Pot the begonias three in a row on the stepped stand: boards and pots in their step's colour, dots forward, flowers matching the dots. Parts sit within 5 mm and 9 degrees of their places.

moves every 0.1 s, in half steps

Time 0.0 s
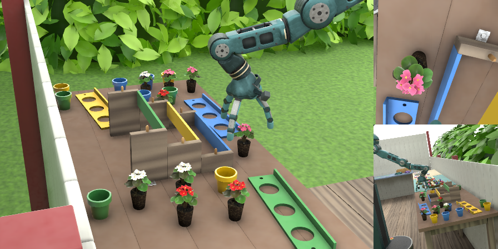C525 R542645571500600500400500495148t500416653i573542653m427542653e585562574

hold
R500498500t500506500i495497500m505497500
Rt500512500i490494500m510494500
R500498500t500511500i490494500m510494500
Rt500509500i491495500m509495500
Rt500506500i491495500m509495500
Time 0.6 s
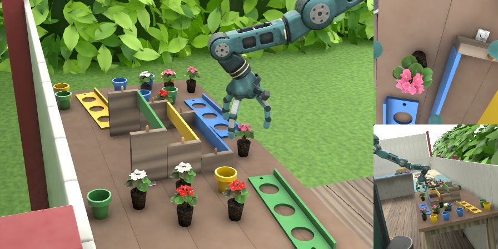C525 R542645571500600500400500495126t500428653i562536653m438536653e585563574

Rt500505500i491495500m509495500
Rt500505500i491495500m509495500
Rt500507500i491495500m509495500
Rt500508500i491495500m509495500
Rt500508500i490494500m510494500
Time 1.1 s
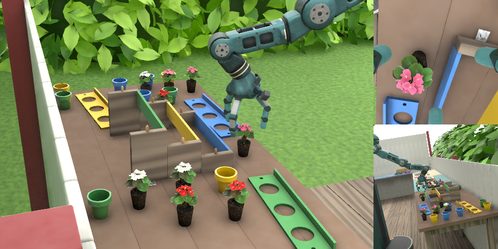C525 R542645571500600500400500495098t500439653i548528653m452528653e585563574

Rt500508500i490494500m510494500
Rt500508500i490494500m510494500
Rt500508500i490494500m510494500
R497500497499498501500t500508500i489494500m511494500
R496502490497492503500t500511500i489494500m511494500
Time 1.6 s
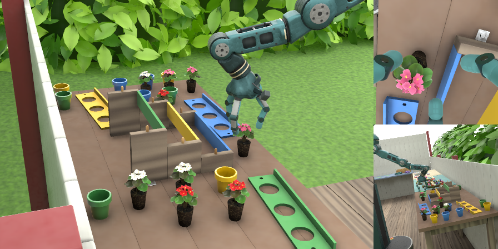C525 R542645571500600500400500495068t500451653i534519653m466519653e585563574

R494506477494486506500t500512500i489494500m511494500
R491510463489478509500t500513500i495497500m505497500
R490512451485468513500t500513499i495497499m505497499
R488514441482460516500t500507499i498499499m502499499
R492516431480452517500t500507497i488493495m512493495
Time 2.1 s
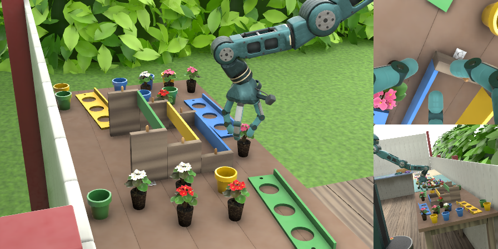C525 R539647561492599488404489473040t500469652i523513652m477513652e589567570

R498512419479444519500t500502500i499499500m501499500
R506510411478436520500t500503501
R516508407478428523500
R526506405478420523500t500503499i497498499m503498499
R539504406480414523500t500502500i501501500m499501500
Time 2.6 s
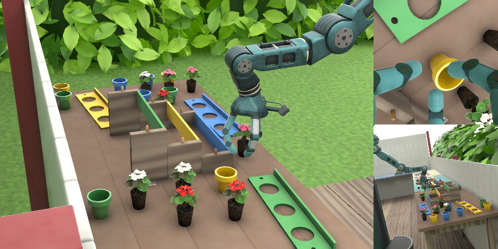C525 R541650538489593464438465429033t500473652i521512652m479512652e599577563

R550500409483410523500t500501500
R563498416485406524500
R573494426489402523500
R579492440493402524500
R582492454496402524500
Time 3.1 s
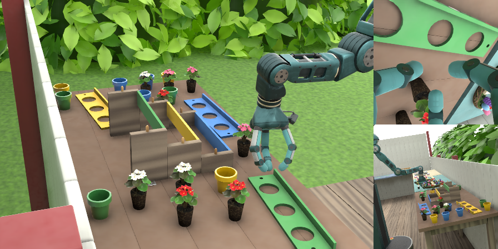C525 R558649517508587452517451414034t500474652i522513652m478513652e615587558

R582492468502404524500
R578488481506406525500
R572486490509410525500
R564486501510414527500
R555484507513420527500
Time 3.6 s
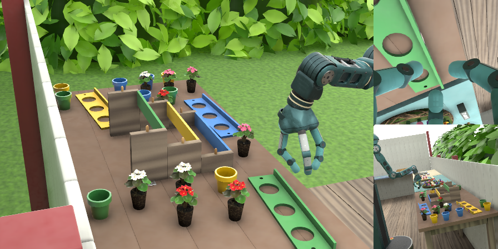C525 R577646513521593471584467456034t500474652i522513652m478513652e633595561

R547480512516428527500
R537478514516436527500
R528478517516444524500
R523480517513452521500
R517480514513460518500
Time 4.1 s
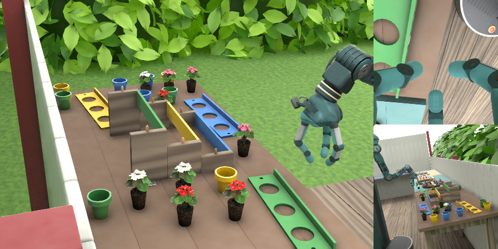C525 R586640517509599493600491505034t500474652i522513652m478513652e644599566

R513482510510468515500
R507486507507476513500
R504492507504484507500
hold
R501498501
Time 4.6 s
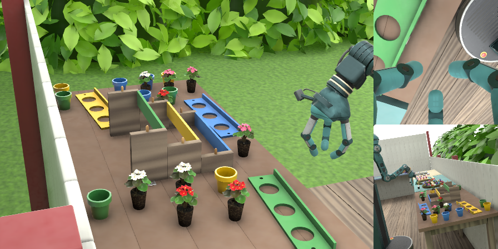C525 R588637519500600500597500524034t500474652i522513652m478513652e648599569

R500500500500500500500
hold
hold
R489518489
R473540476
R456564462
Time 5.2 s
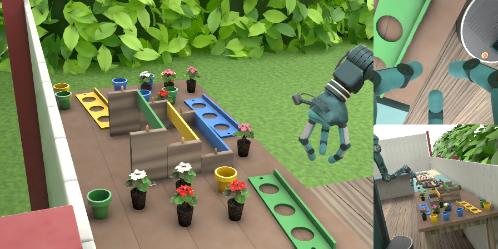C525 R585641517500600500597500524034t500474652i522513652m478513652e646599567

R449578458
R457576464
R473562476
R489534489
R497512497
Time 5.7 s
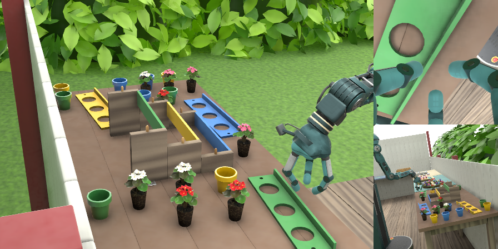C525 R577657509501600500597499524034t500474652i522513652m478513652e640597561

hold
hold
R500518500
R500538500
R500550500
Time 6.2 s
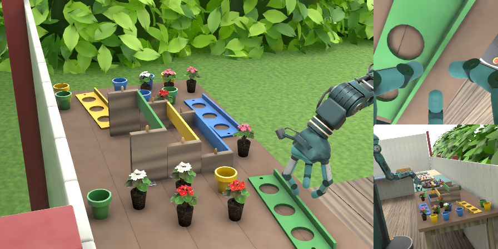C525 R577661509500600500597500524034t500474652i522513652m478513652e640597561

R500546500
R501538501
R500528503
R500516500
hold
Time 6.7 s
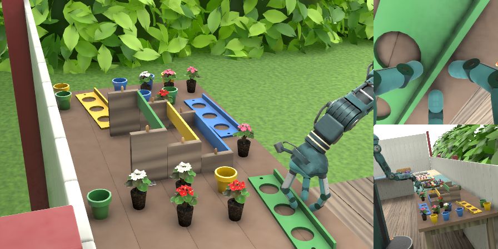C525 R577670510500600500597500524034t500474652i522513652m478513652e638596560

hold
hold
Rt500504500i497498500m503498500
hold
Rt500504500i497498500m503498500
Rt500504500i497498500m503498500
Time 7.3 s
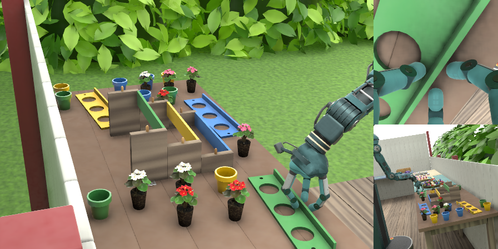C525 R577670509500600500597500524028t500478652i520511652m480511652e638596560

Rt500504500i497498500m503498500
Rt500504500i497498500m503498500
Rt500504500i496498500m504498500
Rt500504500
Rt500499500i496498500m504498500
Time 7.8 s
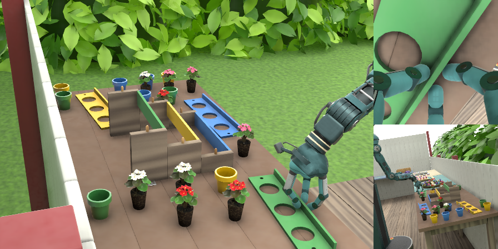C525 R577670509500600500597500524017t500484652i515509652m485509652e638596560

Rt500498500i496498500m504498500
Rt500498500i496498500m504498500
Ri496498500m504498500
Ri496498500m504498500
Ri496498500m504498500
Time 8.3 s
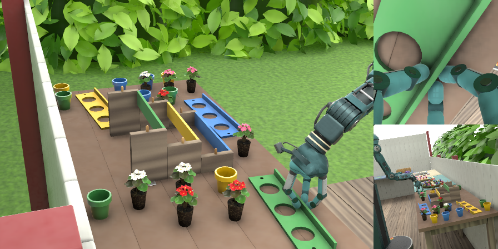C525 R577670509500600500597500524011t500482652i510506652m490506652e638596560

Ri496498500m504498500
Ri496497500m504497500
hold
Rt500511495i487492491m513492491
Rt500522488i475485478m525485478
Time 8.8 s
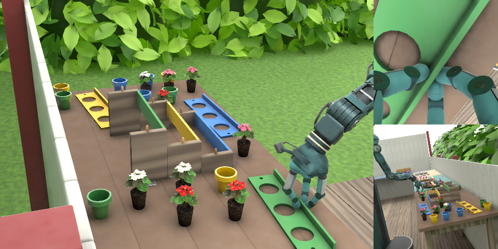C525 R577670509500600500597500524005t500483652i506504653m494504653e639596560

Rt500528482i467481467m533481467
R500490500t500526483i469482469m531482469
R500476500t500526484i469482470m531482470
R500454500
R500430500
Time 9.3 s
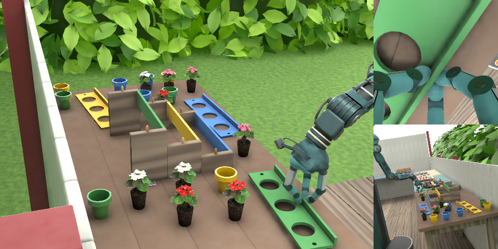C525 R577665509500600500597500524001t500486651i505503651m495503651e639597560

R500410500
R500398500
R500392500
R500390500
R499392499
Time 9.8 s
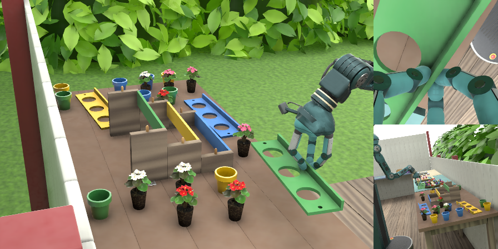C525 R577640509500600499597500524001t500486651i505503651m495503651e639597560

R499394499
R499406499
R500428500
R500456500
R500480500
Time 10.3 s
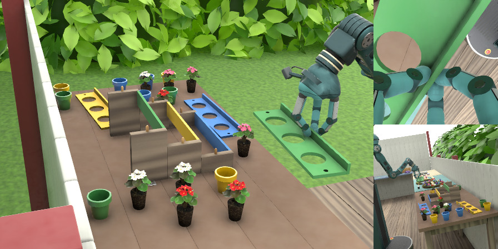C525 R576619509500600500597500524001t500486651i505503651m495503651e634594555

hold
hold
hold
B502500494
B506500484
B510500471
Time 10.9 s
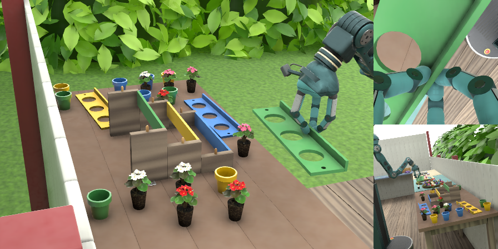C525 R575618511500600500597500523001t500486651i505503651m495503651e632594555

B515499459
R494502503 B518499448
R496500504500502500500 B522499439
B524499433
B527498425
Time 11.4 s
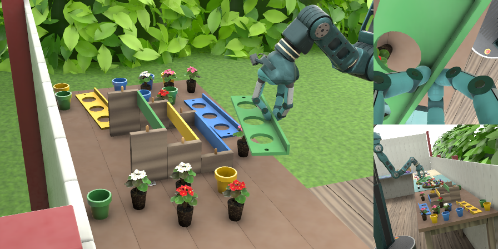C525 R554619532500600500600500503001t500486651i505503651m495503651e619594564

B529498420
R500500503 B530498417
B530498418
B529498418
R501498501 B528498421
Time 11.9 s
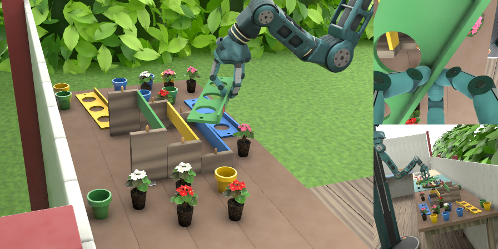C525 R530619570500600500597500474001t500486651i505503651m495503651e602594583

B527498425
B525498431
B522498440
B518499449
R500498497 B514499461
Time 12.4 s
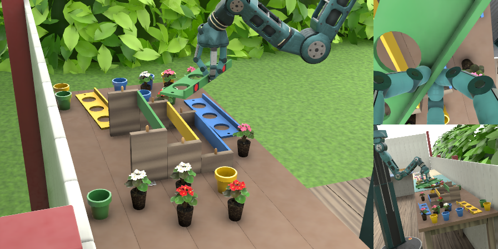C525 R520619606500600500588500452001t500486651i505503651m495503651e593594601

R501498496 B510499471
B506499483
R503498494 B504499494
B509499500
B519499501
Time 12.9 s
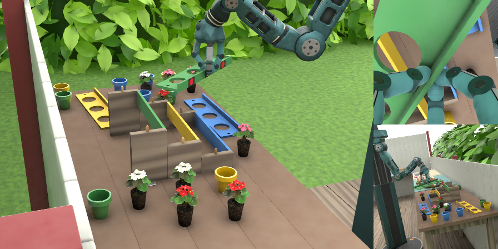C525 R519618614500600500585500447001t500486651i505503651m495503651e591594606

B532499501
B543500502
B553500503
B560500502
B566500501
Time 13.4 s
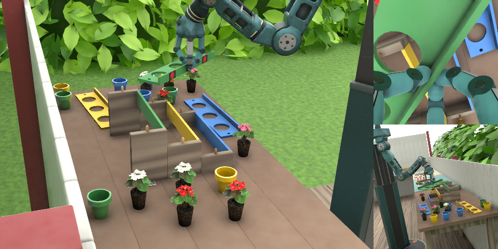C525 R502619630500600500585500447001t500486651i505503651m495503651e574594621

B569500501
R500500500500498500500 B570500501
B569500500
B565500500
B560500500
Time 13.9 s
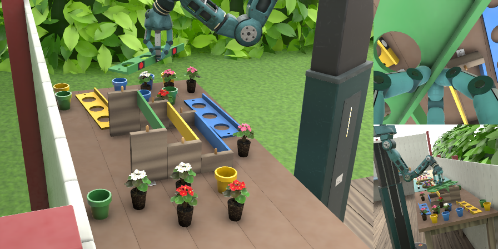C525 R476619654500600500585500448001t500486651i505503651m495503651e549594645

B552500500
B543500500
B532500500
B521500500
hold
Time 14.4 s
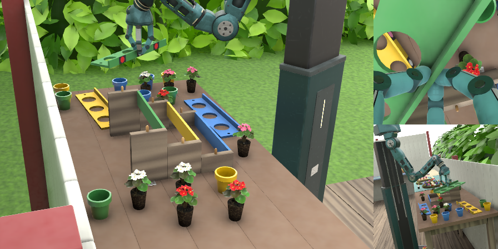C525 R461619668500600500585499448001t500486651i505503651m495503651e534594659

hold
hold
hold
hold
hold
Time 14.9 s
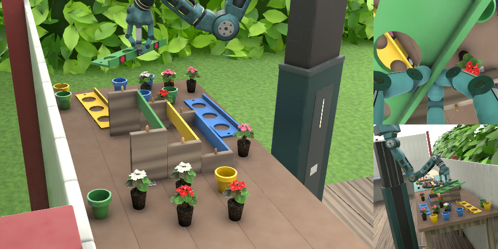C525 R462619668500600500585500448001t500486651i505503651m495503651e534594659

hold
hold
hold
hold
R500510500e500510500
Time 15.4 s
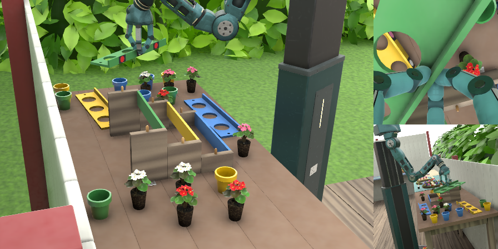C525 R461619668500600500585500448001t500486651i505503651m495503651e534594659

R499526501e500526500
R500540500e500540500
R500542500e500544500
R501532499e499536501
R500516500e499520501
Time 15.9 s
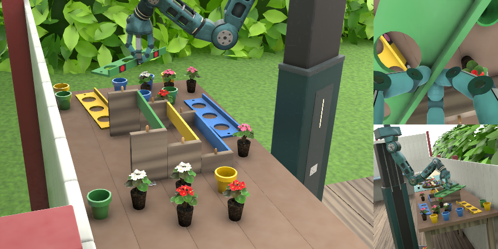C525 R461628668500600500585500448001t500486651i505503651m495503651e534602659

hold
hold
hold
hold
R504482487500496500500
R508464469500490500500
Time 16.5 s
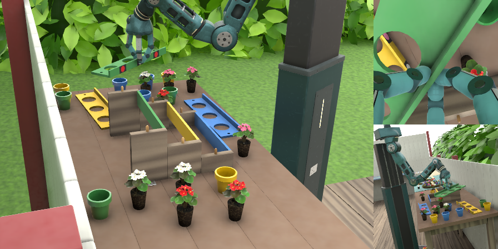C525 R462626667500600500586500449001t500486651i505503651m495503651e533603659

R511454438501482501500
R515458414501474501500
R518464397501470501500
R520472394500468500500
R519480392499468501500
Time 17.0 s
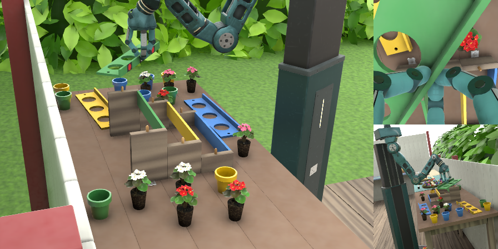C525 R466617643499600501596501471001t500486651i505503651m495503651e532602652

R519484392499468501500
R520490391499468501500
R520496391499468501500
R520504391499466501500
R520508391499466501500
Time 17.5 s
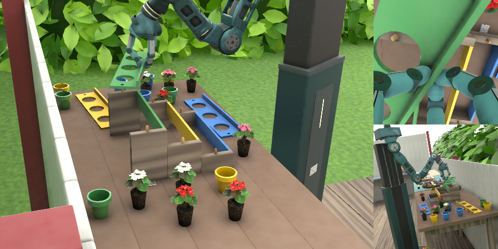C525 R470616615497600500600503500001t500486651i505503651m495503651e533601642

R520514391499468501500
R519518392499468501500
R519524395499468501500
R518528399499470501500
R515530419499476501500
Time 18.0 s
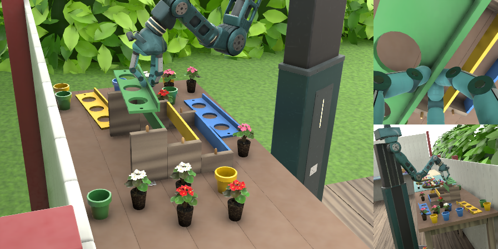C525 R475622588497600500596503527001t500486651i505503651m495503651e535599632

R511530446499484501500
R505520474499492501500
hold
hold
hold
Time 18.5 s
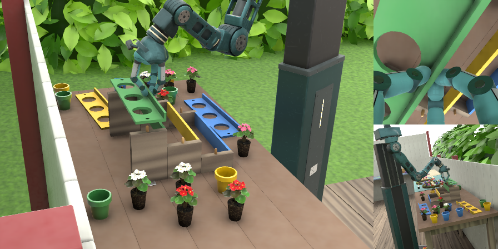C525 R476625583496600499594504533001t500486651i505503651m495503651e536599630

hold
hold
R499504501499500499500
R497508503500500497500
R497512503501500496500
R499508501501500496500
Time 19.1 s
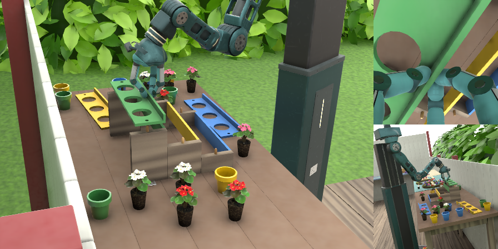C525 R475627584498600499595502533001t500486651i505503651m495503651e536599631

R500506500
R500508500
R500510500
R501510501
R500510500
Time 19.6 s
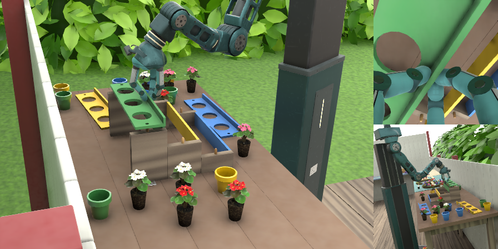C525 R475629584499600499595501533001t500486651i505503651m495503651e536599631

R500512500
R500512500
R500512500
R500510500
R501506501
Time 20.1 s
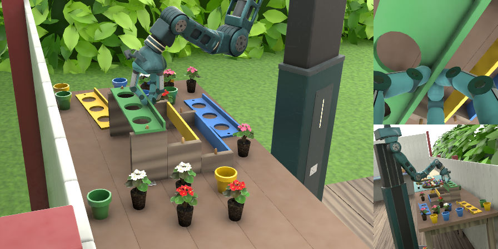C525 R475632584499600499595501533001t500486651i505503651m495503651e537599632

hold
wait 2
R500498500t500514493i482490487m518490487
Rt500499500i499500500m501500500
R500494500i501500500m499500500
R499490501t500499500i501501500m499501500
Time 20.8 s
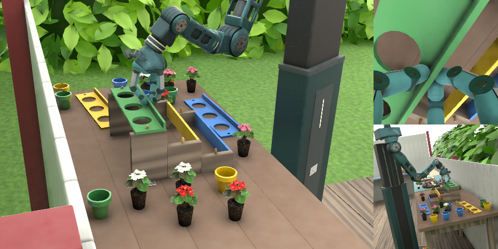C525 R475632584499600499595501533006t500483652i507504652m493504652e537600632

R499474501t500499499i501501499m499501499
R500458508500502500500t500498499i501501499m499501499
R502452541501512499500t500492500i510506500m490506500
R503460579504522499500t500493501i511506501
R504478607504530499500t500496501m491505501
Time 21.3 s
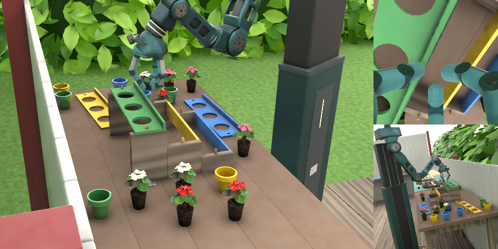C525 R476622594499600500597501523024t500476652i516509652m484509652e536599633

R505494617506532497500t500501501
R505508620506534497500t500503501
R504514619506534497500m499501500
R505520617506534497500t500501500
R505524617507532496500
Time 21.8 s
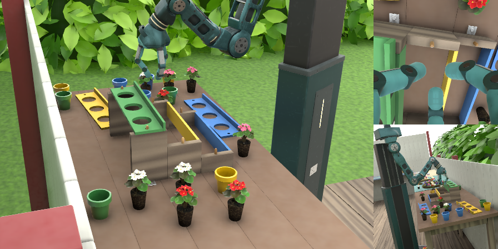C525 R477625625502600504600498493026t500478653i519511652m481511652e541604645

R507530616507532496500
R505534615504532496500
R504538613504532496500
R502540612506530497500
R504546607506530497500
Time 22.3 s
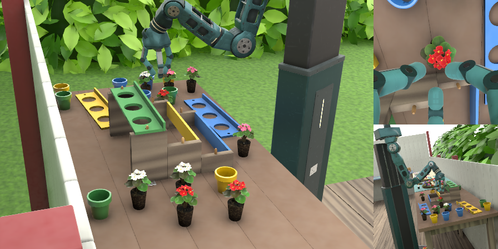C525 R479634654507600506594495466027t500478652i519511652m481511652e547607655

R504548607504530496500
R504552607504530496500
R504552602503528497500
R503550582503522497500
R502542558503516500500
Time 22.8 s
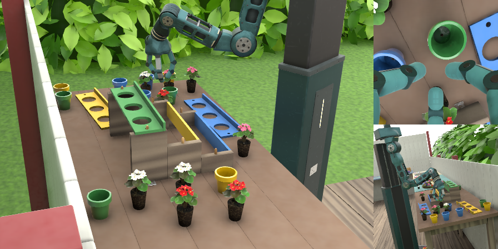C525 R480647678513599505583492445027t500478652i519511652m481511652e550608660

R499526530503508500500
hold
hold
R501498499
hold
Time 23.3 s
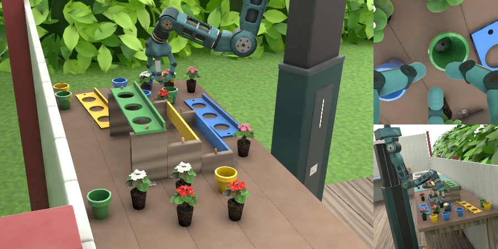C525 R480649681513599506582493443027t500478652i519511652m481511652e551608661

R500502500
R500518500
R500536500
R501546499
R500544500
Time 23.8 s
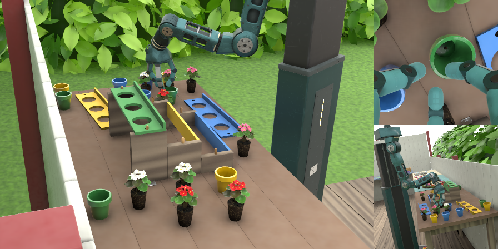C525 R480656680513599506582493443027t500478652i519511652m481511652e552608661

R500536500
R500528500
R500516500
hold
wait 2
Rt500505500i496498500m504498500
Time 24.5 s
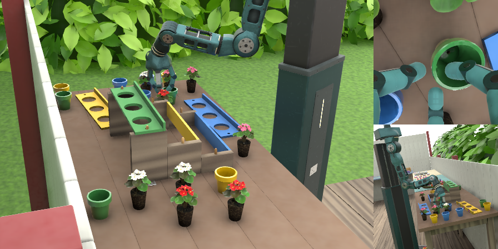C525 R480661680513599506582493443027t500478652i519511652m481511652e553608661

hold
Rt500505500i496497500
Rt500505500i495497500m504498500
Rt500505500m504498500
Rt500505500i495497500m504498500
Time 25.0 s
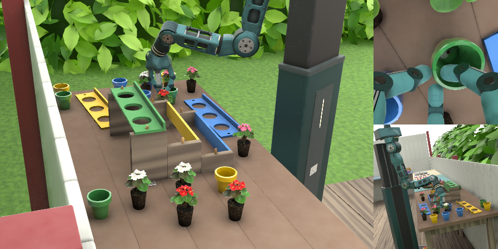C525 R480661680513599506582493443013t500486652i513507653m486508652e553608661

Rt500505500i495497500m504498500
Rt500505500i495497500m504498500
Rt500499500i500500499m504498500
Rt500502499i497498498m501499499
Rt500506497i492495496m505497497
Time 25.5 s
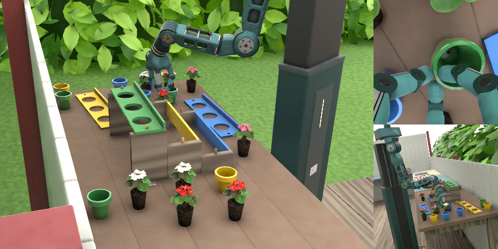C525 R480661680513599506582493443007t500489653i511506653m490506653e553608661

Rt500509496i488493494m508495495
Rt500510495i486492492m510494494
hold
R500490500
R500474500
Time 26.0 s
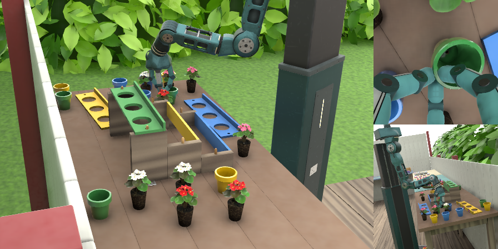C525 R480660680513599506582493443004t500491652i511506653m492505651e553608661

R497450492
R491426477
R486412461500498500500
R478408445500496500500
R475410434499494499500i486491492m508496496
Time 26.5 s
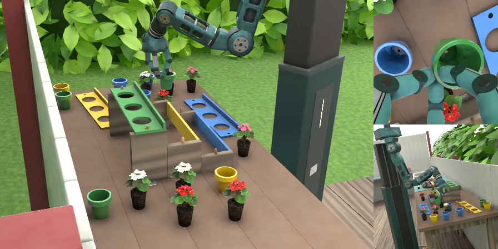C525 R477640672512599506583494444004t500491652i511506653m492505651e547607660

R473412428500494497500
R473416425
R471420421500496500500
R468426418i486491491m508497495
R468430415499496499500t501508496i486491491m508497495
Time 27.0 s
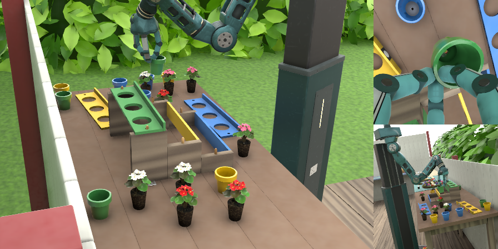C525 R469620652512599507585494447003t500491652i511506653m492505651e531602652

R467436411t501508496i486491491m508497495
R464442406t501508496i486491492m508497496
R462454401t501508496i486490491m508497496
R462464398500502500500t501508496i486490491m508498496
R462476396500504500500t501508496i486490491m508498496
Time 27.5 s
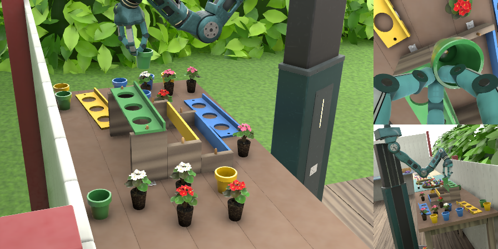C525 R460608627513599507585493447003t500491652i511506653m492505651e516590638

R462488393499506501500t501508496i486490491m508498496
R461504394499506501500t501508496i486490491m508498496
R461520397499506501500t501508496i486490491m508498496
R468534415499506501500t501507496i486490491m508498496
R480548444t501507496i486490491m508498496
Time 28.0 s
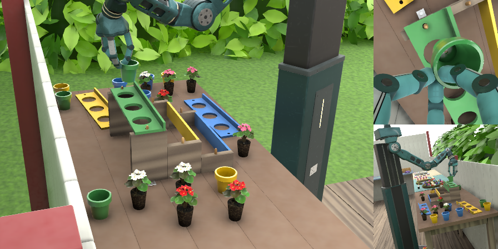C525 R451612602513599506582493443003t500491652i511506653m492505651e509577623

R490542473499502501500t501507496i486490491m507498496
R496522493t501507496i486490491m507499496
Rt501507497i486490491m507499497
Rt501507497i486490491m507499497
R501500501t501507497i486490491m507499497
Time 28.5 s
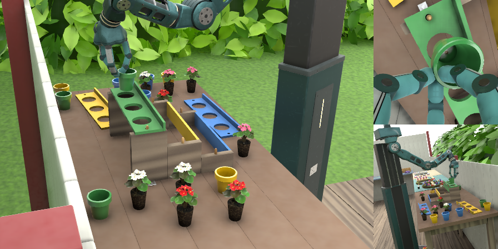C525 R450616600512599506582493443004t500491652i511506653m492505651e510576622

Rt501507496i486490491m507499497
R500504500t501507496i486490491m507499497
R499518499t501507496i486490491m507499497
R500536497t501507497i486489491m507499497
R497550497t501507497i486489491m507500497
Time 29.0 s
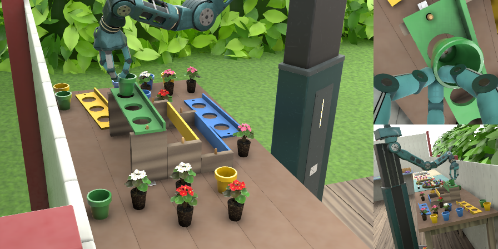C525 R450621600513599506582493443004t500491652i510506653m492505651e510577622

R496554499t501507496i485489490m507500497
R494546500t501507496i485489490m507500497
R497536500t501507496i485489490m507500497
R499526501t501507496i485489490m507500497
R499520501t501507496i485489490m507500497
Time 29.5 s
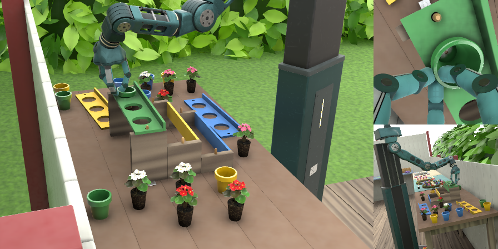C525 R448631600513599506582493443004t500491652i510506653m492505651e511578623

R499510501t501507497i485489491m507500498
Rt501507497i486489491m507500498
Rt501507497i486489491m507500498
Rt501507496i486489490m507501497
Rt501506497i489491493m505500498
Rt500502499i496497498m502500499
R500498500t500499500i501500500m499500500
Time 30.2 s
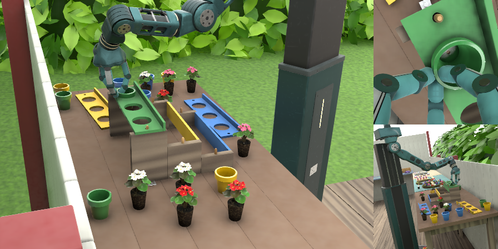C525 R448632600512599506582493443004t500491652i511506654m492505652e510578623

R500496500t500498500i501501500m499501500
R500490500t500498500i501501500m498501500
R501476501t500497500i501501499m497502500
R499462507t500494500i504502499m495503500
R490460535t500493500i505503499m493504500
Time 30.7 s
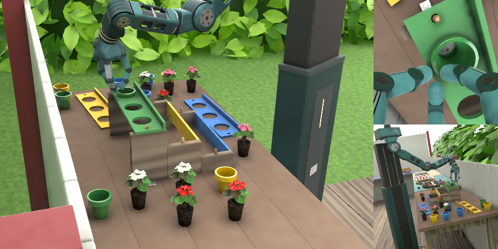C525 R448626601512599506582493443013t500485652i514508653m488507652e510578623

R481468571499500504500t500494500m494503501
R475488596
R473506605497500506500
R471520603497498506500
R473528602497498506500
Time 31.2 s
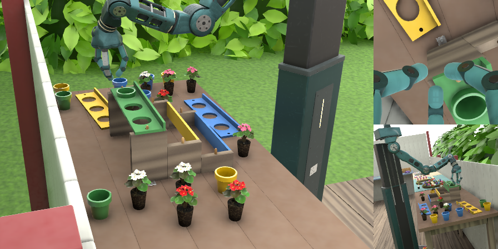C525 R441626625508600503582495443022t500480652i517510653m483510652e510584635

R473536599499498504500
R472542596499500504500
R474548595497500506500
R475552594497500506500
R477558592497498506500
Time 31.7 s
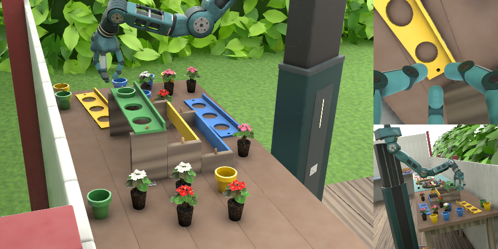C525 R435638650504600501583497444023t500480652i518510653m483510652e511589649

R477562586499498507500
R478568582
R481568574499500504500
R483562554499500504500
R490554533
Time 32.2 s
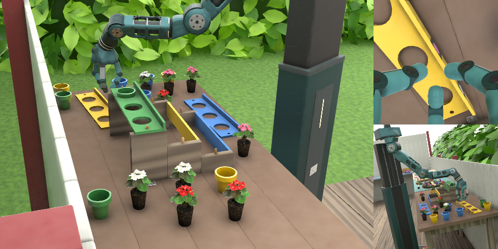C525 R430655667501600500583499445023t500480652i518510653m483510652e510589658

R494530514
R499510504
hold
hold
R501520499t500494500i504503500m495503500
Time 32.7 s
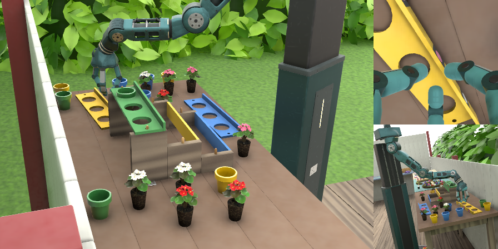C525 R429657669500600500583500445023t500480652i518510653m483510652e509588659

R500540500i505503500m494503500
R500548500
R499544501
R499538501
R500528500
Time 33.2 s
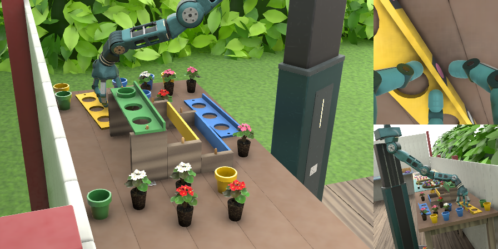C525 R429669669501600500583500445035t500475652i522513653m478513652e504583659

R500514500
hold
R500500500
hold
Rt500502500i497498500m502499500
Rt500505500i495497500m504497500
hold
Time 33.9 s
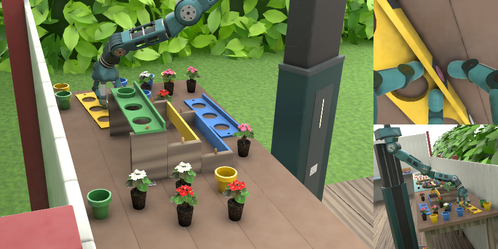C525 R429670669500600500583500445031t500476652i520512653m479512653e503582659

Rt500505500i495497500m504497500
Rt500505500i495497500m505497500
Rt500505500i495497500
Rt500505500i495497500m505497500
Rt500505500i495497500m505497500
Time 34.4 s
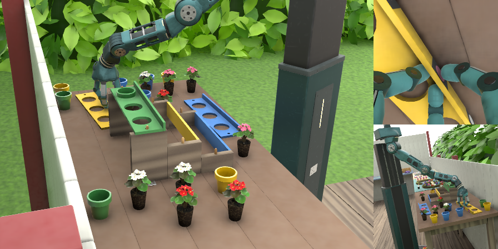C525 R429670669500600500583500445015t500484652i513508653m485508653e503582659

Rt500505500i495497500m505497500
Rt500505500i499499499m503498500
Rt500506500m500500499
Rt500502499i496498498m502499499
Rt500510494i482489490m515491491
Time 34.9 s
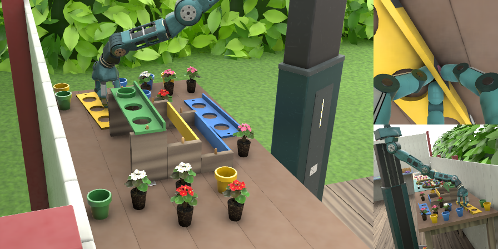C525 R429670669500600500583500445009t500489653i513508653m489507653e503582659

Rt500520487i469482478m527484480
R500498500t500527481i462478467m533481471
R500484500t500524483i461478465m529483474
R500464500i463478468m529483473
R503438500
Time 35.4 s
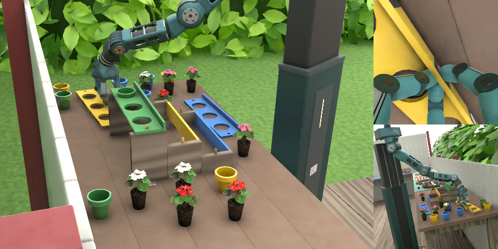C525 R429667669500600500583500444001t500494650i512507653m494503650e506585659

R506416500
R510400499500498500500
R514392500
R521392498500498500500
R527392498500498500500
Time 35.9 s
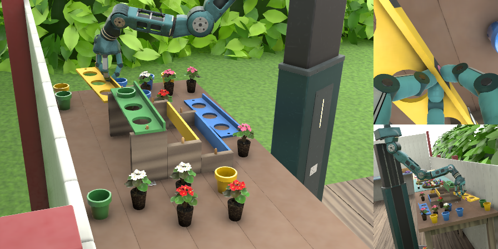C525 R433642668500600500584500445001t500494650i512507653m494503650e513591659

R535396498500496500500
R541396498499496499500
R552404498499496499500
R562414497500494500500
R578448495501494499500
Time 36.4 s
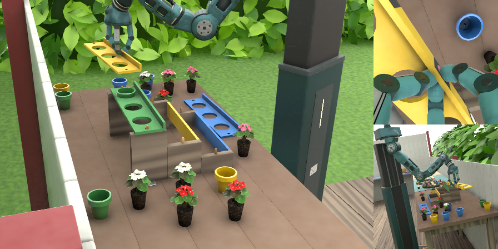C525 R445618668499600500586501449001t500494650i512507653m494503650e517594659

R588486494500492497500
R578536495499494499500
R555572498499496499500
R530580501
R511566500
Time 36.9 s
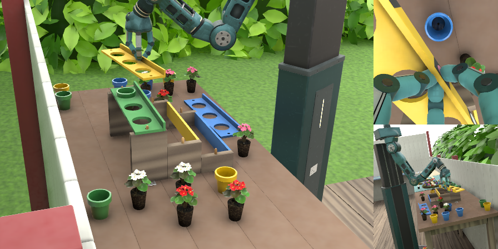C525 R461626667500600500588500453001t500494650i512507653m494503650e533603659

R503538500500498500500
hold
R500500500
hold
B499500500
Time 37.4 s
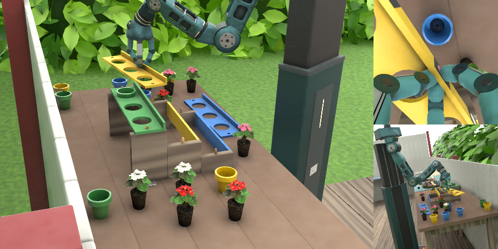C525 R462631666500600500589500454001t500494650i512507653m494503650e536604659

B492500497
B479500493
B463500487
B450501483
B442501480
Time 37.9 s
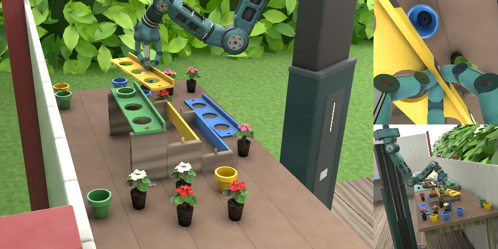C525 R471632662501600499587499451001t500494650i512507653m494503650e545604652

B439501479
B440501481
B447501482
B458501486
B472500491
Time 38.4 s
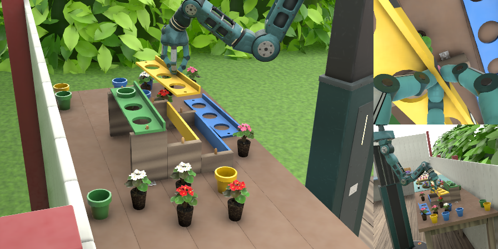C525 R493631648500600500584500445001t500494650i512507653m494503650e566604634

B487500496
hold
hold
hold
hold
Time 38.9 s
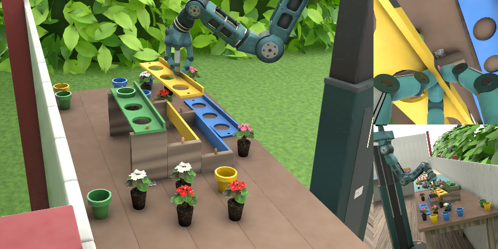C525 R495632648500600500583499445001t500494650i512507653m494503650e568604632

hold
R505492472500502500500
R502488446499504501500
R501482417500506503500
R502478398500506503500
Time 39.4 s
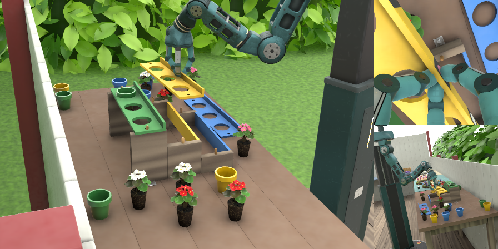C525 R496629638499600500582500443001t500494650i512507653m494503650e568604629

R506474385500506503500
R508474381499508501500
R506474383499508501500
R506474385499508501500
R505478387497508503500
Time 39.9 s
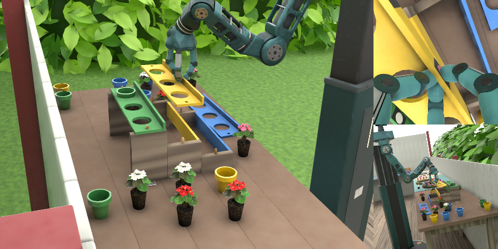C525 R497623608497600500578502437001t500494650i512507653m494503650e564601616

R505488390497508503500
R504528417
R502568452500502500500
R503584483
R501570499
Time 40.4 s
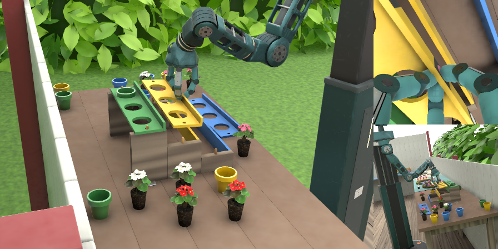C525 R497632590496600500575503434001t500494650i512507653m494503650e565600610

R500540503
hold
hold
hold
hold
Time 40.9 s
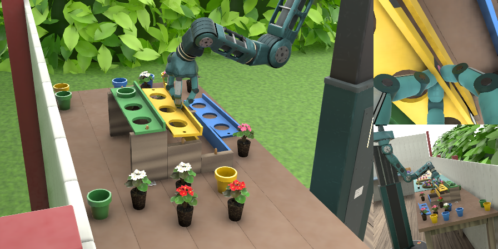C525 R497637590496600499575503434001t500494650i512507653m494503650e567601611

hold
R500498503
hold
hold
hold
R499502501499500499500
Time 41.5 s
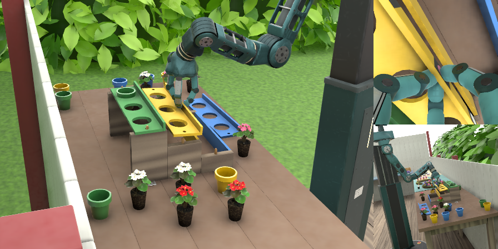C525 R497637590496600499575503434001t500494650i512507653m494503650e567601611

R496506501499502493500
R494508503500502489500
R493510501500500489500
R496508501500500492500
R497508500
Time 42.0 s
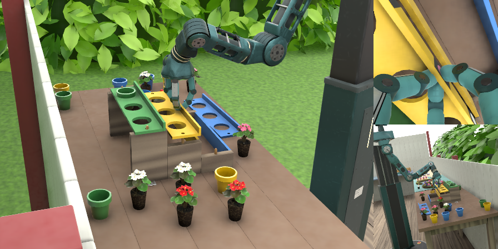C525 R496639591504600499575496434001t500494650i512507653m494503650e563599610

R500506500
R500508500
R501510501
R500512500
R500512500
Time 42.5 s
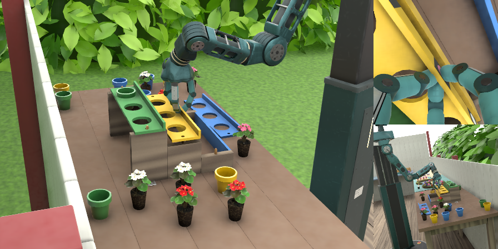C525 R496642591504600499575496434001t500494650i512507653m494503650e563600610

R501512499
R503510500
R500510500
R500508500
hold
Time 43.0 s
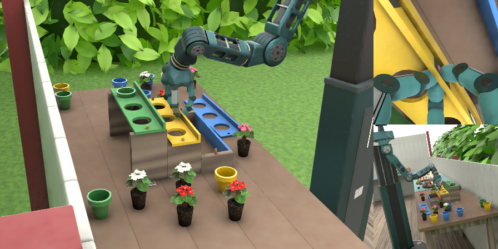C525 R496644591504600499575496434001t500494650i512507653m494503650e564600610

hold
Rt500522485i463479469m528484474
R501498501t500512491i473485480m519489485
R501496501t500496499i492496494m500500497
R500492500t500485502i506503499m488507502
R500476500t500484503i507504499m486508503
R501460504t500485503i507504500m485509504
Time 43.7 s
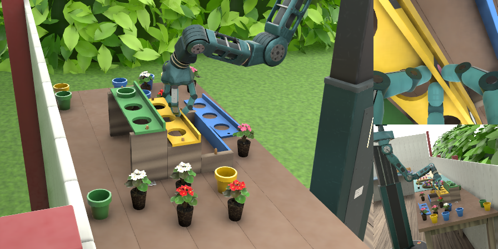C525 R496642591504600499575496434018t500482651i516509652m486508651e564600610

R514450525t500495502m493504502
R529450551t500500501i501501500m498501500
R544468575500498500500t500502500m502499500
R552488590
R556504597501498501500i499500500
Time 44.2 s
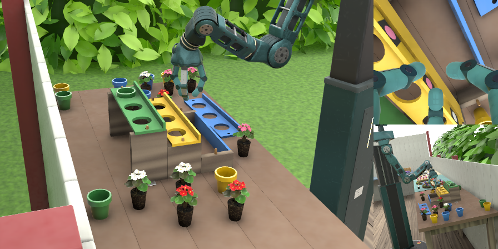C525 R504633604503600498575496434028t500478653i520511652m480511653e570604617

R555512596501498501500
R553520591501498501500
R552526590501498501500
R552532587501498501500
R552538587501498501500
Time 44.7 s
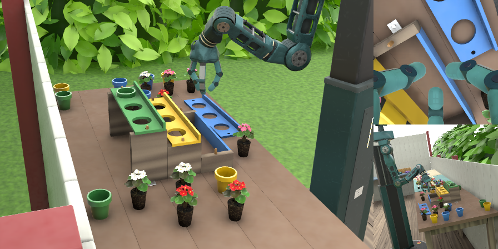C525 R518638628502600499577498436027t500478653i519511652m481511653e589609628

R550544586503498503500
R549550584
R547552583501498501500
R544554577501498501500
R534550559
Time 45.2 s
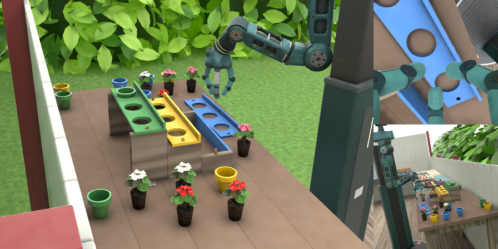C525 R530651649500600499578499437027t500478653i519511652m481511653e607609628

R524542541
R513524521
R504510507
hold
hold
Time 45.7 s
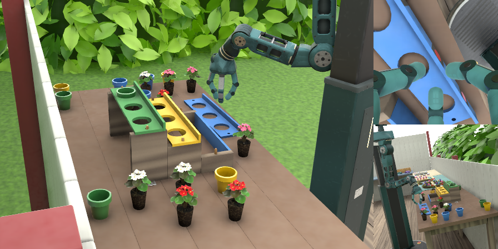C525 R534657655500600500578500437027t500478653i519511652m481511653e611609626

R500518500t500498500i502501501m497501500
R499538499t500496500i503502501m497502500
R500550500t500497500i503502500
R500546500
R500538500
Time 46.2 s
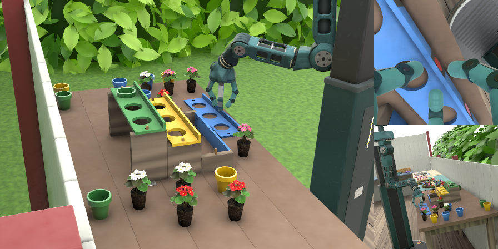C525 R534665655500600500578500437034t500474653i522513652m478513653e611608626

R500528500
R500516500
hold
hold
hold
Rt500506500i496498500m505497500
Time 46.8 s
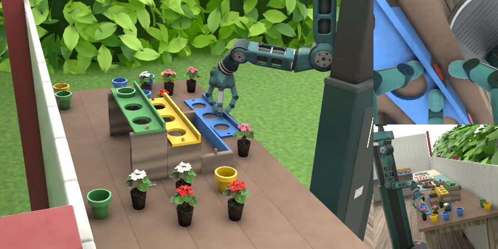C525 R534669654500600500578500437034t500475653i522513652m478513653e611608626

hold
Rt500506500i496498500m505497500
Rt500506500i496498500m505497500
Rt500506500i496498500m505497500
Rt500506500i496498500m505497500
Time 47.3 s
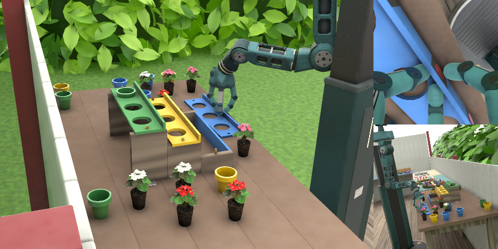C525 R534669654500600500578500437017t500485653i516509652m486508653e611608626

Rt500506499i496498500m505497499
Rt500506499i496498500m505497499
Rt500506500i496498500m505497500
Rt500499500i499500500
Rt500498500m505497500
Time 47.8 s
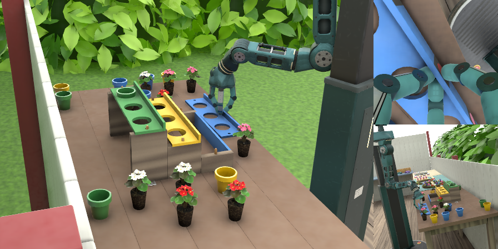C525 R534669654500600500578500437008t500490653i514508653m491505653e611608626

Rt500502499i497498499m502499499
Rt500514494i483490491m515491490
Rt500524486i471483479m526485477
Rt500528481i464479469m533481468
hold
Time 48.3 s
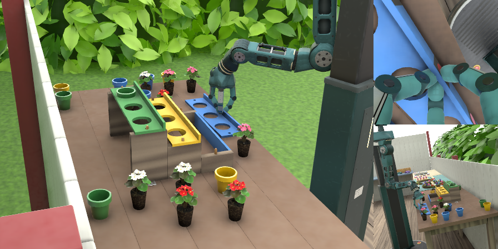C525 R534669654500600500578500437001t500494651i512507652m495503651e611608626

R500490500i465480471m531482471
R500472500
R499446496
R497420486
R491406469
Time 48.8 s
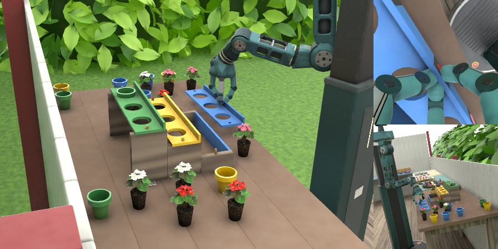C525 R533657653500600500578500437001t500494651i512507652m495503651e611608626

R488404449
R484412428499500501500
R481424414499502501500
R478436403499502501500
R477448396499502501500
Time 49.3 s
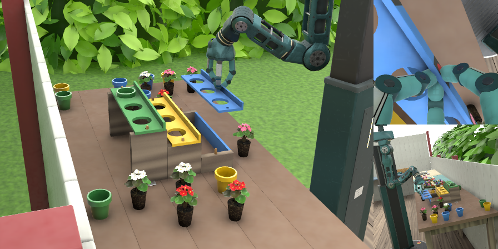C525 R529637633498600500577502437001t500494651i512507652m495503651e603609630

R475458391497502503500
R475472388497504503500
R475484386
R474496384499502501500
R479524404
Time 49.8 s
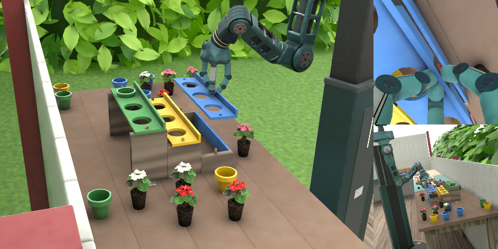C525 R522632604496600500576503435001t500494651i512507652m495503651e588609623

R487562439
R496584473
R499580493
R501556501
R501526501
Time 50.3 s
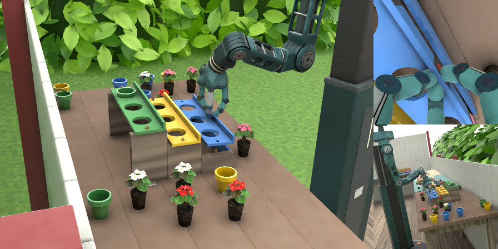C525 R521649599496600499576502435001t500494651i512507652m495503651e589609623

R500506500499500501500
R500500500
hold
R499502501
R496504499501502496500
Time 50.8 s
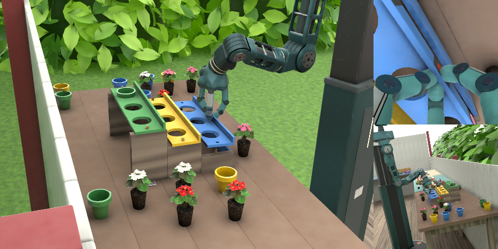C525 R521650599496600499576502435001t500494651i512507652m495503651e590609623

R493508499501502493500
R493508499503500494500
R496508499
R499506499501500499500
R501508501
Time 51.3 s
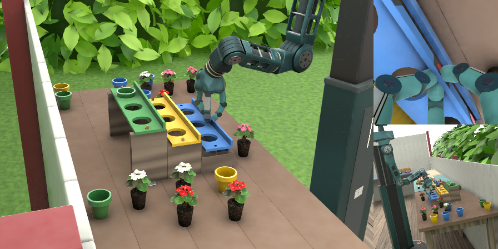C525 R520652598500600501575500434001t500494651i512507652m495503651e587608622

R501508501
R501510501
R500512500
R500512500
R500512500
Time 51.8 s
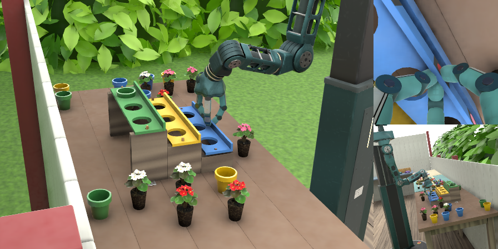C525 R520655598500600501575500434001t500494651i512507652m495503651e588608622

R500510500
R500510500
hold
hold
R500500500
Rt500519486i471483477m525486478
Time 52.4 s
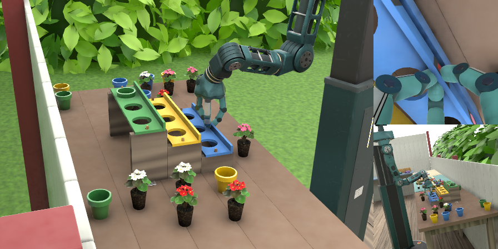C525 R520657598500600501575500434001t500494651i512507652m495503651e588608622

R500496500t500502496i488493492m507496493
R500492500t500487501i503502499m490506500
R500474500t500485502i507504500m486508502
R501458496t500485503i507504501m485509503
R505448466497496500500t500493501
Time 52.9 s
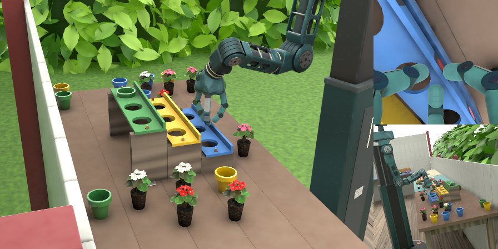C525 R520652598500600500575500434023t500480652i518510652m483510652e587608622

R512452433496494501500t500498500i502501500m497502500
R515470405493492501500m501500500
R519488392493492501500
R519500387492492500500
R520502388492492500500
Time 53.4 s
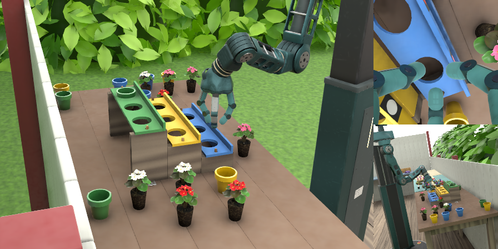C525 R524645575499600495579498439028t500477652i519511652m480511653e582606612

R519502390492492500500
R519502390492492500500
R517504388492490500500
R516506392492490500500
R515514414493494499500
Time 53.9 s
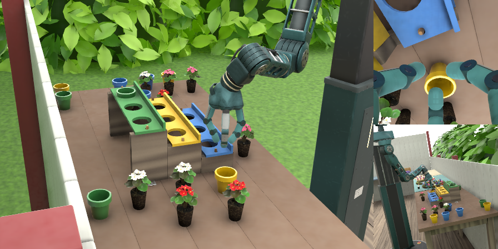C525 R528646546499599489584495446028t500477652i520511652m481511653e578601598

R511520441494496500500
R507514470
R501504490
hold
hold
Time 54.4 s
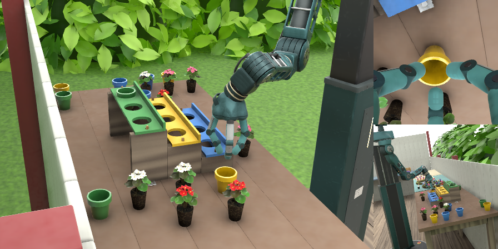C525 R530649538499599487585494447028t500477652i520511652m481511653e578599593

hold
hold
hold
hold
R499520501
R499538501
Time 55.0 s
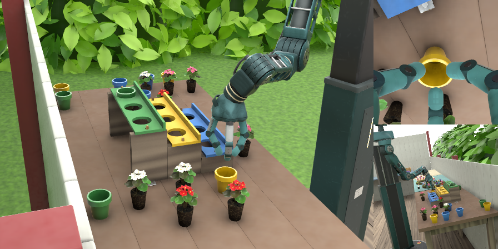C525 R529652538499599487585494447028t500477652i520511652m481511653e578599593

R499548501
R500544500
R500536500
R500526500
R500514500
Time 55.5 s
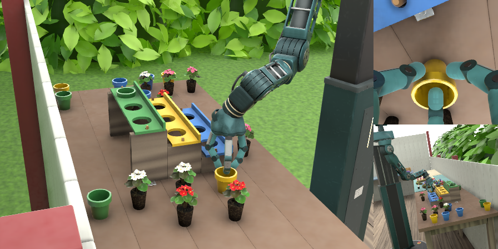C525 R529661538499599487585494447028t500477652i520511652m481511653e578599594

hold
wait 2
Rt500505500i496498500m505497500
hold
Rt500505500m505497500
Rt500505500i496498500m505497500
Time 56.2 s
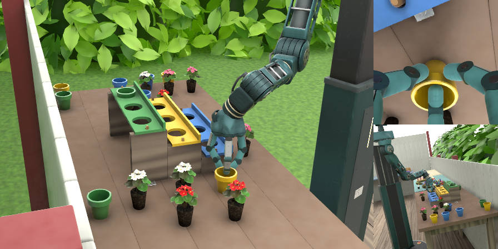C525 R529661538499599487585494447019t500482652i516509652m485509653e578599594

Rt500505500i496498500m505497500
Rt500505500i496498500m505497499
Rt500505500i496498500m505497499
Rt500505500i496498500m505497500
Rt500499500i496498500m501500500
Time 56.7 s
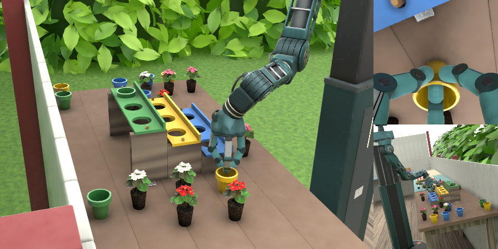C525 R529661538499599487585494447007t500488653i511507653m490506653e578599594

Ri498499500
Rt500505497i496498497m506497496
Rt500509496i492496495m510494494
Rt500511495i489494493m513492492
Rt500509496
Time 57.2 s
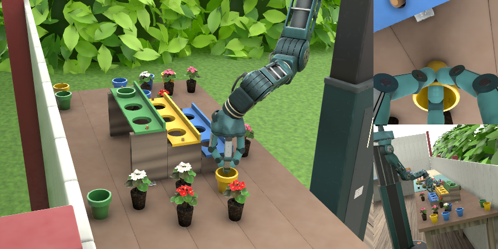C525 R529661538499599487585494447003t500491651i508505651m490506653e578599594

R500492500i492495495m514492492
R500476500t500507497m513493493
R497454503500498500500i492496496
R492432509500496500500i492496496
R483414517500494500500
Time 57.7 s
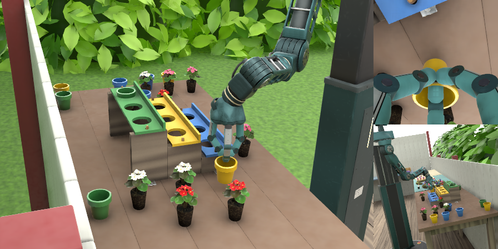C525 R528651539499599487586494449003t500492652i508504651m490506653e578599594

R475404523500492500500i493497496m514492492
R469402529500490500500i493497496
R465404533500488500500i493498496
R459410539500484500500i492498496
R452420543501482499500i492498497
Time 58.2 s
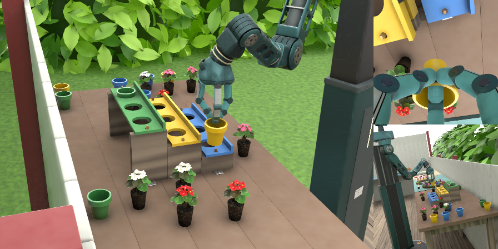C525 R519626548501599486591494459003t500492652i508504651m490506653e573598595

R452440543501482499500i492499497
R459470539500486500500i492499497m515492492
R473492527500490500500i492499496m515492492
R487500513i492499496m515492491
Ri492500496m515492491
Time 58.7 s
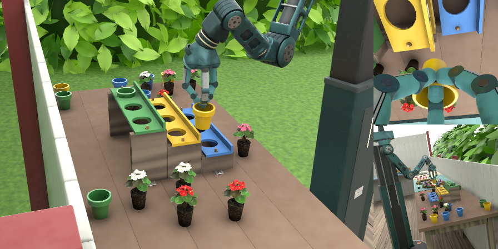C525 R512621555503599487594493467002t500492652i508504651m490506653e567597597

Ri492500496m515492491
Rt499506497i492500497m515492491
Rt499506497i492500497m515492491
Rt499506497i492500497m515492491 B501500499
Rt499506497i492500497m515492491 B506500490
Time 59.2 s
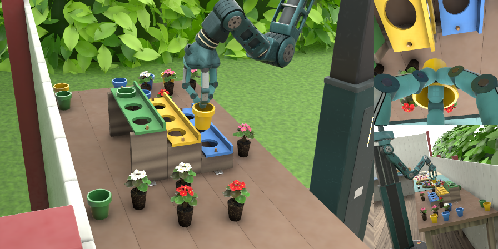C525 R512621555502599487594493467003t500491652i508504651m490506653e567597597

Rt499506497i492501497m516492491 B516500473
Rt499506497i492501497m516492491 B527499454
R494500509t499506497i492501496m516492490 B535498441
Rt499506497i492501497m516492490 B539498436
R497498509t499506497i493501497m516492490 B537498440
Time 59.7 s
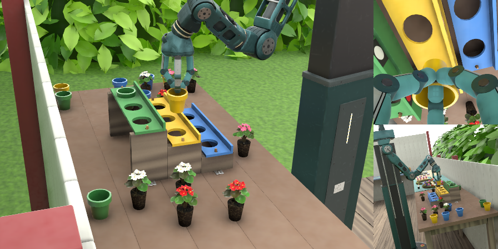C525 R493621587500599487587493450002t500491652i508504651m490506653e556597615

Rt499506497i493501497m516492490 B531499449
Rt499506497i493501497m516492490 B521499465
Rt499506497i493501497m516492490 B510500485
R504500490t499506497i493501497m516492490 B505500505
Rt499506497i493501497m516492490 B509500522
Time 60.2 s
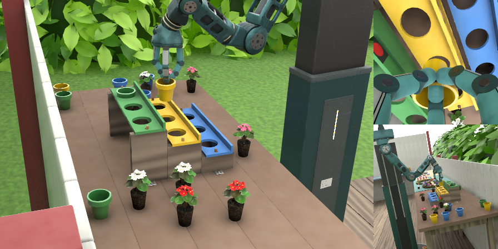C525 R487621602499599486583493444003t500491652i508505651m490506653e551597629

Rt499506497i493501497m516492490 B518500538
R497500503t499506497i493501497m516493490 B526501551
Rt499506497i493501497m517493490 B533502563
Rt499505497i493501497m517493490 B537502571
Rt499505497i493501497m517493490 B540503575
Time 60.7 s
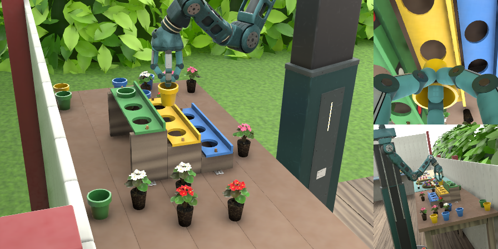C525 R488621593502599487592493462003t500491652i508505651m490506653e546596631

R501500496t499505497i493501497m517493490 B540503578
Rt499506498i493501498m517493490 B540503577
Rt499506498i493501498m516493490 B537502571
R499498501t499506498i493501498m516493490 B533502564
Rt499506497i493501497m517493490 B528502554
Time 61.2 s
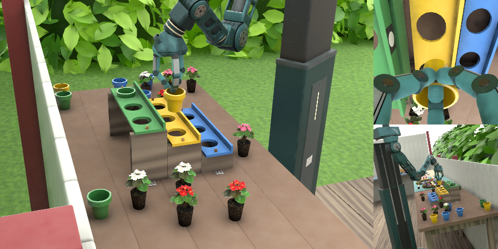C525 R492621582505599487599493487003t500491652i508505651m490506653e537596634

Rt499506497i493501497m517493490 B521501541
Rt499506497i493501497m517493490 B513501524
R501500499t499505497i493501497m517493490 B505500509
R501498501t499506497i493501497m517493490
Rt499506497i493501497m517493490
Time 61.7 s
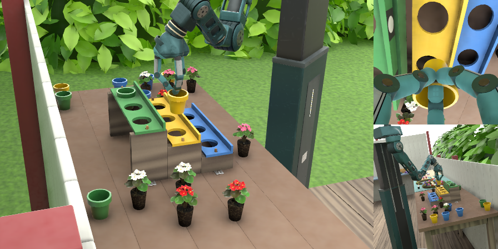C525 R493621579506599488600493493003t500491652i508505651m490506653e534596634

Rt499506497i493501498m517493490
Rt499506497i493500498m517493490
Rt499506497i493500497m517493490
Rt499506497i493500497m517493490
Rt499506497i493501497m517493490
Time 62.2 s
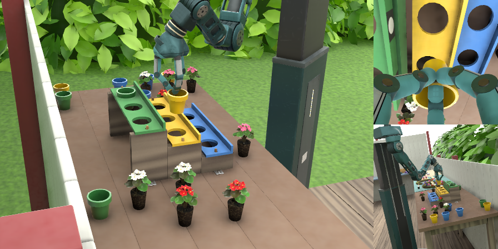C525 R492621579506599488599493493003t500491652i508505651m490506653e534596634

Rt499506497i493501497m517493490
Rt499506497i493501497m517493490
Rt499506497i493501497m517493490
R500502494500504500500t499506497i493500497m517493490
R501508484500510500500t499506497i493500497m517493490
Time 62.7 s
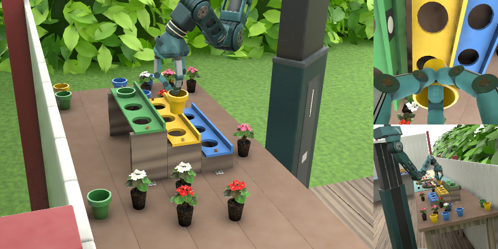C525 R493621579506599488599493491003t500491652i508505651m490506653e534596634

R505514472500518500500t499506497i493500497m517493490
R507520462500526500500t499506497i493500497m517493490
R507528462499526499500t499506497i493500497m517493490
R504532470497520500500t499506497i493500497m517493490
R501528484499512501500t499506497i493500497m517493490
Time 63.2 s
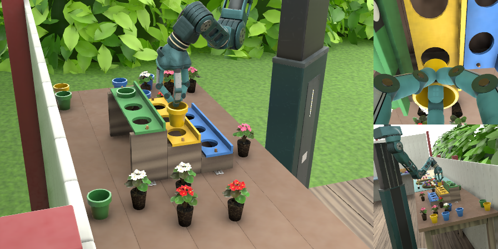C525 R494628570503599486596493473003t500491652i508505651m490506653e535594629

Rt499506497i493500497m517493490
R500502500500500500500t499506497i493500497m517493490
Rt499506497i493500497m517493490
Rt499506497i493500497m517493490
Rt499506497i493500497m517493490
Rt499506497i493500497m517493490
R501498501t499506497i493500497m517493490
Rt499506497i493500497m517493490
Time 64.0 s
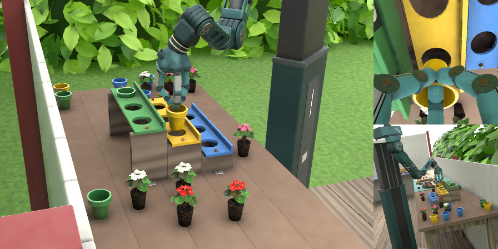C525 R494629570503599487596493472003t500491652i508505651m490506653e535593629

Rt499506497i493500497m517493490
Rt499506497i493500497m517493490
Rt499506497i493500497m517493490
R500504500t499506497i493500497m517493490
R500520500t499506497i493500497m517493490
R501538501t499506497i493500497m517493490
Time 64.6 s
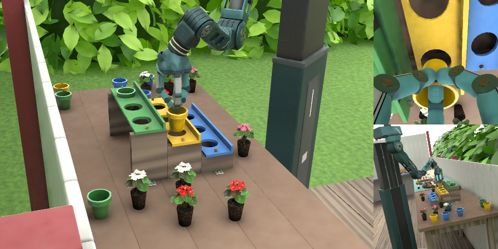C525 R494631570503599487596493472003t500491652i508505651m490506653e535594629

R501550504t499506497i493500497m517493490
R500554506t499506497i493500497m517493490
R499546504t499506497i493500497m517493490
R499534504t499506497i493500497m517493490
R500526503t499506497i493500497m517493490
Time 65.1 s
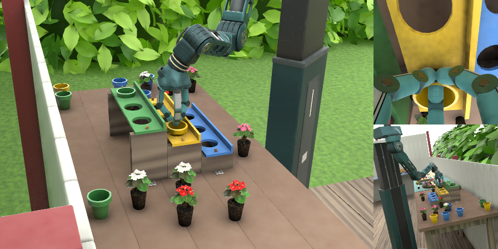C525 R494642571503599487596493472003t500491652i508505651m490506653e537596632

R500520503t499506497i493500497m517493490
Rt499506497i493500497m517493490
R500502500t499506497i493500497m517493490
Rt499506497i493500497m517493490
Rt499506497i493500497m517493490
Rt499504498i495500499m512495494
R500498500t500501499i499500499m504499498
R500496500t500499500i501500500m499500500
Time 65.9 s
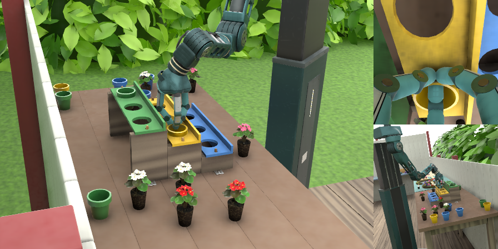C525 R494644571503599486596493472003t500491652i508505651m490506653e537596633

R500494500t500499500i501501500m499501500
R500490500t500498500i502501500m499501499
R500472500t500497500i503502500m499501499
R497452506t500493500i506504500m495503499
R490432524500502500500t500492500i507504501m494503500
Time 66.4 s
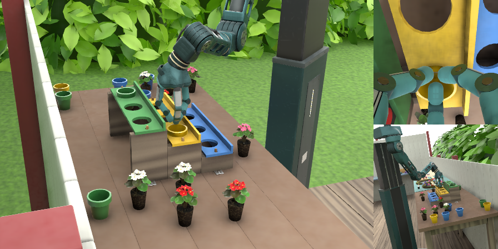C525 R494639571503599486596493472011t500487652i511507651m487508653e537596632

R481428548500506500500i505503501
R470444577501508499500m498501500
R463466598501508499500
R458484608501508499500
R457492609500508500500i501501500
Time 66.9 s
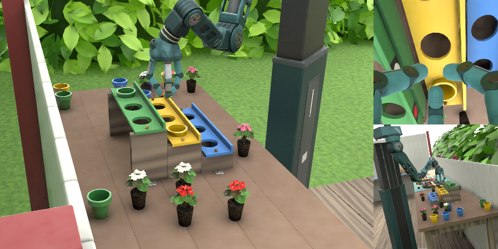C525 R486626591503599486594493466022t500481652i516509652m483510653e534600641

R456498608500508500500
R457500609500510500500
R457504609503510500500
R457506609503510500500
R456508608501510501500
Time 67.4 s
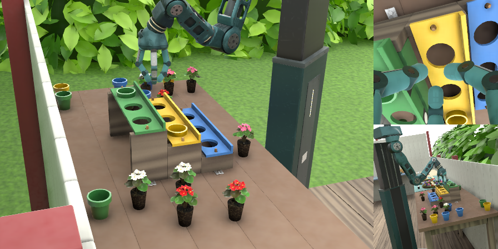C525 R475627619502599486591492458022t500481652i517510652m483510653e533604655

R456510608500508500500
R457512609500508500500
R457512609501510501500
R458516608501510501500
R457518606501510501500
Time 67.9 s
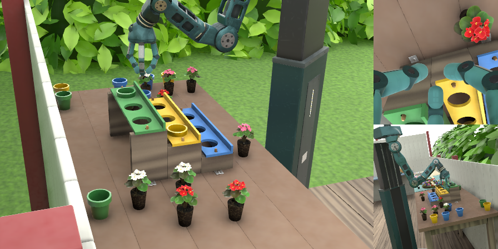C525 R464630647501599486587492451022t500481652i517510652m483510653e532606665

R457520606501510501500
R457522606501508501500
R457522606501508501500
R457524606501510501500
R458526605500510500500
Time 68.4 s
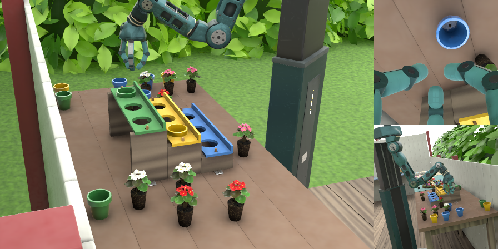C525 R453636674499599486583493444022t500481652i517510652m483510653e528605673

R458528605500510500500
R458530605501508501500
R458530605501508501500
R460532604501508501500
R461534599501510501500
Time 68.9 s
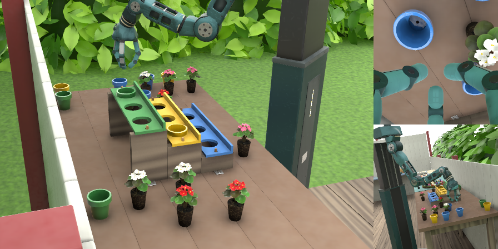C525 R443643702499599485578492438022t500481652i517510652m483510653e520600683

R470534579501508501500
R478528557
R487516527501502501500
R496506507
hold
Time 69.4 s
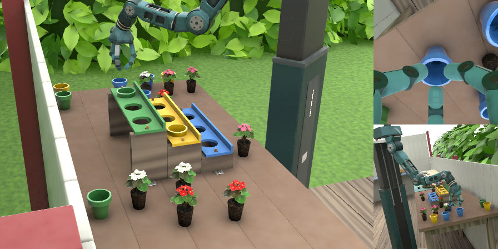C525 R438649714498599486576492435022t500481652i517510652m483510653e514597689

hold
hold
R500502500
R500518500
R501536501
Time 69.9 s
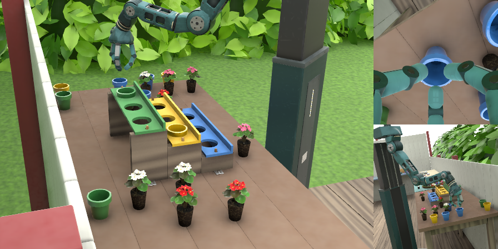C525 R438650714497599486576493435022t500481652i517510652m483510653e515597689

R503546500
R501544501
R500536500
R500528500
R500516500
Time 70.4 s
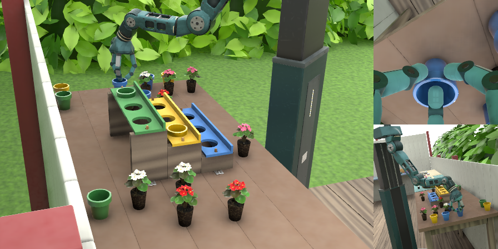C525 R438660714497599486576493435022t500481652i517510652m483510653e515597689

hold
hold
hold
Rt500504500i496498500m504497500
hold
Rt500504500m505497500
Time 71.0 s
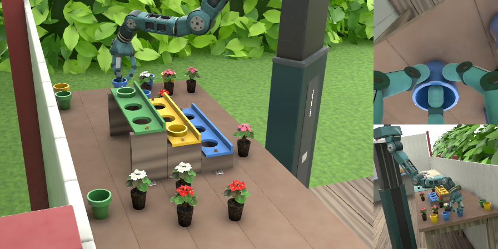C525 R438661714497599486576493435017t500483652i515509652m485508653e515597689

Rt500504500i496498500m505497500
Rt500504500i496498500m505497500
Rt500504500i496498500m505497499
Rt500499500i496498500m501499499
Rt500499500i498499500
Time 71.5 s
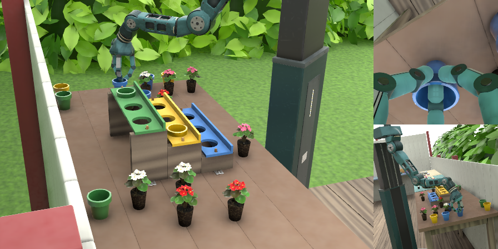C525 R438661714497599486576493435008t500487653i511506653m490506653e515597689

Rt500504498i496498498m506497497
Rt500508497i493496495m510494495
Rt500510496i490494493m513492493
hold
R500490500t500507497i491495495m513492493
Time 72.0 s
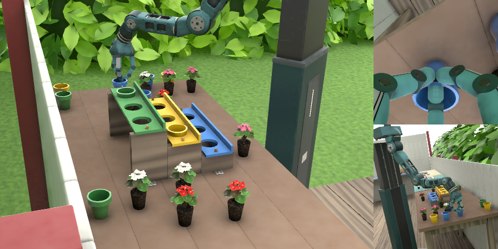C525 R438661714497599486576493435004t500490651i508505651m490506653e515597689

R500474500t500505497m513493493
R503450494500502500500
R508426486500508500500i492496495
R521418464500516500500
R536426437500522500500i492497496m514493492
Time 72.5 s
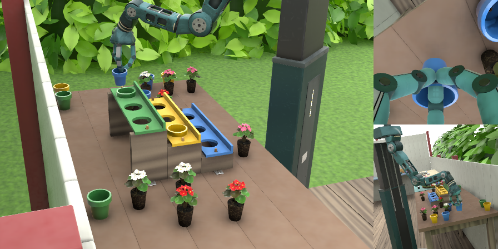C525 R440648711496599486572493431003t500491651i508505651m490506653e517599687

R550440418500524497500i492497496m514493492
R553448409500518497500t500504498i492497496m515493492
R553452409i492497496m515493492
R554456408499498499500i492498496m515493491
R554458408499490499500i492498496m515493491
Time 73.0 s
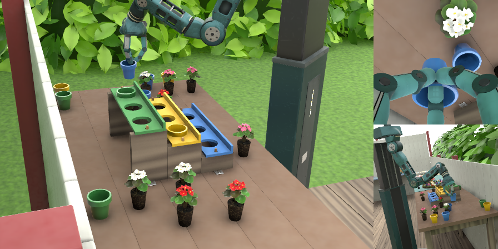C525 R453634689495599488564494423003t500491651i508505651m490506653e526604677

R556460406499480499500i491498496m515493491
R556462403499474499500i491498496m515493491
R556466403499470499500i491499496m515493491
R556468403499468499500i491499496m516493491
R557472402499466499500i491499496m516493491
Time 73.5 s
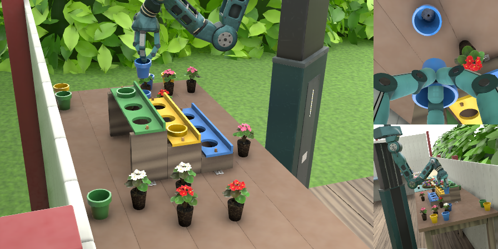C525 R467625665498599487579494438003t500491651i508505651m490506653e534606670

R557476402499464499500i491499496m516493491
R559480401499462499500i491499496m516493491
R557484399499460499500i491499496m516493491
R557488399499460499500i491500496m516493490
R557494399499460499500i491500496m516493490
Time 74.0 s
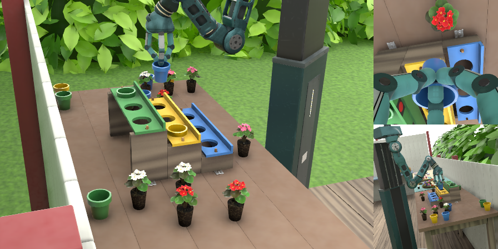C525 R482620640502599487594494467003t500491651i508505651m490506653e539607664

R559498401499458499500t500503499i491500496m517493490
R557502402499458499500i491500496m517493490
R556506401499460499500i491500496m517493490
R557510399499464499500i491500496m517493490
R557514399499470499500i491500496m517493490
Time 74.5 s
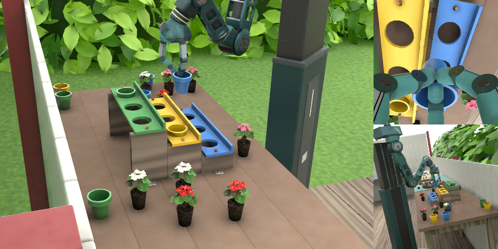C525 R497621614507599489600493501003t500491651i508505651m490506653e542607657

R559518401497482500500i491500496m517493490
R557522402497500500500i491500496m517493490
R556528406499518499500i491500496m517493490
R553534412499532499500i491500496m517493490
R546540422499538501500i491500496m517493490
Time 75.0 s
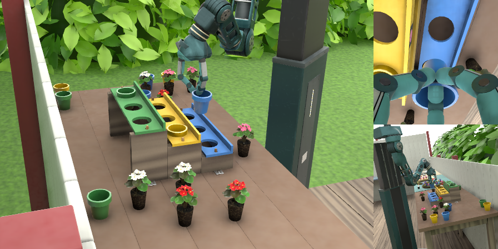C525 R511627590507599488600493497003t500491651i508505651m490506653e546604647

R539546435499540501500i491500496m517493490
R531554452499534499500i491500496m517493490
R520558469499524499500i491500496m517493490
R510546484499514499500i492500496m517493490
R503522494i492500496m517493490
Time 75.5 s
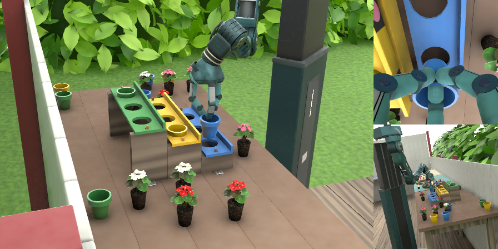C525 R518640578503599487596493472003t500491651i508505651m490506653e548603642

Ri492500496m517493490
Ri491500497m517493491
Rt499503499i491500497m517493491
R499510501t499503499i491500497m517493491
R500528503t499503498i492500496m517493490
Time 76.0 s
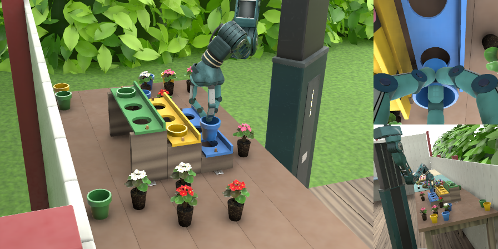C525 R518641578504599486596493471004t500490652i508505651m490506653e548603642

R500544506t499503498i492500496m517493490
R500552506t499503498i492500496m517493490
R499550504t499503499i492500497m517493490
R500542503t499503499i492500497m517493490
R500532503t499503499i492500497m517493490
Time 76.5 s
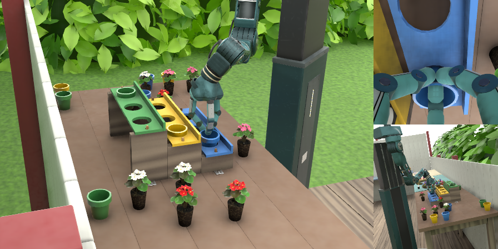C525 R518653579504599487596492471004t500490651i508505651m490506653e549604645

R500524503t499503498i492500496m517493490
R499514501t499503498i492500496m517493490
Rt499503498i492500496m517493490
Rt499503499i492500497m516493490
Rt499503499i492500497m516493490
Rt499503499i492500497m516493490
Rt500501499i496500498m508496495
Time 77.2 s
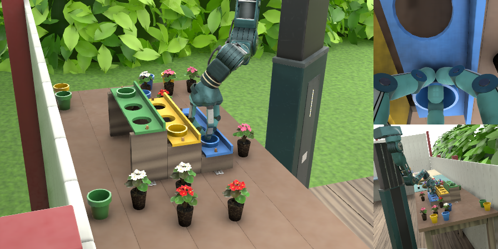C525 R517657579504599486596492471004t500490651i508505651m490506653e549604646

R500498500t500500499i500500499m500500501
R500496500t500499500i501501500m499500500
R500494500t500498500i502501500m499501500
R500482500t500497500i502501500m499501499
R501464501t500497500i503502500m498501499
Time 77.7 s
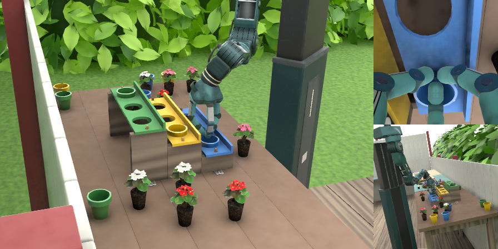C525 R517654579504599486596492471009t500488651i510506651m488507653e549604646

R496446516500502500500t500494501i506503501m494503500
R485436541500504500500t500494501i506503501m495503500
R475440571500508500500
R467456594500510500500
R461472608501510501500
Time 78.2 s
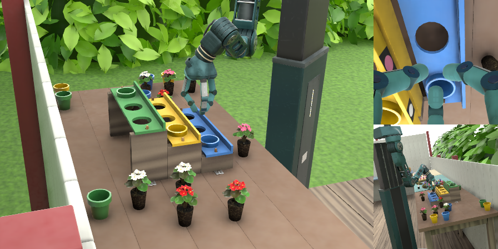C525 R512641595503599485594493466021t500481652i516509652m483510653e549606652

R460480612503510500500t500499500
R460484612501512499500i501500500
R460486612500512500500
R460488612501512501500
R460490612501510501500
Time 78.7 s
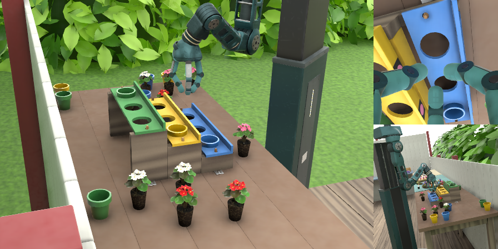C525 R502637624501599485590492457023t500480652i517510652m483510653e553609669

R460494612501512501500
R460496612501512501500
R458496611503512500500
R458498611503512500500
R458500611501512501500
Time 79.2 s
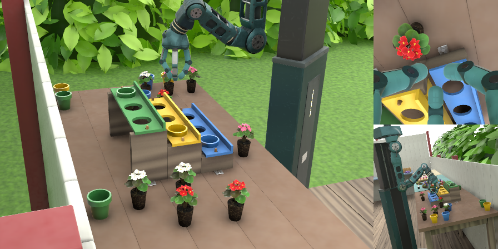C525 R492636652500599486585492448023t500480652i517510652m483510653e559609675

R460504612501510501500
R458504613501510501500
R458506613501512501500
R457508612501512501500
R457510612503512500500
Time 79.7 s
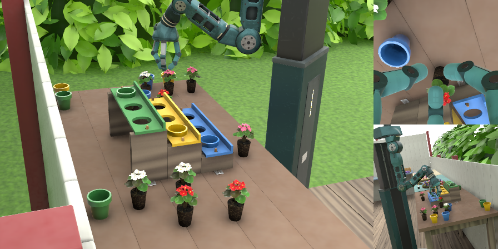C525 R482637681498599485580492440023t500480652i517510652m483510653e556609674

R457512612503512500500
R458514611501512501500
R458516611501510501500
R458518611501510501500
R458522611503512500500
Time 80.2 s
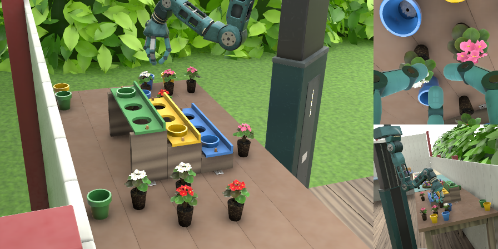C525 R472641710497599486573492432023t500480652i517510652m483510653e543608680

R460528609503512500500
R464532594501510501500
R474536570501508501500
R485530541
R494516517
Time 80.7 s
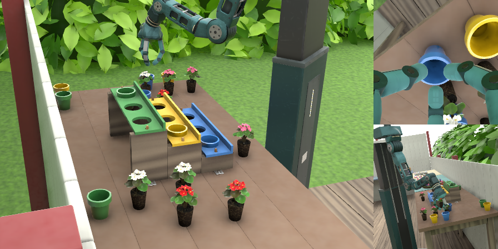C525 R465649729496599486568493427023t500480652i517510652m483510653e534605689

hold
hold
R499500499500500500500
hold
R500510500
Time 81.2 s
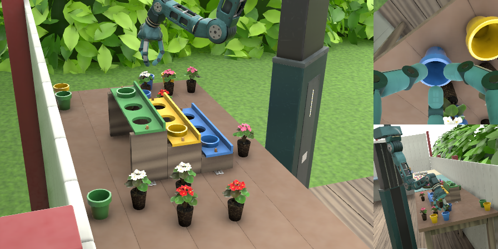C525 R465649729496599487568493427023t500480652i517510652m483510653e533605689

R501528499
R501542499
R500546500
R500540500
R500532500
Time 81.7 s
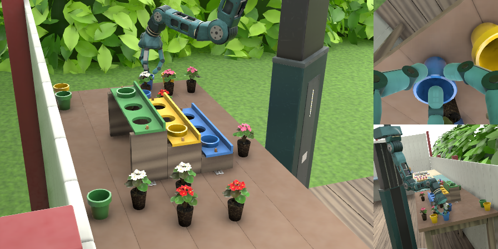C525 R465659729496599486568493427023t500480652i517510652m483510653e535605688

R500522500
hold
hold
hold
Rt500504500i497498500m505497499
hold
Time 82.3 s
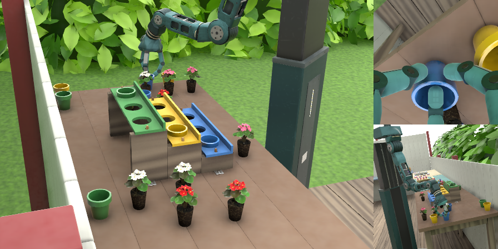C525 R465661729496599487568493427021t500481652i516510652m483510653e535605688

Rt500504501m505497500
Rt500504500i496498500m504498500
Rt500505500m504498500
Rt500506500i496498500m504497500
Rt500505500i496498500m504498500
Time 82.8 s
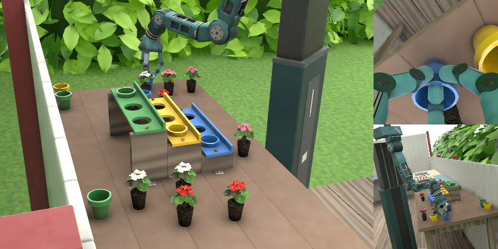C525 R465661729496599487568493427008t500488653i512507652m489506653e535605688

Rt500499500m500500499
Ri496498500m500500499
Rt500505498i498499499m505497498
Rt500509497i494496496m510494496
Rt500511495i490494493m514492493
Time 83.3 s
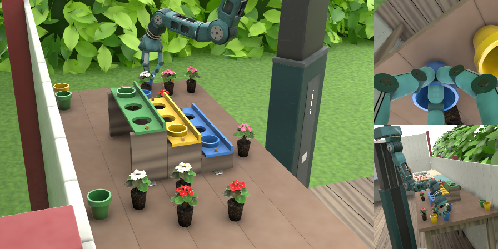C525 R465661729496599487568493427004t500490652i509505652m490506653e535605688

R500490500m514492492
R500474500
R500446500t500508496
R499418499i492496495
R503398491
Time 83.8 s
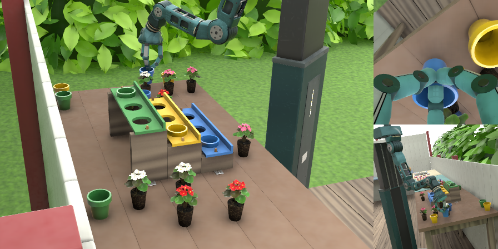C525 R465651729496599487568493427002t500492652i507504651m490506653e534605688

R507390482500498500500
R514394463499494499500
R519404443499490499500
R526422422499488499500
R533442406499486499500i492497496m514493492
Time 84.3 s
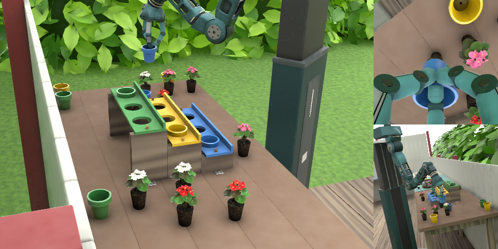C525 R469626718496599487572494431002t500492652i507504651m490506653e532605687

R539464395499484499500i492497496m515493491
R542482389499484499500i492497496m515493491
R540494388499484499500i492497496m515493491
R540502388499484499500i492497496m515493491
R540506388499484499500i492498496m515493491
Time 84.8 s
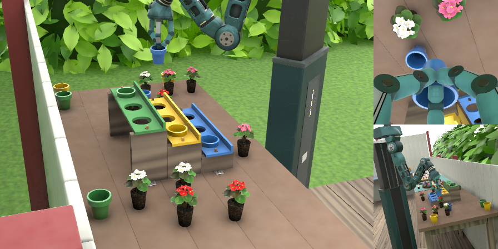C525 R478621690498599487581494442002t500492652i507504651m490506653e541608677

R540510388499482499500i492498496m515493491
R539514389499482499500i492498496m515493491
R539518389497484500500i492498496m515493491
R540520391497484500500i492498496m516493491
R539524392499484499500i492498497m516493491
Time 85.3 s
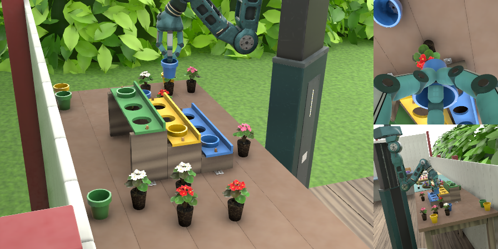C525 R489625662500599487589494454002t500492652i507504651m490506653e553609673

R539528392499484499500i492499497m516493491
R539532392497484500500i492499496m516493490
R537536394497484500500i492499496m516493490
R536542398499486499500i492499496m516493490
R530548412499488499500i492499497m516493491
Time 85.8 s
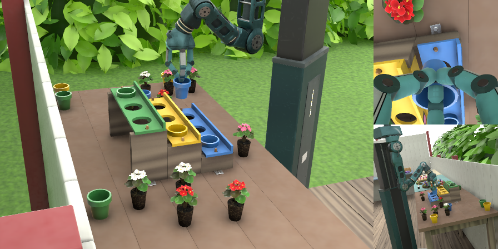C525 R498633635502599487594493467002t500492652i507504651m490506653e556609673

R521548436497490500500i492499497m516493491
R512538465i492499497m516493491
R506520486i492499496m517493490
Ri492500496m517493490
Ri492500496m517493490
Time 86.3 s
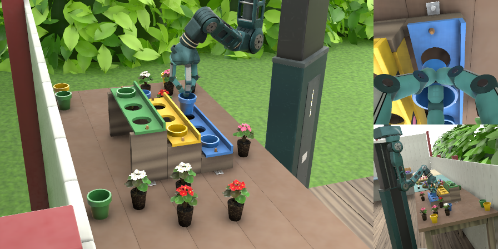C525 R501641625503599486595493471002t500492652i507504651m490506653e556609673

Ri492500496m517493490
R501508501t500507497i492500497m517493490
R503526503i492500497m517493490
R501544504i492500497m517493490
R499554504i492500497m517493490
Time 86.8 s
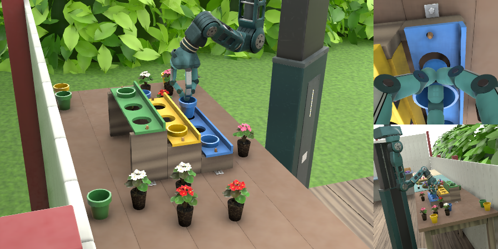C525 R502646626503599486595493471002t500492652i508504651m490506653e558609675

R499552504i492500497m517493490
R497542503i492500496m517493490
R497530503i492500496m517493490
R499522501i492500496m517493490
R500516500i492500497m517493490
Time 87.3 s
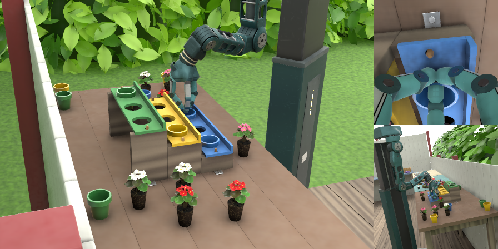C525 R501656626503599486595493471002t500492652i508504651m490506653e560609677

R500506500i492499497m517493490
Ri492500497m517493490
Ri492500497m517493490
Ri492500497m517493490
Rt500504498i496500498m509497495
R500498500t500500499i499500500m501500500
R500496500t500499500i501501500m499500500
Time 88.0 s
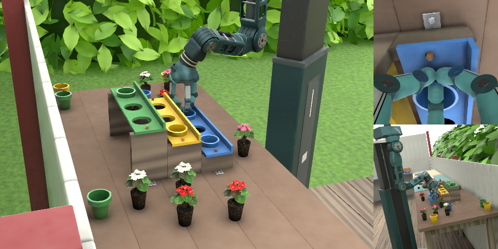C525 R501657626503599486595493471004t500491652i508504652m489506654e560609677

R500494500t500498500i502501500m499501500
R500484500t500498500i502501500m499501499
R500468500t500497500i503502500m498501499
R497450511500502500500t500491500i508504500m494504499
R496438533501506499500i507504501m495503500
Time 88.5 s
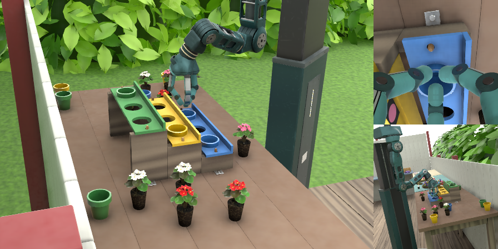C525 R501649628503599486595493470015t500484652i513507651m485509652e560609677

R493442561501512499500
R489460588500518500500
R490478605500524500500
R487490610500526500500
R487494610501524499500
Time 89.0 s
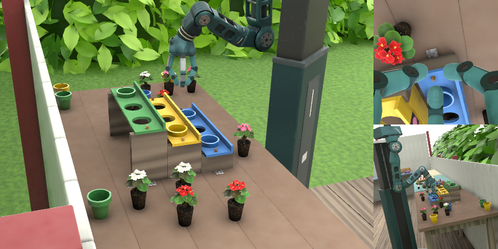C525 R498641652501599485588492453022t500480652i516509652m483510653e566609679

R487498610503524500500
R487498610503524500500
R487498610501524501500
R487498610501524501500
R487498610503526500500
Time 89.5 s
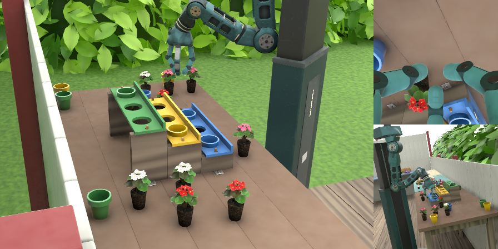C525 R495640680498599485576492436022t500480652i516509652m483510653e571608674

R484498610503526500500
R484498610503524500500
R484498610501524501500
R487498610501524501500
R487500610501524499500
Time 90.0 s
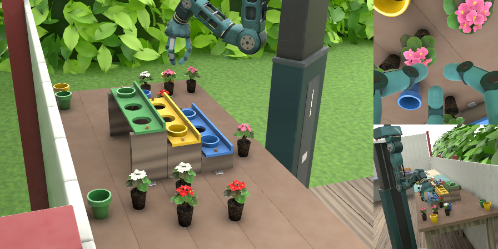C525 R492640708494599486561493421022t500480652i516509652m483510653e559609672

R487502610501524499500
R488510609503524500500
R487522605503524500500
R489536585503520500500
R492544557501512501500
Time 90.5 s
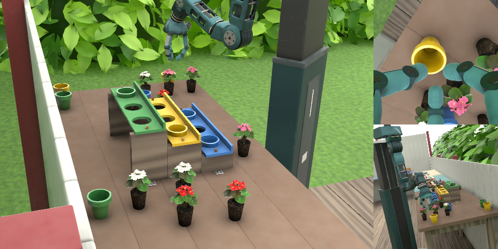C525 R489645733493599488544492411022t500480652i516509652m483510653e547609682

R496540527501506501500
R497520509
hold
hold
R500518500
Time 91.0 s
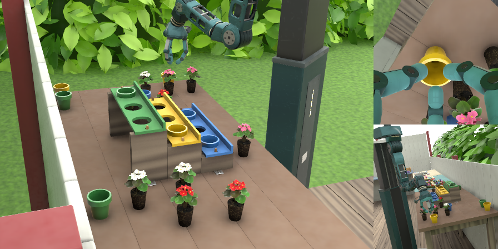C525 R489649736492599489543493410022t500480652i516509652m483510653e547608683

R500538500
R501548499
R500544500
R500536500
R500528500
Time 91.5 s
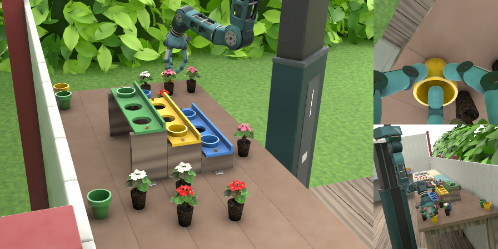C525 R489660736492599488543493410022t500480652i516509652m483510653e548609681

hold
R501506499
hold
hold
Rt500503500i498499500m503498500
Rt500505500i496497500m505497500
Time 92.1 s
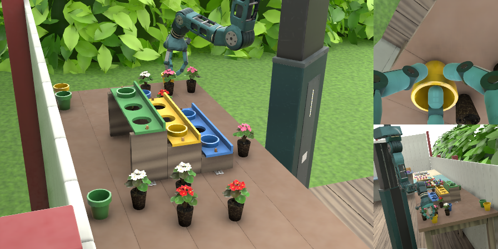C525 R489661735492599489543493410021t500481652i516509653m483510653e549609681

Rt500505500
Rt500505500i495497500m505497500
Rt500505500i495497500m505497500
Rt500505500i495497500m505497500
Rt500500499i495497500m501499500
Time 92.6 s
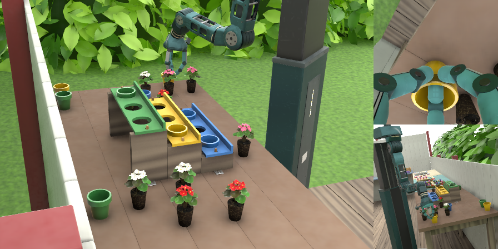C525 R489661735492599489543493410007t500488653i510506653m489506654e549609681

Rt500502499i497498499m504498498
Rt500506497i494496496m508495495
Rt500509496i491495493m512493492
R500498500t500506497i493496495m510494494
R500482500
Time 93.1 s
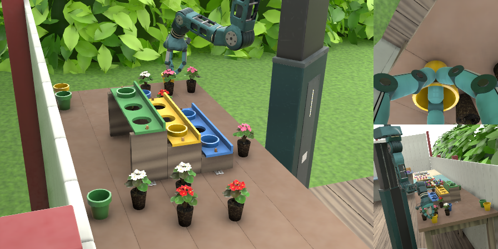C525 R489661735492599489543493410004t500491651i508505652m489506653e549609681

R500462500
R500434500m511494494
R499412496
R497396486499498499500t500504498i492496495m513492493
R497392475499494499500t500505498i490495495m514492492
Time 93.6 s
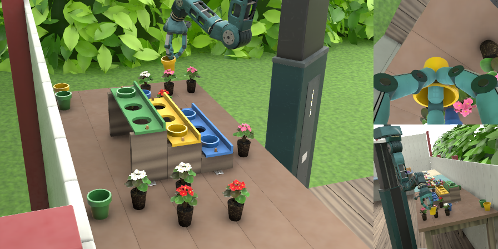C525 R488641734492599489543493410004t500491651i508505652m489506653e546608683

R495400453499490499500
R494412432500486500500i490495494
R492432411499482499500i490496494
R491452398499480499500i490496494
R491472390499478499500i490496494
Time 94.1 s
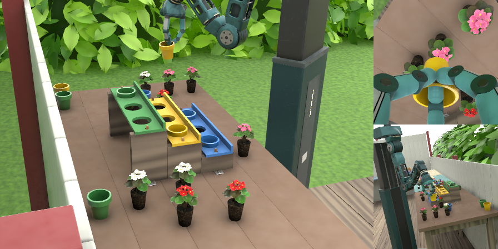C525 R487623714494599488556494417003t500491651i508504652m489506653e543608682

R491484387497476500500i490496494
R489492386497476500500i490496494
R491496384497476500500i490497495
R491498384499476499500i489497495
R489496386499476499500i489497495
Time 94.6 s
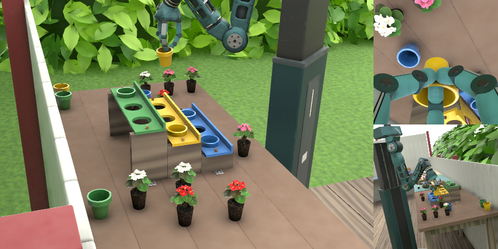C525 R484621684497599487572493431003t500491651i508504652m489506653e545609675

R488496384499476501500i489497494
R489496386499476501500t499504498i489497494
R489496386497476500500t499504498i489497494
R489496386497478500500t499504498i489498494
R489496386499478499500t499504498i489498494
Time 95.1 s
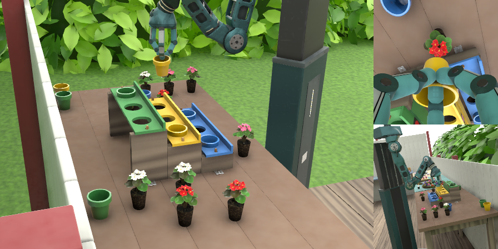C525 R481620655499599487584493447003t500491651i508504652m489506653e542608669

R489496386499476499500t499504498i489498494m515492491
R489498386497476500500t499504498i489498494
R489504386497476500500t499504498i489498494m515492491
R491516390499478501500t499504498i489498494m515492491
R492526397499480501500t499504498i489498495m515492491
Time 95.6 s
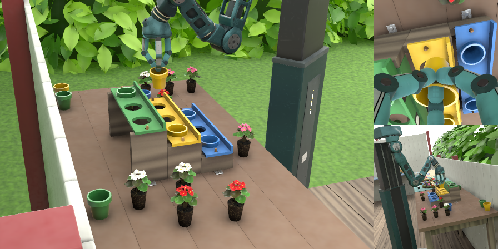C525 R479622626502599487593493465003t500491651i508505652m489506653e535605659

R494538424497484500500t499504498i489498495m515492491
R495544453497490500500t499504498i489498495m515492491
R497532483t499503499i489499495m515492491
R499512496t499503499i489499495m515492491
Rt499503499i489499495m515492491
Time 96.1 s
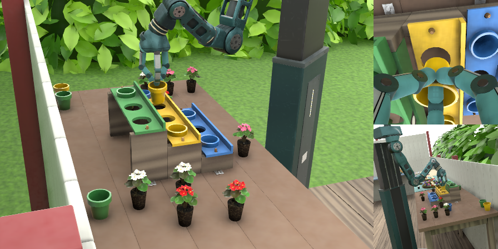C525 R478628617503599486595493471003t500491652i508505652m489506653e536605656

Rt499504498i489499495m515492491
R500502500t499503498i489499495m515492491
R499518501t499503498i489499495m515492491
R496536501t499503499i489499495m515492491
R499550504t499503499i489499495m515492491
R500552506t499503499i489499495m515492491
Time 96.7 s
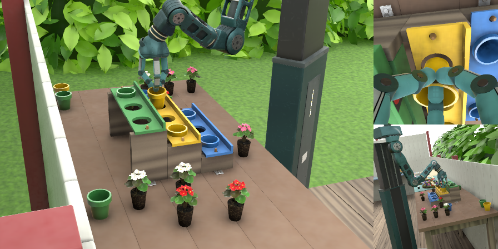C525 R477635617503599486595493471003t500491652i508505652m489506653e538606658

R500546506t499503499i489500495m515492491
R501538504t499503498i489500495m516492490
R500528503t499503498i489500495m516492490
R500520503t499503498i489500495m516492490
Rt499503499i489500495m515492491
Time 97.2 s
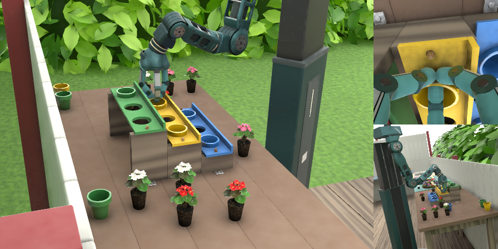C525 R477644618503599486595493471003t500491651i508505652m490506653e541607661

Rt499503499i489500495m515492491
R500500500t499503499i489500495m515492491
Rt499503498i489500495m515492491
Rt499503499i492499497m512494494
R500498500t500501500i497500499m504498498
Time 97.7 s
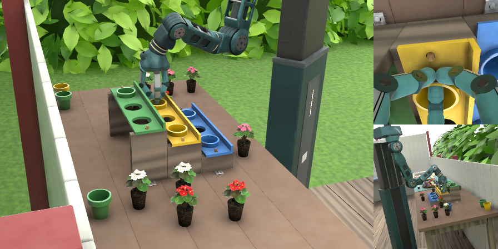C525 R477644618503599486595493471003t500491651i508505652m490506653e541607661

R500496500t500499500i501500500m499500500
R500494500t500498500i501501500
R500490500t500497500i502501500m499501500
R500476500t500497500i502501500m499501499
R500458503t500494500i505503500m496502499
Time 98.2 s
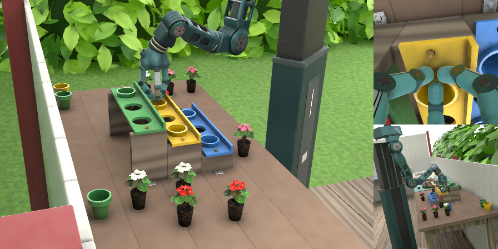C525 R477642618503599486595493471009t500488652i510506652m488507653e540607660

R502438516501502499500t500493500i507504500m495503499
R503428531503504500500
R505444564503510500500
R508472592506516500500
R511494612506520500500
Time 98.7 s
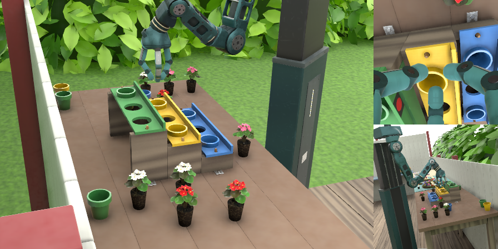C525 R478628630502599488593494464022t500481652i517510652m483510652e539607662

R511504612506520500500
R511508612506518500500
R509508610506518500500
R509508610506518500500
R508510609507520499500
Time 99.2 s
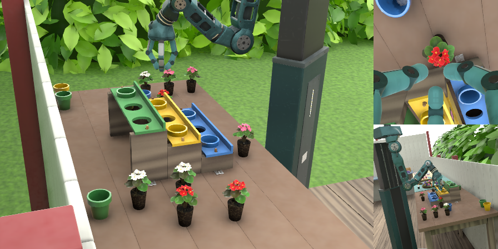C525 R481630659500600491586496449022t500481652i517510652m483510652e548609671

R509510610508520500500
R509508610508518500500
R509508610506518500500
R508508609506518500500
R508512609507520499500
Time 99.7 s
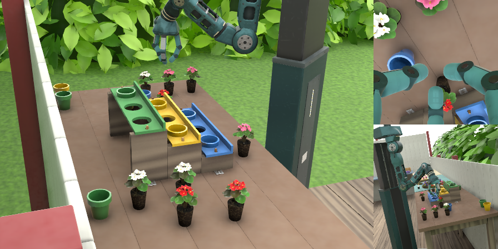C525 R484632687499600496576498435022t500481652i517510652m483510652e553609674

R509516605507518499500
R506520585506514500500
R505520561506510500500
R502514530
R500506508
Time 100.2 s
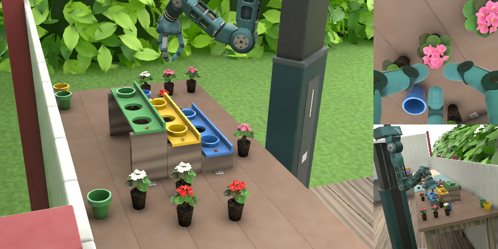C525 R485636706500600500568500427022t500481652i517510652m483510652e553609675

hold
hold
R500520500t500496500i503502500m497502500
R500542503t500490500i508505500m492504500
R501554501t500485500i513507500m488507500
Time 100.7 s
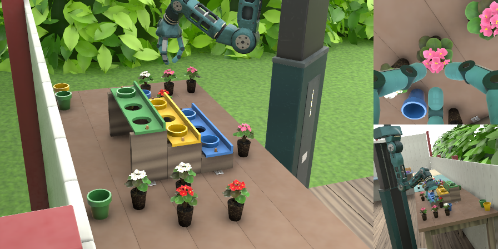C525 R485641706500600500569500427029t500477652i519511652m480512652e555609674

R500552500t500487500i512507500m488507500
R500544500
R500534500
R500518500
hold
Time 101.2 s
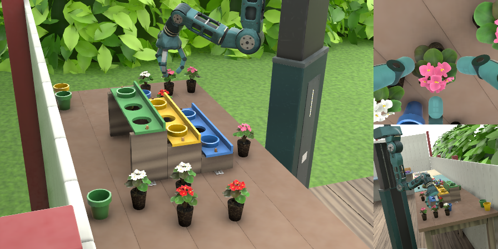C525 R485651706500600500568500427056t500464652i531518652m468518652e558609673

hold
hold
Rt500504500i496498500m504498500
hold
Ri496498500m504498500
Rt500504500i496498500m504498500
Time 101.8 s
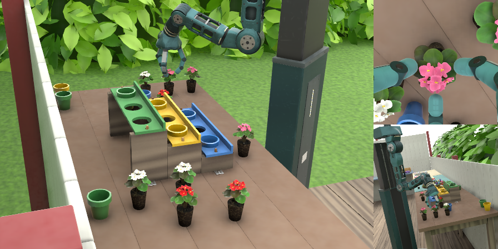C525 R485651706500600500568500427048t500468652i528516652m472516652e558609673

Ri496498500m504498500
Rt500503500i496498500m504498500
Rt500503500i496498500m504498500
Rt500503500i496498500m504498500
Rt500503500i496498500m504498500
Rt500499501i499500500m501500500
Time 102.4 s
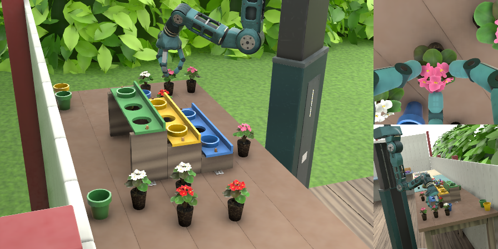C525 R485651706500600500568500427036t500473652i523513653m477513653e558609673

Rt500502499i496498498m504498498
hold
R500490500t500504499i495497498m505497498
R500474497
R503452486500502500500
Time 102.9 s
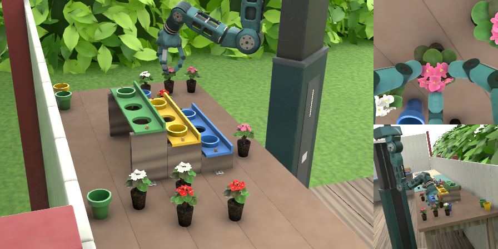C525 R485647706500600500568500427035t500473652i522513652m477513652e558609673

R508432466500506500500
R515426442500508500500
R521432419499506499500
R526446402499502499500
R526458394499498499500
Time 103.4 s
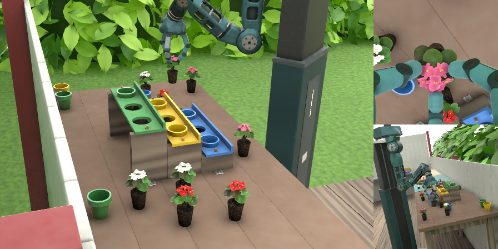C525 R490631688500600501565501424035t500473652i522513652m477513652e557609674

R527468395499488499500
R526476399499474499500
R526482405499464499500
R523484411499460499500
R522486415499458499500
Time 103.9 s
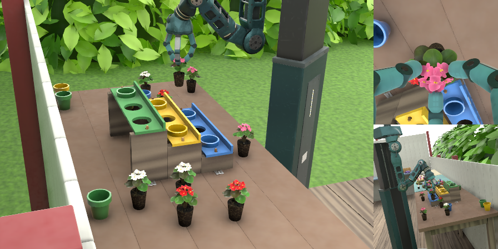C525 R496625663500600501582501443035t500473652i522513652m477513652e558609674

R521488414499458499500
R521490414499458499500
R521490414499460499500
R523492414499460499500
R523494411499460499500
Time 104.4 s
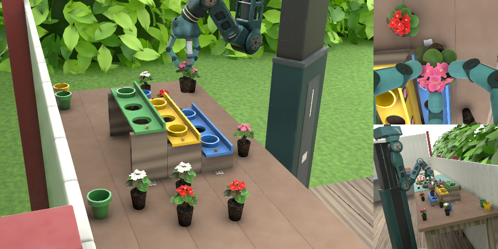C525 R502623641500600501597500476035t500473652i522513652m477513652e554609671

R525496406499458499500
R526496399497458500500
R527498395497460500500
R527500389499462499500
R529502388499464499500
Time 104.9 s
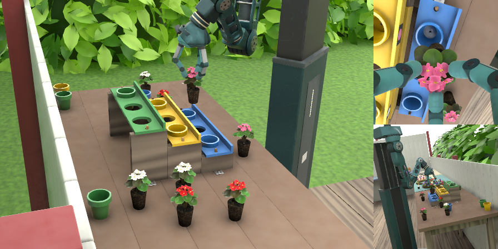C525 R508622615500600501599500511035t500473652i522513652m477513652e550608662

R529504388499466499500
R526504397497466500500
R522504412497464500500
R519506426497462500500i496497499m504497499
R516506435499460499500
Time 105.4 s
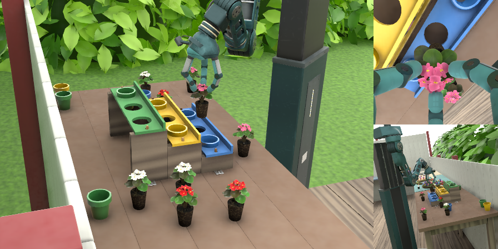C525 R514624591500600500591500542036t500473652i522513652m477513652e548605649

R515506439500460500500
R515506442500460500500
R515508442497460500500
R514510443497460500500
R512510450497464500500
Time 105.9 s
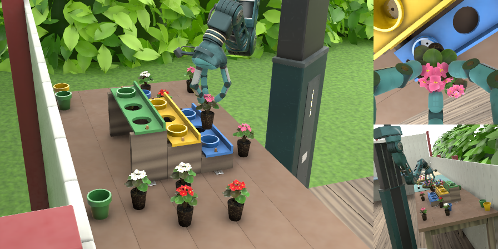C525 R518626576500600500570500571035t500473652i522513653m477513652e547603643

R510512462499472499500
R507512476499482499500
hold
R501502499
hold
hold
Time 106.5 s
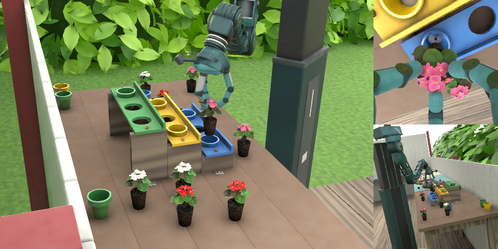C525 R519628572501600500562500579035t500473652i522513653m477513652e547602641

R500520503
R499540504
R499556504
R500558500
R500554500
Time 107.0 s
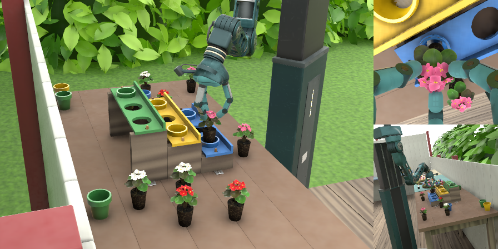C525 R519638572501600500562499578035t500473652i522513653m477513652e548604645

R501542499499498501500
R500530500
R500520500
R500510500
hold
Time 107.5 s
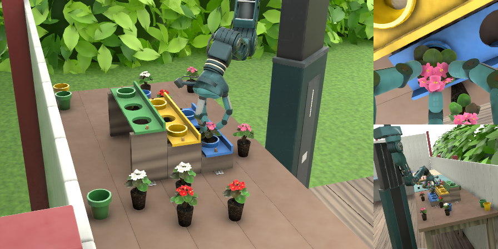C525 R519645572500600500561500579035t500473652i522513653m477513652e548605647

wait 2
Rt500502499i498498499m502498499
R500498500t500501500i499500500m501500500
R500494500t500499500i501501500m499501500
R500490500t500498500i502501500m498501500
R500474500t500497500i502501500m498501500
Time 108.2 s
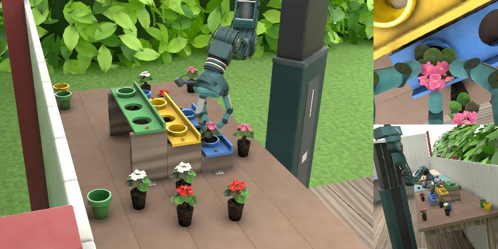C525 R519644572500600500561500579039t500472652i524514653m476514653e548605647

R499456504500502500500t500497500i503501500m497501500
R489442526496512499500t500492500i508505500m493504500
R478444551489524497500t500494500
R471462572484532496500
R468482581482534496500
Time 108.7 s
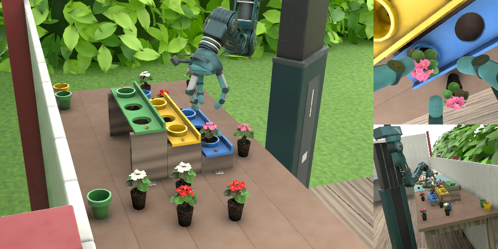C525 R515632583501600491574505567055t500464652i531518653m469518653e548606652

R468494584480534497500
R467496582480534500500
R468496581482536502500
R468498581482536502500
R468498581480536503500
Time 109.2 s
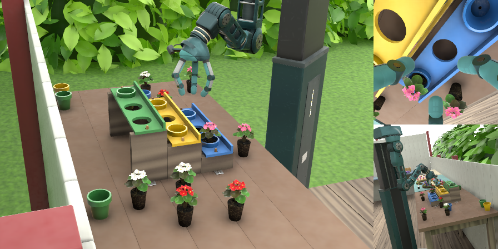C525 R506631603496596473591515539056t500464652i532518653m469518653e556609672

R468498581482536504500
R468498581483536506500
R470502577485534507500
R476512564487528507500
R482518547490520507500
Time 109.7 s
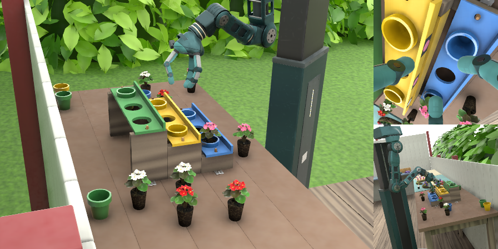C525 R499632622482591463597523509056t500464652i532518653m469518653e570607687

R490514524494512503500
R497506509499504501500
hold
hold
R485498516506504497500t500503500i497498500m503498500
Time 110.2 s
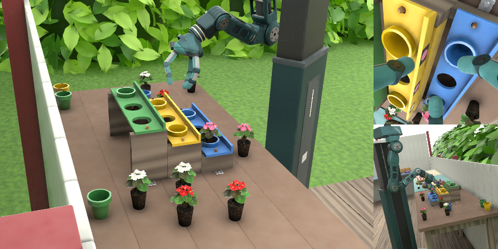C525 R498633624480590462597524506056t500464652i532518653m469518653e573606689

R466496534511510494500t500508500i492495500m508496500
R447492551518516490500t500512500i489494500m511494500
R434494564523520486500t500512500i489494500m511494500
R426498573524522484500t500503499i496497498m504498498
R426504576525524483500t500504499i494497498m505497498
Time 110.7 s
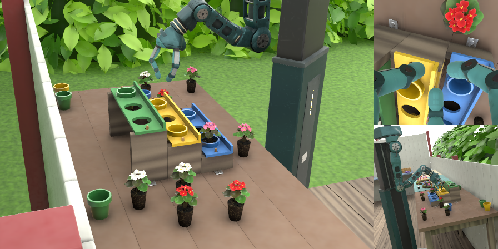C525 R483632640485597480599514494030t500476652i520512652m480512652e563609677

R427512577524524481500t500501500i499500500m501500500
R428520576524522481500t500504499i496498499m504498499
R428532573524522481500
R430540568521522481500t500501501i499500501m500500501
R433546568518522481500t500500501i499500500m501500500
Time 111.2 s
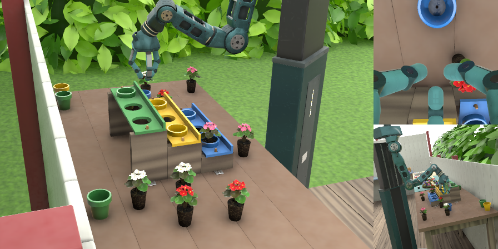C525 R465640659501600501597499475024t500480652i517510652m483510652e542608670

R437550564517520483500t500501500i498499500m502499500
R450546551515514487500t500500501i500500501m500500501
R466540534510510493500t500500501
R485524516504504496500
hold
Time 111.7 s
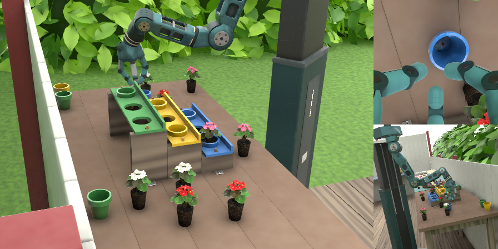C525 R456649669512599509594492466024t500480653i518510653m482510653e530605669

R500500500501500501500
hold
hold
R500518500
R501538499
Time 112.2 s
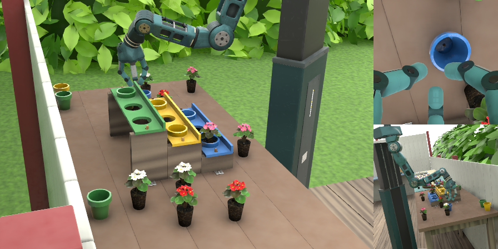C525 R456651669511599509594493465024t500480653i518510653m482510653e530605669

R503548500
R500544500
R500536500
R500528500
R500516500
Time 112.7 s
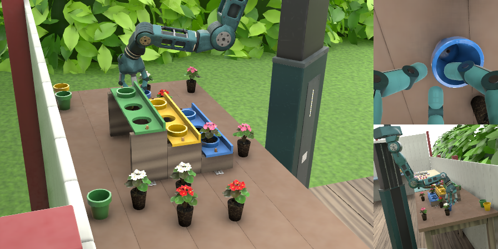C525 R456661669511599509594493465024t500480653i518510653m482510653e531606669

hold
hold
hold
Rt500507500i495497500m505497500
hold
Rt500507499i495497499
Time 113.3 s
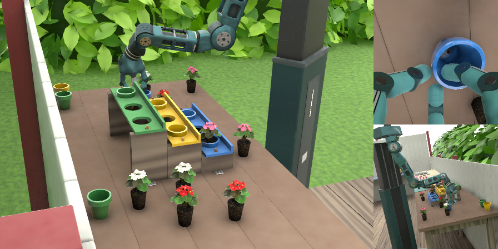C525 R456661669511599509594493465014t500486653i514508653m486508653e532606669

Rt500507499i494497499m505497499
Rt500506500i495497500m505497500
Rt500503500m505497500
Rt500499499i500500499m504497500
Rm505497500
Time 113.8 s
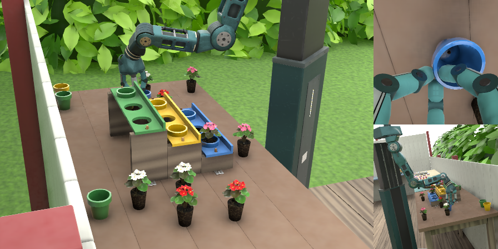C525 R456661669511599509594493465006t500489653i512507653m492505653e532606669

Rt500505498i494497497m503498498
Rt500509497i489494495m507496495
Rt500511496i485491493m510494493
Rm511494493
R500490500
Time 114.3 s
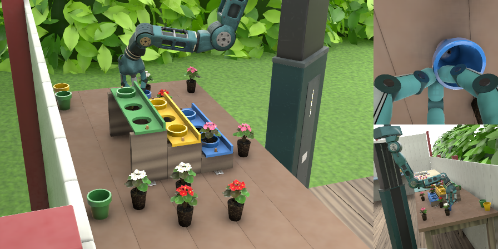C525 R456661669511599509594493465002t500492652i511506653m493504652e532606669

R500472500
R503446497500498500500i486492492
R508418491500496500500
R520402483500494500500
R534396471500490500500
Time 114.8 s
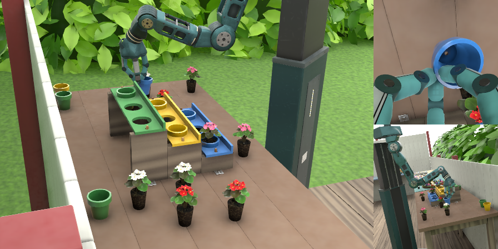C525 R459643667510599509595494468002t500493652i511506653m493504652e531606669

R548402457499484499500
R559412449500480497500
R566424441500476497500i485493492m510495494
R574434436501474499500i485493492m510495494
R580448430500472497500i485493491m510495494
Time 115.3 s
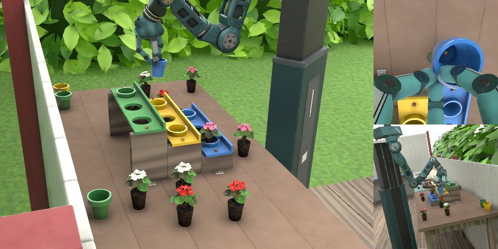C525 R475623652507599511599494488002t500493652i511506653m493504652e534606665

R586462427500472497500i484493491m510495494
R577482433500474497500i484493491m510495494
R562502446500478497500i484493491m510495494
R539512466500486497500i484493491m510496494
R517508486i484493491m510496494
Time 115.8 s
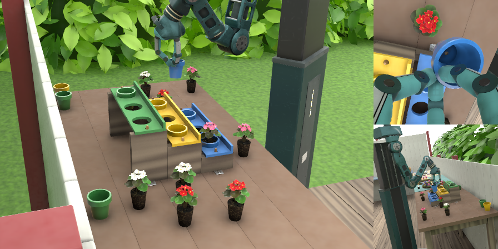C525 R490621639506599513600493506002t500493652i511506653m493504652e542607662

Ri484493491m510496494
R500500500i484493491m510496495
Ri484494491m509496495
Ri484494491m509496495 B496500500
Ri484494491m509496495 B485500500
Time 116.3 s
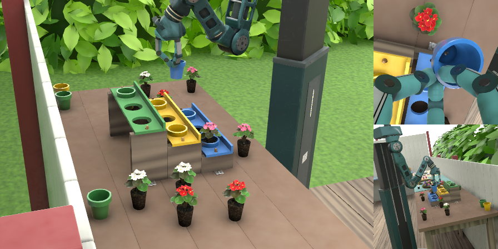C525 R491621639507599512600492506002t500493652i511506653m493504652e542607662

Ri483494491m509496495 B470500500
Ri483494491m509496495 B455500500
Ri483494491m509496495 B445500500
Ri483494491m509496495 B440500500
Ri483494491m509496495 B441500500
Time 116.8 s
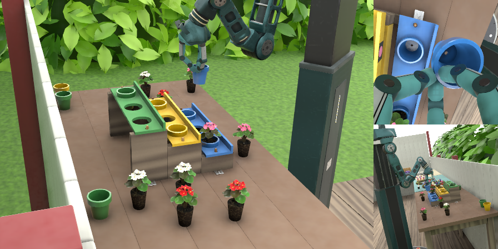C525 R513621624507599513600493506002t500492652i511506653m493504652e561607650

Ri483494491m509497495 B448500499
Ri483494491m509497495 B460500500
Ri483494491m509497495 B474500500
Ri483494491m509497495 B491500502
Ri483494491m509497495 B507500510
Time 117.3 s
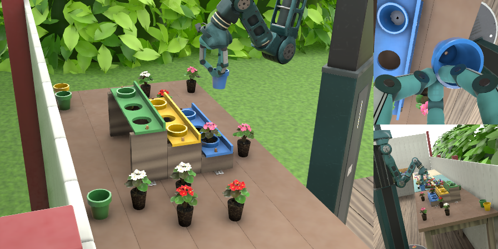C525 R525620616506599513600493506002t500492652i511506653m493504652e576607640

Ri483494491m509497495 B522501524
Ri482494490m509497495 B533501541
Ri482494490m509497495 B544502555
R496500499i482494490m509497495 B552503565
R497500497500498500500i482494490m509497495 B559504574
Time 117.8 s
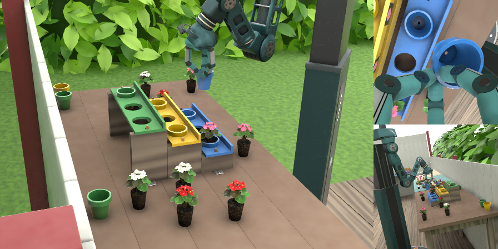C525 R512620612504599514597493523002t500492652i511506653m493504652e561607644

Ri482494490m509497495 B562505576
Ri482494490m509497495 B563505576
Ri482494490m509497495 B560504572
R501500499t499508496i482494490m509497495 B555504564
Rt499508496i482494490m509497495 B547503556
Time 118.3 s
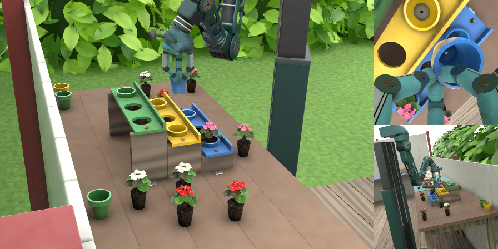C525 R494621602501599514587493548002t500492652i511506653m493504652e534607645

Rt499508496i482494490m509497495 B536502544
Rt499508496i482494490m509497495 B524501529
Rt499508496i482494490m510497495 B512501514
R506498503499502501500t499508496i482494490m509497495
Rt499508496i482494490m509497495
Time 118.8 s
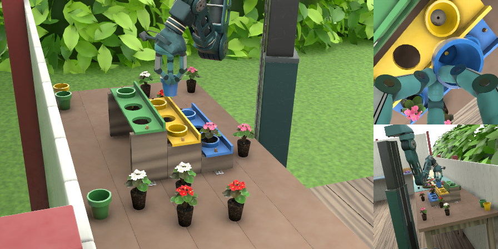C525 R490621599500599514584493554002t500492652i511506653m493504652e524607644

Rt499508496i482494490m509497495
Rt499508496i482494490m509497495
R496500499t499508496i482494490m509497495
Rt499508496i482494490m509497495
Rt499508496i482494490m509497495
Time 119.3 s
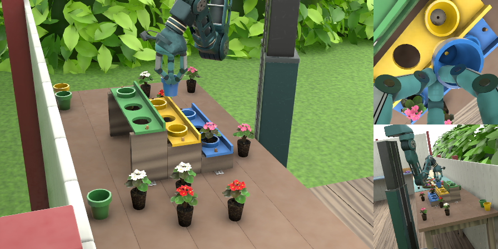C525 R490621598499599514584493554002t500492652i511506653m493504652e524608644

Rt499508496i482494490m509497495
Rt499508496i482494490m509497495
Rt499508496i482494490m509497495
R506500497500498500500t499508496i483494491m509497495 B500500500
R523498491500490500500t499508496i483494491m509497495
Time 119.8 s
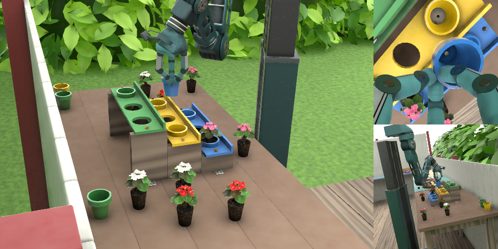C525 R491621598499599513584493555002t500492652i511506653m493504652e524608644

R548498483500480500500t499508496i483494491m510497495
R572496475500472500500t499508496i483494491m510497495
R582502471500466500500t499508496i483494490m509497495
R579514471501464499500t499508496i483494491m509497495
R566538475501466499500t499508496i483494491m509497495
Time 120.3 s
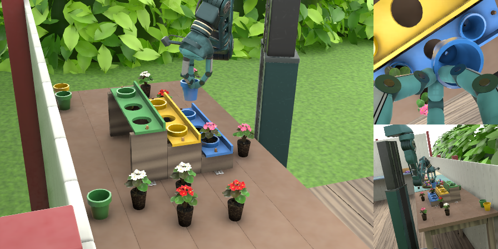C525 R509622591495599513566493575002t500492652i511506653m493504652e529608645

R544570484499474499500t499508496i483494491m509497495
R524590493499484499500t499508496i483494491m509497495
R510584499499492499500t499508496i483494491m509497495
R503562500t499508496i483494491m509497495
R500532500t499508496i483494491m510497495
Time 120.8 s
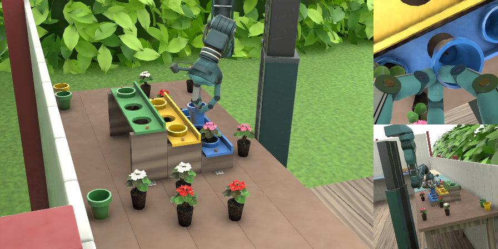C525 R514641590494599513557493582002t500492652i511506653m493504652e531609656

Rt499508496i483494491m510497495
R499498499500500500500t499508496i483494491m510497495
Rt499508496i483494491m509497495
Rt499508496i483494491m510497495
R499506501t499508496i483494491m510497495
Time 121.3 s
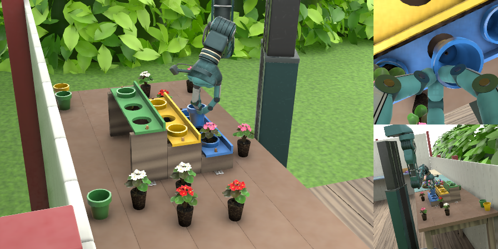C525 R514641590494599513557493582002t500492652i511506653m493504652e531609657

R500524500t499508496i483494491m510497495
R501542499t499508496i483494491m510497495
R501552496t499508496i483494491m510497495
R501552496t499508496i483494491m509497495
R501544496t499508496i483494491m510497495
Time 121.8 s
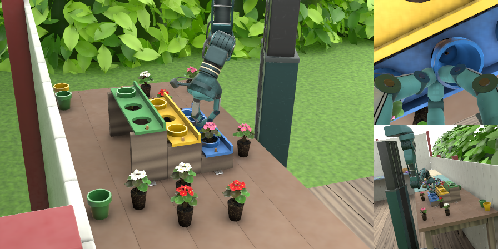C525 R514652589494599513557493582002t500492652i511506653m493504652e531609660

R501532496t499508496i483494491m510497495
R500524497t499508496i483494491m510497495
R501516499t499508496i483494491m510497495
R500508500t499508496i483494491m510497495
Rt499508496i483494491m510496495
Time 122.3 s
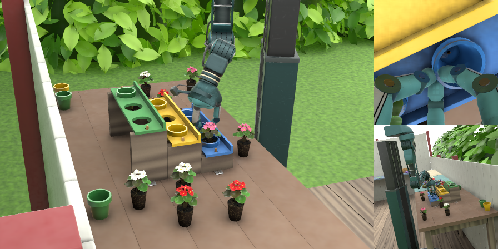C525 R514657588494599513557493582002t500492652i511506653m493504652e531609660

Rt499508496i483494491m510496495
Rt499508496i483494491m509497495
Rt499505497i490497495m506498497
R500498500t500501499i498499499m501500499
R500496500t500499500i501500500m499500500
R500494500t500499500i501501500m499501500
R500488500t500498500i501501500m498501500
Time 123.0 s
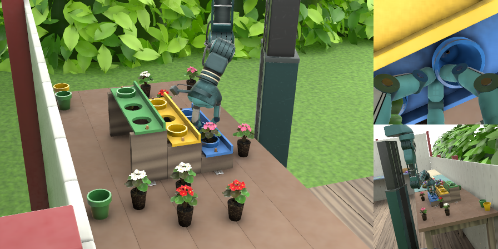C525 R514656588494599513557493582006t500491652i513507654m492505653e531609660

R500470500t500497500i502501500m498501500
R499446501500502500500t500492500i505503499m493504500
R493418504500504500500t500491500i505503499m492505500
R479406513500510500500i503502499
R456412530499522499500
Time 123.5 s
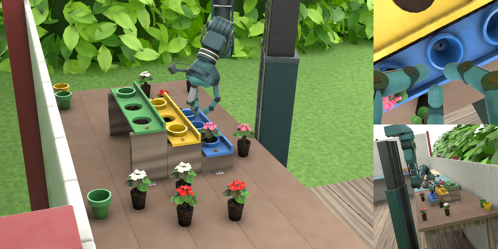C525 R511639590495599512561493579021t500481652i517510653m484509652e531609657

R437430544499534496500
R427446552499538496500
R424460554499540499500
R424470554499540499500
R423476553499540499500
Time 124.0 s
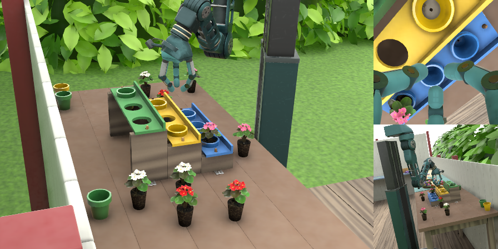C525 R493627604502599510584493554023t500481652i517510653m483510653e529609654

R423482553499540499500
R424484554497540500500
R424488554497540500500
R424490554497540500500
R424494552497540500500
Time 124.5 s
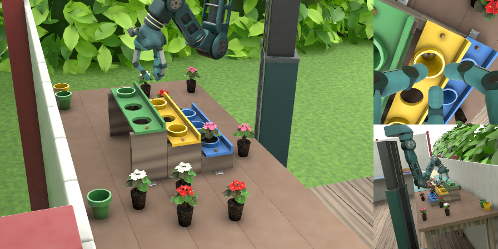C525 R474623617506600505597493521023t500481652i517510653m483510653e523609653

R425496553497540500500
R424498552497540500500
R424502554497538500500
R424506554496538501500
R425508553497540503500
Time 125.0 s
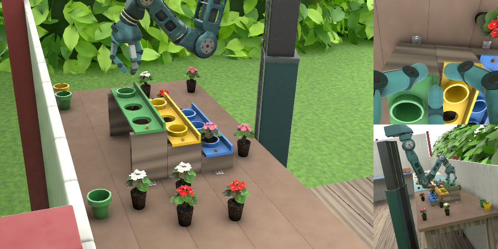C525 R455624631508600498599492487023t500481652i517510653m483510653e514607652

R425512553497540503500
R425514553497540503500
R425518553497538503500
R427522554497538503500
R427524554497540503500
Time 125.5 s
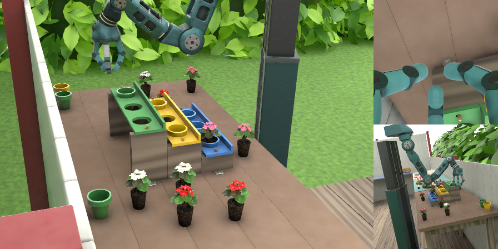C525 R435628645505600493588492454023t500481652i517510653m483510653e504604654

R425526553497540503500
R425530553499540504500
R425532553499540504500
R427534552497540506500
R427534552497538506500
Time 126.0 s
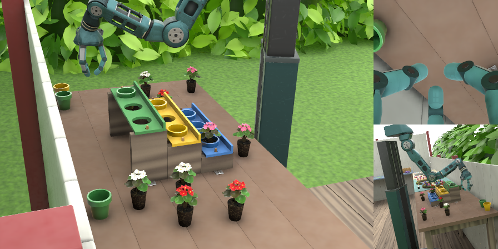C525 R416636658500599489567492426023t500481652i517510653m483510653e492600657

R428536553499538504500
R425538553499540504500
R425540553499540504500
R433540549500536506500
R445536539500530506500
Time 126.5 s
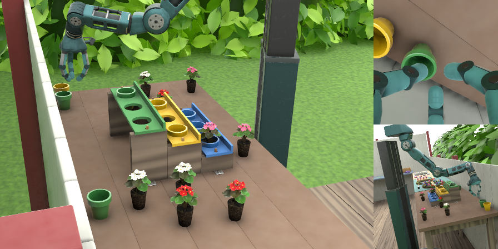C525 R398646672493599489539493408023t500481652i517510653m483510653e477590661

R462530524499520504500
R482516513500510503500
hold
hold
hold
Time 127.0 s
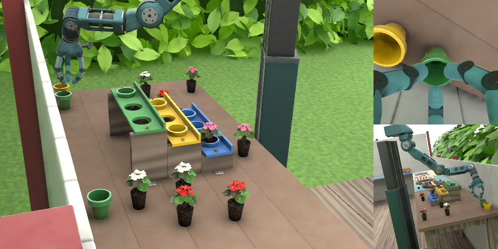C525 R395649674491599489533493406023t500481652i517510653m483510653e471585662

hold
R500518500
R501538501
R501546501
R500544500
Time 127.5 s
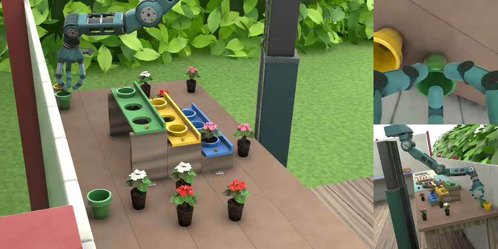C525 R395656674491599489533493406023t500481652i517510653m483510653e471584662

R500536500
R500528500
R500514500
hold
hold
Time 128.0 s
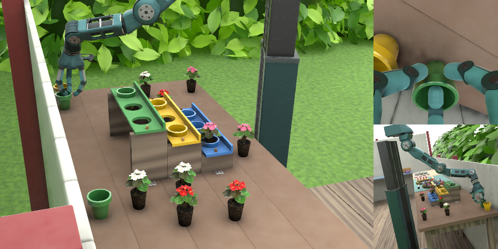C525 R395661674491599489533493406023t500481652i517510653m483510653e469582663

R500500500
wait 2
Rt500502500i497498500m503499500
Rt500505500i495497500m504497500
hold
Rt500505500i495497500m505497500
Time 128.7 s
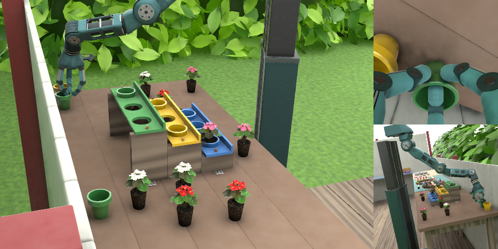C525 R395661674491599489533493406014t500485652i513508653m487508653e469582663

Rt500505500i495497500m505497500
Rt500505500i495497500m505497500
Rt500505500i495497500m505497500
Rt500501500i498499499m503498499
Rt500504498i494496496m507496496
Rt500507495i490494493m511494492
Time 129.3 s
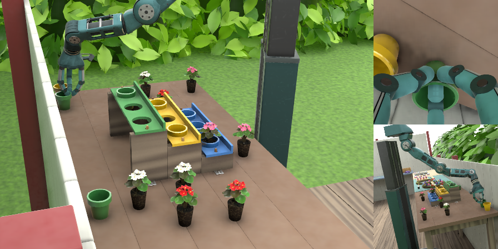C525 R395661674491599489533493406006t500489653i509505653m490506654e469582663

R500498500t500509495i489493493m513493492
R500482500t500507496
R504462496500498500500m512493493
R517440477500492500500
R532426456500484500500
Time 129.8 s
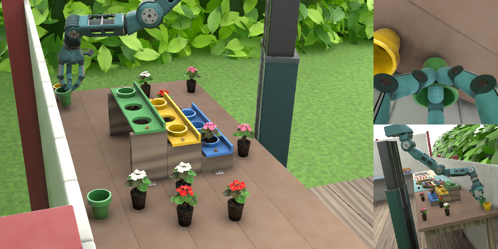C525 R396654673491599489535493407003t500491651i507504652m490506653e473586662

R545418440500476500500
R550418432499472499500
R553422426499470499500
R555426425499468499500
R556430423500468500500i490496494
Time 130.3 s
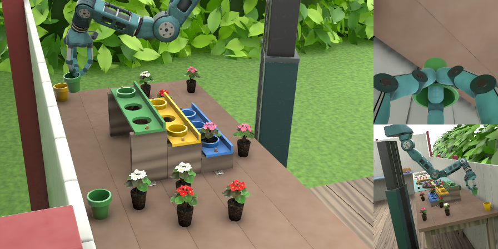C525 R409634655494599488556493417003t500491651i507504652m490506653e485596656

R557432422500468500500i490496494m513493492
R560436419500466497500i490496494
R560438416500466497500t500505498i490496495
R562446415499464499500i490496495
R563452410499464499500i490497495
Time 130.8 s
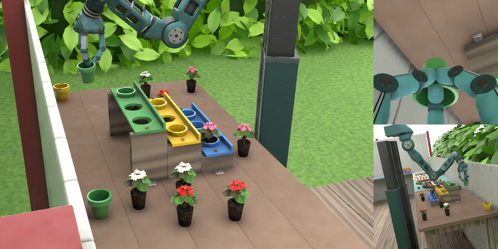C525 R424618635497599487578494437003t500491651i507504652m490506653e491598648

R564460409499464499500i490497494
R566466408499462499500i490497494
R569474408499462499500i490497495
R570482406499462499500i490497495
R570492403499462499500t499505497i490497495m513492492
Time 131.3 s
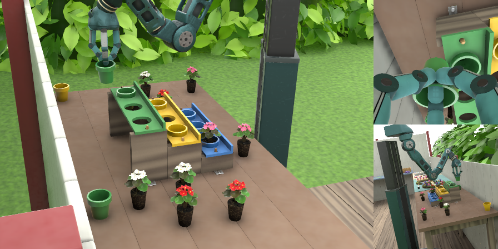C525 R441611611502599487594494466003t500491651i508504652m490506653e496598638

R570498403499460499500t499505497i490497495
R570506406500460500500i490498495
R566514410500464500500i490498495
R553524429499472499500t499504498i490498495
R536530452499480499500t499504498i490498495
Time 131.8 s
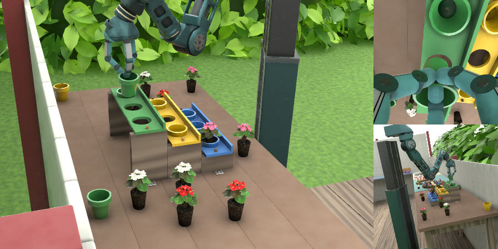C525 R458613588506599488600493497003t500491651i508504652m490506653e504599631

R517522477499490499500t499504498i490498495m514492491
R504510493t499504498i490498495
Rt499504498i490498495
Rt499504498i490498495
R500502500t499504498i490498495
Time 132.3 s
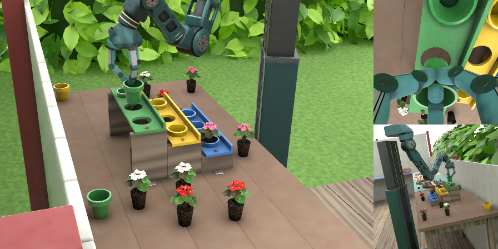C525 R460616585507599488600493502003t500491651i508504652m490506653e506600631

R500518500t499504498i490498495
R500536500t499504498i490499495
R499550504t499504498i490499495
R497552506t499504498i490499495
R497546506t499504498i490499496
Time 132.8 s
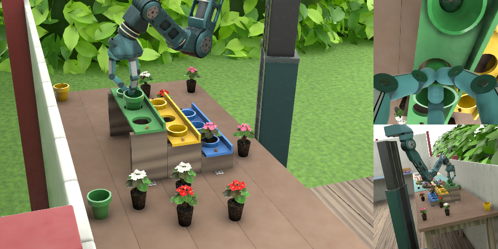C525 R460625585507599488600493502003t500491651i508504652m490506653e509602635

R496536504t499504498i490499496
R497526503t499504498i490499496
R500520503t499504498i490499495
R501512501t499504498i490499495
Rt499504498i490499495m514492491
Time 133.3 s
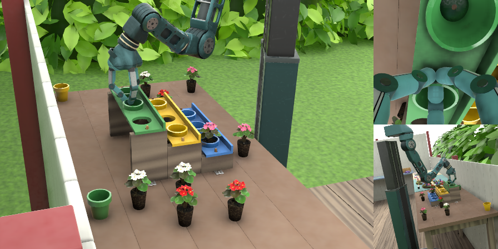C525 R459632586507599488600493502003t500491651i507504652m490506653e511604638

R500500500t499504498i490499496
Rt499504498i490500496
Rt499503499i493500497m511494494
R500498500t500501500i497500499m504498498
Rt500499500i501500500m499500500
R500496500t500499500i501501500
R500490500t500498500i502501500m499501500
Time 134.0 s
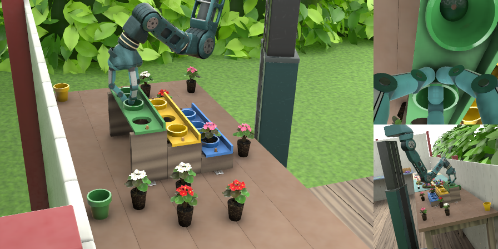C525 R459632586507599488600493502006t500490652i509505652m488507653e511604638

R500472503t500497500i502501500m499501500
R500456511500502500500t500494500i506503500m496502499
R500452545501510501500t500493500i507504500m495503499
R501458582503520500500
R502470609504526501500t500496500
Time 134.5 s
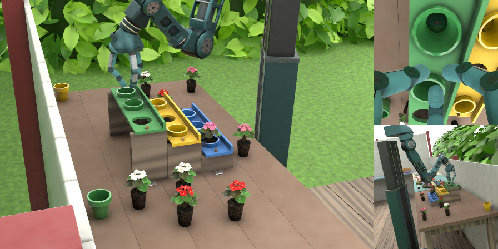C525 R460621597506599488600493493020t500482652i516509652m484510652e510604639

R504482619504528501500t500498501
R504492622504528501500
R504496622506528500500
R502500620506530500500
R502504620506530500500
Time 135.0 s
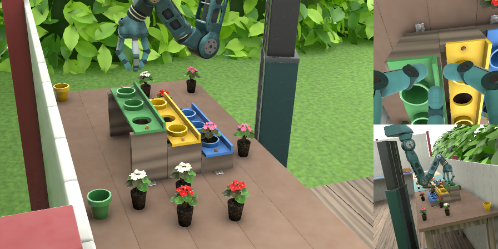C525 R460620628502600490594495467022t500480653i517510652m483510652e516607651

R502508620506528500500
R502512620506528500500
R504516619507528501500
R504520619508528500500
R502522617507528499500
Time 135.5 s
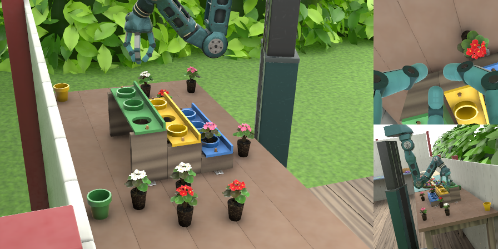C525 R462623658500600494584497445022t500480653i517510652m483510652e524609660

R501526619506528500500
R500530617506528500500
R501534616506528500500
R502536615506528500500
R504538610507526499500
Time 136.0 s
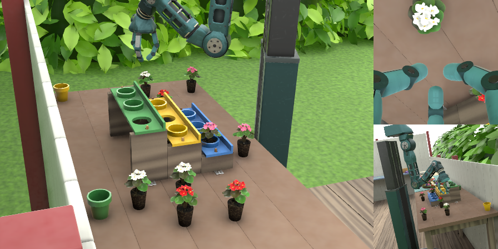C525 R462631688500600497567498426022t500480653i517510652m483510652e528609662

R501538591506522500500
R499534566504516499500
R499522535503508500500
hold
hold
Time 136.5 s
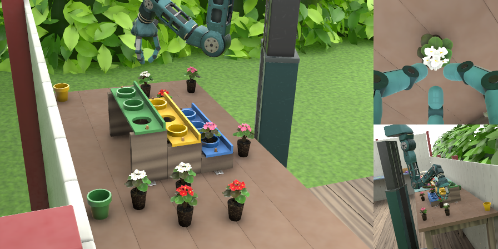C525 R463637699500600499560499420022t500480653i517510652m483510652e527609663

hold
R500520500t500494500i505503500m495503500
R499542501t500489500i510506500m490506500
R501556501t500484499i514508500m486508500
R501554501t500488500
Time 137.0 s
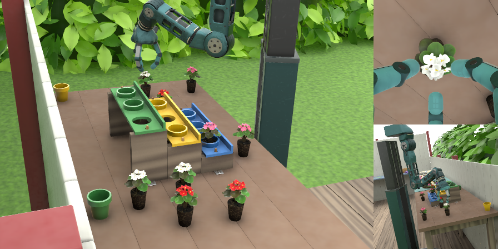C525 R463645700500600500560500420047t500467652i527515652m473516652e530609662

R500544500
R500532500t500498500
R500518500
hold
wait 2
Rt500505500i496498500m504498500
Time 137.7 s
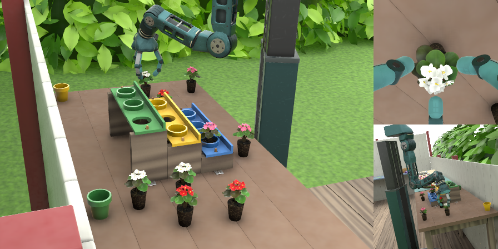C525 R463651700500600500560500420056t500464652i531518652m468518652e532609661

hold
hold
Rt500504500i496498500m504498500
Rt500504500i496498500m504498500
Rt500504500m504498500
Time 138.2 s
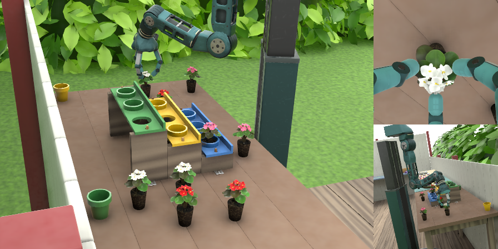C525 R463651700500600500560500420043t500471652i526515652m474515652e532609661

Rt500504500i496498500m504498500
Rt500504500i496498500m504498500
Rt500504500m504498500
Rt500501500i499500500m501500500
Rt500503498i496498498m504498498
hold
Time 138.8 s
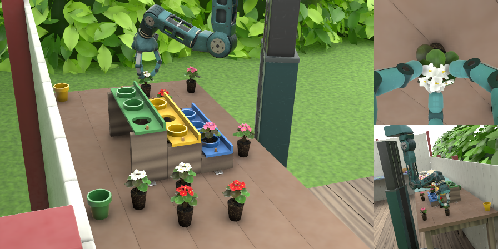C525 R463651700500600500560500420036t500474653i523513652m476514653e532609661

R499492499t500504498i495497498m505497498
R494474497
R477454492500494500500
R455440481500486500500
R435434467500480500500
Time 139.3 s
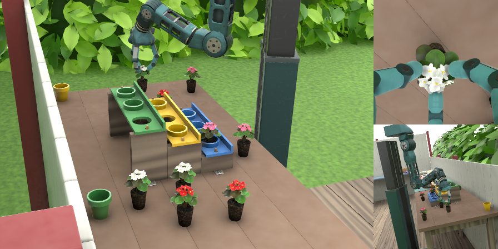C525 R458643698500600500564500423035t500474652i522513652m477513652e527609663

R426434453500476500500
R426436438500472500500
R429440427500470500500
R437446418499470499500
R446450410499470499500
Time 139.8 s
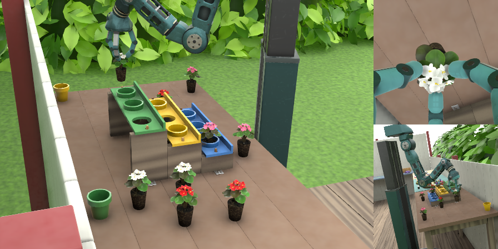C525 R440627682500600501580500441035t500474652i522513652m477513652e508606664

R454454404499470501500
R461456400499470501500
R469458397499470499500
R476460393499468499500
R485464390499468501500
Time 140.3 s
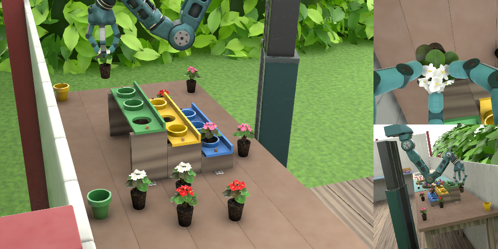C525 R430616656501600501593500464035t500474652i522513652m477513652e496602656

R492466388499470501500
R498468388499470501500
R505470387499470499500
R513472387499470499500
R520472388499470499500
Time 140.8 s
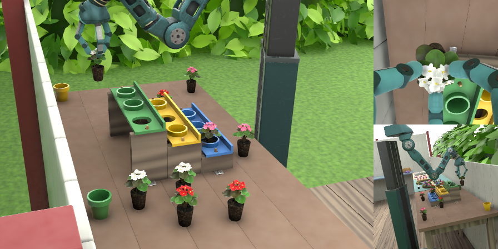C525 R430608627500600501600500491035t500474652i522513652m477513652e490597644

R526474391499470501500
R532476391499470501500
R540478394499470499500
R546478396499470499500
R553478398499470499500
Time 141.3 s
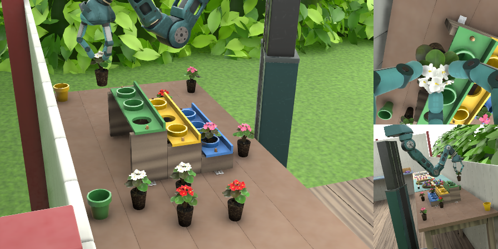C525 R439602599500600500598500518035t500474652i522513652m477513652e491593630

R559480401500470500500
R566482405499472501500
R571484410497472500500
R579484415499472499500
R584486423499470499500
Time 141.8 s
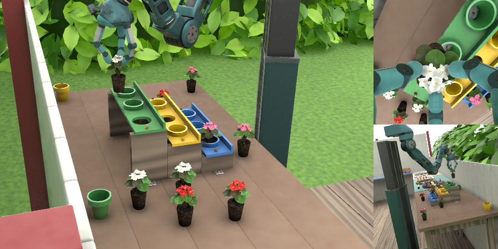C525 R456597575500600500591500542035t500474652i522513652m477513652e498589617

R593492431500470500500
R600496444500470500500
R607504460499472499500
R610516476499472499500
R600540495499476499500
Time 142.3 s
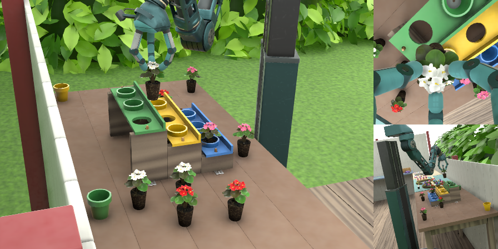C525 R482598562500600500577500564035t500474652i522513652m477513652e511591612

R585564511500480500500
R560578516500488500500
R530576512499494499500
R510556507
R501528501
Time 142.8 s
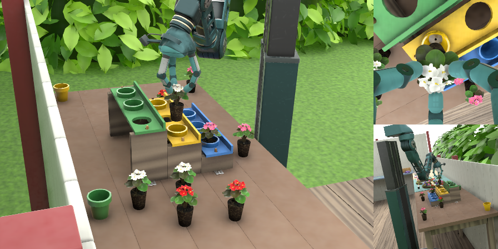C525 R495614564500600500570500572035t500474652i522513652m477513652e521600624

hold
hold
hold
R500520503
R500542503
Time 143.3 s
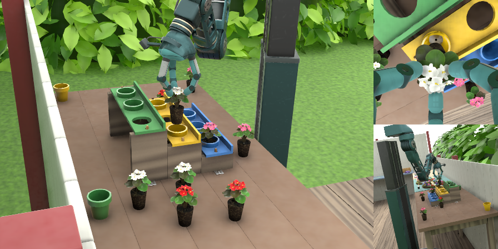C525 R495616564500600499570500572035t500474652i522513652m477513652e521601626

R501558504
R500558500500498500500
R500552500
R500542500500500500500t500503500m505496498
R500530500
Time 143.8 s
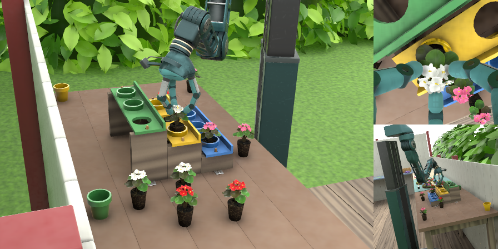C525 R495630564500600500569500572035t500474652i522513652m477513652e523604632

R500522500
Rm504496498
Rm504496499
Rm504496499
Rt500504499i496498499m504496499
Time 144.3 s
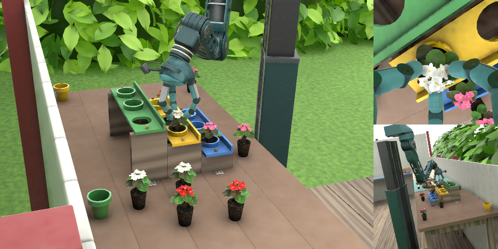C525 R495633564500600500570500572035t500474653i522513652m477513652e524605634

Rt500503499i497498499m503497498
Rt500501500i499499500m501499500
R500496500t500499500i501500500m499500500
R500494500t500498500m499501500
R500490500t500498500i502501500m498501500
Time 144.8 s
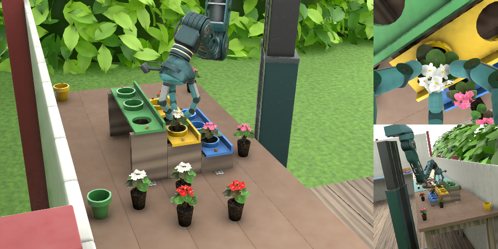C525 R495632564500600500570500572038t500473653i523513652m476514653e524604633

R500476500t500497500i502501500m498501500
R496460504t500494500i505503500m495503500
R480446523500506500500t500492500i507504500m494504500
R461442546499514501500
R441456566499522501500
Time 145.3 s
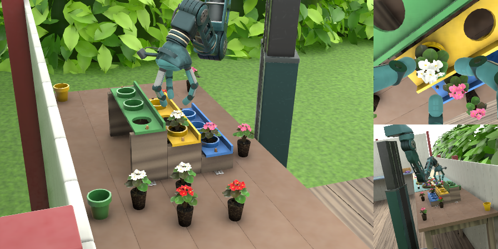C525 R492622568500600499573501569053t500465653i530517652m470517653e521603631

R430476580500526503500i502501500
R426492587500526503500
R426498587500526503500
R426504584500526503500
R426506584500526503500
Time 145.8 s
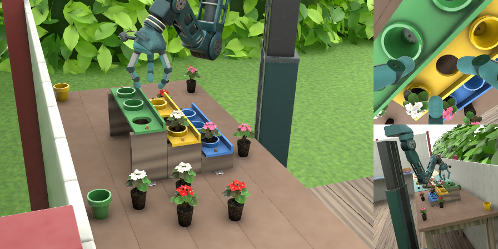C525 R473619590498600498586503550056t500464653i531518652m469518653e517606640

R426510584500526503500
R426512584500526503500
R426512584500528503500
R426514584500528503500
R426516584501526504500
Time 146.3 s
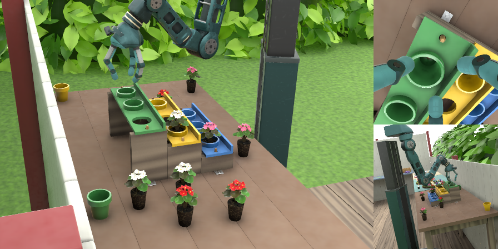C525 R454622611496600498596505528056t500464653i531518652m469518653e514607648

R426518584501526504500
R427518583501526504500
R427520583500526506500
R427522583500526506500
R427524583501526504500
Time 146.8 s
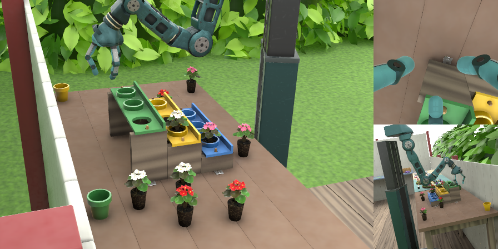C525 R435627633493600499600507506056t500464653i531518652m469518653e510606653

R426526581501526504500
R426528581501526504500
R426528581501526504500
R429528581501526504500
R427530580501526504500
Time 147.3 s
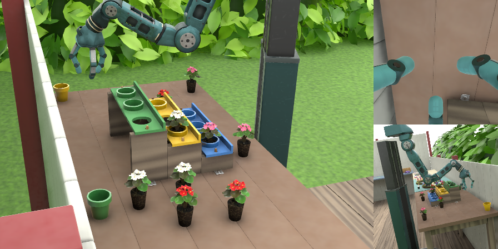C525 R417634654491600502598510483056t500464653i531518652m469518653e500603658

R427532580501524504500
R429534578501524504500
R429534578501526504500
R429536578501526504500
R431536576501524504500
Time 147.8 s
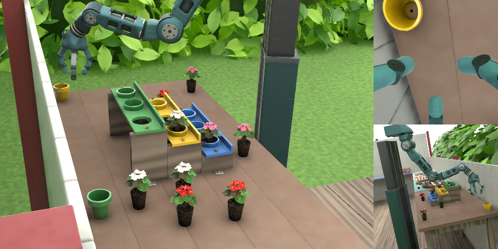C525 R399643675489599504591512461056t500464653i531518652m469518653e486597663

R444534560503520503500
R459530541503514503500
R478518520
hold
hold
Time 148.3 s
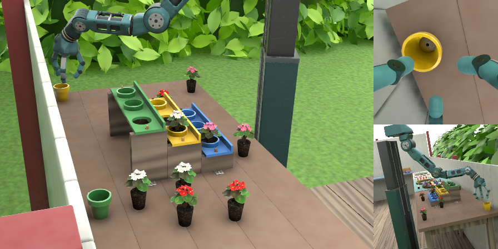C525 R390649685489599507587513452056t500464653i531518652m469518653e477590666

hold
R500520500t500504500i498499500m503498500
R500538500t500510500i493496500m508495500
R500548500t500513500i490494500m511494500
R499542499t500512500i490494500m511494500
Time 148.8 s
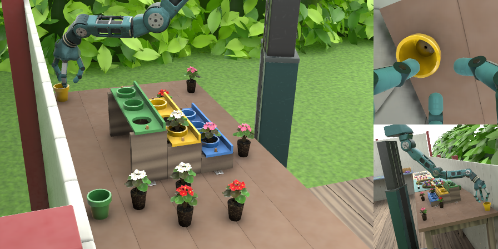C525 R390655685488599507587514452041t500472653i526515653m475515653e477590666

R500536500t500506500i495497500m505497500
R501528499t500503500i495497500m504498500
Rt500504499i497498499m504498499
R500504500t500505498i495497498m505497498
Rt500500499i499499500m501500500
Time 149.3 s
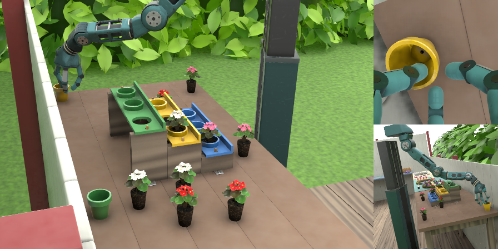C525 R390661685488599507587514452022t500481652i518510652m483510652e475588667

Rt500498500
R500500500t500501501i500500501m501499501
Rt500503500i496498500m504498500
Rt500504500m505497500
Rt500505500i496498500m505497500
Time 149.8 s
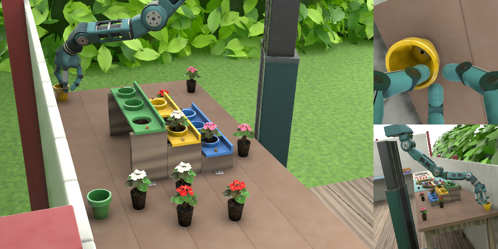C525 R390661685488599507587514452016t500484652i515509652m487508653e475588667

Ri496498500m505497500
Rt500504500i496498500m505497500
Rt500505500i496498500m505497500
Rt500499500i496498500m503498500
Rt500499500i496498500m501500499
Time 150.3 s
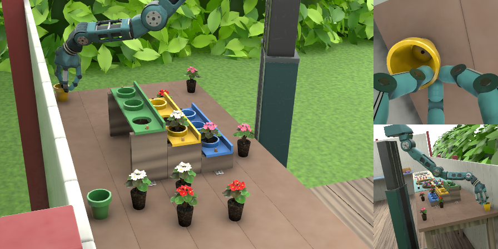C525 R390661685488599507587514452007t500486653i510506653m491505654e475588667

Ri495497500
Ri495497500
Rt500503499i498499499m503498499
Rt500507497i495497496m507496497
Rt500510495i492495493m511494494
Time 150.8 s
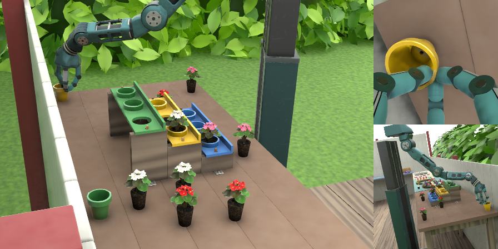C525 R390661685488599507587514452003t500487653i507504652m493504652e475588667

R500498500
R500482500t500507497i493496496m508495496
R503466494m507496496
R514452469499494501500
R529452439500486500500
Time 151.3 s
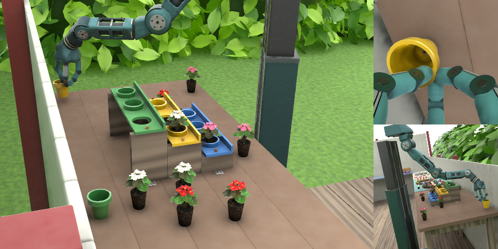C525 R392654681488599506588514455002t500487653i507504652m493504652e478591666

R540462413500480500500t500508496i493495495m508495495
R546478402500478500500t500509496i492494495m509494495
R550488398500478500500t500510495i491494494m510494494
R549490396500476500500i491494494
R549492396499476499500i491494494
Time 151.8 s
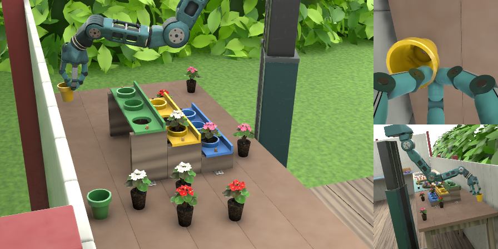C525 R403649656486599504595514473002t500487653i507504652m494504652e492600657

R549492396499476499500i491494495m510493494
R550492398499478499500i491493495m510493494
R549496399500478500500i491493495m510493494
R539506418500482500500i491493494
R528514440499486499500i491493494m510493493
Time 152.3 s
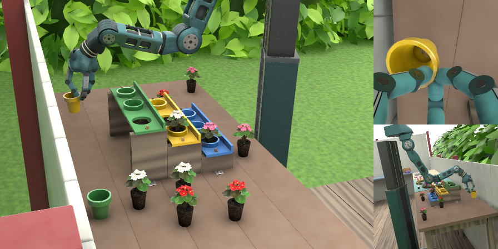C525 R415649632486599502599514491002t500487653i507504652m494504652e501603651

R514512472499492499500i492493494m510493493
Ri492493494m510493493
Ri492493494m510493493
R500498500i492493495m510493494
Ri492493495m510493494
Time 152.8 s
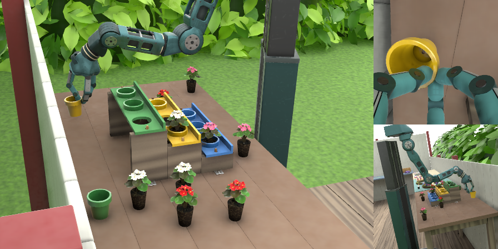C525 R416650629486599501599514493002t500487653i507504652m494504652e502604650

Ri492493495m510493494 B494500494
Ri492493494m510493493 B483500483
Ri492493494m510493493 B470501470
R507494504i492493494m510493493 B459502459
Ri492493495m509493494 B449502449
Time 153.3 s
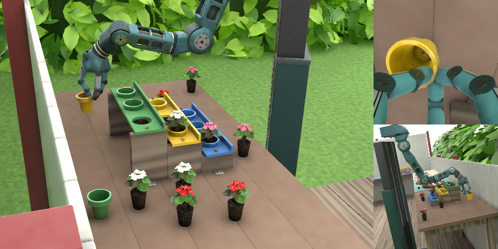C525 R426650641487599502598513484002t500487653i507504652m494504652e512604653

Ri492493495m509492494 B441503443
Ri492492495m509492494 B435504436
R500500500i492492494m509492493 B432504432
Ri492492494m509492493 B431504432
Ri493492494m509492493 B433504435
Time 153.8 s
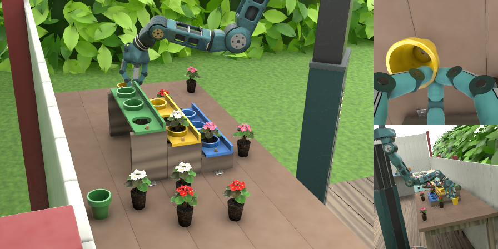C525 R459650664487599505592514462002t500487653i507504652m494504652e544604656

Ri493492495m509492494 B436504437
Ri493492495 B443503444
Ri493492495 B451503452
R494502497i493492495 B461502462
Ri493492495 B472501473
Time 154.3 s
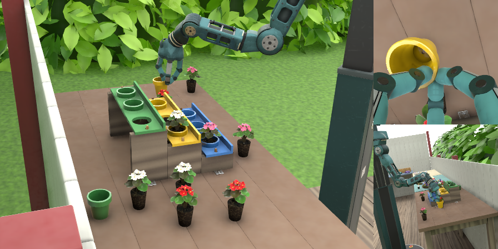C525 R487650675488599507583514446002t500487653i507504652m494504652e571604653

Ri493492495 B485501487
R494502500i493492495
Ri493492495
Ri493492495m511493493
Ri493492495m511493493
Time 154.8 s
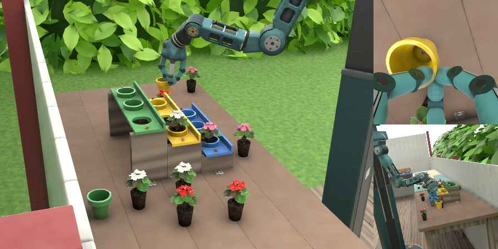C525 R488650676489599507583513445002t500487653i507504652m494504652e574604651

R504498499i493492495m511493493
Ri493492495m511493493
Ri493492495m511493493
Ri493492495m511493493
Ri494492495m511493493
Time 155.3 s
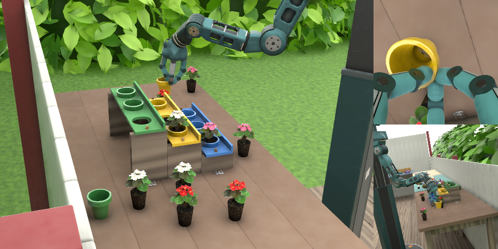C525 R489650676489599508582514445002t500487653i507504652m494504652e574604651

Ri494492495m511493493
R501494499i494492495m511493493
R503474497i494492495m511493493
R501450493i494492495m511493493
R498424479500504500500i494492495m511493493
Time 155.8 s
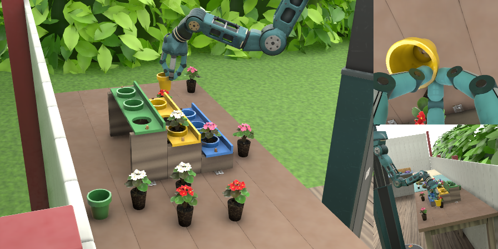C525 R489643675489599508582514445002t500487653i507504652m494504652e574604651

R498410462500506500500i494492495m511492493
R501414442500508500500i494492495m511492493
R502426424500510500500i494492495m511492493
R503442408500512500500i494492496m511492493
R502456401499514499500i494492496m511492493
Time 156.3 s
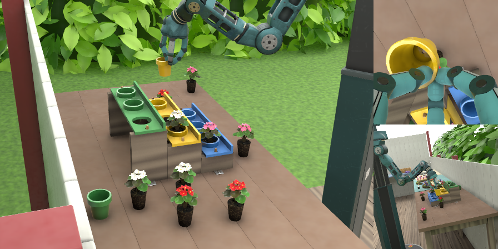C525 R489624657488599509577515438002t500487653i507504652m494504652e568601645

R502468395499514499500i494492496m511492493
R502474393499514499500i494492495m511492492
R503480391500514500500i494492495m511492492
R502484393500516500500i494492495m511492492
R503492391501516499500i490494494m511492493
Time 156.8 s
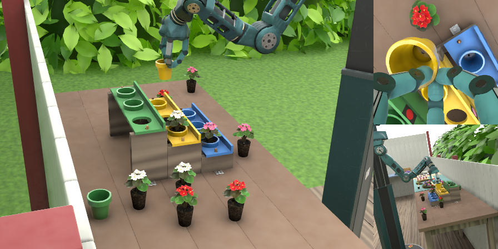C525 R489619630490599510568514428002t500487653i507504652m494504652e562597632

R503496391500514500500m510492493
R502500390499514499500m511492493
R502504393499514499500m511492493
R502508393500514500500m511492493
R502514393500514500500m511491492
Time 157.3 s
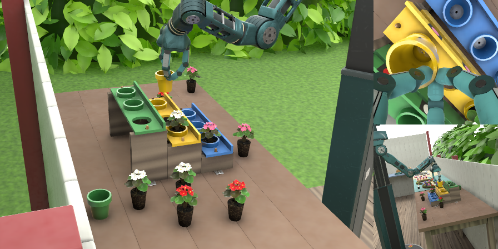C525 R490620602492599512559514420002t500487653i507504652m494504652e557589617

R503520394499514501500m511491492
R503526400499514501500m511491492
R502534424500510500500m511491492
R500536452499506499500m511491492
R501526479m511491492
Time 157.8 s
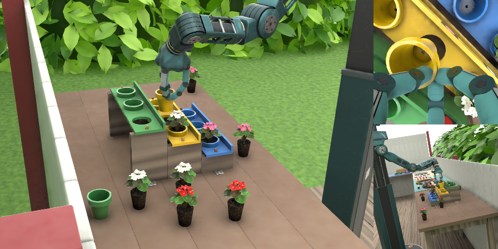C525 R490628582493599512551514415002t500487653i507504652m494504652e554577603

Rm511491492
Rt500508497i492495495m509495495
Rt500506497i493496496m507496496
hold
R500500500t500507497
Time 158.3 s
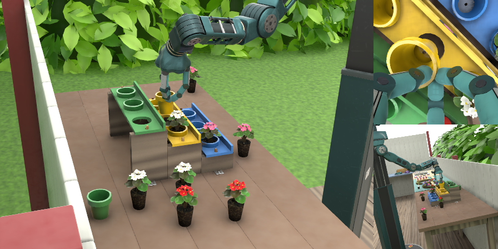C525 R490628582493599512551514415002t500487653i507504652m494504652e553577603

R500510497
R500526494
R501542493
R504552496
R504552499t500508496i492495495m508495495
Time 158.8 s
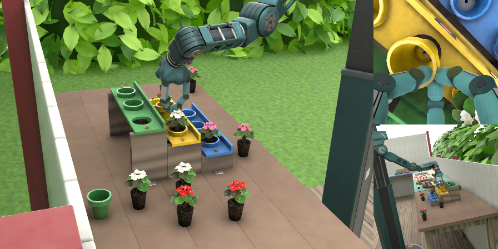C525 R491638581493599512551514415002t500487653i507504652m494504652e553576602

R504544499t500509495i491495494m510494494
R503532500t500510495i490494493m511494493
R503522500
R503514500t500507497i493496496m507496496
hold
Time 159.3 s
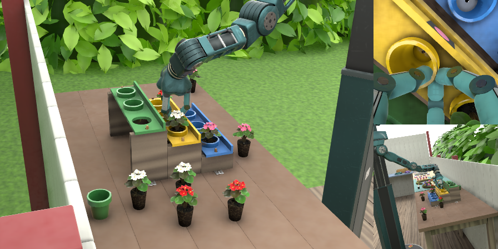C525 R491644581493599512551514415002t500487653i507504652m494504652e553574601

hold
hold
R500498500t500505498i495497497m506497497
R499496501t500502499i498499499m502499499
R499494501t500499500i501500500m499500500
R500492500t500499500i501501500m499501500
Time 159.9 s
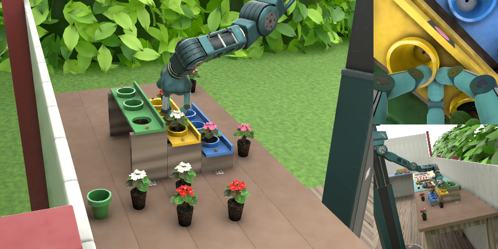C525 R491644581493599512551514415005t500485653i508504652m493504652e553575601

R500476500t500498500i502501500m498501500
R501454499t500498500i502501500m498501500
R507426501500498500500t500495500i506504500m493504500
R520412503500492500500t500495499i508505500m492505500
R548430502497480497500t500497499
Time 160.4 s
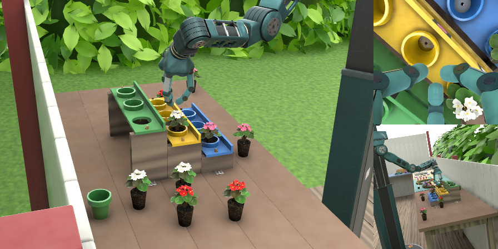C525 R494628580492599511554513417018t500480653i514508652m486508652e556579603

R579464502496470496500
R595494503496462496500m498501500
R598510503496460496500
R596518505497460494500
R595520503496462493500
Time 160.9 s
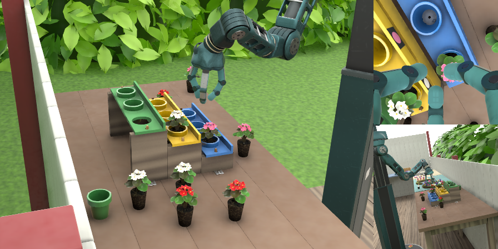C525 R517628581493600504579508439023t500480652i517510652m483510652e574596612

R593520502496462493500
R593520502497460492500
R593522502499460493500
R591524502499462493500
R575528501499470493500
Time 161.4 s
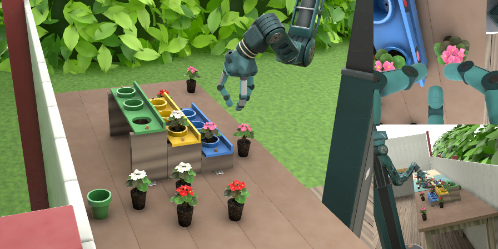C525 R541633581498600501595502469023t500480652i517510652m483510652e590605624

R552528501499480496500
R528520500499488496500
R508508500499496499500
hold
hold
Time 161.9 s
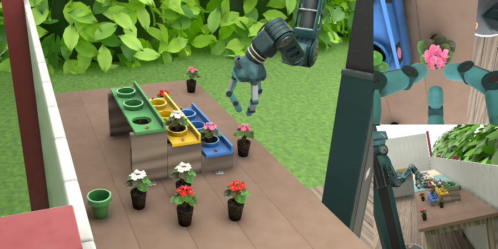C525 R546637581500600500597500476023t500480652i517510652m483510652e594607628

R500520500t500497500i503502500m497502500
R500542500t500491500i508505500m492505500
R501554501t500486500i512507500m488507500
R500552500t500487500i512507500m488507500
R500544500
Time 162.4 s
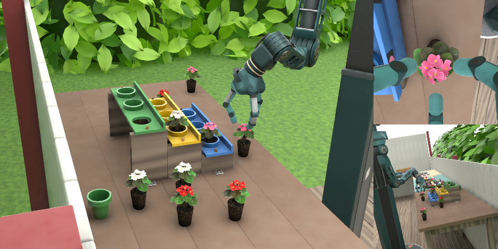C525 R546647581500600500597500476050t500466652i529517652m471516652e596608631

R500534500
R500518500
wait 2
Rt500502500i498499500m502499500
Rt500505500i496498500m504498500
hold
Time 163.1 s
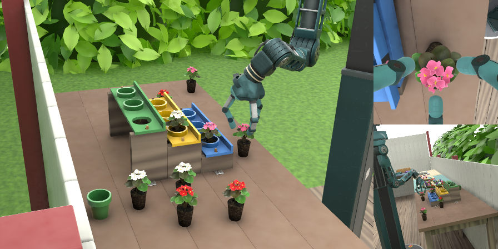C525 R546651581500600500597500475052t500466652i530517652m470517652e596608632

Rt500505500i496498500m504498500
Rt500505500i496498500m504498500
Ri496498500m504498500
Rt500504500i496498500m504498500
Rt500504500i496498500m504498500
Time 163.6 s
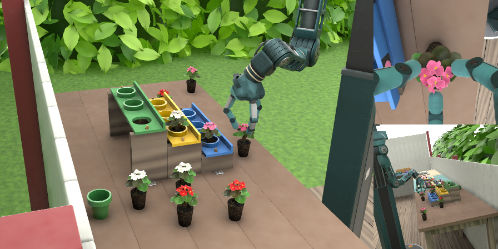C525 R546650581500600500597500475039t500473652i525514652m476514652e596608632

Rt500504500i496498500m504498500
Rt500501500i499500500m501500500
Rt500503499i496498498m504498498
hold
R500498500t500504498i495497498m505497498
R500484500
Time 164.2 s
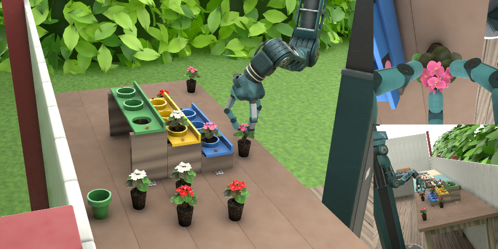C525 R546650581500600500597500475035t500475652i523513652m477513652e596608632

R499466501t500504499
R490440501
R482420502
R467406502500502500500
R455404506501504499500
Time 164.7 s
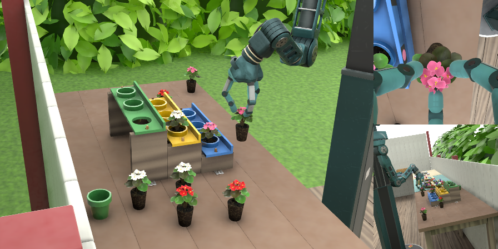C525 R543635581500600499597500475035t500475653i523513652m477513652e592606627

R443408506501506499500
R432414506500506500500
R425422508500506500500
R418428509500506500500
R411440508501506501500
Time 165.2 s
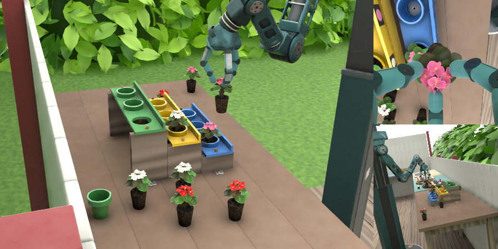C525 R525613583500600499595500470035t500475653i523513652m477513652e576598615

R404454509501508501500
R397476511500508500500
R394498511500508500500
R395518512500508500500
R401530509500508503500
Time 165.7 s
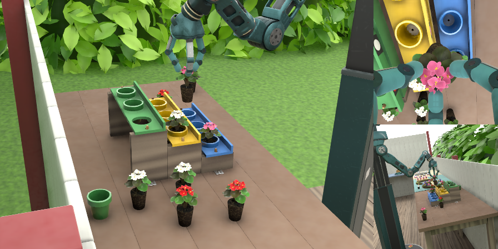C525 R499609586501600500593499464035t500475653i523513652m477513652e559588612

R422538508
R449536503500504503500
R476524502499502501500
hold
hold
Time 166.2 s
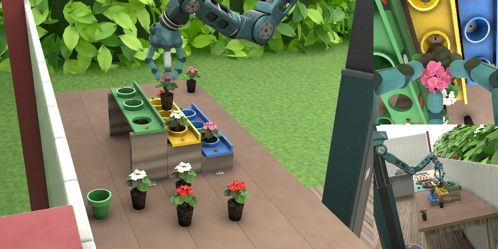C525 R487615588501600500592499461035t500475653i523513652m477513652e554584613

hold
R499520499
R497542500
R499558501
R499558501
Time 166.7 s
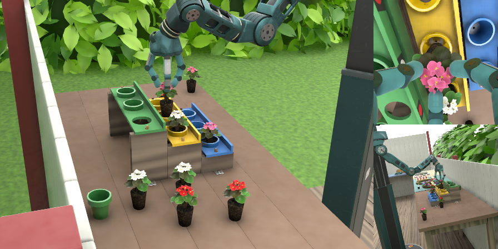C525 R487622587500600500592500461035t500475653i523513652m477513652e555586615

R500552500
R501540499
R501530499
R501522501
R501512501
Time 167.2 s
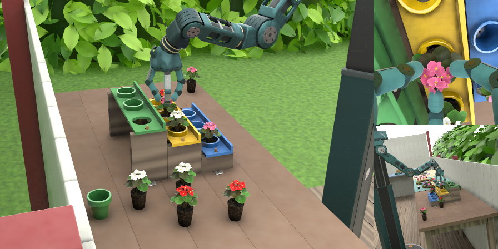C525 R487632587500600500592500461035t500475653i523513652m477513652e557588616

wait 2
Rt500502499i498499499m502499499
R500498500t500501500i499500500m501500500
R500494500t500499500i501501500m499501500
R500490500t500498500i502501500m498501500
R500474500t500497500i502501500m498501500
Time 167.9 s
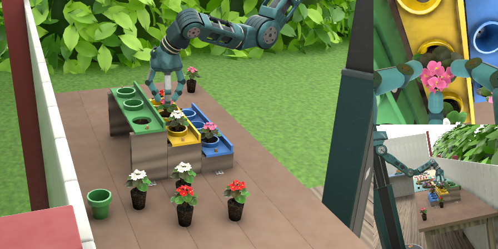C525 R487632587500600500592500461038t500474653i525514652m476514652e557588616

R500460506t500497500i502501500m498501500
R505454535500504500500t500491500i507504500m493504500
R510460569500510500500i506503500
R516476595500512500500
R518490607500514500500
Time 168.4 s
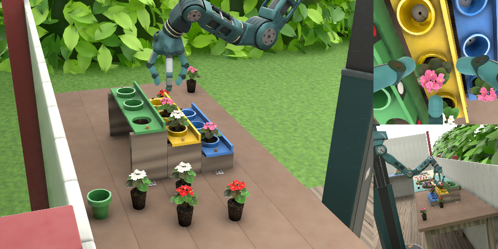C525 R489622599499600499590500456054t500464653i531518652m469518652e558591621

R518502613501514499500
R516508612501514499500
R518512610501514499500
R518512610501514499500
R518512610501514499500
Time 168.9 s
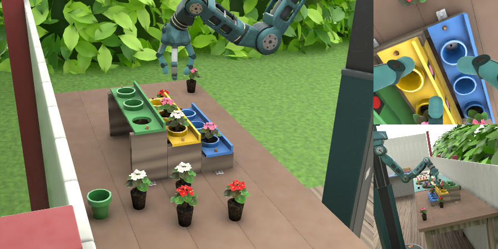C525 R494624627500600500584500445056t500464653i531518652m469518652e564598634

R516512612500516500500
R518512610500516500500
R516512612501514501500
R515512610503514500500
R518512610501514499500
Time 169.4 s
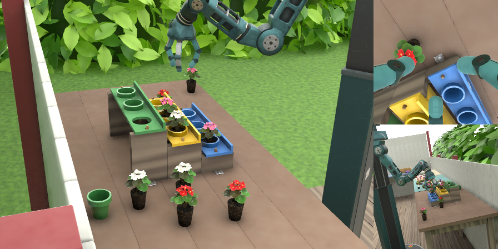C525 R498627656500600500576500435056t500464653i531518652m469518652e569602646

R518510610500514500500
R518512610501514501500
R518512610503514500500
R518512610501514499500
R515512610500514500500
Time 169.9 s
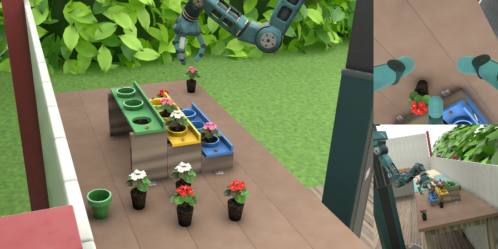C525 R503630684500600500567500426056t500464653i531518652m469518652e571602656

R516514609500516500500
R516516609501514501500
R516516606501514501500
R513520586503512500500
R510520561503508500500
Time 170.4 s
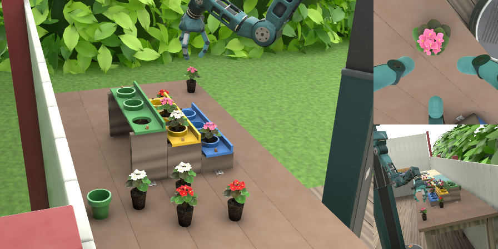C525 R507635711500600499557500418056t500464653i531518652m469518652e571600666

R506514531
R501506510
R500500500500500500500
hold
R500500500
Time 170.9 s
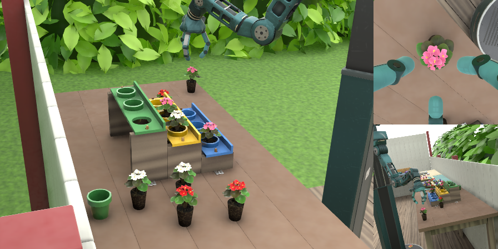C525 R508636715500600500556500417056t500464653i531518652m469518652e571600667

R500504500
R500522500
R500542497
R500554497
R500552500
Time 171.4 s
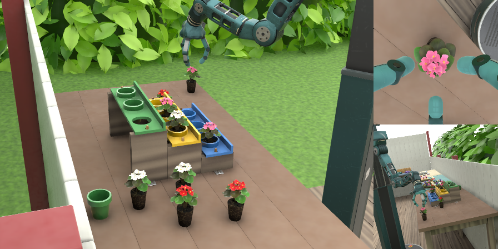C525 R508644715500600500556500417056t500464653i531518652m469518652e572601666

R499542501
R500532500
R500518500
hold
hold
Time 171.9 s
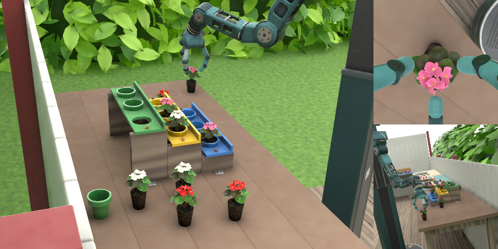C525 R508651715500600500556500417056t500464653i531518652m469518652e573601666

hold
Rt500506500i496498500m504498500
hold
Rt500506500i496498500m504498500
Rt500506500i496498500m504498500
Rt500505500i496498500m504498500
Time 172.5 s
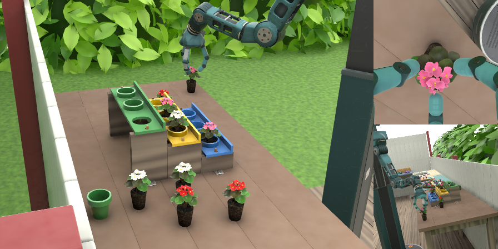C525 R508651715500600500556500417044t500471653i527516652m473516652e573601666

Rt500506500i496498500m504498500
Rt500506500i496498500m504498500
Rt500505500i496498500m504498500
Rt500501500i499499500m501500500
Rt500503498i495497498m505497498
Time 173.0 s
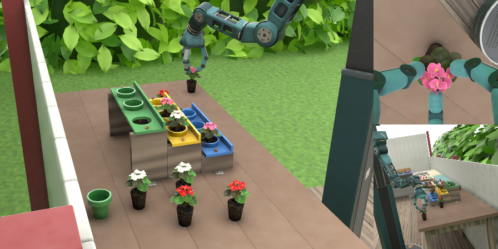C525 R508650715500600500556500417036t500477653i524514653m476514653e573601666

R500490497
R500474494t500504498m504498498
R494454477500498500500i496498498
R485440449500496500500
R478436422500494500500
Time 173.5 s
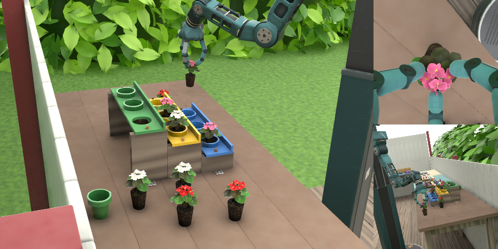C525 R506641708500600500557500418035t500477652i523514652m476514652e573601664

R475438405500492500500
R474442398500490500500
R472446397499492499500
R471448396499492499500
R471452396499490499500
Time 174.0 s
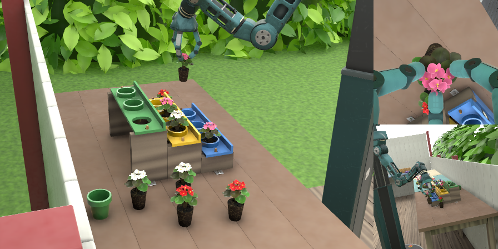C525 R499626682500600500564500423035t500477652i523514652m476514652e568600656

R469454394500490500500
R471458393500490500500
R471462390499490499500
R471466390497490500500
R469470389497490500500
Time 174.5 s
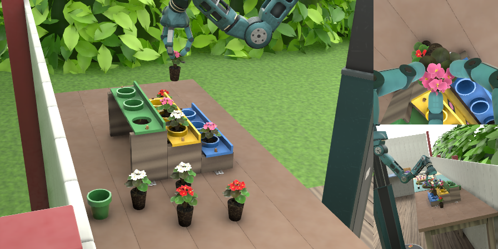C525 R491617654500600500570500429035t500477652i523514652m476514652e559596645

R469474386500490500500
R469478386500490500500
R469480386500490500500
R469486386499490499500
R469492386497490500500
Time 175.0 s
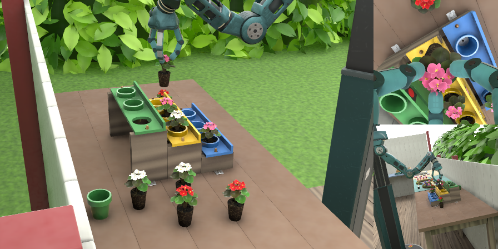C525 R483612625501600500576500435035t500477652i523514652m476514652e551589631

R474504401499492501500
R481520425499494501500
R488524455
hold
R499502499
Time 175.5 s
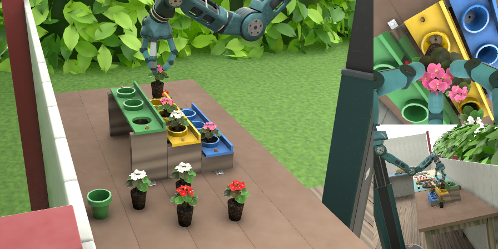C525 R479615611500600500578500438035t500477652i523514652m476514652e549584623

hold
hold
R500500500
R500504500
R499520501
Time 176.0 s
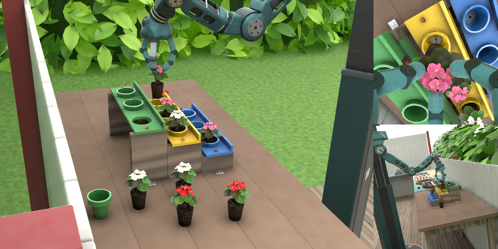C525 R479616611500600500578500438035t500477652i523514652m476514652e549584623

R499540504
R499554504
R499558501
R500552500
R501542499
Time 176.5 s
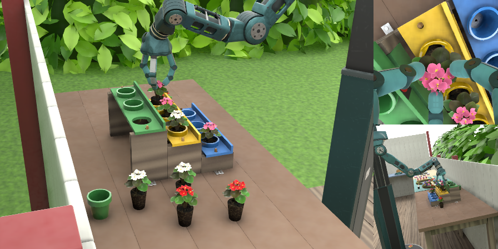C525 R479629611500600500578500438035t500477652i523514652m476514652e552587625

R501530499
R501522499
R500512500
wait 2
R500498500t500502499i497499499m503499499
R500496500t500501500i499500500m501500500
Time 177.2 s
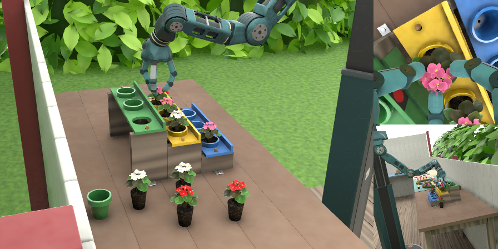C525 R479633611500600500578500438035t500477652i523514652m476514652e553588625

R500494500t500499500i501500500m499500500
R500490500t500499500i501501500m499501500
R500476500t500498500i502501500m498501500
R500460506500498500500t500497500i502501500m498501500
R502446527500494500500t500492500i505503500m495503500
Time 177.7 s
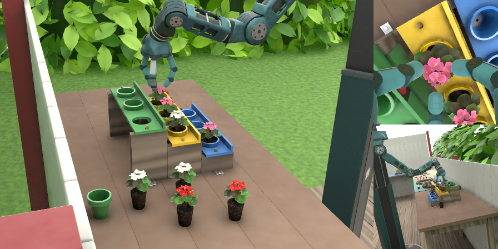C525 R479628611500600500579500438040t500475653i525515652m474515652e552588625

R505442552500492500500t500489500i507504500m493504500
R508460581501488499500i505503500m495503500
R509488599501486499500
R509516605500484500500
R508536600500484500500
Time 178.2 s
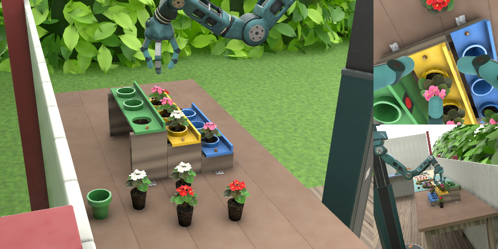C525 R481621631500600500585500447056t500464653i531518652m468518652e554592635

R508554592500486500500
R508562581500488500500
R508560561500492500500
R505548541501494501500
R502528518
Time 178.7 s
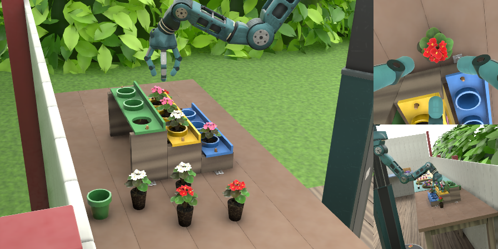C525 R482635650500600500590500456056t500464653i531518652m468518652e561597645

R500512506
R499500499500500500500
R500500500
R500502500
R500522500
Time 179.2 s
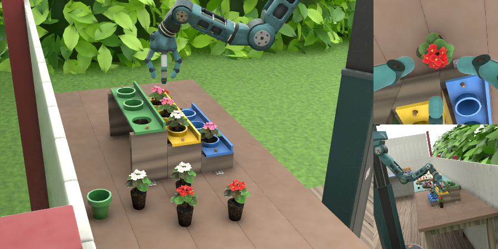C525 R482637650500600500590500456056t500464653i531518652m468518652e562598645

R501542499
R501554499
R500552500
R500544500
R501532501
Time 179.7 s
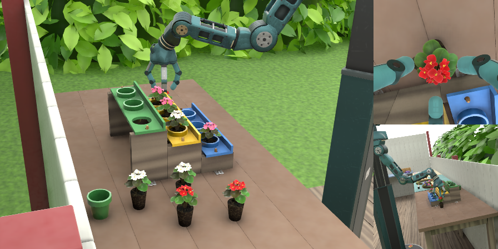C525 R483648650500600500590500456056t500464653i531518652m468518652e564599645

R501518501
R500506500
hold
hold
Rt500505500i496498500m504498500
hold
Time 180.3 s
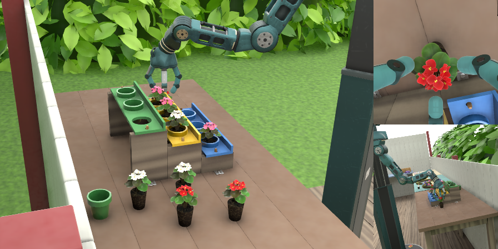C525 R483651650500600500590500456055t500464653i531518652m469518652e564599645

Rt500505500i496498500m504498500
Rt500505500i496498500m504498500
Rt500505500i496498500m504498500
Rt500505500i496498500m504498500
Rt500505500i496498500m504498500
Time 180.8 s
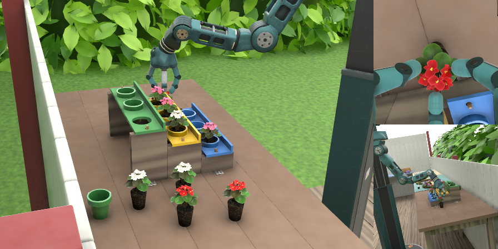C525 R483651650500600500590500456040t500473653i525514652m475514652e564599645

Rt500505500i496498500m504498500
Rt500500499i499500500m504498500
Rm501499500
Rt500505498i495497498m504498498
hold
R500490500
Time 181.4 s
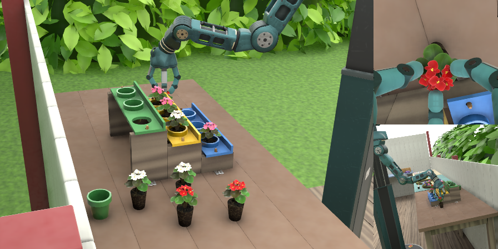C525 R483651650500600500590500456035t500475652i524514653m478513652e564599645

R500474500i494496498
R497452497i494496498
R494428492i495497498
R489410480
R484402470
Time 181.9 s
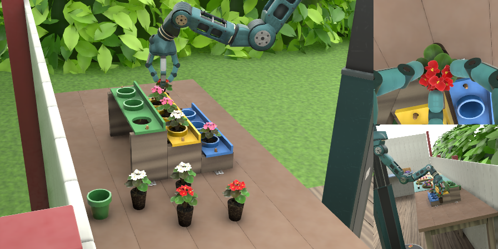C525 R482637648500600500590500456035t500475652i524514653m478513652e561597644

R478402462
R474402455
R470406448
R467410442
R466418438
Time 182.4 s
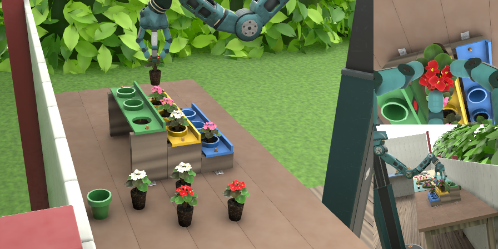C525 R475612637500600500590500456035t500475652i524514653m478513652e548587638

R461424431
R458438423
R453454414
R450476408
R448496407
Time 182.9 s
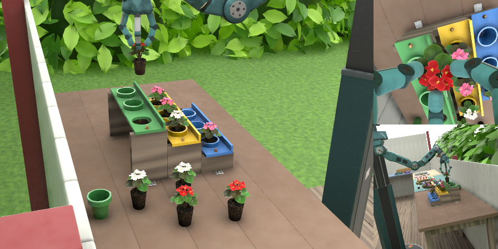C525 R463599616500600500590500456035t500475652i524514653m478513652e536570626

R454514418
R464524439
R478524465
R491512486
hold
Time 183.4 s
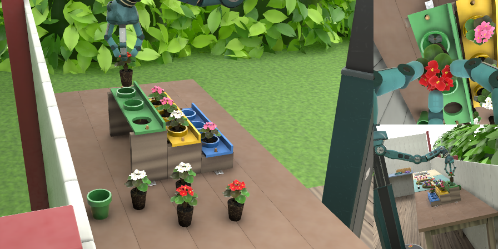C525 R455603603501600500590500456035t500475652i524514653m478513652e532558618

Ri495496498
hold
hold
R497522503
R496542504
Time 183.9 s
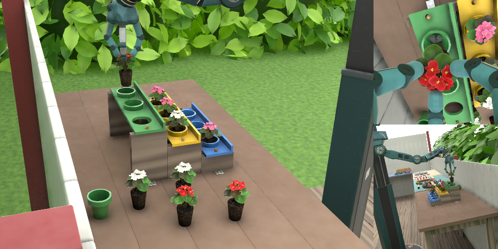C525 R455604603500600500590500456035t500475652i524514653m478513652e532558618

R499558504
R500558503
R501554501i495496498
R500542500i495496498
R501530499i495496498
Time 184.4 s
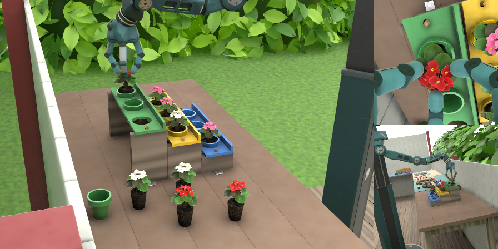C525 R455618603500600500590500456035t500475652i524514653m478513652e533561619

R501520499i495496498
R500512500i495496498m503499499
Ri495496498
Ri495496498
Ri495496498
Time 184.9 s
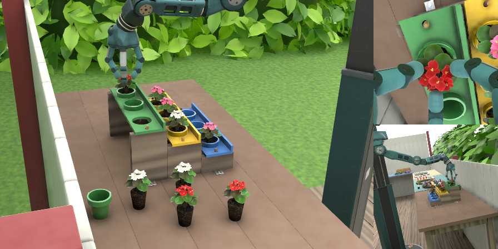C525 R455620603500600500590500456035t500475652i524514653m478513652e533561619

Rt500503499i496497498m502499499
R500498500t500501500i499499500m501500500
R500496500t500499500i501500500m499500500
R500494500t500499500i501501500m499501500
R500490500t500498500i502501500m498501500
R501474501t500498500i502501500m498501500
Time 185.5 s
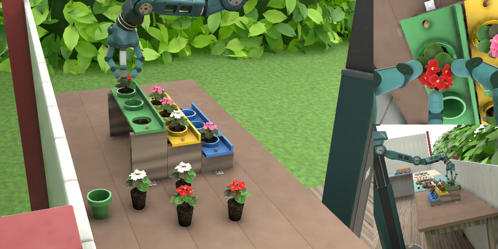C525 R455619603500600500590500456039t500473653i525515653m476514652e533561619

R504460507500502500500t500493500i505503500m495503500
R517458537500508500500t500491500i506504500m493504500
R535468570500516500500i505503500
R547486594500522500500
R552500601500524500500
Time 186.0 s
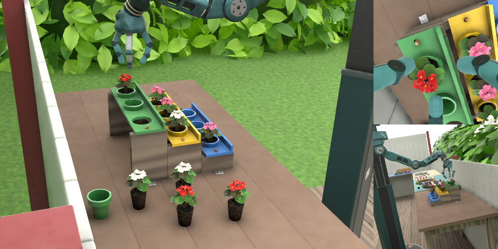C525 R461611615499600500585501448055t500464653i532518653m469518652e537571625

R552510604500524497500
R550512603500524497500
R550514603501524499500
R552516601501524499500
R552518601501524499500
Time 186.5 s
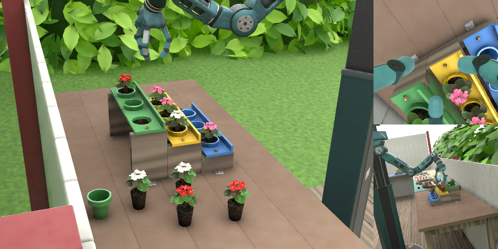C525 R474614641499600500572500431056t500464653i532518653m469518652e546585638

R550516603501524499500
R550516603501524499500
R549516601500524500500
R550516600500524500500
R550516600501524499500
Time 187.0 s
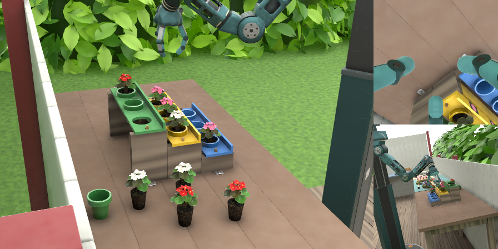C525 R487618667499600500556500417056t500464653i532518653m469518652e555593649

R550516600501524499500
R549516601501524499500
R549516601500524500500
R549516601500524500500
R550516600501524499500
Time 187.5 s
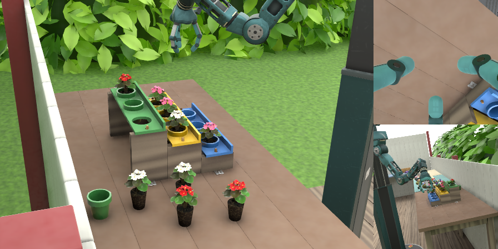C525 R500622693499600499537500407056t500464653i532518653m469518652e562597660

R549516601501524499500
R549520601501524499500
R550522600500524500500
R549526599500524500500
R546530593500522500500
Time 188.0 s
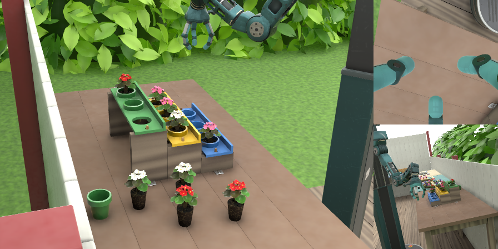C525 R513628719500600499516499401056t500464653i532518653m469518652e567597670

R536536572503516500500
R523536548503512500500
R511524523
hold
hold
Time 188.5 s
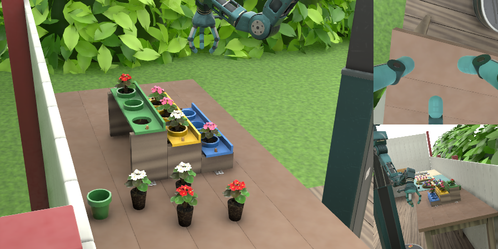C525 R519634730500600500507500400056t500464653i532518653m469518652e570597674

hold
R500500500
B499500504
B498500511
B496500521
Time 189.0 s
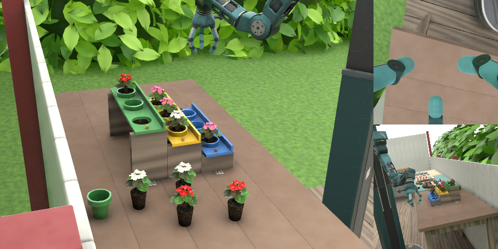C525 R518634729500600500508500400056t500464653i532518653m469518652e570597673

R500500497 B495500530
B493500538
B491500546
R499500499 B489499554
B487499562
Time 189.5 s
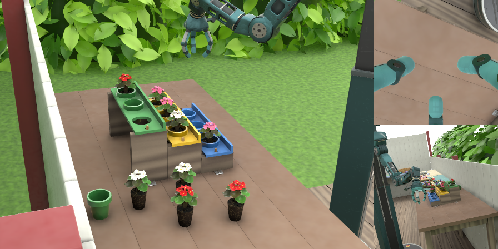C525 R510635713500600500521500402056t500464653i532518653m469518652e568597664

R500498497 B486499569
B485499575
B484499581
B483498585
R500500500 B482498590
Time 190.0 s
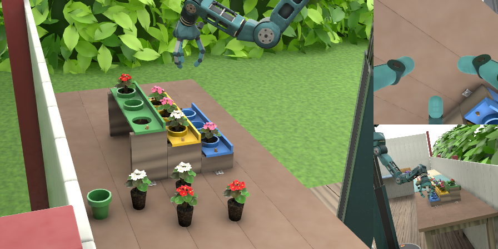C525 R501634679500600500544500410056t500464653i532518653m469518652e570597647

B481498593
B480498594
B480498595
B481498596
R500500500 B481498595
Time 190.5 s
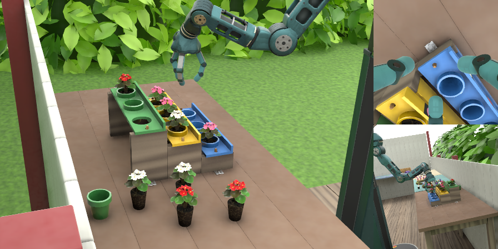C525 R502634636500600500569500428056t500464653i532518653m469518652e577597626

B481498594
R500500500 B481498591
B482498588
B483498583
B484498578
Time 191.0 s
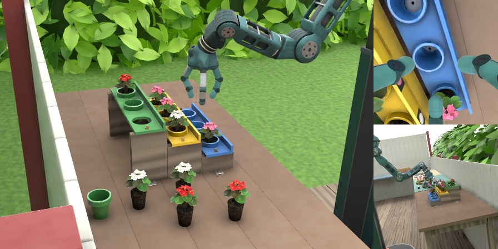C525 R516634596500600500588500452056t500464653i532518653m469518652e590597609

R499500501 B484498573
B485498566
B487499559
B489499552
R499500501 B491499544
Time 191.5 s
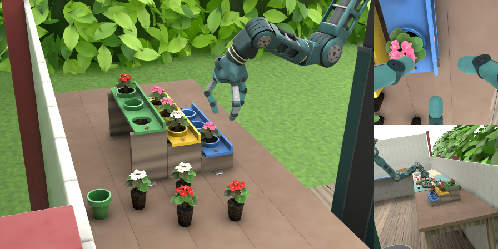C525 R533634570500600500596500473056t500464653i532518653m469518652e603597599

B492499536
B494499528
R499500501 B496499520
B498499511
R497500503 B501499504
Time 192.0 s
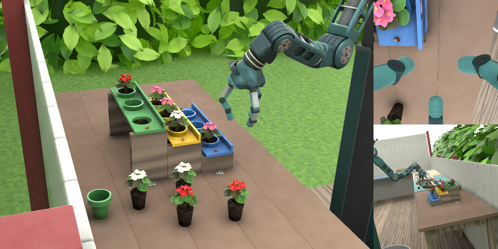C525 R542634560500600500598500483056t500464653i532518653m469518652e609597596

B508499504
B519499508
B532500515
R496506493 B543500522
B553501528
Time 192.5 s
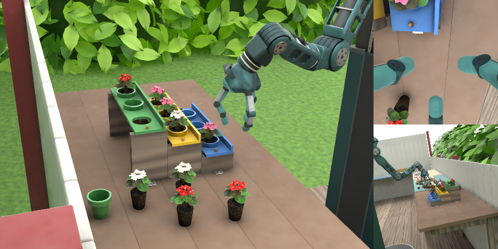C525 R537634550500600499599500486056t500464653i532518653m469518652e602597587

B561501530
B566501533
B569502533
R501500499 B570502536
B570502534
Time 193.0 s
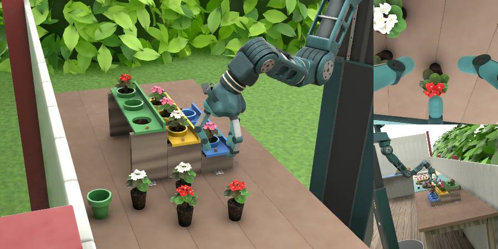C525 R523634512500600500600500497056t500464653i532518653m469518652e584597558

B566502532
B560502530
B553502526
B544501520
B533501515
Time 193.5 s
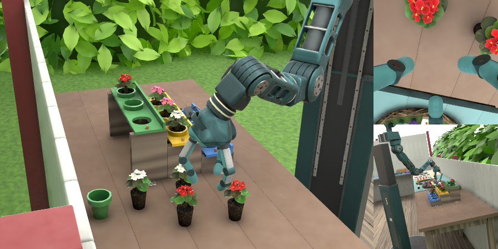C525 R515635478500600500600500507056t500464653i532518653m469518652e571597530

R500496506 B521501510
hold
hold
hold
hold
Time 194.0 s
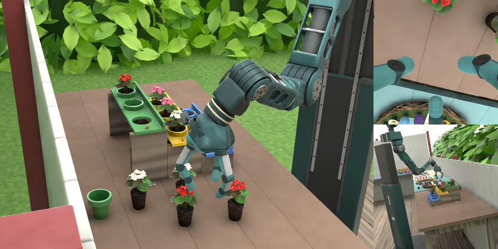C525 R514634473500600500600500509056t500464653i532518653m469518652e569597525

hold
hold
hold
hold
hold
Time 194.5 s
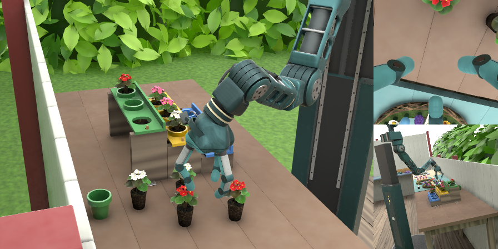C525 R513634473500600500600500509056t500464653i532518653m469518652e569597525

R477502511500498503500t500504499i497498499m502499500
R451508519500496503500t500509499i492495499m507496500
R421512532500492506500t500512500i489494500m510494500
R404514540499490507500t500511500i490494500m510494500
R394514545497490509500t500501500i499499500m502499500
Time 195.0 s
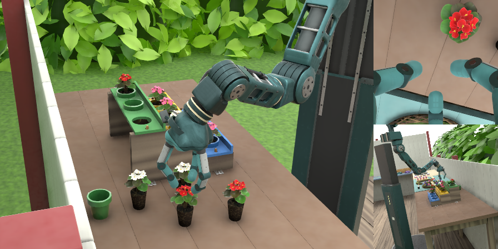C525 R499637479497600500599503514035t500475652i523513653m477513652e563596528

R393514546497490509500t500503499i495497498m505497498
R394514545499488510500t500503500i496498500m503498500
R394516545499488510500t500503499i496498499m504498499
R396522543499490510500t500502499i497498499m503498499
R403530542497490509500t500499500i501500500m499501500
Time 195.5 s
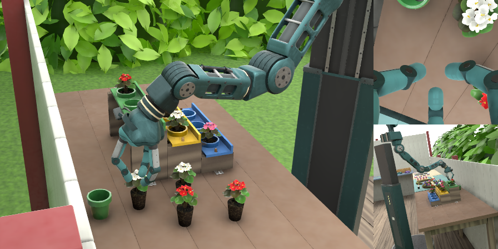C525 R472641491490599498597510523025t500479651i518510651m482510651e550591532

R430540529t500502500i497498499m502499499
R461546517499496504500
R486534506
Rt500498501i502501501m498501501
Rt500501500i499500500m501499500
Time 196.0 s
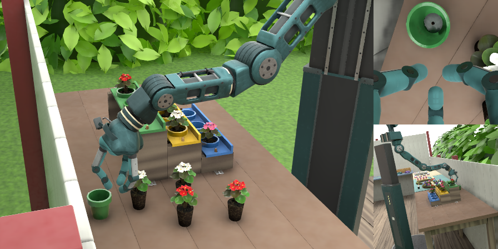C525 R462649495487599496596513526021t500480651i516509651m483510651e544586533

Rt500499501i502501502m498501502
R500496500t500501500i499499500m501500500
R506482497t500499501i502501501m499500501
R516462496
R534444491
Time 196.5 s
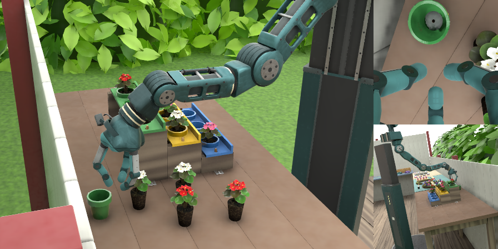C525 R463645495487599496596514526024t500479653i517510652m482510652e545588533

R548438488
R549456487
R537480491500500500500
R520496494
hold
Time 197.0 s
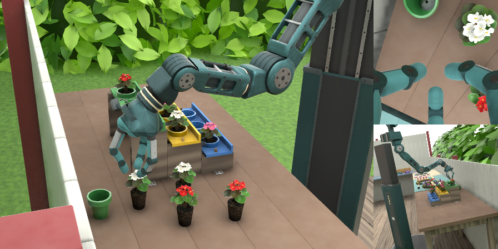C525 R473636492486599496595514526025t500479653i518510652m482510652e552593534

R500500500
hold
R500496500
R500476500
R500454500
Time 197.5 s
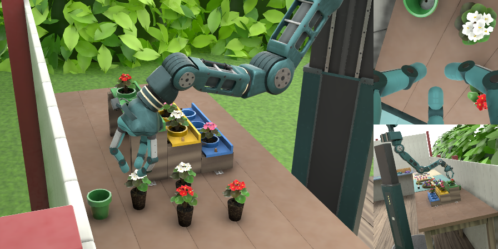C525 R473635492486599496596514526025t500479653i518510652m482510652e552593533

R500448500
R500460500
R500478500
hold
hold
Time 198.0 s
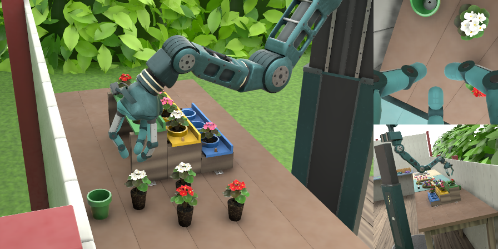C525 R473626492486599496595514526025t500479653i518510652m482510652e551591533

hold
R500518500
R500538500
R501550501
R500546500
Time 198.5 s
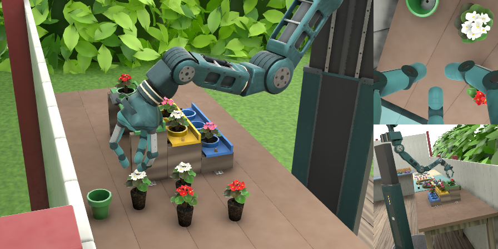C525 R473634492487599496596514526025t500479653i518510652m482510652e552592533

R500530500
hold
hold
hold
R480508514500502500500
R458518529
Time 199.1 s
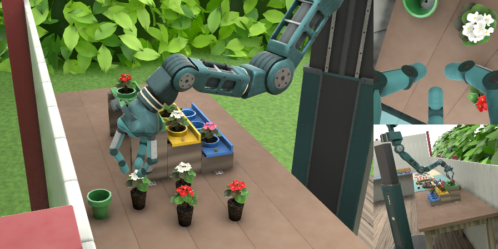C525 R472637493486599496596514526025t500479653i518510652m482510652e552592534

R434530547500504500500
R423538553500506500500
R441548543
R468552521
R490536507
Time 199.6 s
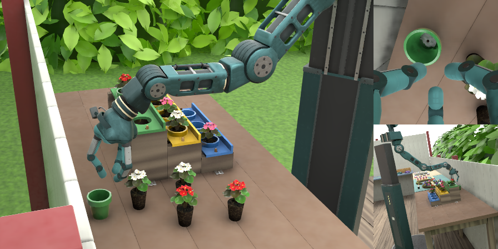C525 R457647503487599497596513523025t500479653i518510652m482510652e542586536

hold
hold
R501518499
R500538500
R500548500
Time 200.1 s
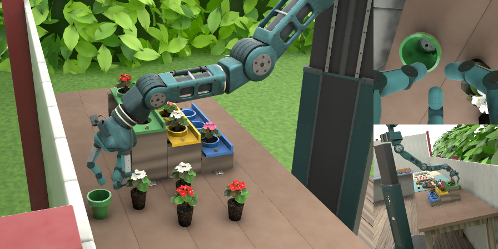C525 R457653503487599497596514523025t500479653i518510652m482510652e541585536

R499544499
R500536500
R501528499
R500514500
hold
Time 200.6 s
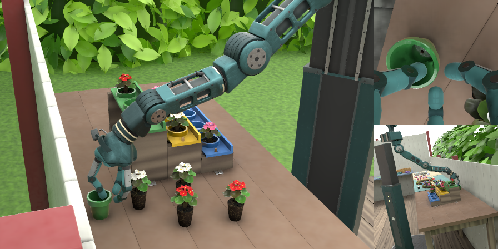C525 R457661503487599497596514523025t500479653i518510652m482510652e537581534

hold
hold
Rt500506499i496498500m504498500
hold
Rt500505500i496498500m504498500
Rt500504500i496498500m504498500
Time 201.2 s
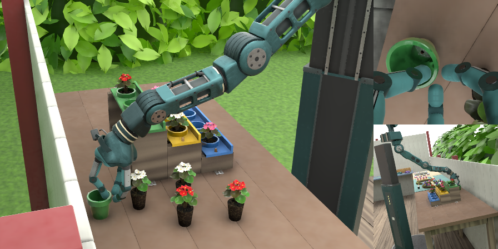C525 R457661503487599497596514523015t500485652i514508652m486508652e537581534

Rt500504500i496498500m504498500
Rt500505500i496498500m504498500
Rt500504500i496498500m504498500
Rt500499500i499500500m504498500
Rt500502499i497498499m503499499
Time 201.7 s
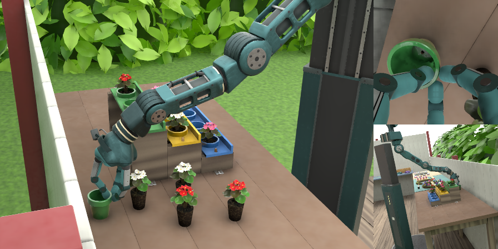C525 R457661503486599497596514523008t500487653i511506653m490506653e537581534

Rt500506497i493496496m506497496
Rt500510495i490494494m509495494
Rt500510495i490494494
R500490500i492495495m508495495
R500474500t500508496i495496496m506496496
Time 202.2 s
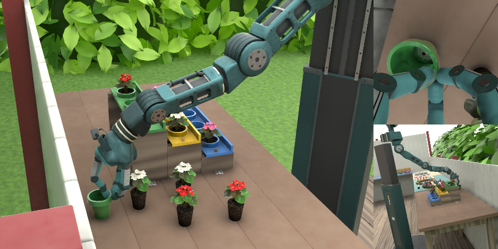C525 R457660503487599497596514523004t500488652i508505651m492505651e538582535

R500448503500504500500m506496496
R504420510500508500500i495496497m506496496
R510402521500516500500t500509496i494495497m507495496
R516398538500528500500i494495496m507494495
R517402548500536500500t500510495i494495496m507494495
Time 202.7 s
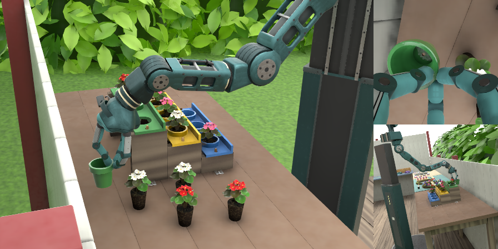C525 R459638509486599499599514508004t500488653i508505651m492505651e544589538

R519410552500540500500i494495496m507494496
R519418552501542499500i494494496m506494496
R519424552501542499500i494494496m506494496
R519430552500542500500i494494496m506494496
R517442554500542500500i495494496m506494496
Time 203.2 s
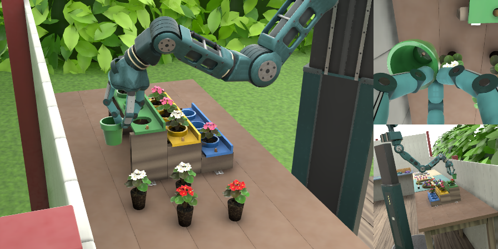C525 R464619522486599503595514473004t500488652i508505651m492505651e545590539

R517452554501542499500i495494496m506493496
R517460554501540499500i495494497m506493496
R519472552501540499500i495494497m506493496
R519484552501540499500i495494497m505493496
R519492552501542499500i495494496m505493496
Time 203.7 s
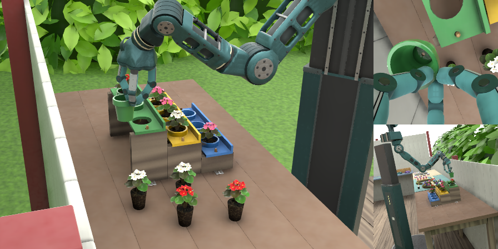C525 R469611536489599508580514442004t500488652i508505651m492505651e544589541

R519500552500540500500i496494496m505493496
R519508552500540500500i496494497m505493496
R520512554501540499500i496494497m505493496
R517516548501536499500i496493497m505493496
R512520537501528499500i496493497m505493496
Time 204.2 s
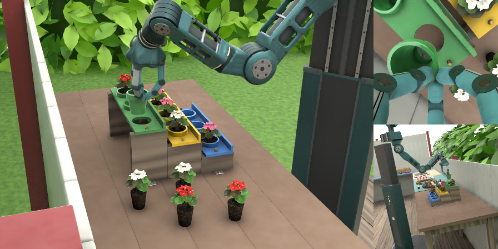C525 R474614548492599511556513418004t500488652i508505651m492505651e544590545

R509518523500518500500i496493497m505493496
R504510510501508501500i496493497m504493496
Ri497493497m504492496
Rt500511494i497493497m504492496
Ri497493497m504492496
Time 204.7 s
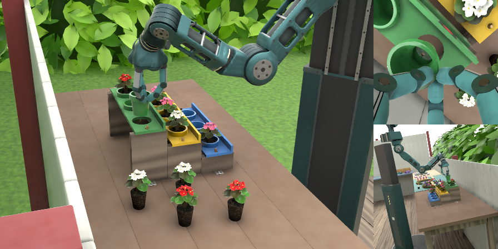C525 R475616551492599512551514415004t500489652i508505651m492505651e545591546

R501508499i497493497m504492496
R504526496i497493497m504492497
R506544494i497493497m504492496
R504552496i497493497m504492496
R501552496i498493497m504492496
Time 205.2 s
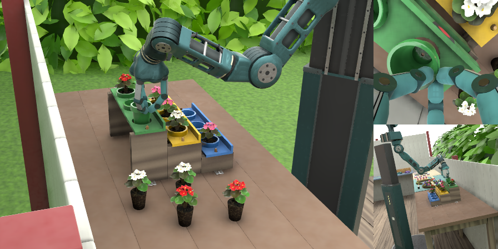C525 R476625550493599512551514415004t500489652i508505651m492505651e548593546

R500542497i498493497m504492496
R499532499i498493497m504492496
R500524500i497493497m504492496
R503516500i497493497m504492496
Ri497493497m504492496
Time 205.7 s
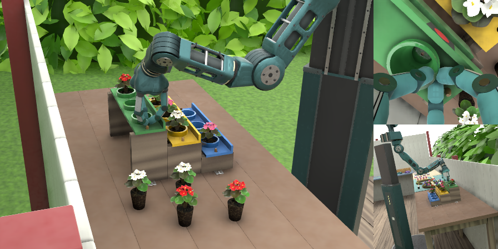C525 R476632549492599512551514415004t500489652i508505651m492505651e550595547

R500500500i498493497m504492496
Ri498493497m504492496
Ri498493498m504492497
Rt500506497i499496499m502496498
R500496500t500499500i499500500m501500500
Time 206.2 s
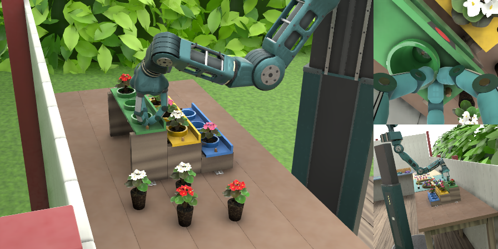C525 R476632549492599512551514415004t500488652i509505651m491505651e550595547

Ri501500500m499500500
R500494500t500499500i502501500m498501500
R500484500t500499500i503501500m498501500
R500468500t500498500i503502500m497502500
R510454490499500499500t500494499i506503500m494503500
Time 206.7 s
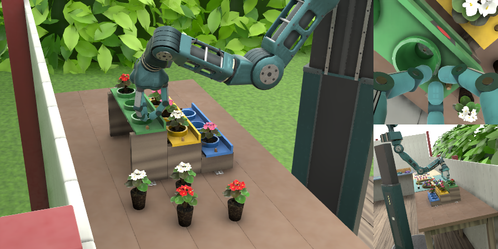C525 R476627549492599512551514415011t500485653i511507651m489507652e549594546

R525442472496496496500t500495500i505503501
R543450450494492494500i504503501m495503501
R557474433491490494500
R567506426491488494500
R567532426493488493500i501501500
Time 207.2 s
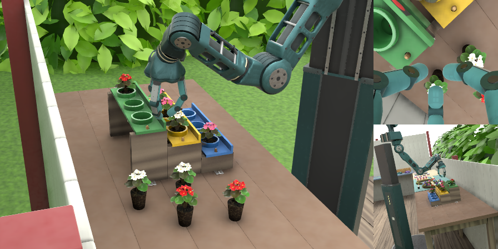C525 R489621534495600505558507419021t500481653i516509652m483510652e553596542

R562550432493490493500
R553562437493490493500
R543564450491492494500
R532556464496494496500
R518538479497496497500
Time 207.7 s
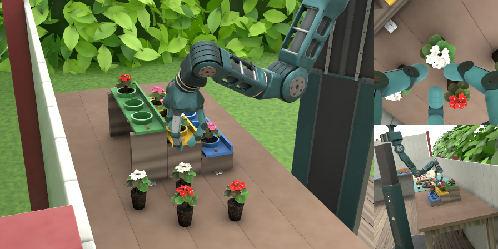C525 R500635521500600501564501423022t500481653i517510652m483510652e563601541

R506518491
hold
hold
hold
R500520500t500494500i505503500m495503500
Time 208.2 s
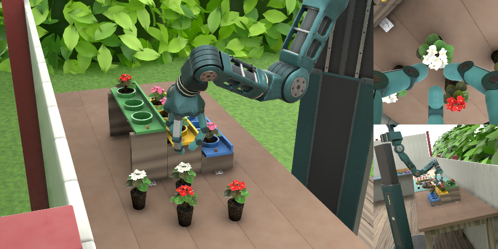C525 R500637521500600500565500424022t500481653i517510652m483510652e564601541

R501542499t500489500i510506500m490506500
R503554500t500484500i514508500m486508500
R500552500
R500544500
R500534500
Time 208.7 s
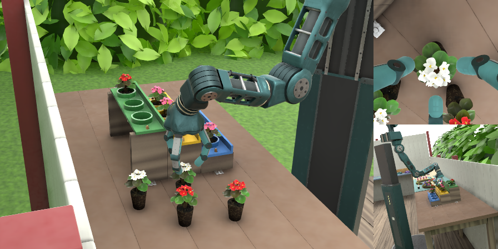C525 R500649521500600500565500424055t500464653i531518652m469518652e566602542

R500518500
hold
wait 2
Rt500506500i496498500m504497500
hold
Rt500506500
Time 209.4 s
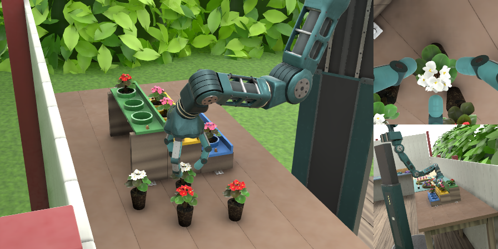C525 R500651521500600500565500424049t500468653i529517652m471517652e567602542

Rt500506500i496498500m504497500
Rt500506500i496498500m504497500
Rt500506500i496498500m504497500
Rt500506500i496498500m504497500
Rt500501500i496498500m505497500
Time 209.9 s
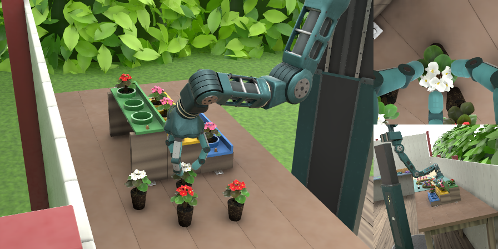C525 R500650521500600500565500424037t500476653i524514652m476514653e567602542

Rt500502499i499500500m502499499
Rt500505498i496498499m505497498
R500490500
R500472500i496498498
R499446501
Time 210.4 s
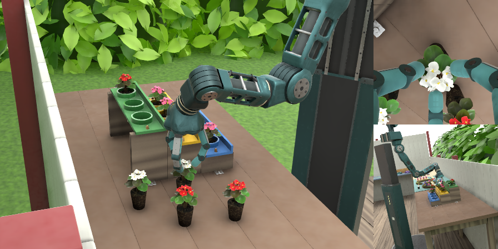C525 R500647521500600500565500424036t500476653i524514652m476514653e566602542

R499422501500496500500
R496404504500490500500
R490394507500484500500
R485392513500476500500
R480396517500468500500
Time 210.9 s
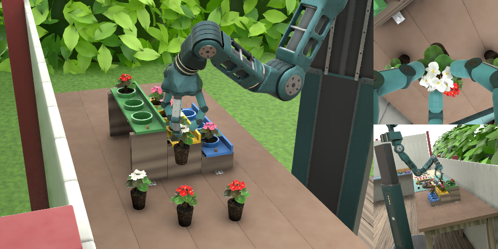C525 R498622523500600500575500433036t500476653i524514652m476514653e561599540

R478406523501464499500
R475418526501462499500
R473432530500462500500
R471442536500462500500
R466448546500462500500
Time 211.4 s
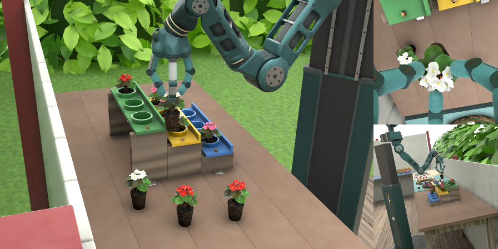C525 R491603530500600500592500462036t500476653i524514652m476514653e550594541

R464454557500462500500
R461462574500476500500
R458470591500500500500
R463480601500518500500
R468486606500526500500
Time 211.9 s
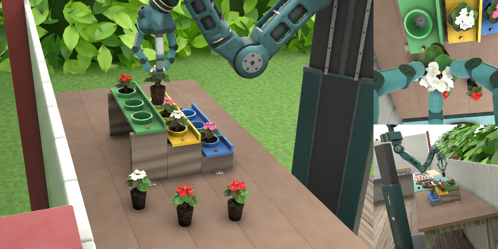C525 R482595552500600500595500467036t500476653i524514652m476514653e540589551

R480490609501528501500
R487492610501528501500
R497494612500528500500
R504498613500528500500
R514502612501528501500
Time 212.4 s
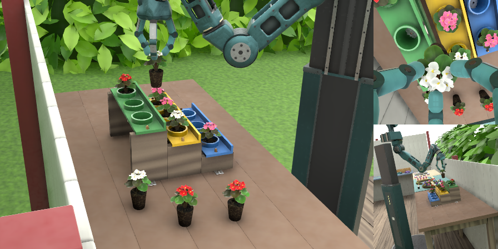C525 R480594580500600499584500445036t500476653i524514652m476514653e537586565

R522504609501528501500
R533508606500528500500
R542512603500528500500
R550522597501530499500
R556534589501532499500
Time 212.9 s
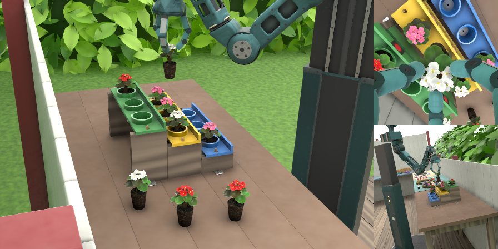C525 R490597607500600499567499425036t500476653i524514652m476514653e542588578

R556552575501528499500
R554570559501522501500
R546586542501512501500
R536600527
R521598515501502499500
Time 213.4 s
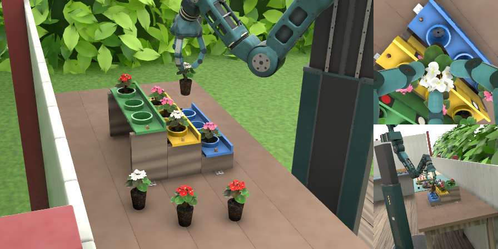C525 R502618619500600499556500417036t500476653i524514652m476514653e557598580

R513584507
R503556503
R500528500
hold
hold
hold
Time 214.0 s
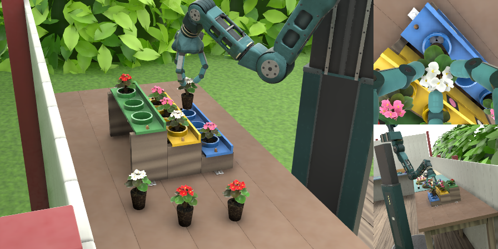C525 R503628620500600500556500417036t500476653i524514652m476514653e564602578

R500518497
R500540497
R500558497
R500560500
R500552500
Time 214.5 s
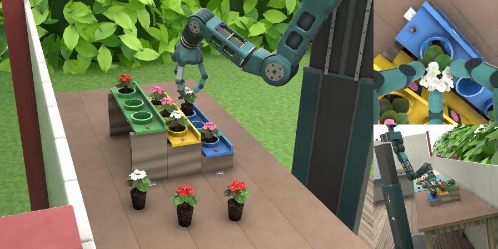C525 R502638619500600500556500417036t500476653i524514652m476514653e567603576

R500542500
R500530500
R500520500
R500510500
hold
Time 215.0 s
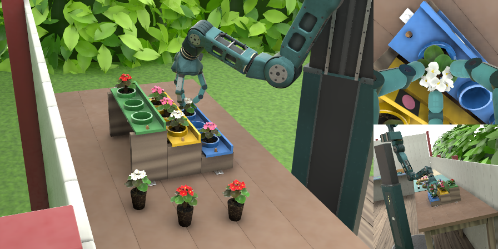C525 R502645619500600500556500417035t500476653i524514652m476514653e569604575

hold
Rt500503499i498499499m504498498
R500498500t500501500i499500500m501499500
R500496500t500499500i501500500m499500500
R500490500t500499500m499501500
R501474499t500498500i502501500m498501500
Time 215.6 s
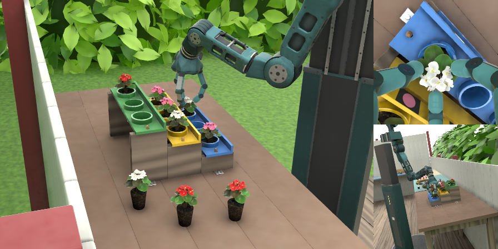C525 R502644619500600500556500417038t500475653i525514652m475514653e569604575

R501456493500498500500t500498500i502501500m498501500
R508446463500494500500t500492500i505503500m495503500
R519446429500488500500t500489499i508504500m493504499
R526456402500486500500i506503500m495503499
R529468391499484499500t500496500i502501500m497502500
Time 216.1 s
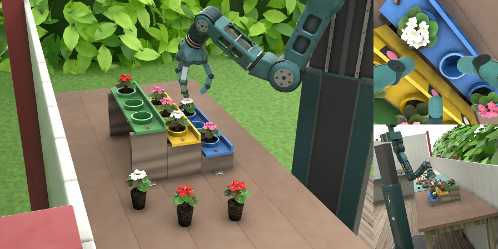C525 R506632604499600501562501422056t500464652i532519652m469518652e571605571

R530476387499484499500t500499500
R530482387499482499500
R530486387499482499500
R530488387499482499500
R529492385499484499500
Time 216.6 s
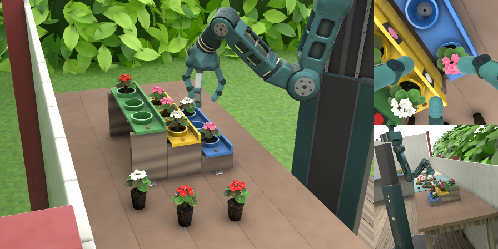C525 R514627576500600501574501432056t500463652i531518652m468518653e580608562

R530496384499484499500
R530498384499482499500
R529500385499482499500
R529504385499482499500
R530508387499484499500
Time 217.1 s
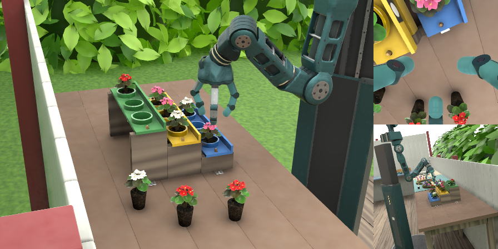C525 R521627546500600501583501444056t500463652i531518652m468518653e584609557

R530512387497484500500
R529514385497482500500
R529516385499482499500
R527518387499482499500
R526520388499484499500
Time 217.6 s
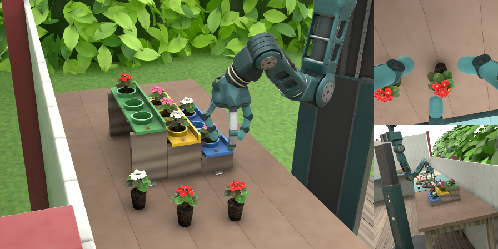C525 R528631517500600501591500458056t500463652i531518652m468518653e584608550

R527524392497484500500
R523526411497486500500
R516524435497490500500
R507516467
R501506490500498500500
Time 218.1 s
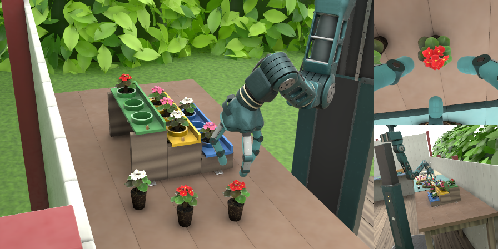C525 R532637500500600500594500465056t500463652i531518652m468518653e583607543

hold
hold
R500522500
R500544500
R500556500
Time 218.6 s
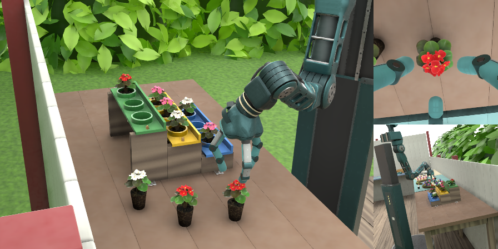C525 R532642500500600501594500466056t500463652i531518652m468518653e584607544

R500552500
R500542500
R500530500
R500516500
hold
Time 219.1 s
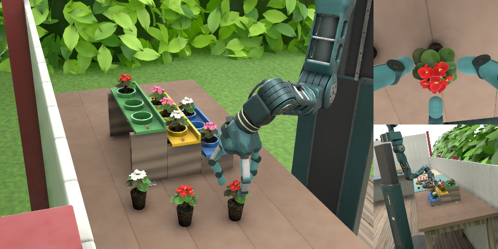C525 R532650500500600500594500466056t500463652i531518652m468518653e585608546

hold
R500500500
Rt500503500i498499500m503498500
Rt500505500i496498500m505497500
Rt500505500
Rt500505500i496498500m505497500
Rt500505500i496498500m505497500
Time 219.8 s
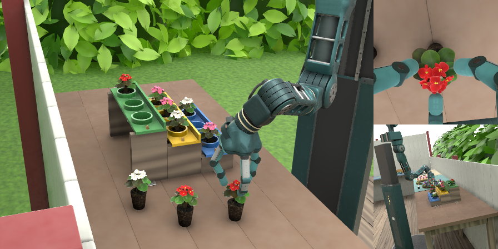C525 R532650500500600500594500466045t500470652i527516652m474515653e586608547

Rt500505500i496498500m505497500
Rt500505500i496498500m505497500
Rt500505500i496498500m505497500
Rt500501500i496498500m501500500
Rt500503499i497498499m504498498
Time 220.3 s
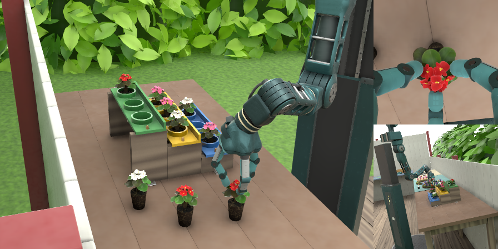C525 R532650500500600500594500466036t500474653i524514653m477513653e586608547

R500498500t500503498i496498498m505497497
R500482500
R499462501500498500500
R497436509500490500500m504498499
R496420518500480500500
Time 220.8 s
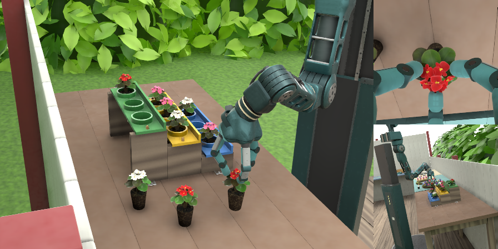C525 R532641501500600500595500470035t500474652i524514652m478513652e585607546

R493418530500470500500
R490428541500464500500
R489440551500460500500
R488448558500462500500
R482452572501468499500
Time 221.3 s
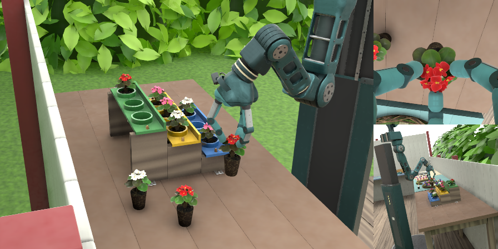C525 R529624513500600499600500501035t500474652i524514652m478513653e584608549

R478454588501480499500
R478460599500502500500
R477466603500524500500
R477472603501538499500
R475476602503542500500
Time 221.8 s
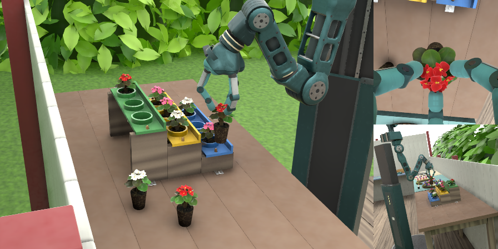C525 R524615538500600499599500489035t500474652i524514652m478513653e581608554

R477480601503542500500
R477484601501540501500
R475488602500540500500
R475494605501540499500
R474498606501540499500
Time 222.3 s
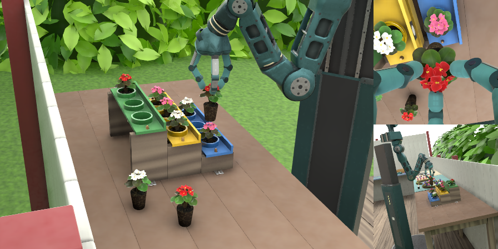C525 R518612565500600499589499455035t500474652i524514652m478513653e574607559

R474502606503540500500
R475508602503540500500
R477518598503538500500
R478540591501532501500
R481558582501524501500
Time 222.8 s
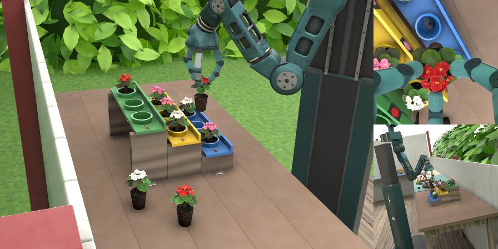C525 R512618590500600499571499430035t500475652i524514652m478513653e570606566

R486566557
R492560528501506501500
R497540509
hold
R500502497
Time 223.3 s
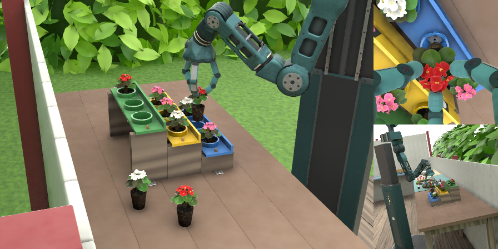C525 R511628596500600499568500427035t500475652i524514652m478513653e575607567

hold
hold
hold
R499520499
R497542497
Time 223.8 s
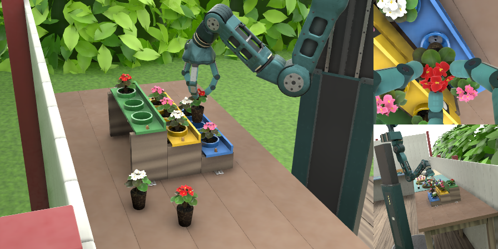C525 R511630596500600500568500427035t500475652i524514652m478513653e576607567

R499558499
R500560500
R500552500
R500542500
R500530500
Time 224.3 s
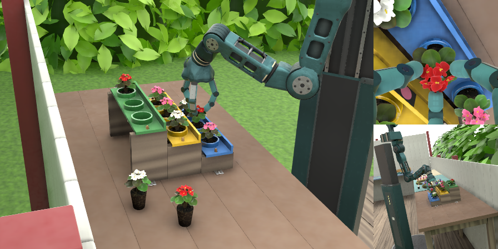C525 R510643596500600500568500427035t500475652i524514652m478513653e581608565

R500522500
hold
hold
R503500500
hold
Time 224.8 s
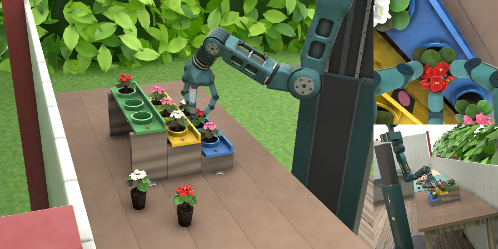C525 R511645596500600500568500427035t500475652i524514652m478513653e583608565

Rt500502500i497498499m503498499
R500500500t500501500i499499500m501499500
R500498500t500499500i501500500m499500500
R500496500t500499500i501501500m499501500
R500492500t500498500i502501500m498501500
R500476500t500497500i502501500m498501500
R497456497t500494500i505503500m494504500
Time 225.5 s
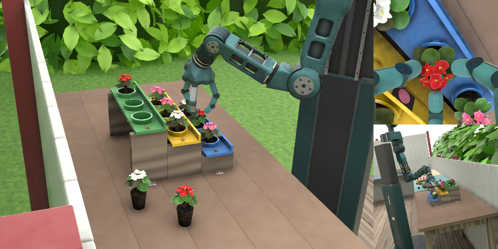C525 R511643596500600500568500427040t500472652i526515652m476514653e582608565

R493430487t500492500i506504500m492504500
R486416472i505503500
R477418446501498499500
R467434425
R460452410499498499500
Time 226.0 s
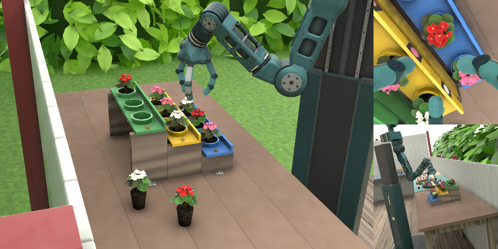C525 R506625586500600501569501427056t500464652i531518652m468518653e571606564

R457468401
R455478397500498500500
R455484397500498500500
R455490397
R454496399497498500500
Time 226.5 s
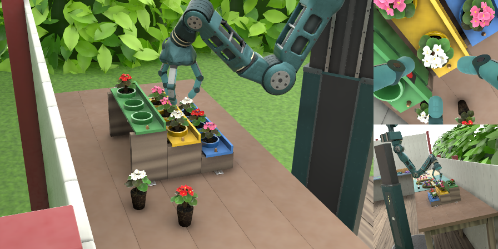C525 R495619560500600501569500428056t500464652i532518652m468518653e559601555

R454502399
R454508399499498501500
R457512399500498500500
R457516399
R455522400499498501500
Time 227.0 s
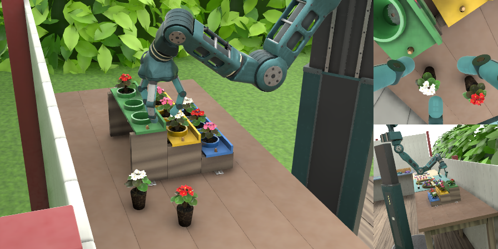C525 R483621534501600500571500429056t500464652i532518652m468518653e549594543

R457530401499498501500
R460540407499498501500
R463550415499498501500
R474556441
R486552466
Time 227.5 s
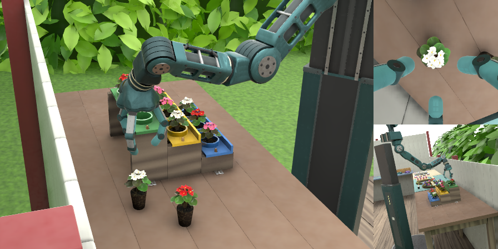C525 R473632512500600500572500430056t500464652i532518652m468518653e543585531

R494534489
hold
hold
R501500501
R500504500
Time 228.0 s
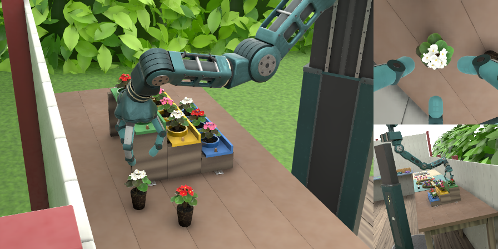C525 R472636511500600500572500430056t500464652i532518652m468518653e542584531

R500522500
R500542500
R501554501
R500552500
R500542500
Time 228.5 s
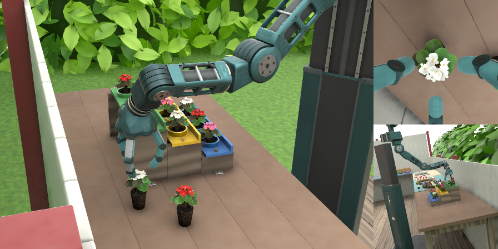C525 R472646511500600500572500430056t500464652i532518652m468518653e542584531

R500532500
R500518500
hold
hold
hold
Rt500505500i496498500m505497500
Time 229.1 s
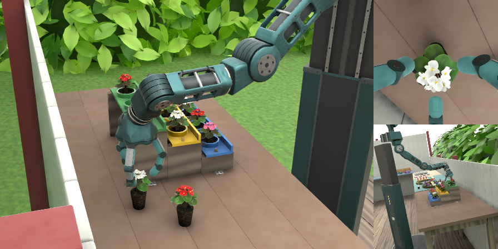C525 R472650511500600500572500430056t500464652i532518652m468518653e542584531

hold
Rt500505500i496498500m505497500
Rt500505500i496498500m505497500
Rt500505500i496498500m505497500
Rt500505500i496498500m505497500
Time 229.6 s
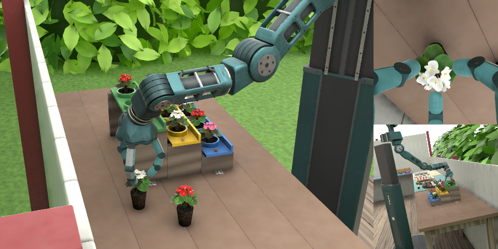C525 R472650511500600500572500430041t500472652i526515652m475514653e542584531

Rt500505500i496498500m505497499
Rt500505500i496498500m505497499
Rt500501499i498499499m503498499
Rt500503498i495497498m505497498
R500490500
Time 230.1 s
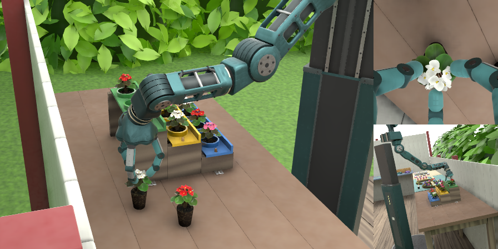C525 R472650511500600500572500430035t500475652i524514652m478513653e542584531

R500472500
R500444500i496498498
R501418504
R499398510
R499388516
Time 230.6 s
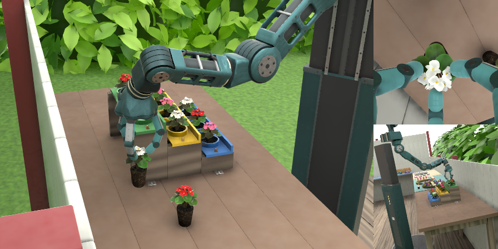C525 R472632512499600500572500430035t500475652i524514652m478513653e543585531

R496386524
R495390537
R492398554
R489410571
R488428589
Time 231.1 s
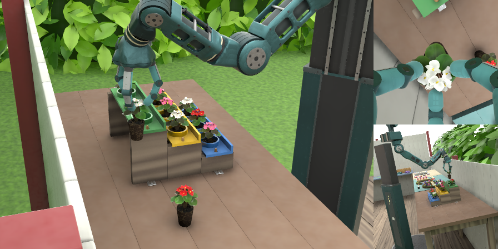C525 R471606525500600499572500430035t500475652i524514652m478513653e537581535

R487446602
R487462610
R485474615
R485484615
R484492616
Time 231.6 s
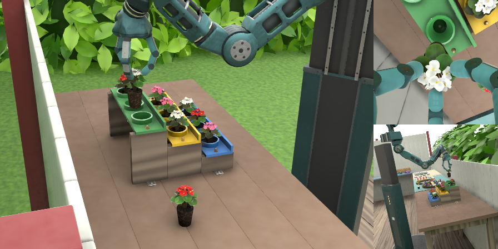C525 R467598553500600499572500430035t500475652i524514652m478513653e532580549

R484502616
R485510615
R487518602
R491524578
R493520547
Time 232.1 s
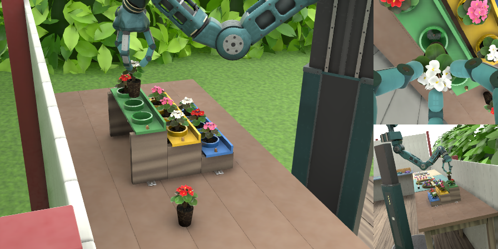C525 R464602578500600499572499430035t500475652i524514652m478513653e531581563

R497512520
hold
hold
hold
R499518496
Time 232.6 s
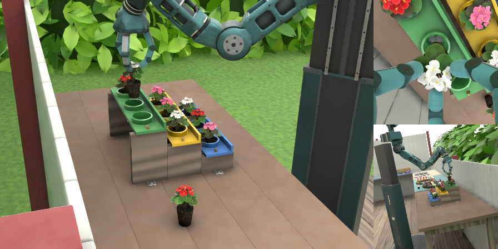C525 R464603580500600500572500430035t500475652i524514652m478513653e532581564

R497540494
R499558496
R500560497
R500552500
R501542501
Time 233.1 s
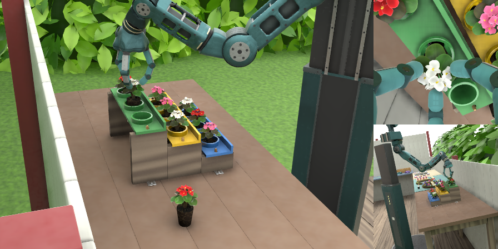C525 R463616579500600500572500430035t500475652i524514652m478513653e536585564

R501530501
R503524500
R500512500
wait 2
Rt500501500i498499500m502498499
R500498500t500501500i499500500m501500500
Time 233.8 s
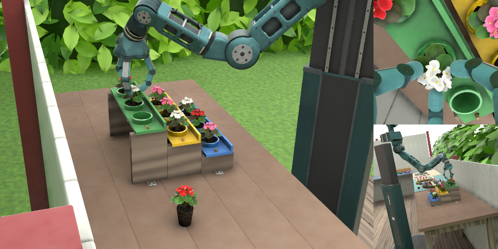C525 R463620579500600500572500430035t500475652i524514652m478513653e537587564

R500494500t500499500i501500500m499501500
R499490499t500498500i501501500m498501500
R499474499t500497500i502501500m498501500
R504458493t500497500i503502500m498501500
R517452466500496500500t500492500i507504500m492505500
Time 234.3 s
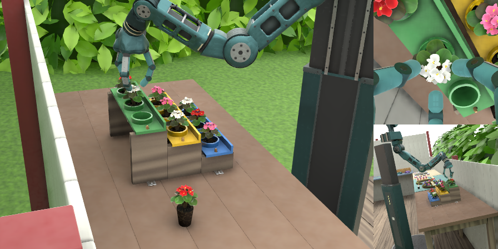C525 R463615579500600500572500430041t500471652i526515652m476514653e536586564

R532458433500494500500i506503500
R543476408501492499500t500494500i503502500
R549494396501490499500
R549506394499490499500
R547512395499490499500
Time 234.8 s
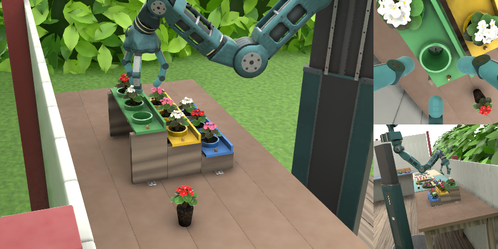C525 R473610557499600500577501436056t500464652i531518652m469518653e541590553

R547518398499492499500
R547522398500492500500
R547528398500490500500
R546532396499490499500
R546536399499492499500
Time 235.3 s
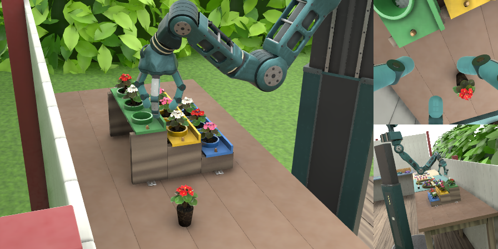C525 R485616530499600500582500442056t500464652i531518652m468518653e551595542

R546542402500492500500
R544546403500492500500
R543548405499490499500
R542550406499490499500
R540550411500492500500
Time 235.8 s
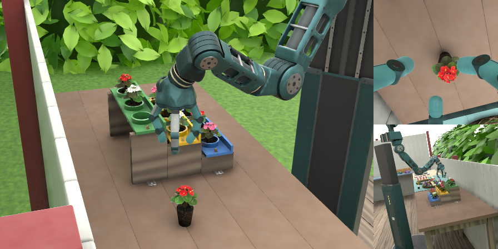C525 R496628505500600500586500449056t500464652i531518652m468518653e560597533

R533548426500494500500
R522540449
R511524474497498500500
hold
hold
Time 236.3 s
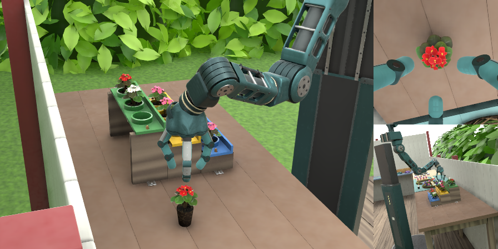C525 R502637494500600500587500451056t500464652i531518652m468518653e563597529

hold
hold
R500522500
R500544500
R500556503
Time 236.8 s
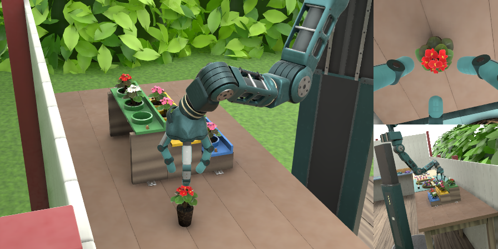C525 R502641494500600500587500451056t500464652i531518652m468518653e563597530

R499552501
R500544500
R501532499
R501516499
hold
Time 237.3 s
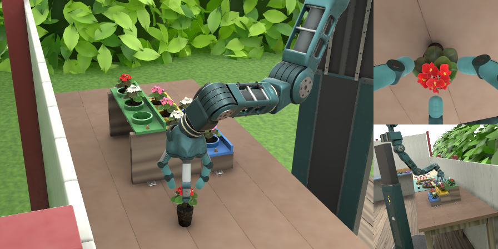C525 R502650494500600500587500451056t500464652i531518652m468518653e564598531

R500500500
hold
Rt500503500i498499500m503498500
Rt500505500i496498500m505497500
Rt500505500
Rt500505500i496498500m505497500
Rt500505500i496498500m505497500
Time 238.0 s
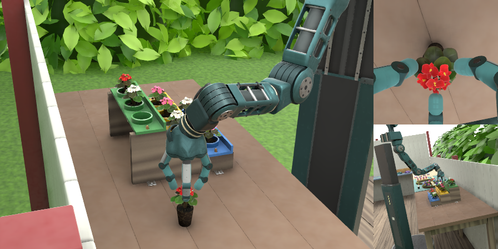C525 R502650494500600500587500451046t500469652i528516652m473515653e564598531

Rt500505500i496498500m505497500
Rt500505500i496498500m505497499
Rt500505500i496498500m505497499
Rt500499500i499499500m500500499
Rt500503498i496498498m505497498
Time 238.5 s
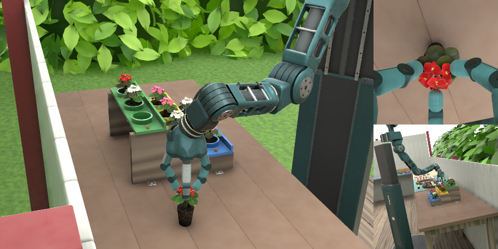C525 R502650494500600500587500451036t500474653i524514653m478513653e564598531

R500496500
R499482501t500505499
R497462506t500504499i496498499
R492434517
R486412531
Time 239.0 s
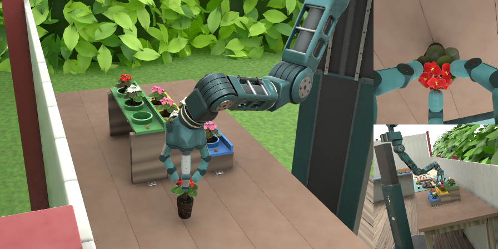C525 R501643495500600500587500451035t500474652i524514652m478512652e564598531

R478402545
R472402557
R468406564
R467410568
R464414574
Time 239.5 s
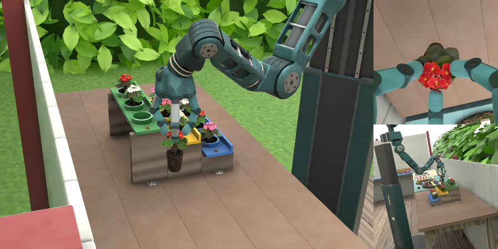C525 R494619510500600499587500451035t500474652i524514652m478512652e556595534

R462418578
R460428584
R457438589
R453454597
R450468602
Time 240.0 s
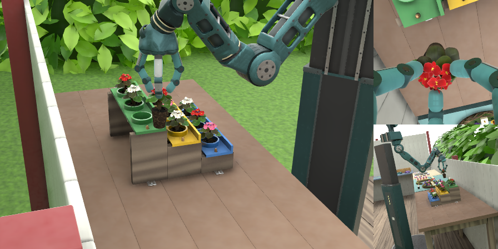C525 R484601532500600499587500452035t500474652i524514652m478512652e544589541

R449488606
R450500602
R460514584
R471518558
R485516530
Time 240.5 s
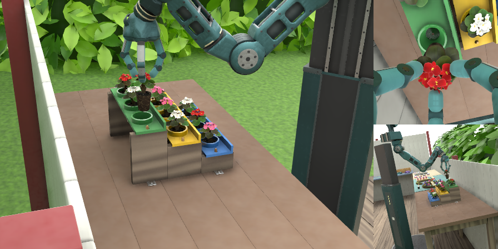C525 R472602555500600499587499451035t500474652i524514652m478512652e538587553

R496506510
hold
hold
R499520499
R497542497
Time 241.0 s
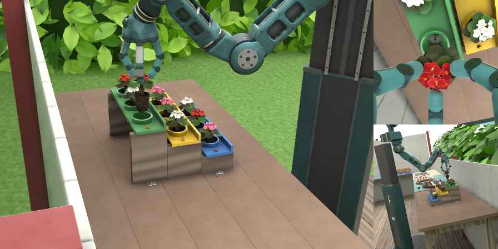C525 R472604556500600500587500451035t500474652i524514652m478512652e538587554

R499558499
R500558500
R501552501
R500542500
R500530500
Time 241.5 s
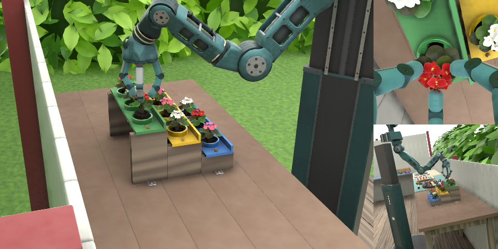C525 R471617556500600500587500451035t500474652i524514652m478512652e544592555

R501522499
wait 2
R500500500
hold
Rt500502499i497498499m503499499
Rt500501500i499499500m501500500
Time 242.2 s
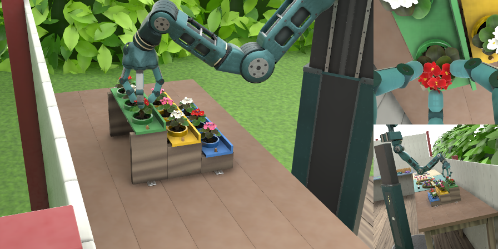C525 R471620556500600500587500451035t500474652i524514652m478513652e545593555

R500498500t500499500i501500500m499500500
R500494500t500499500i501501500m499501500
R500490500t500498500i502501500m498501500
R500478500t500498500i502501500m498501500
R503462497t500494500i505503500m494503500
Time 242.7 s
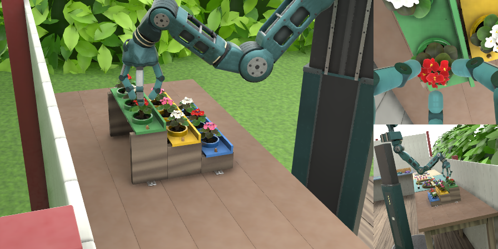C525 R472617556500600500587500451041t500471653i526515653m476514653e544592555

R508448477500494500500t500489500i509505500m490506500
R518442453500488500500t500485500i513508500m486508500
R529456428500482500500t500483500i516509500m484509500
R536476412500478500500t500482500i516510500m484509500
R539490404501476499500t500486500i512507500m487508500
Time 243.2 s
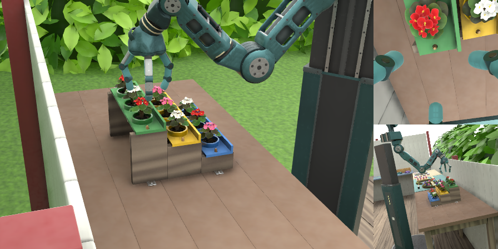C525 R478607540500600500593500464087t500448653i545526653m456525653e543591548

R539492404501476499500
R539492404500476500500
R537496408499476499500
R531506426499480499500
R519516449499486499500
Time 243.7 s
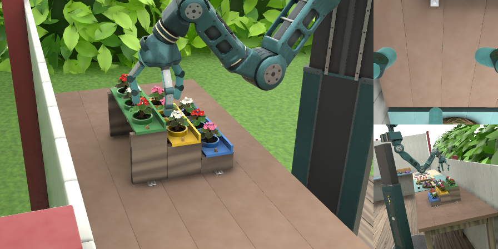C525 R486607518500600500598500482098t500443653i550529653m450529653e548592538

R510514476
hold
R500500500
hold
hold
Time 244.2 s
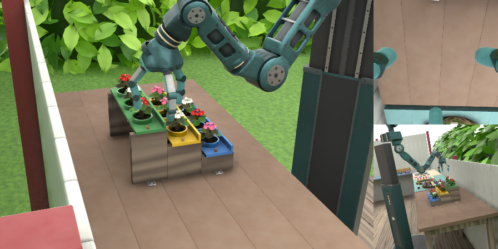C525 R487608516500600500599500484098t500443653i550529653m450529653e550592537

hold
hold
hold
hold
hold
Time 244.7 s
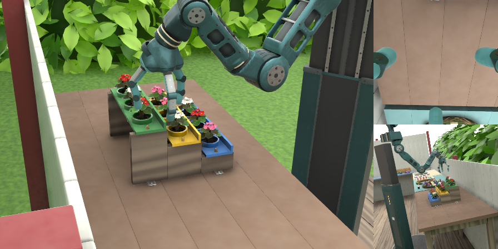C525 R487608516500600500599500484098t500443653i550529653m450529653e549592537

hold
hold
hold
hold
hold
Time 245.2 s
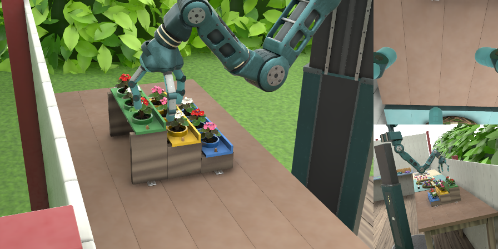C525 R487608516500600500599500484098t500443653i550529653m450529653e549592537

done
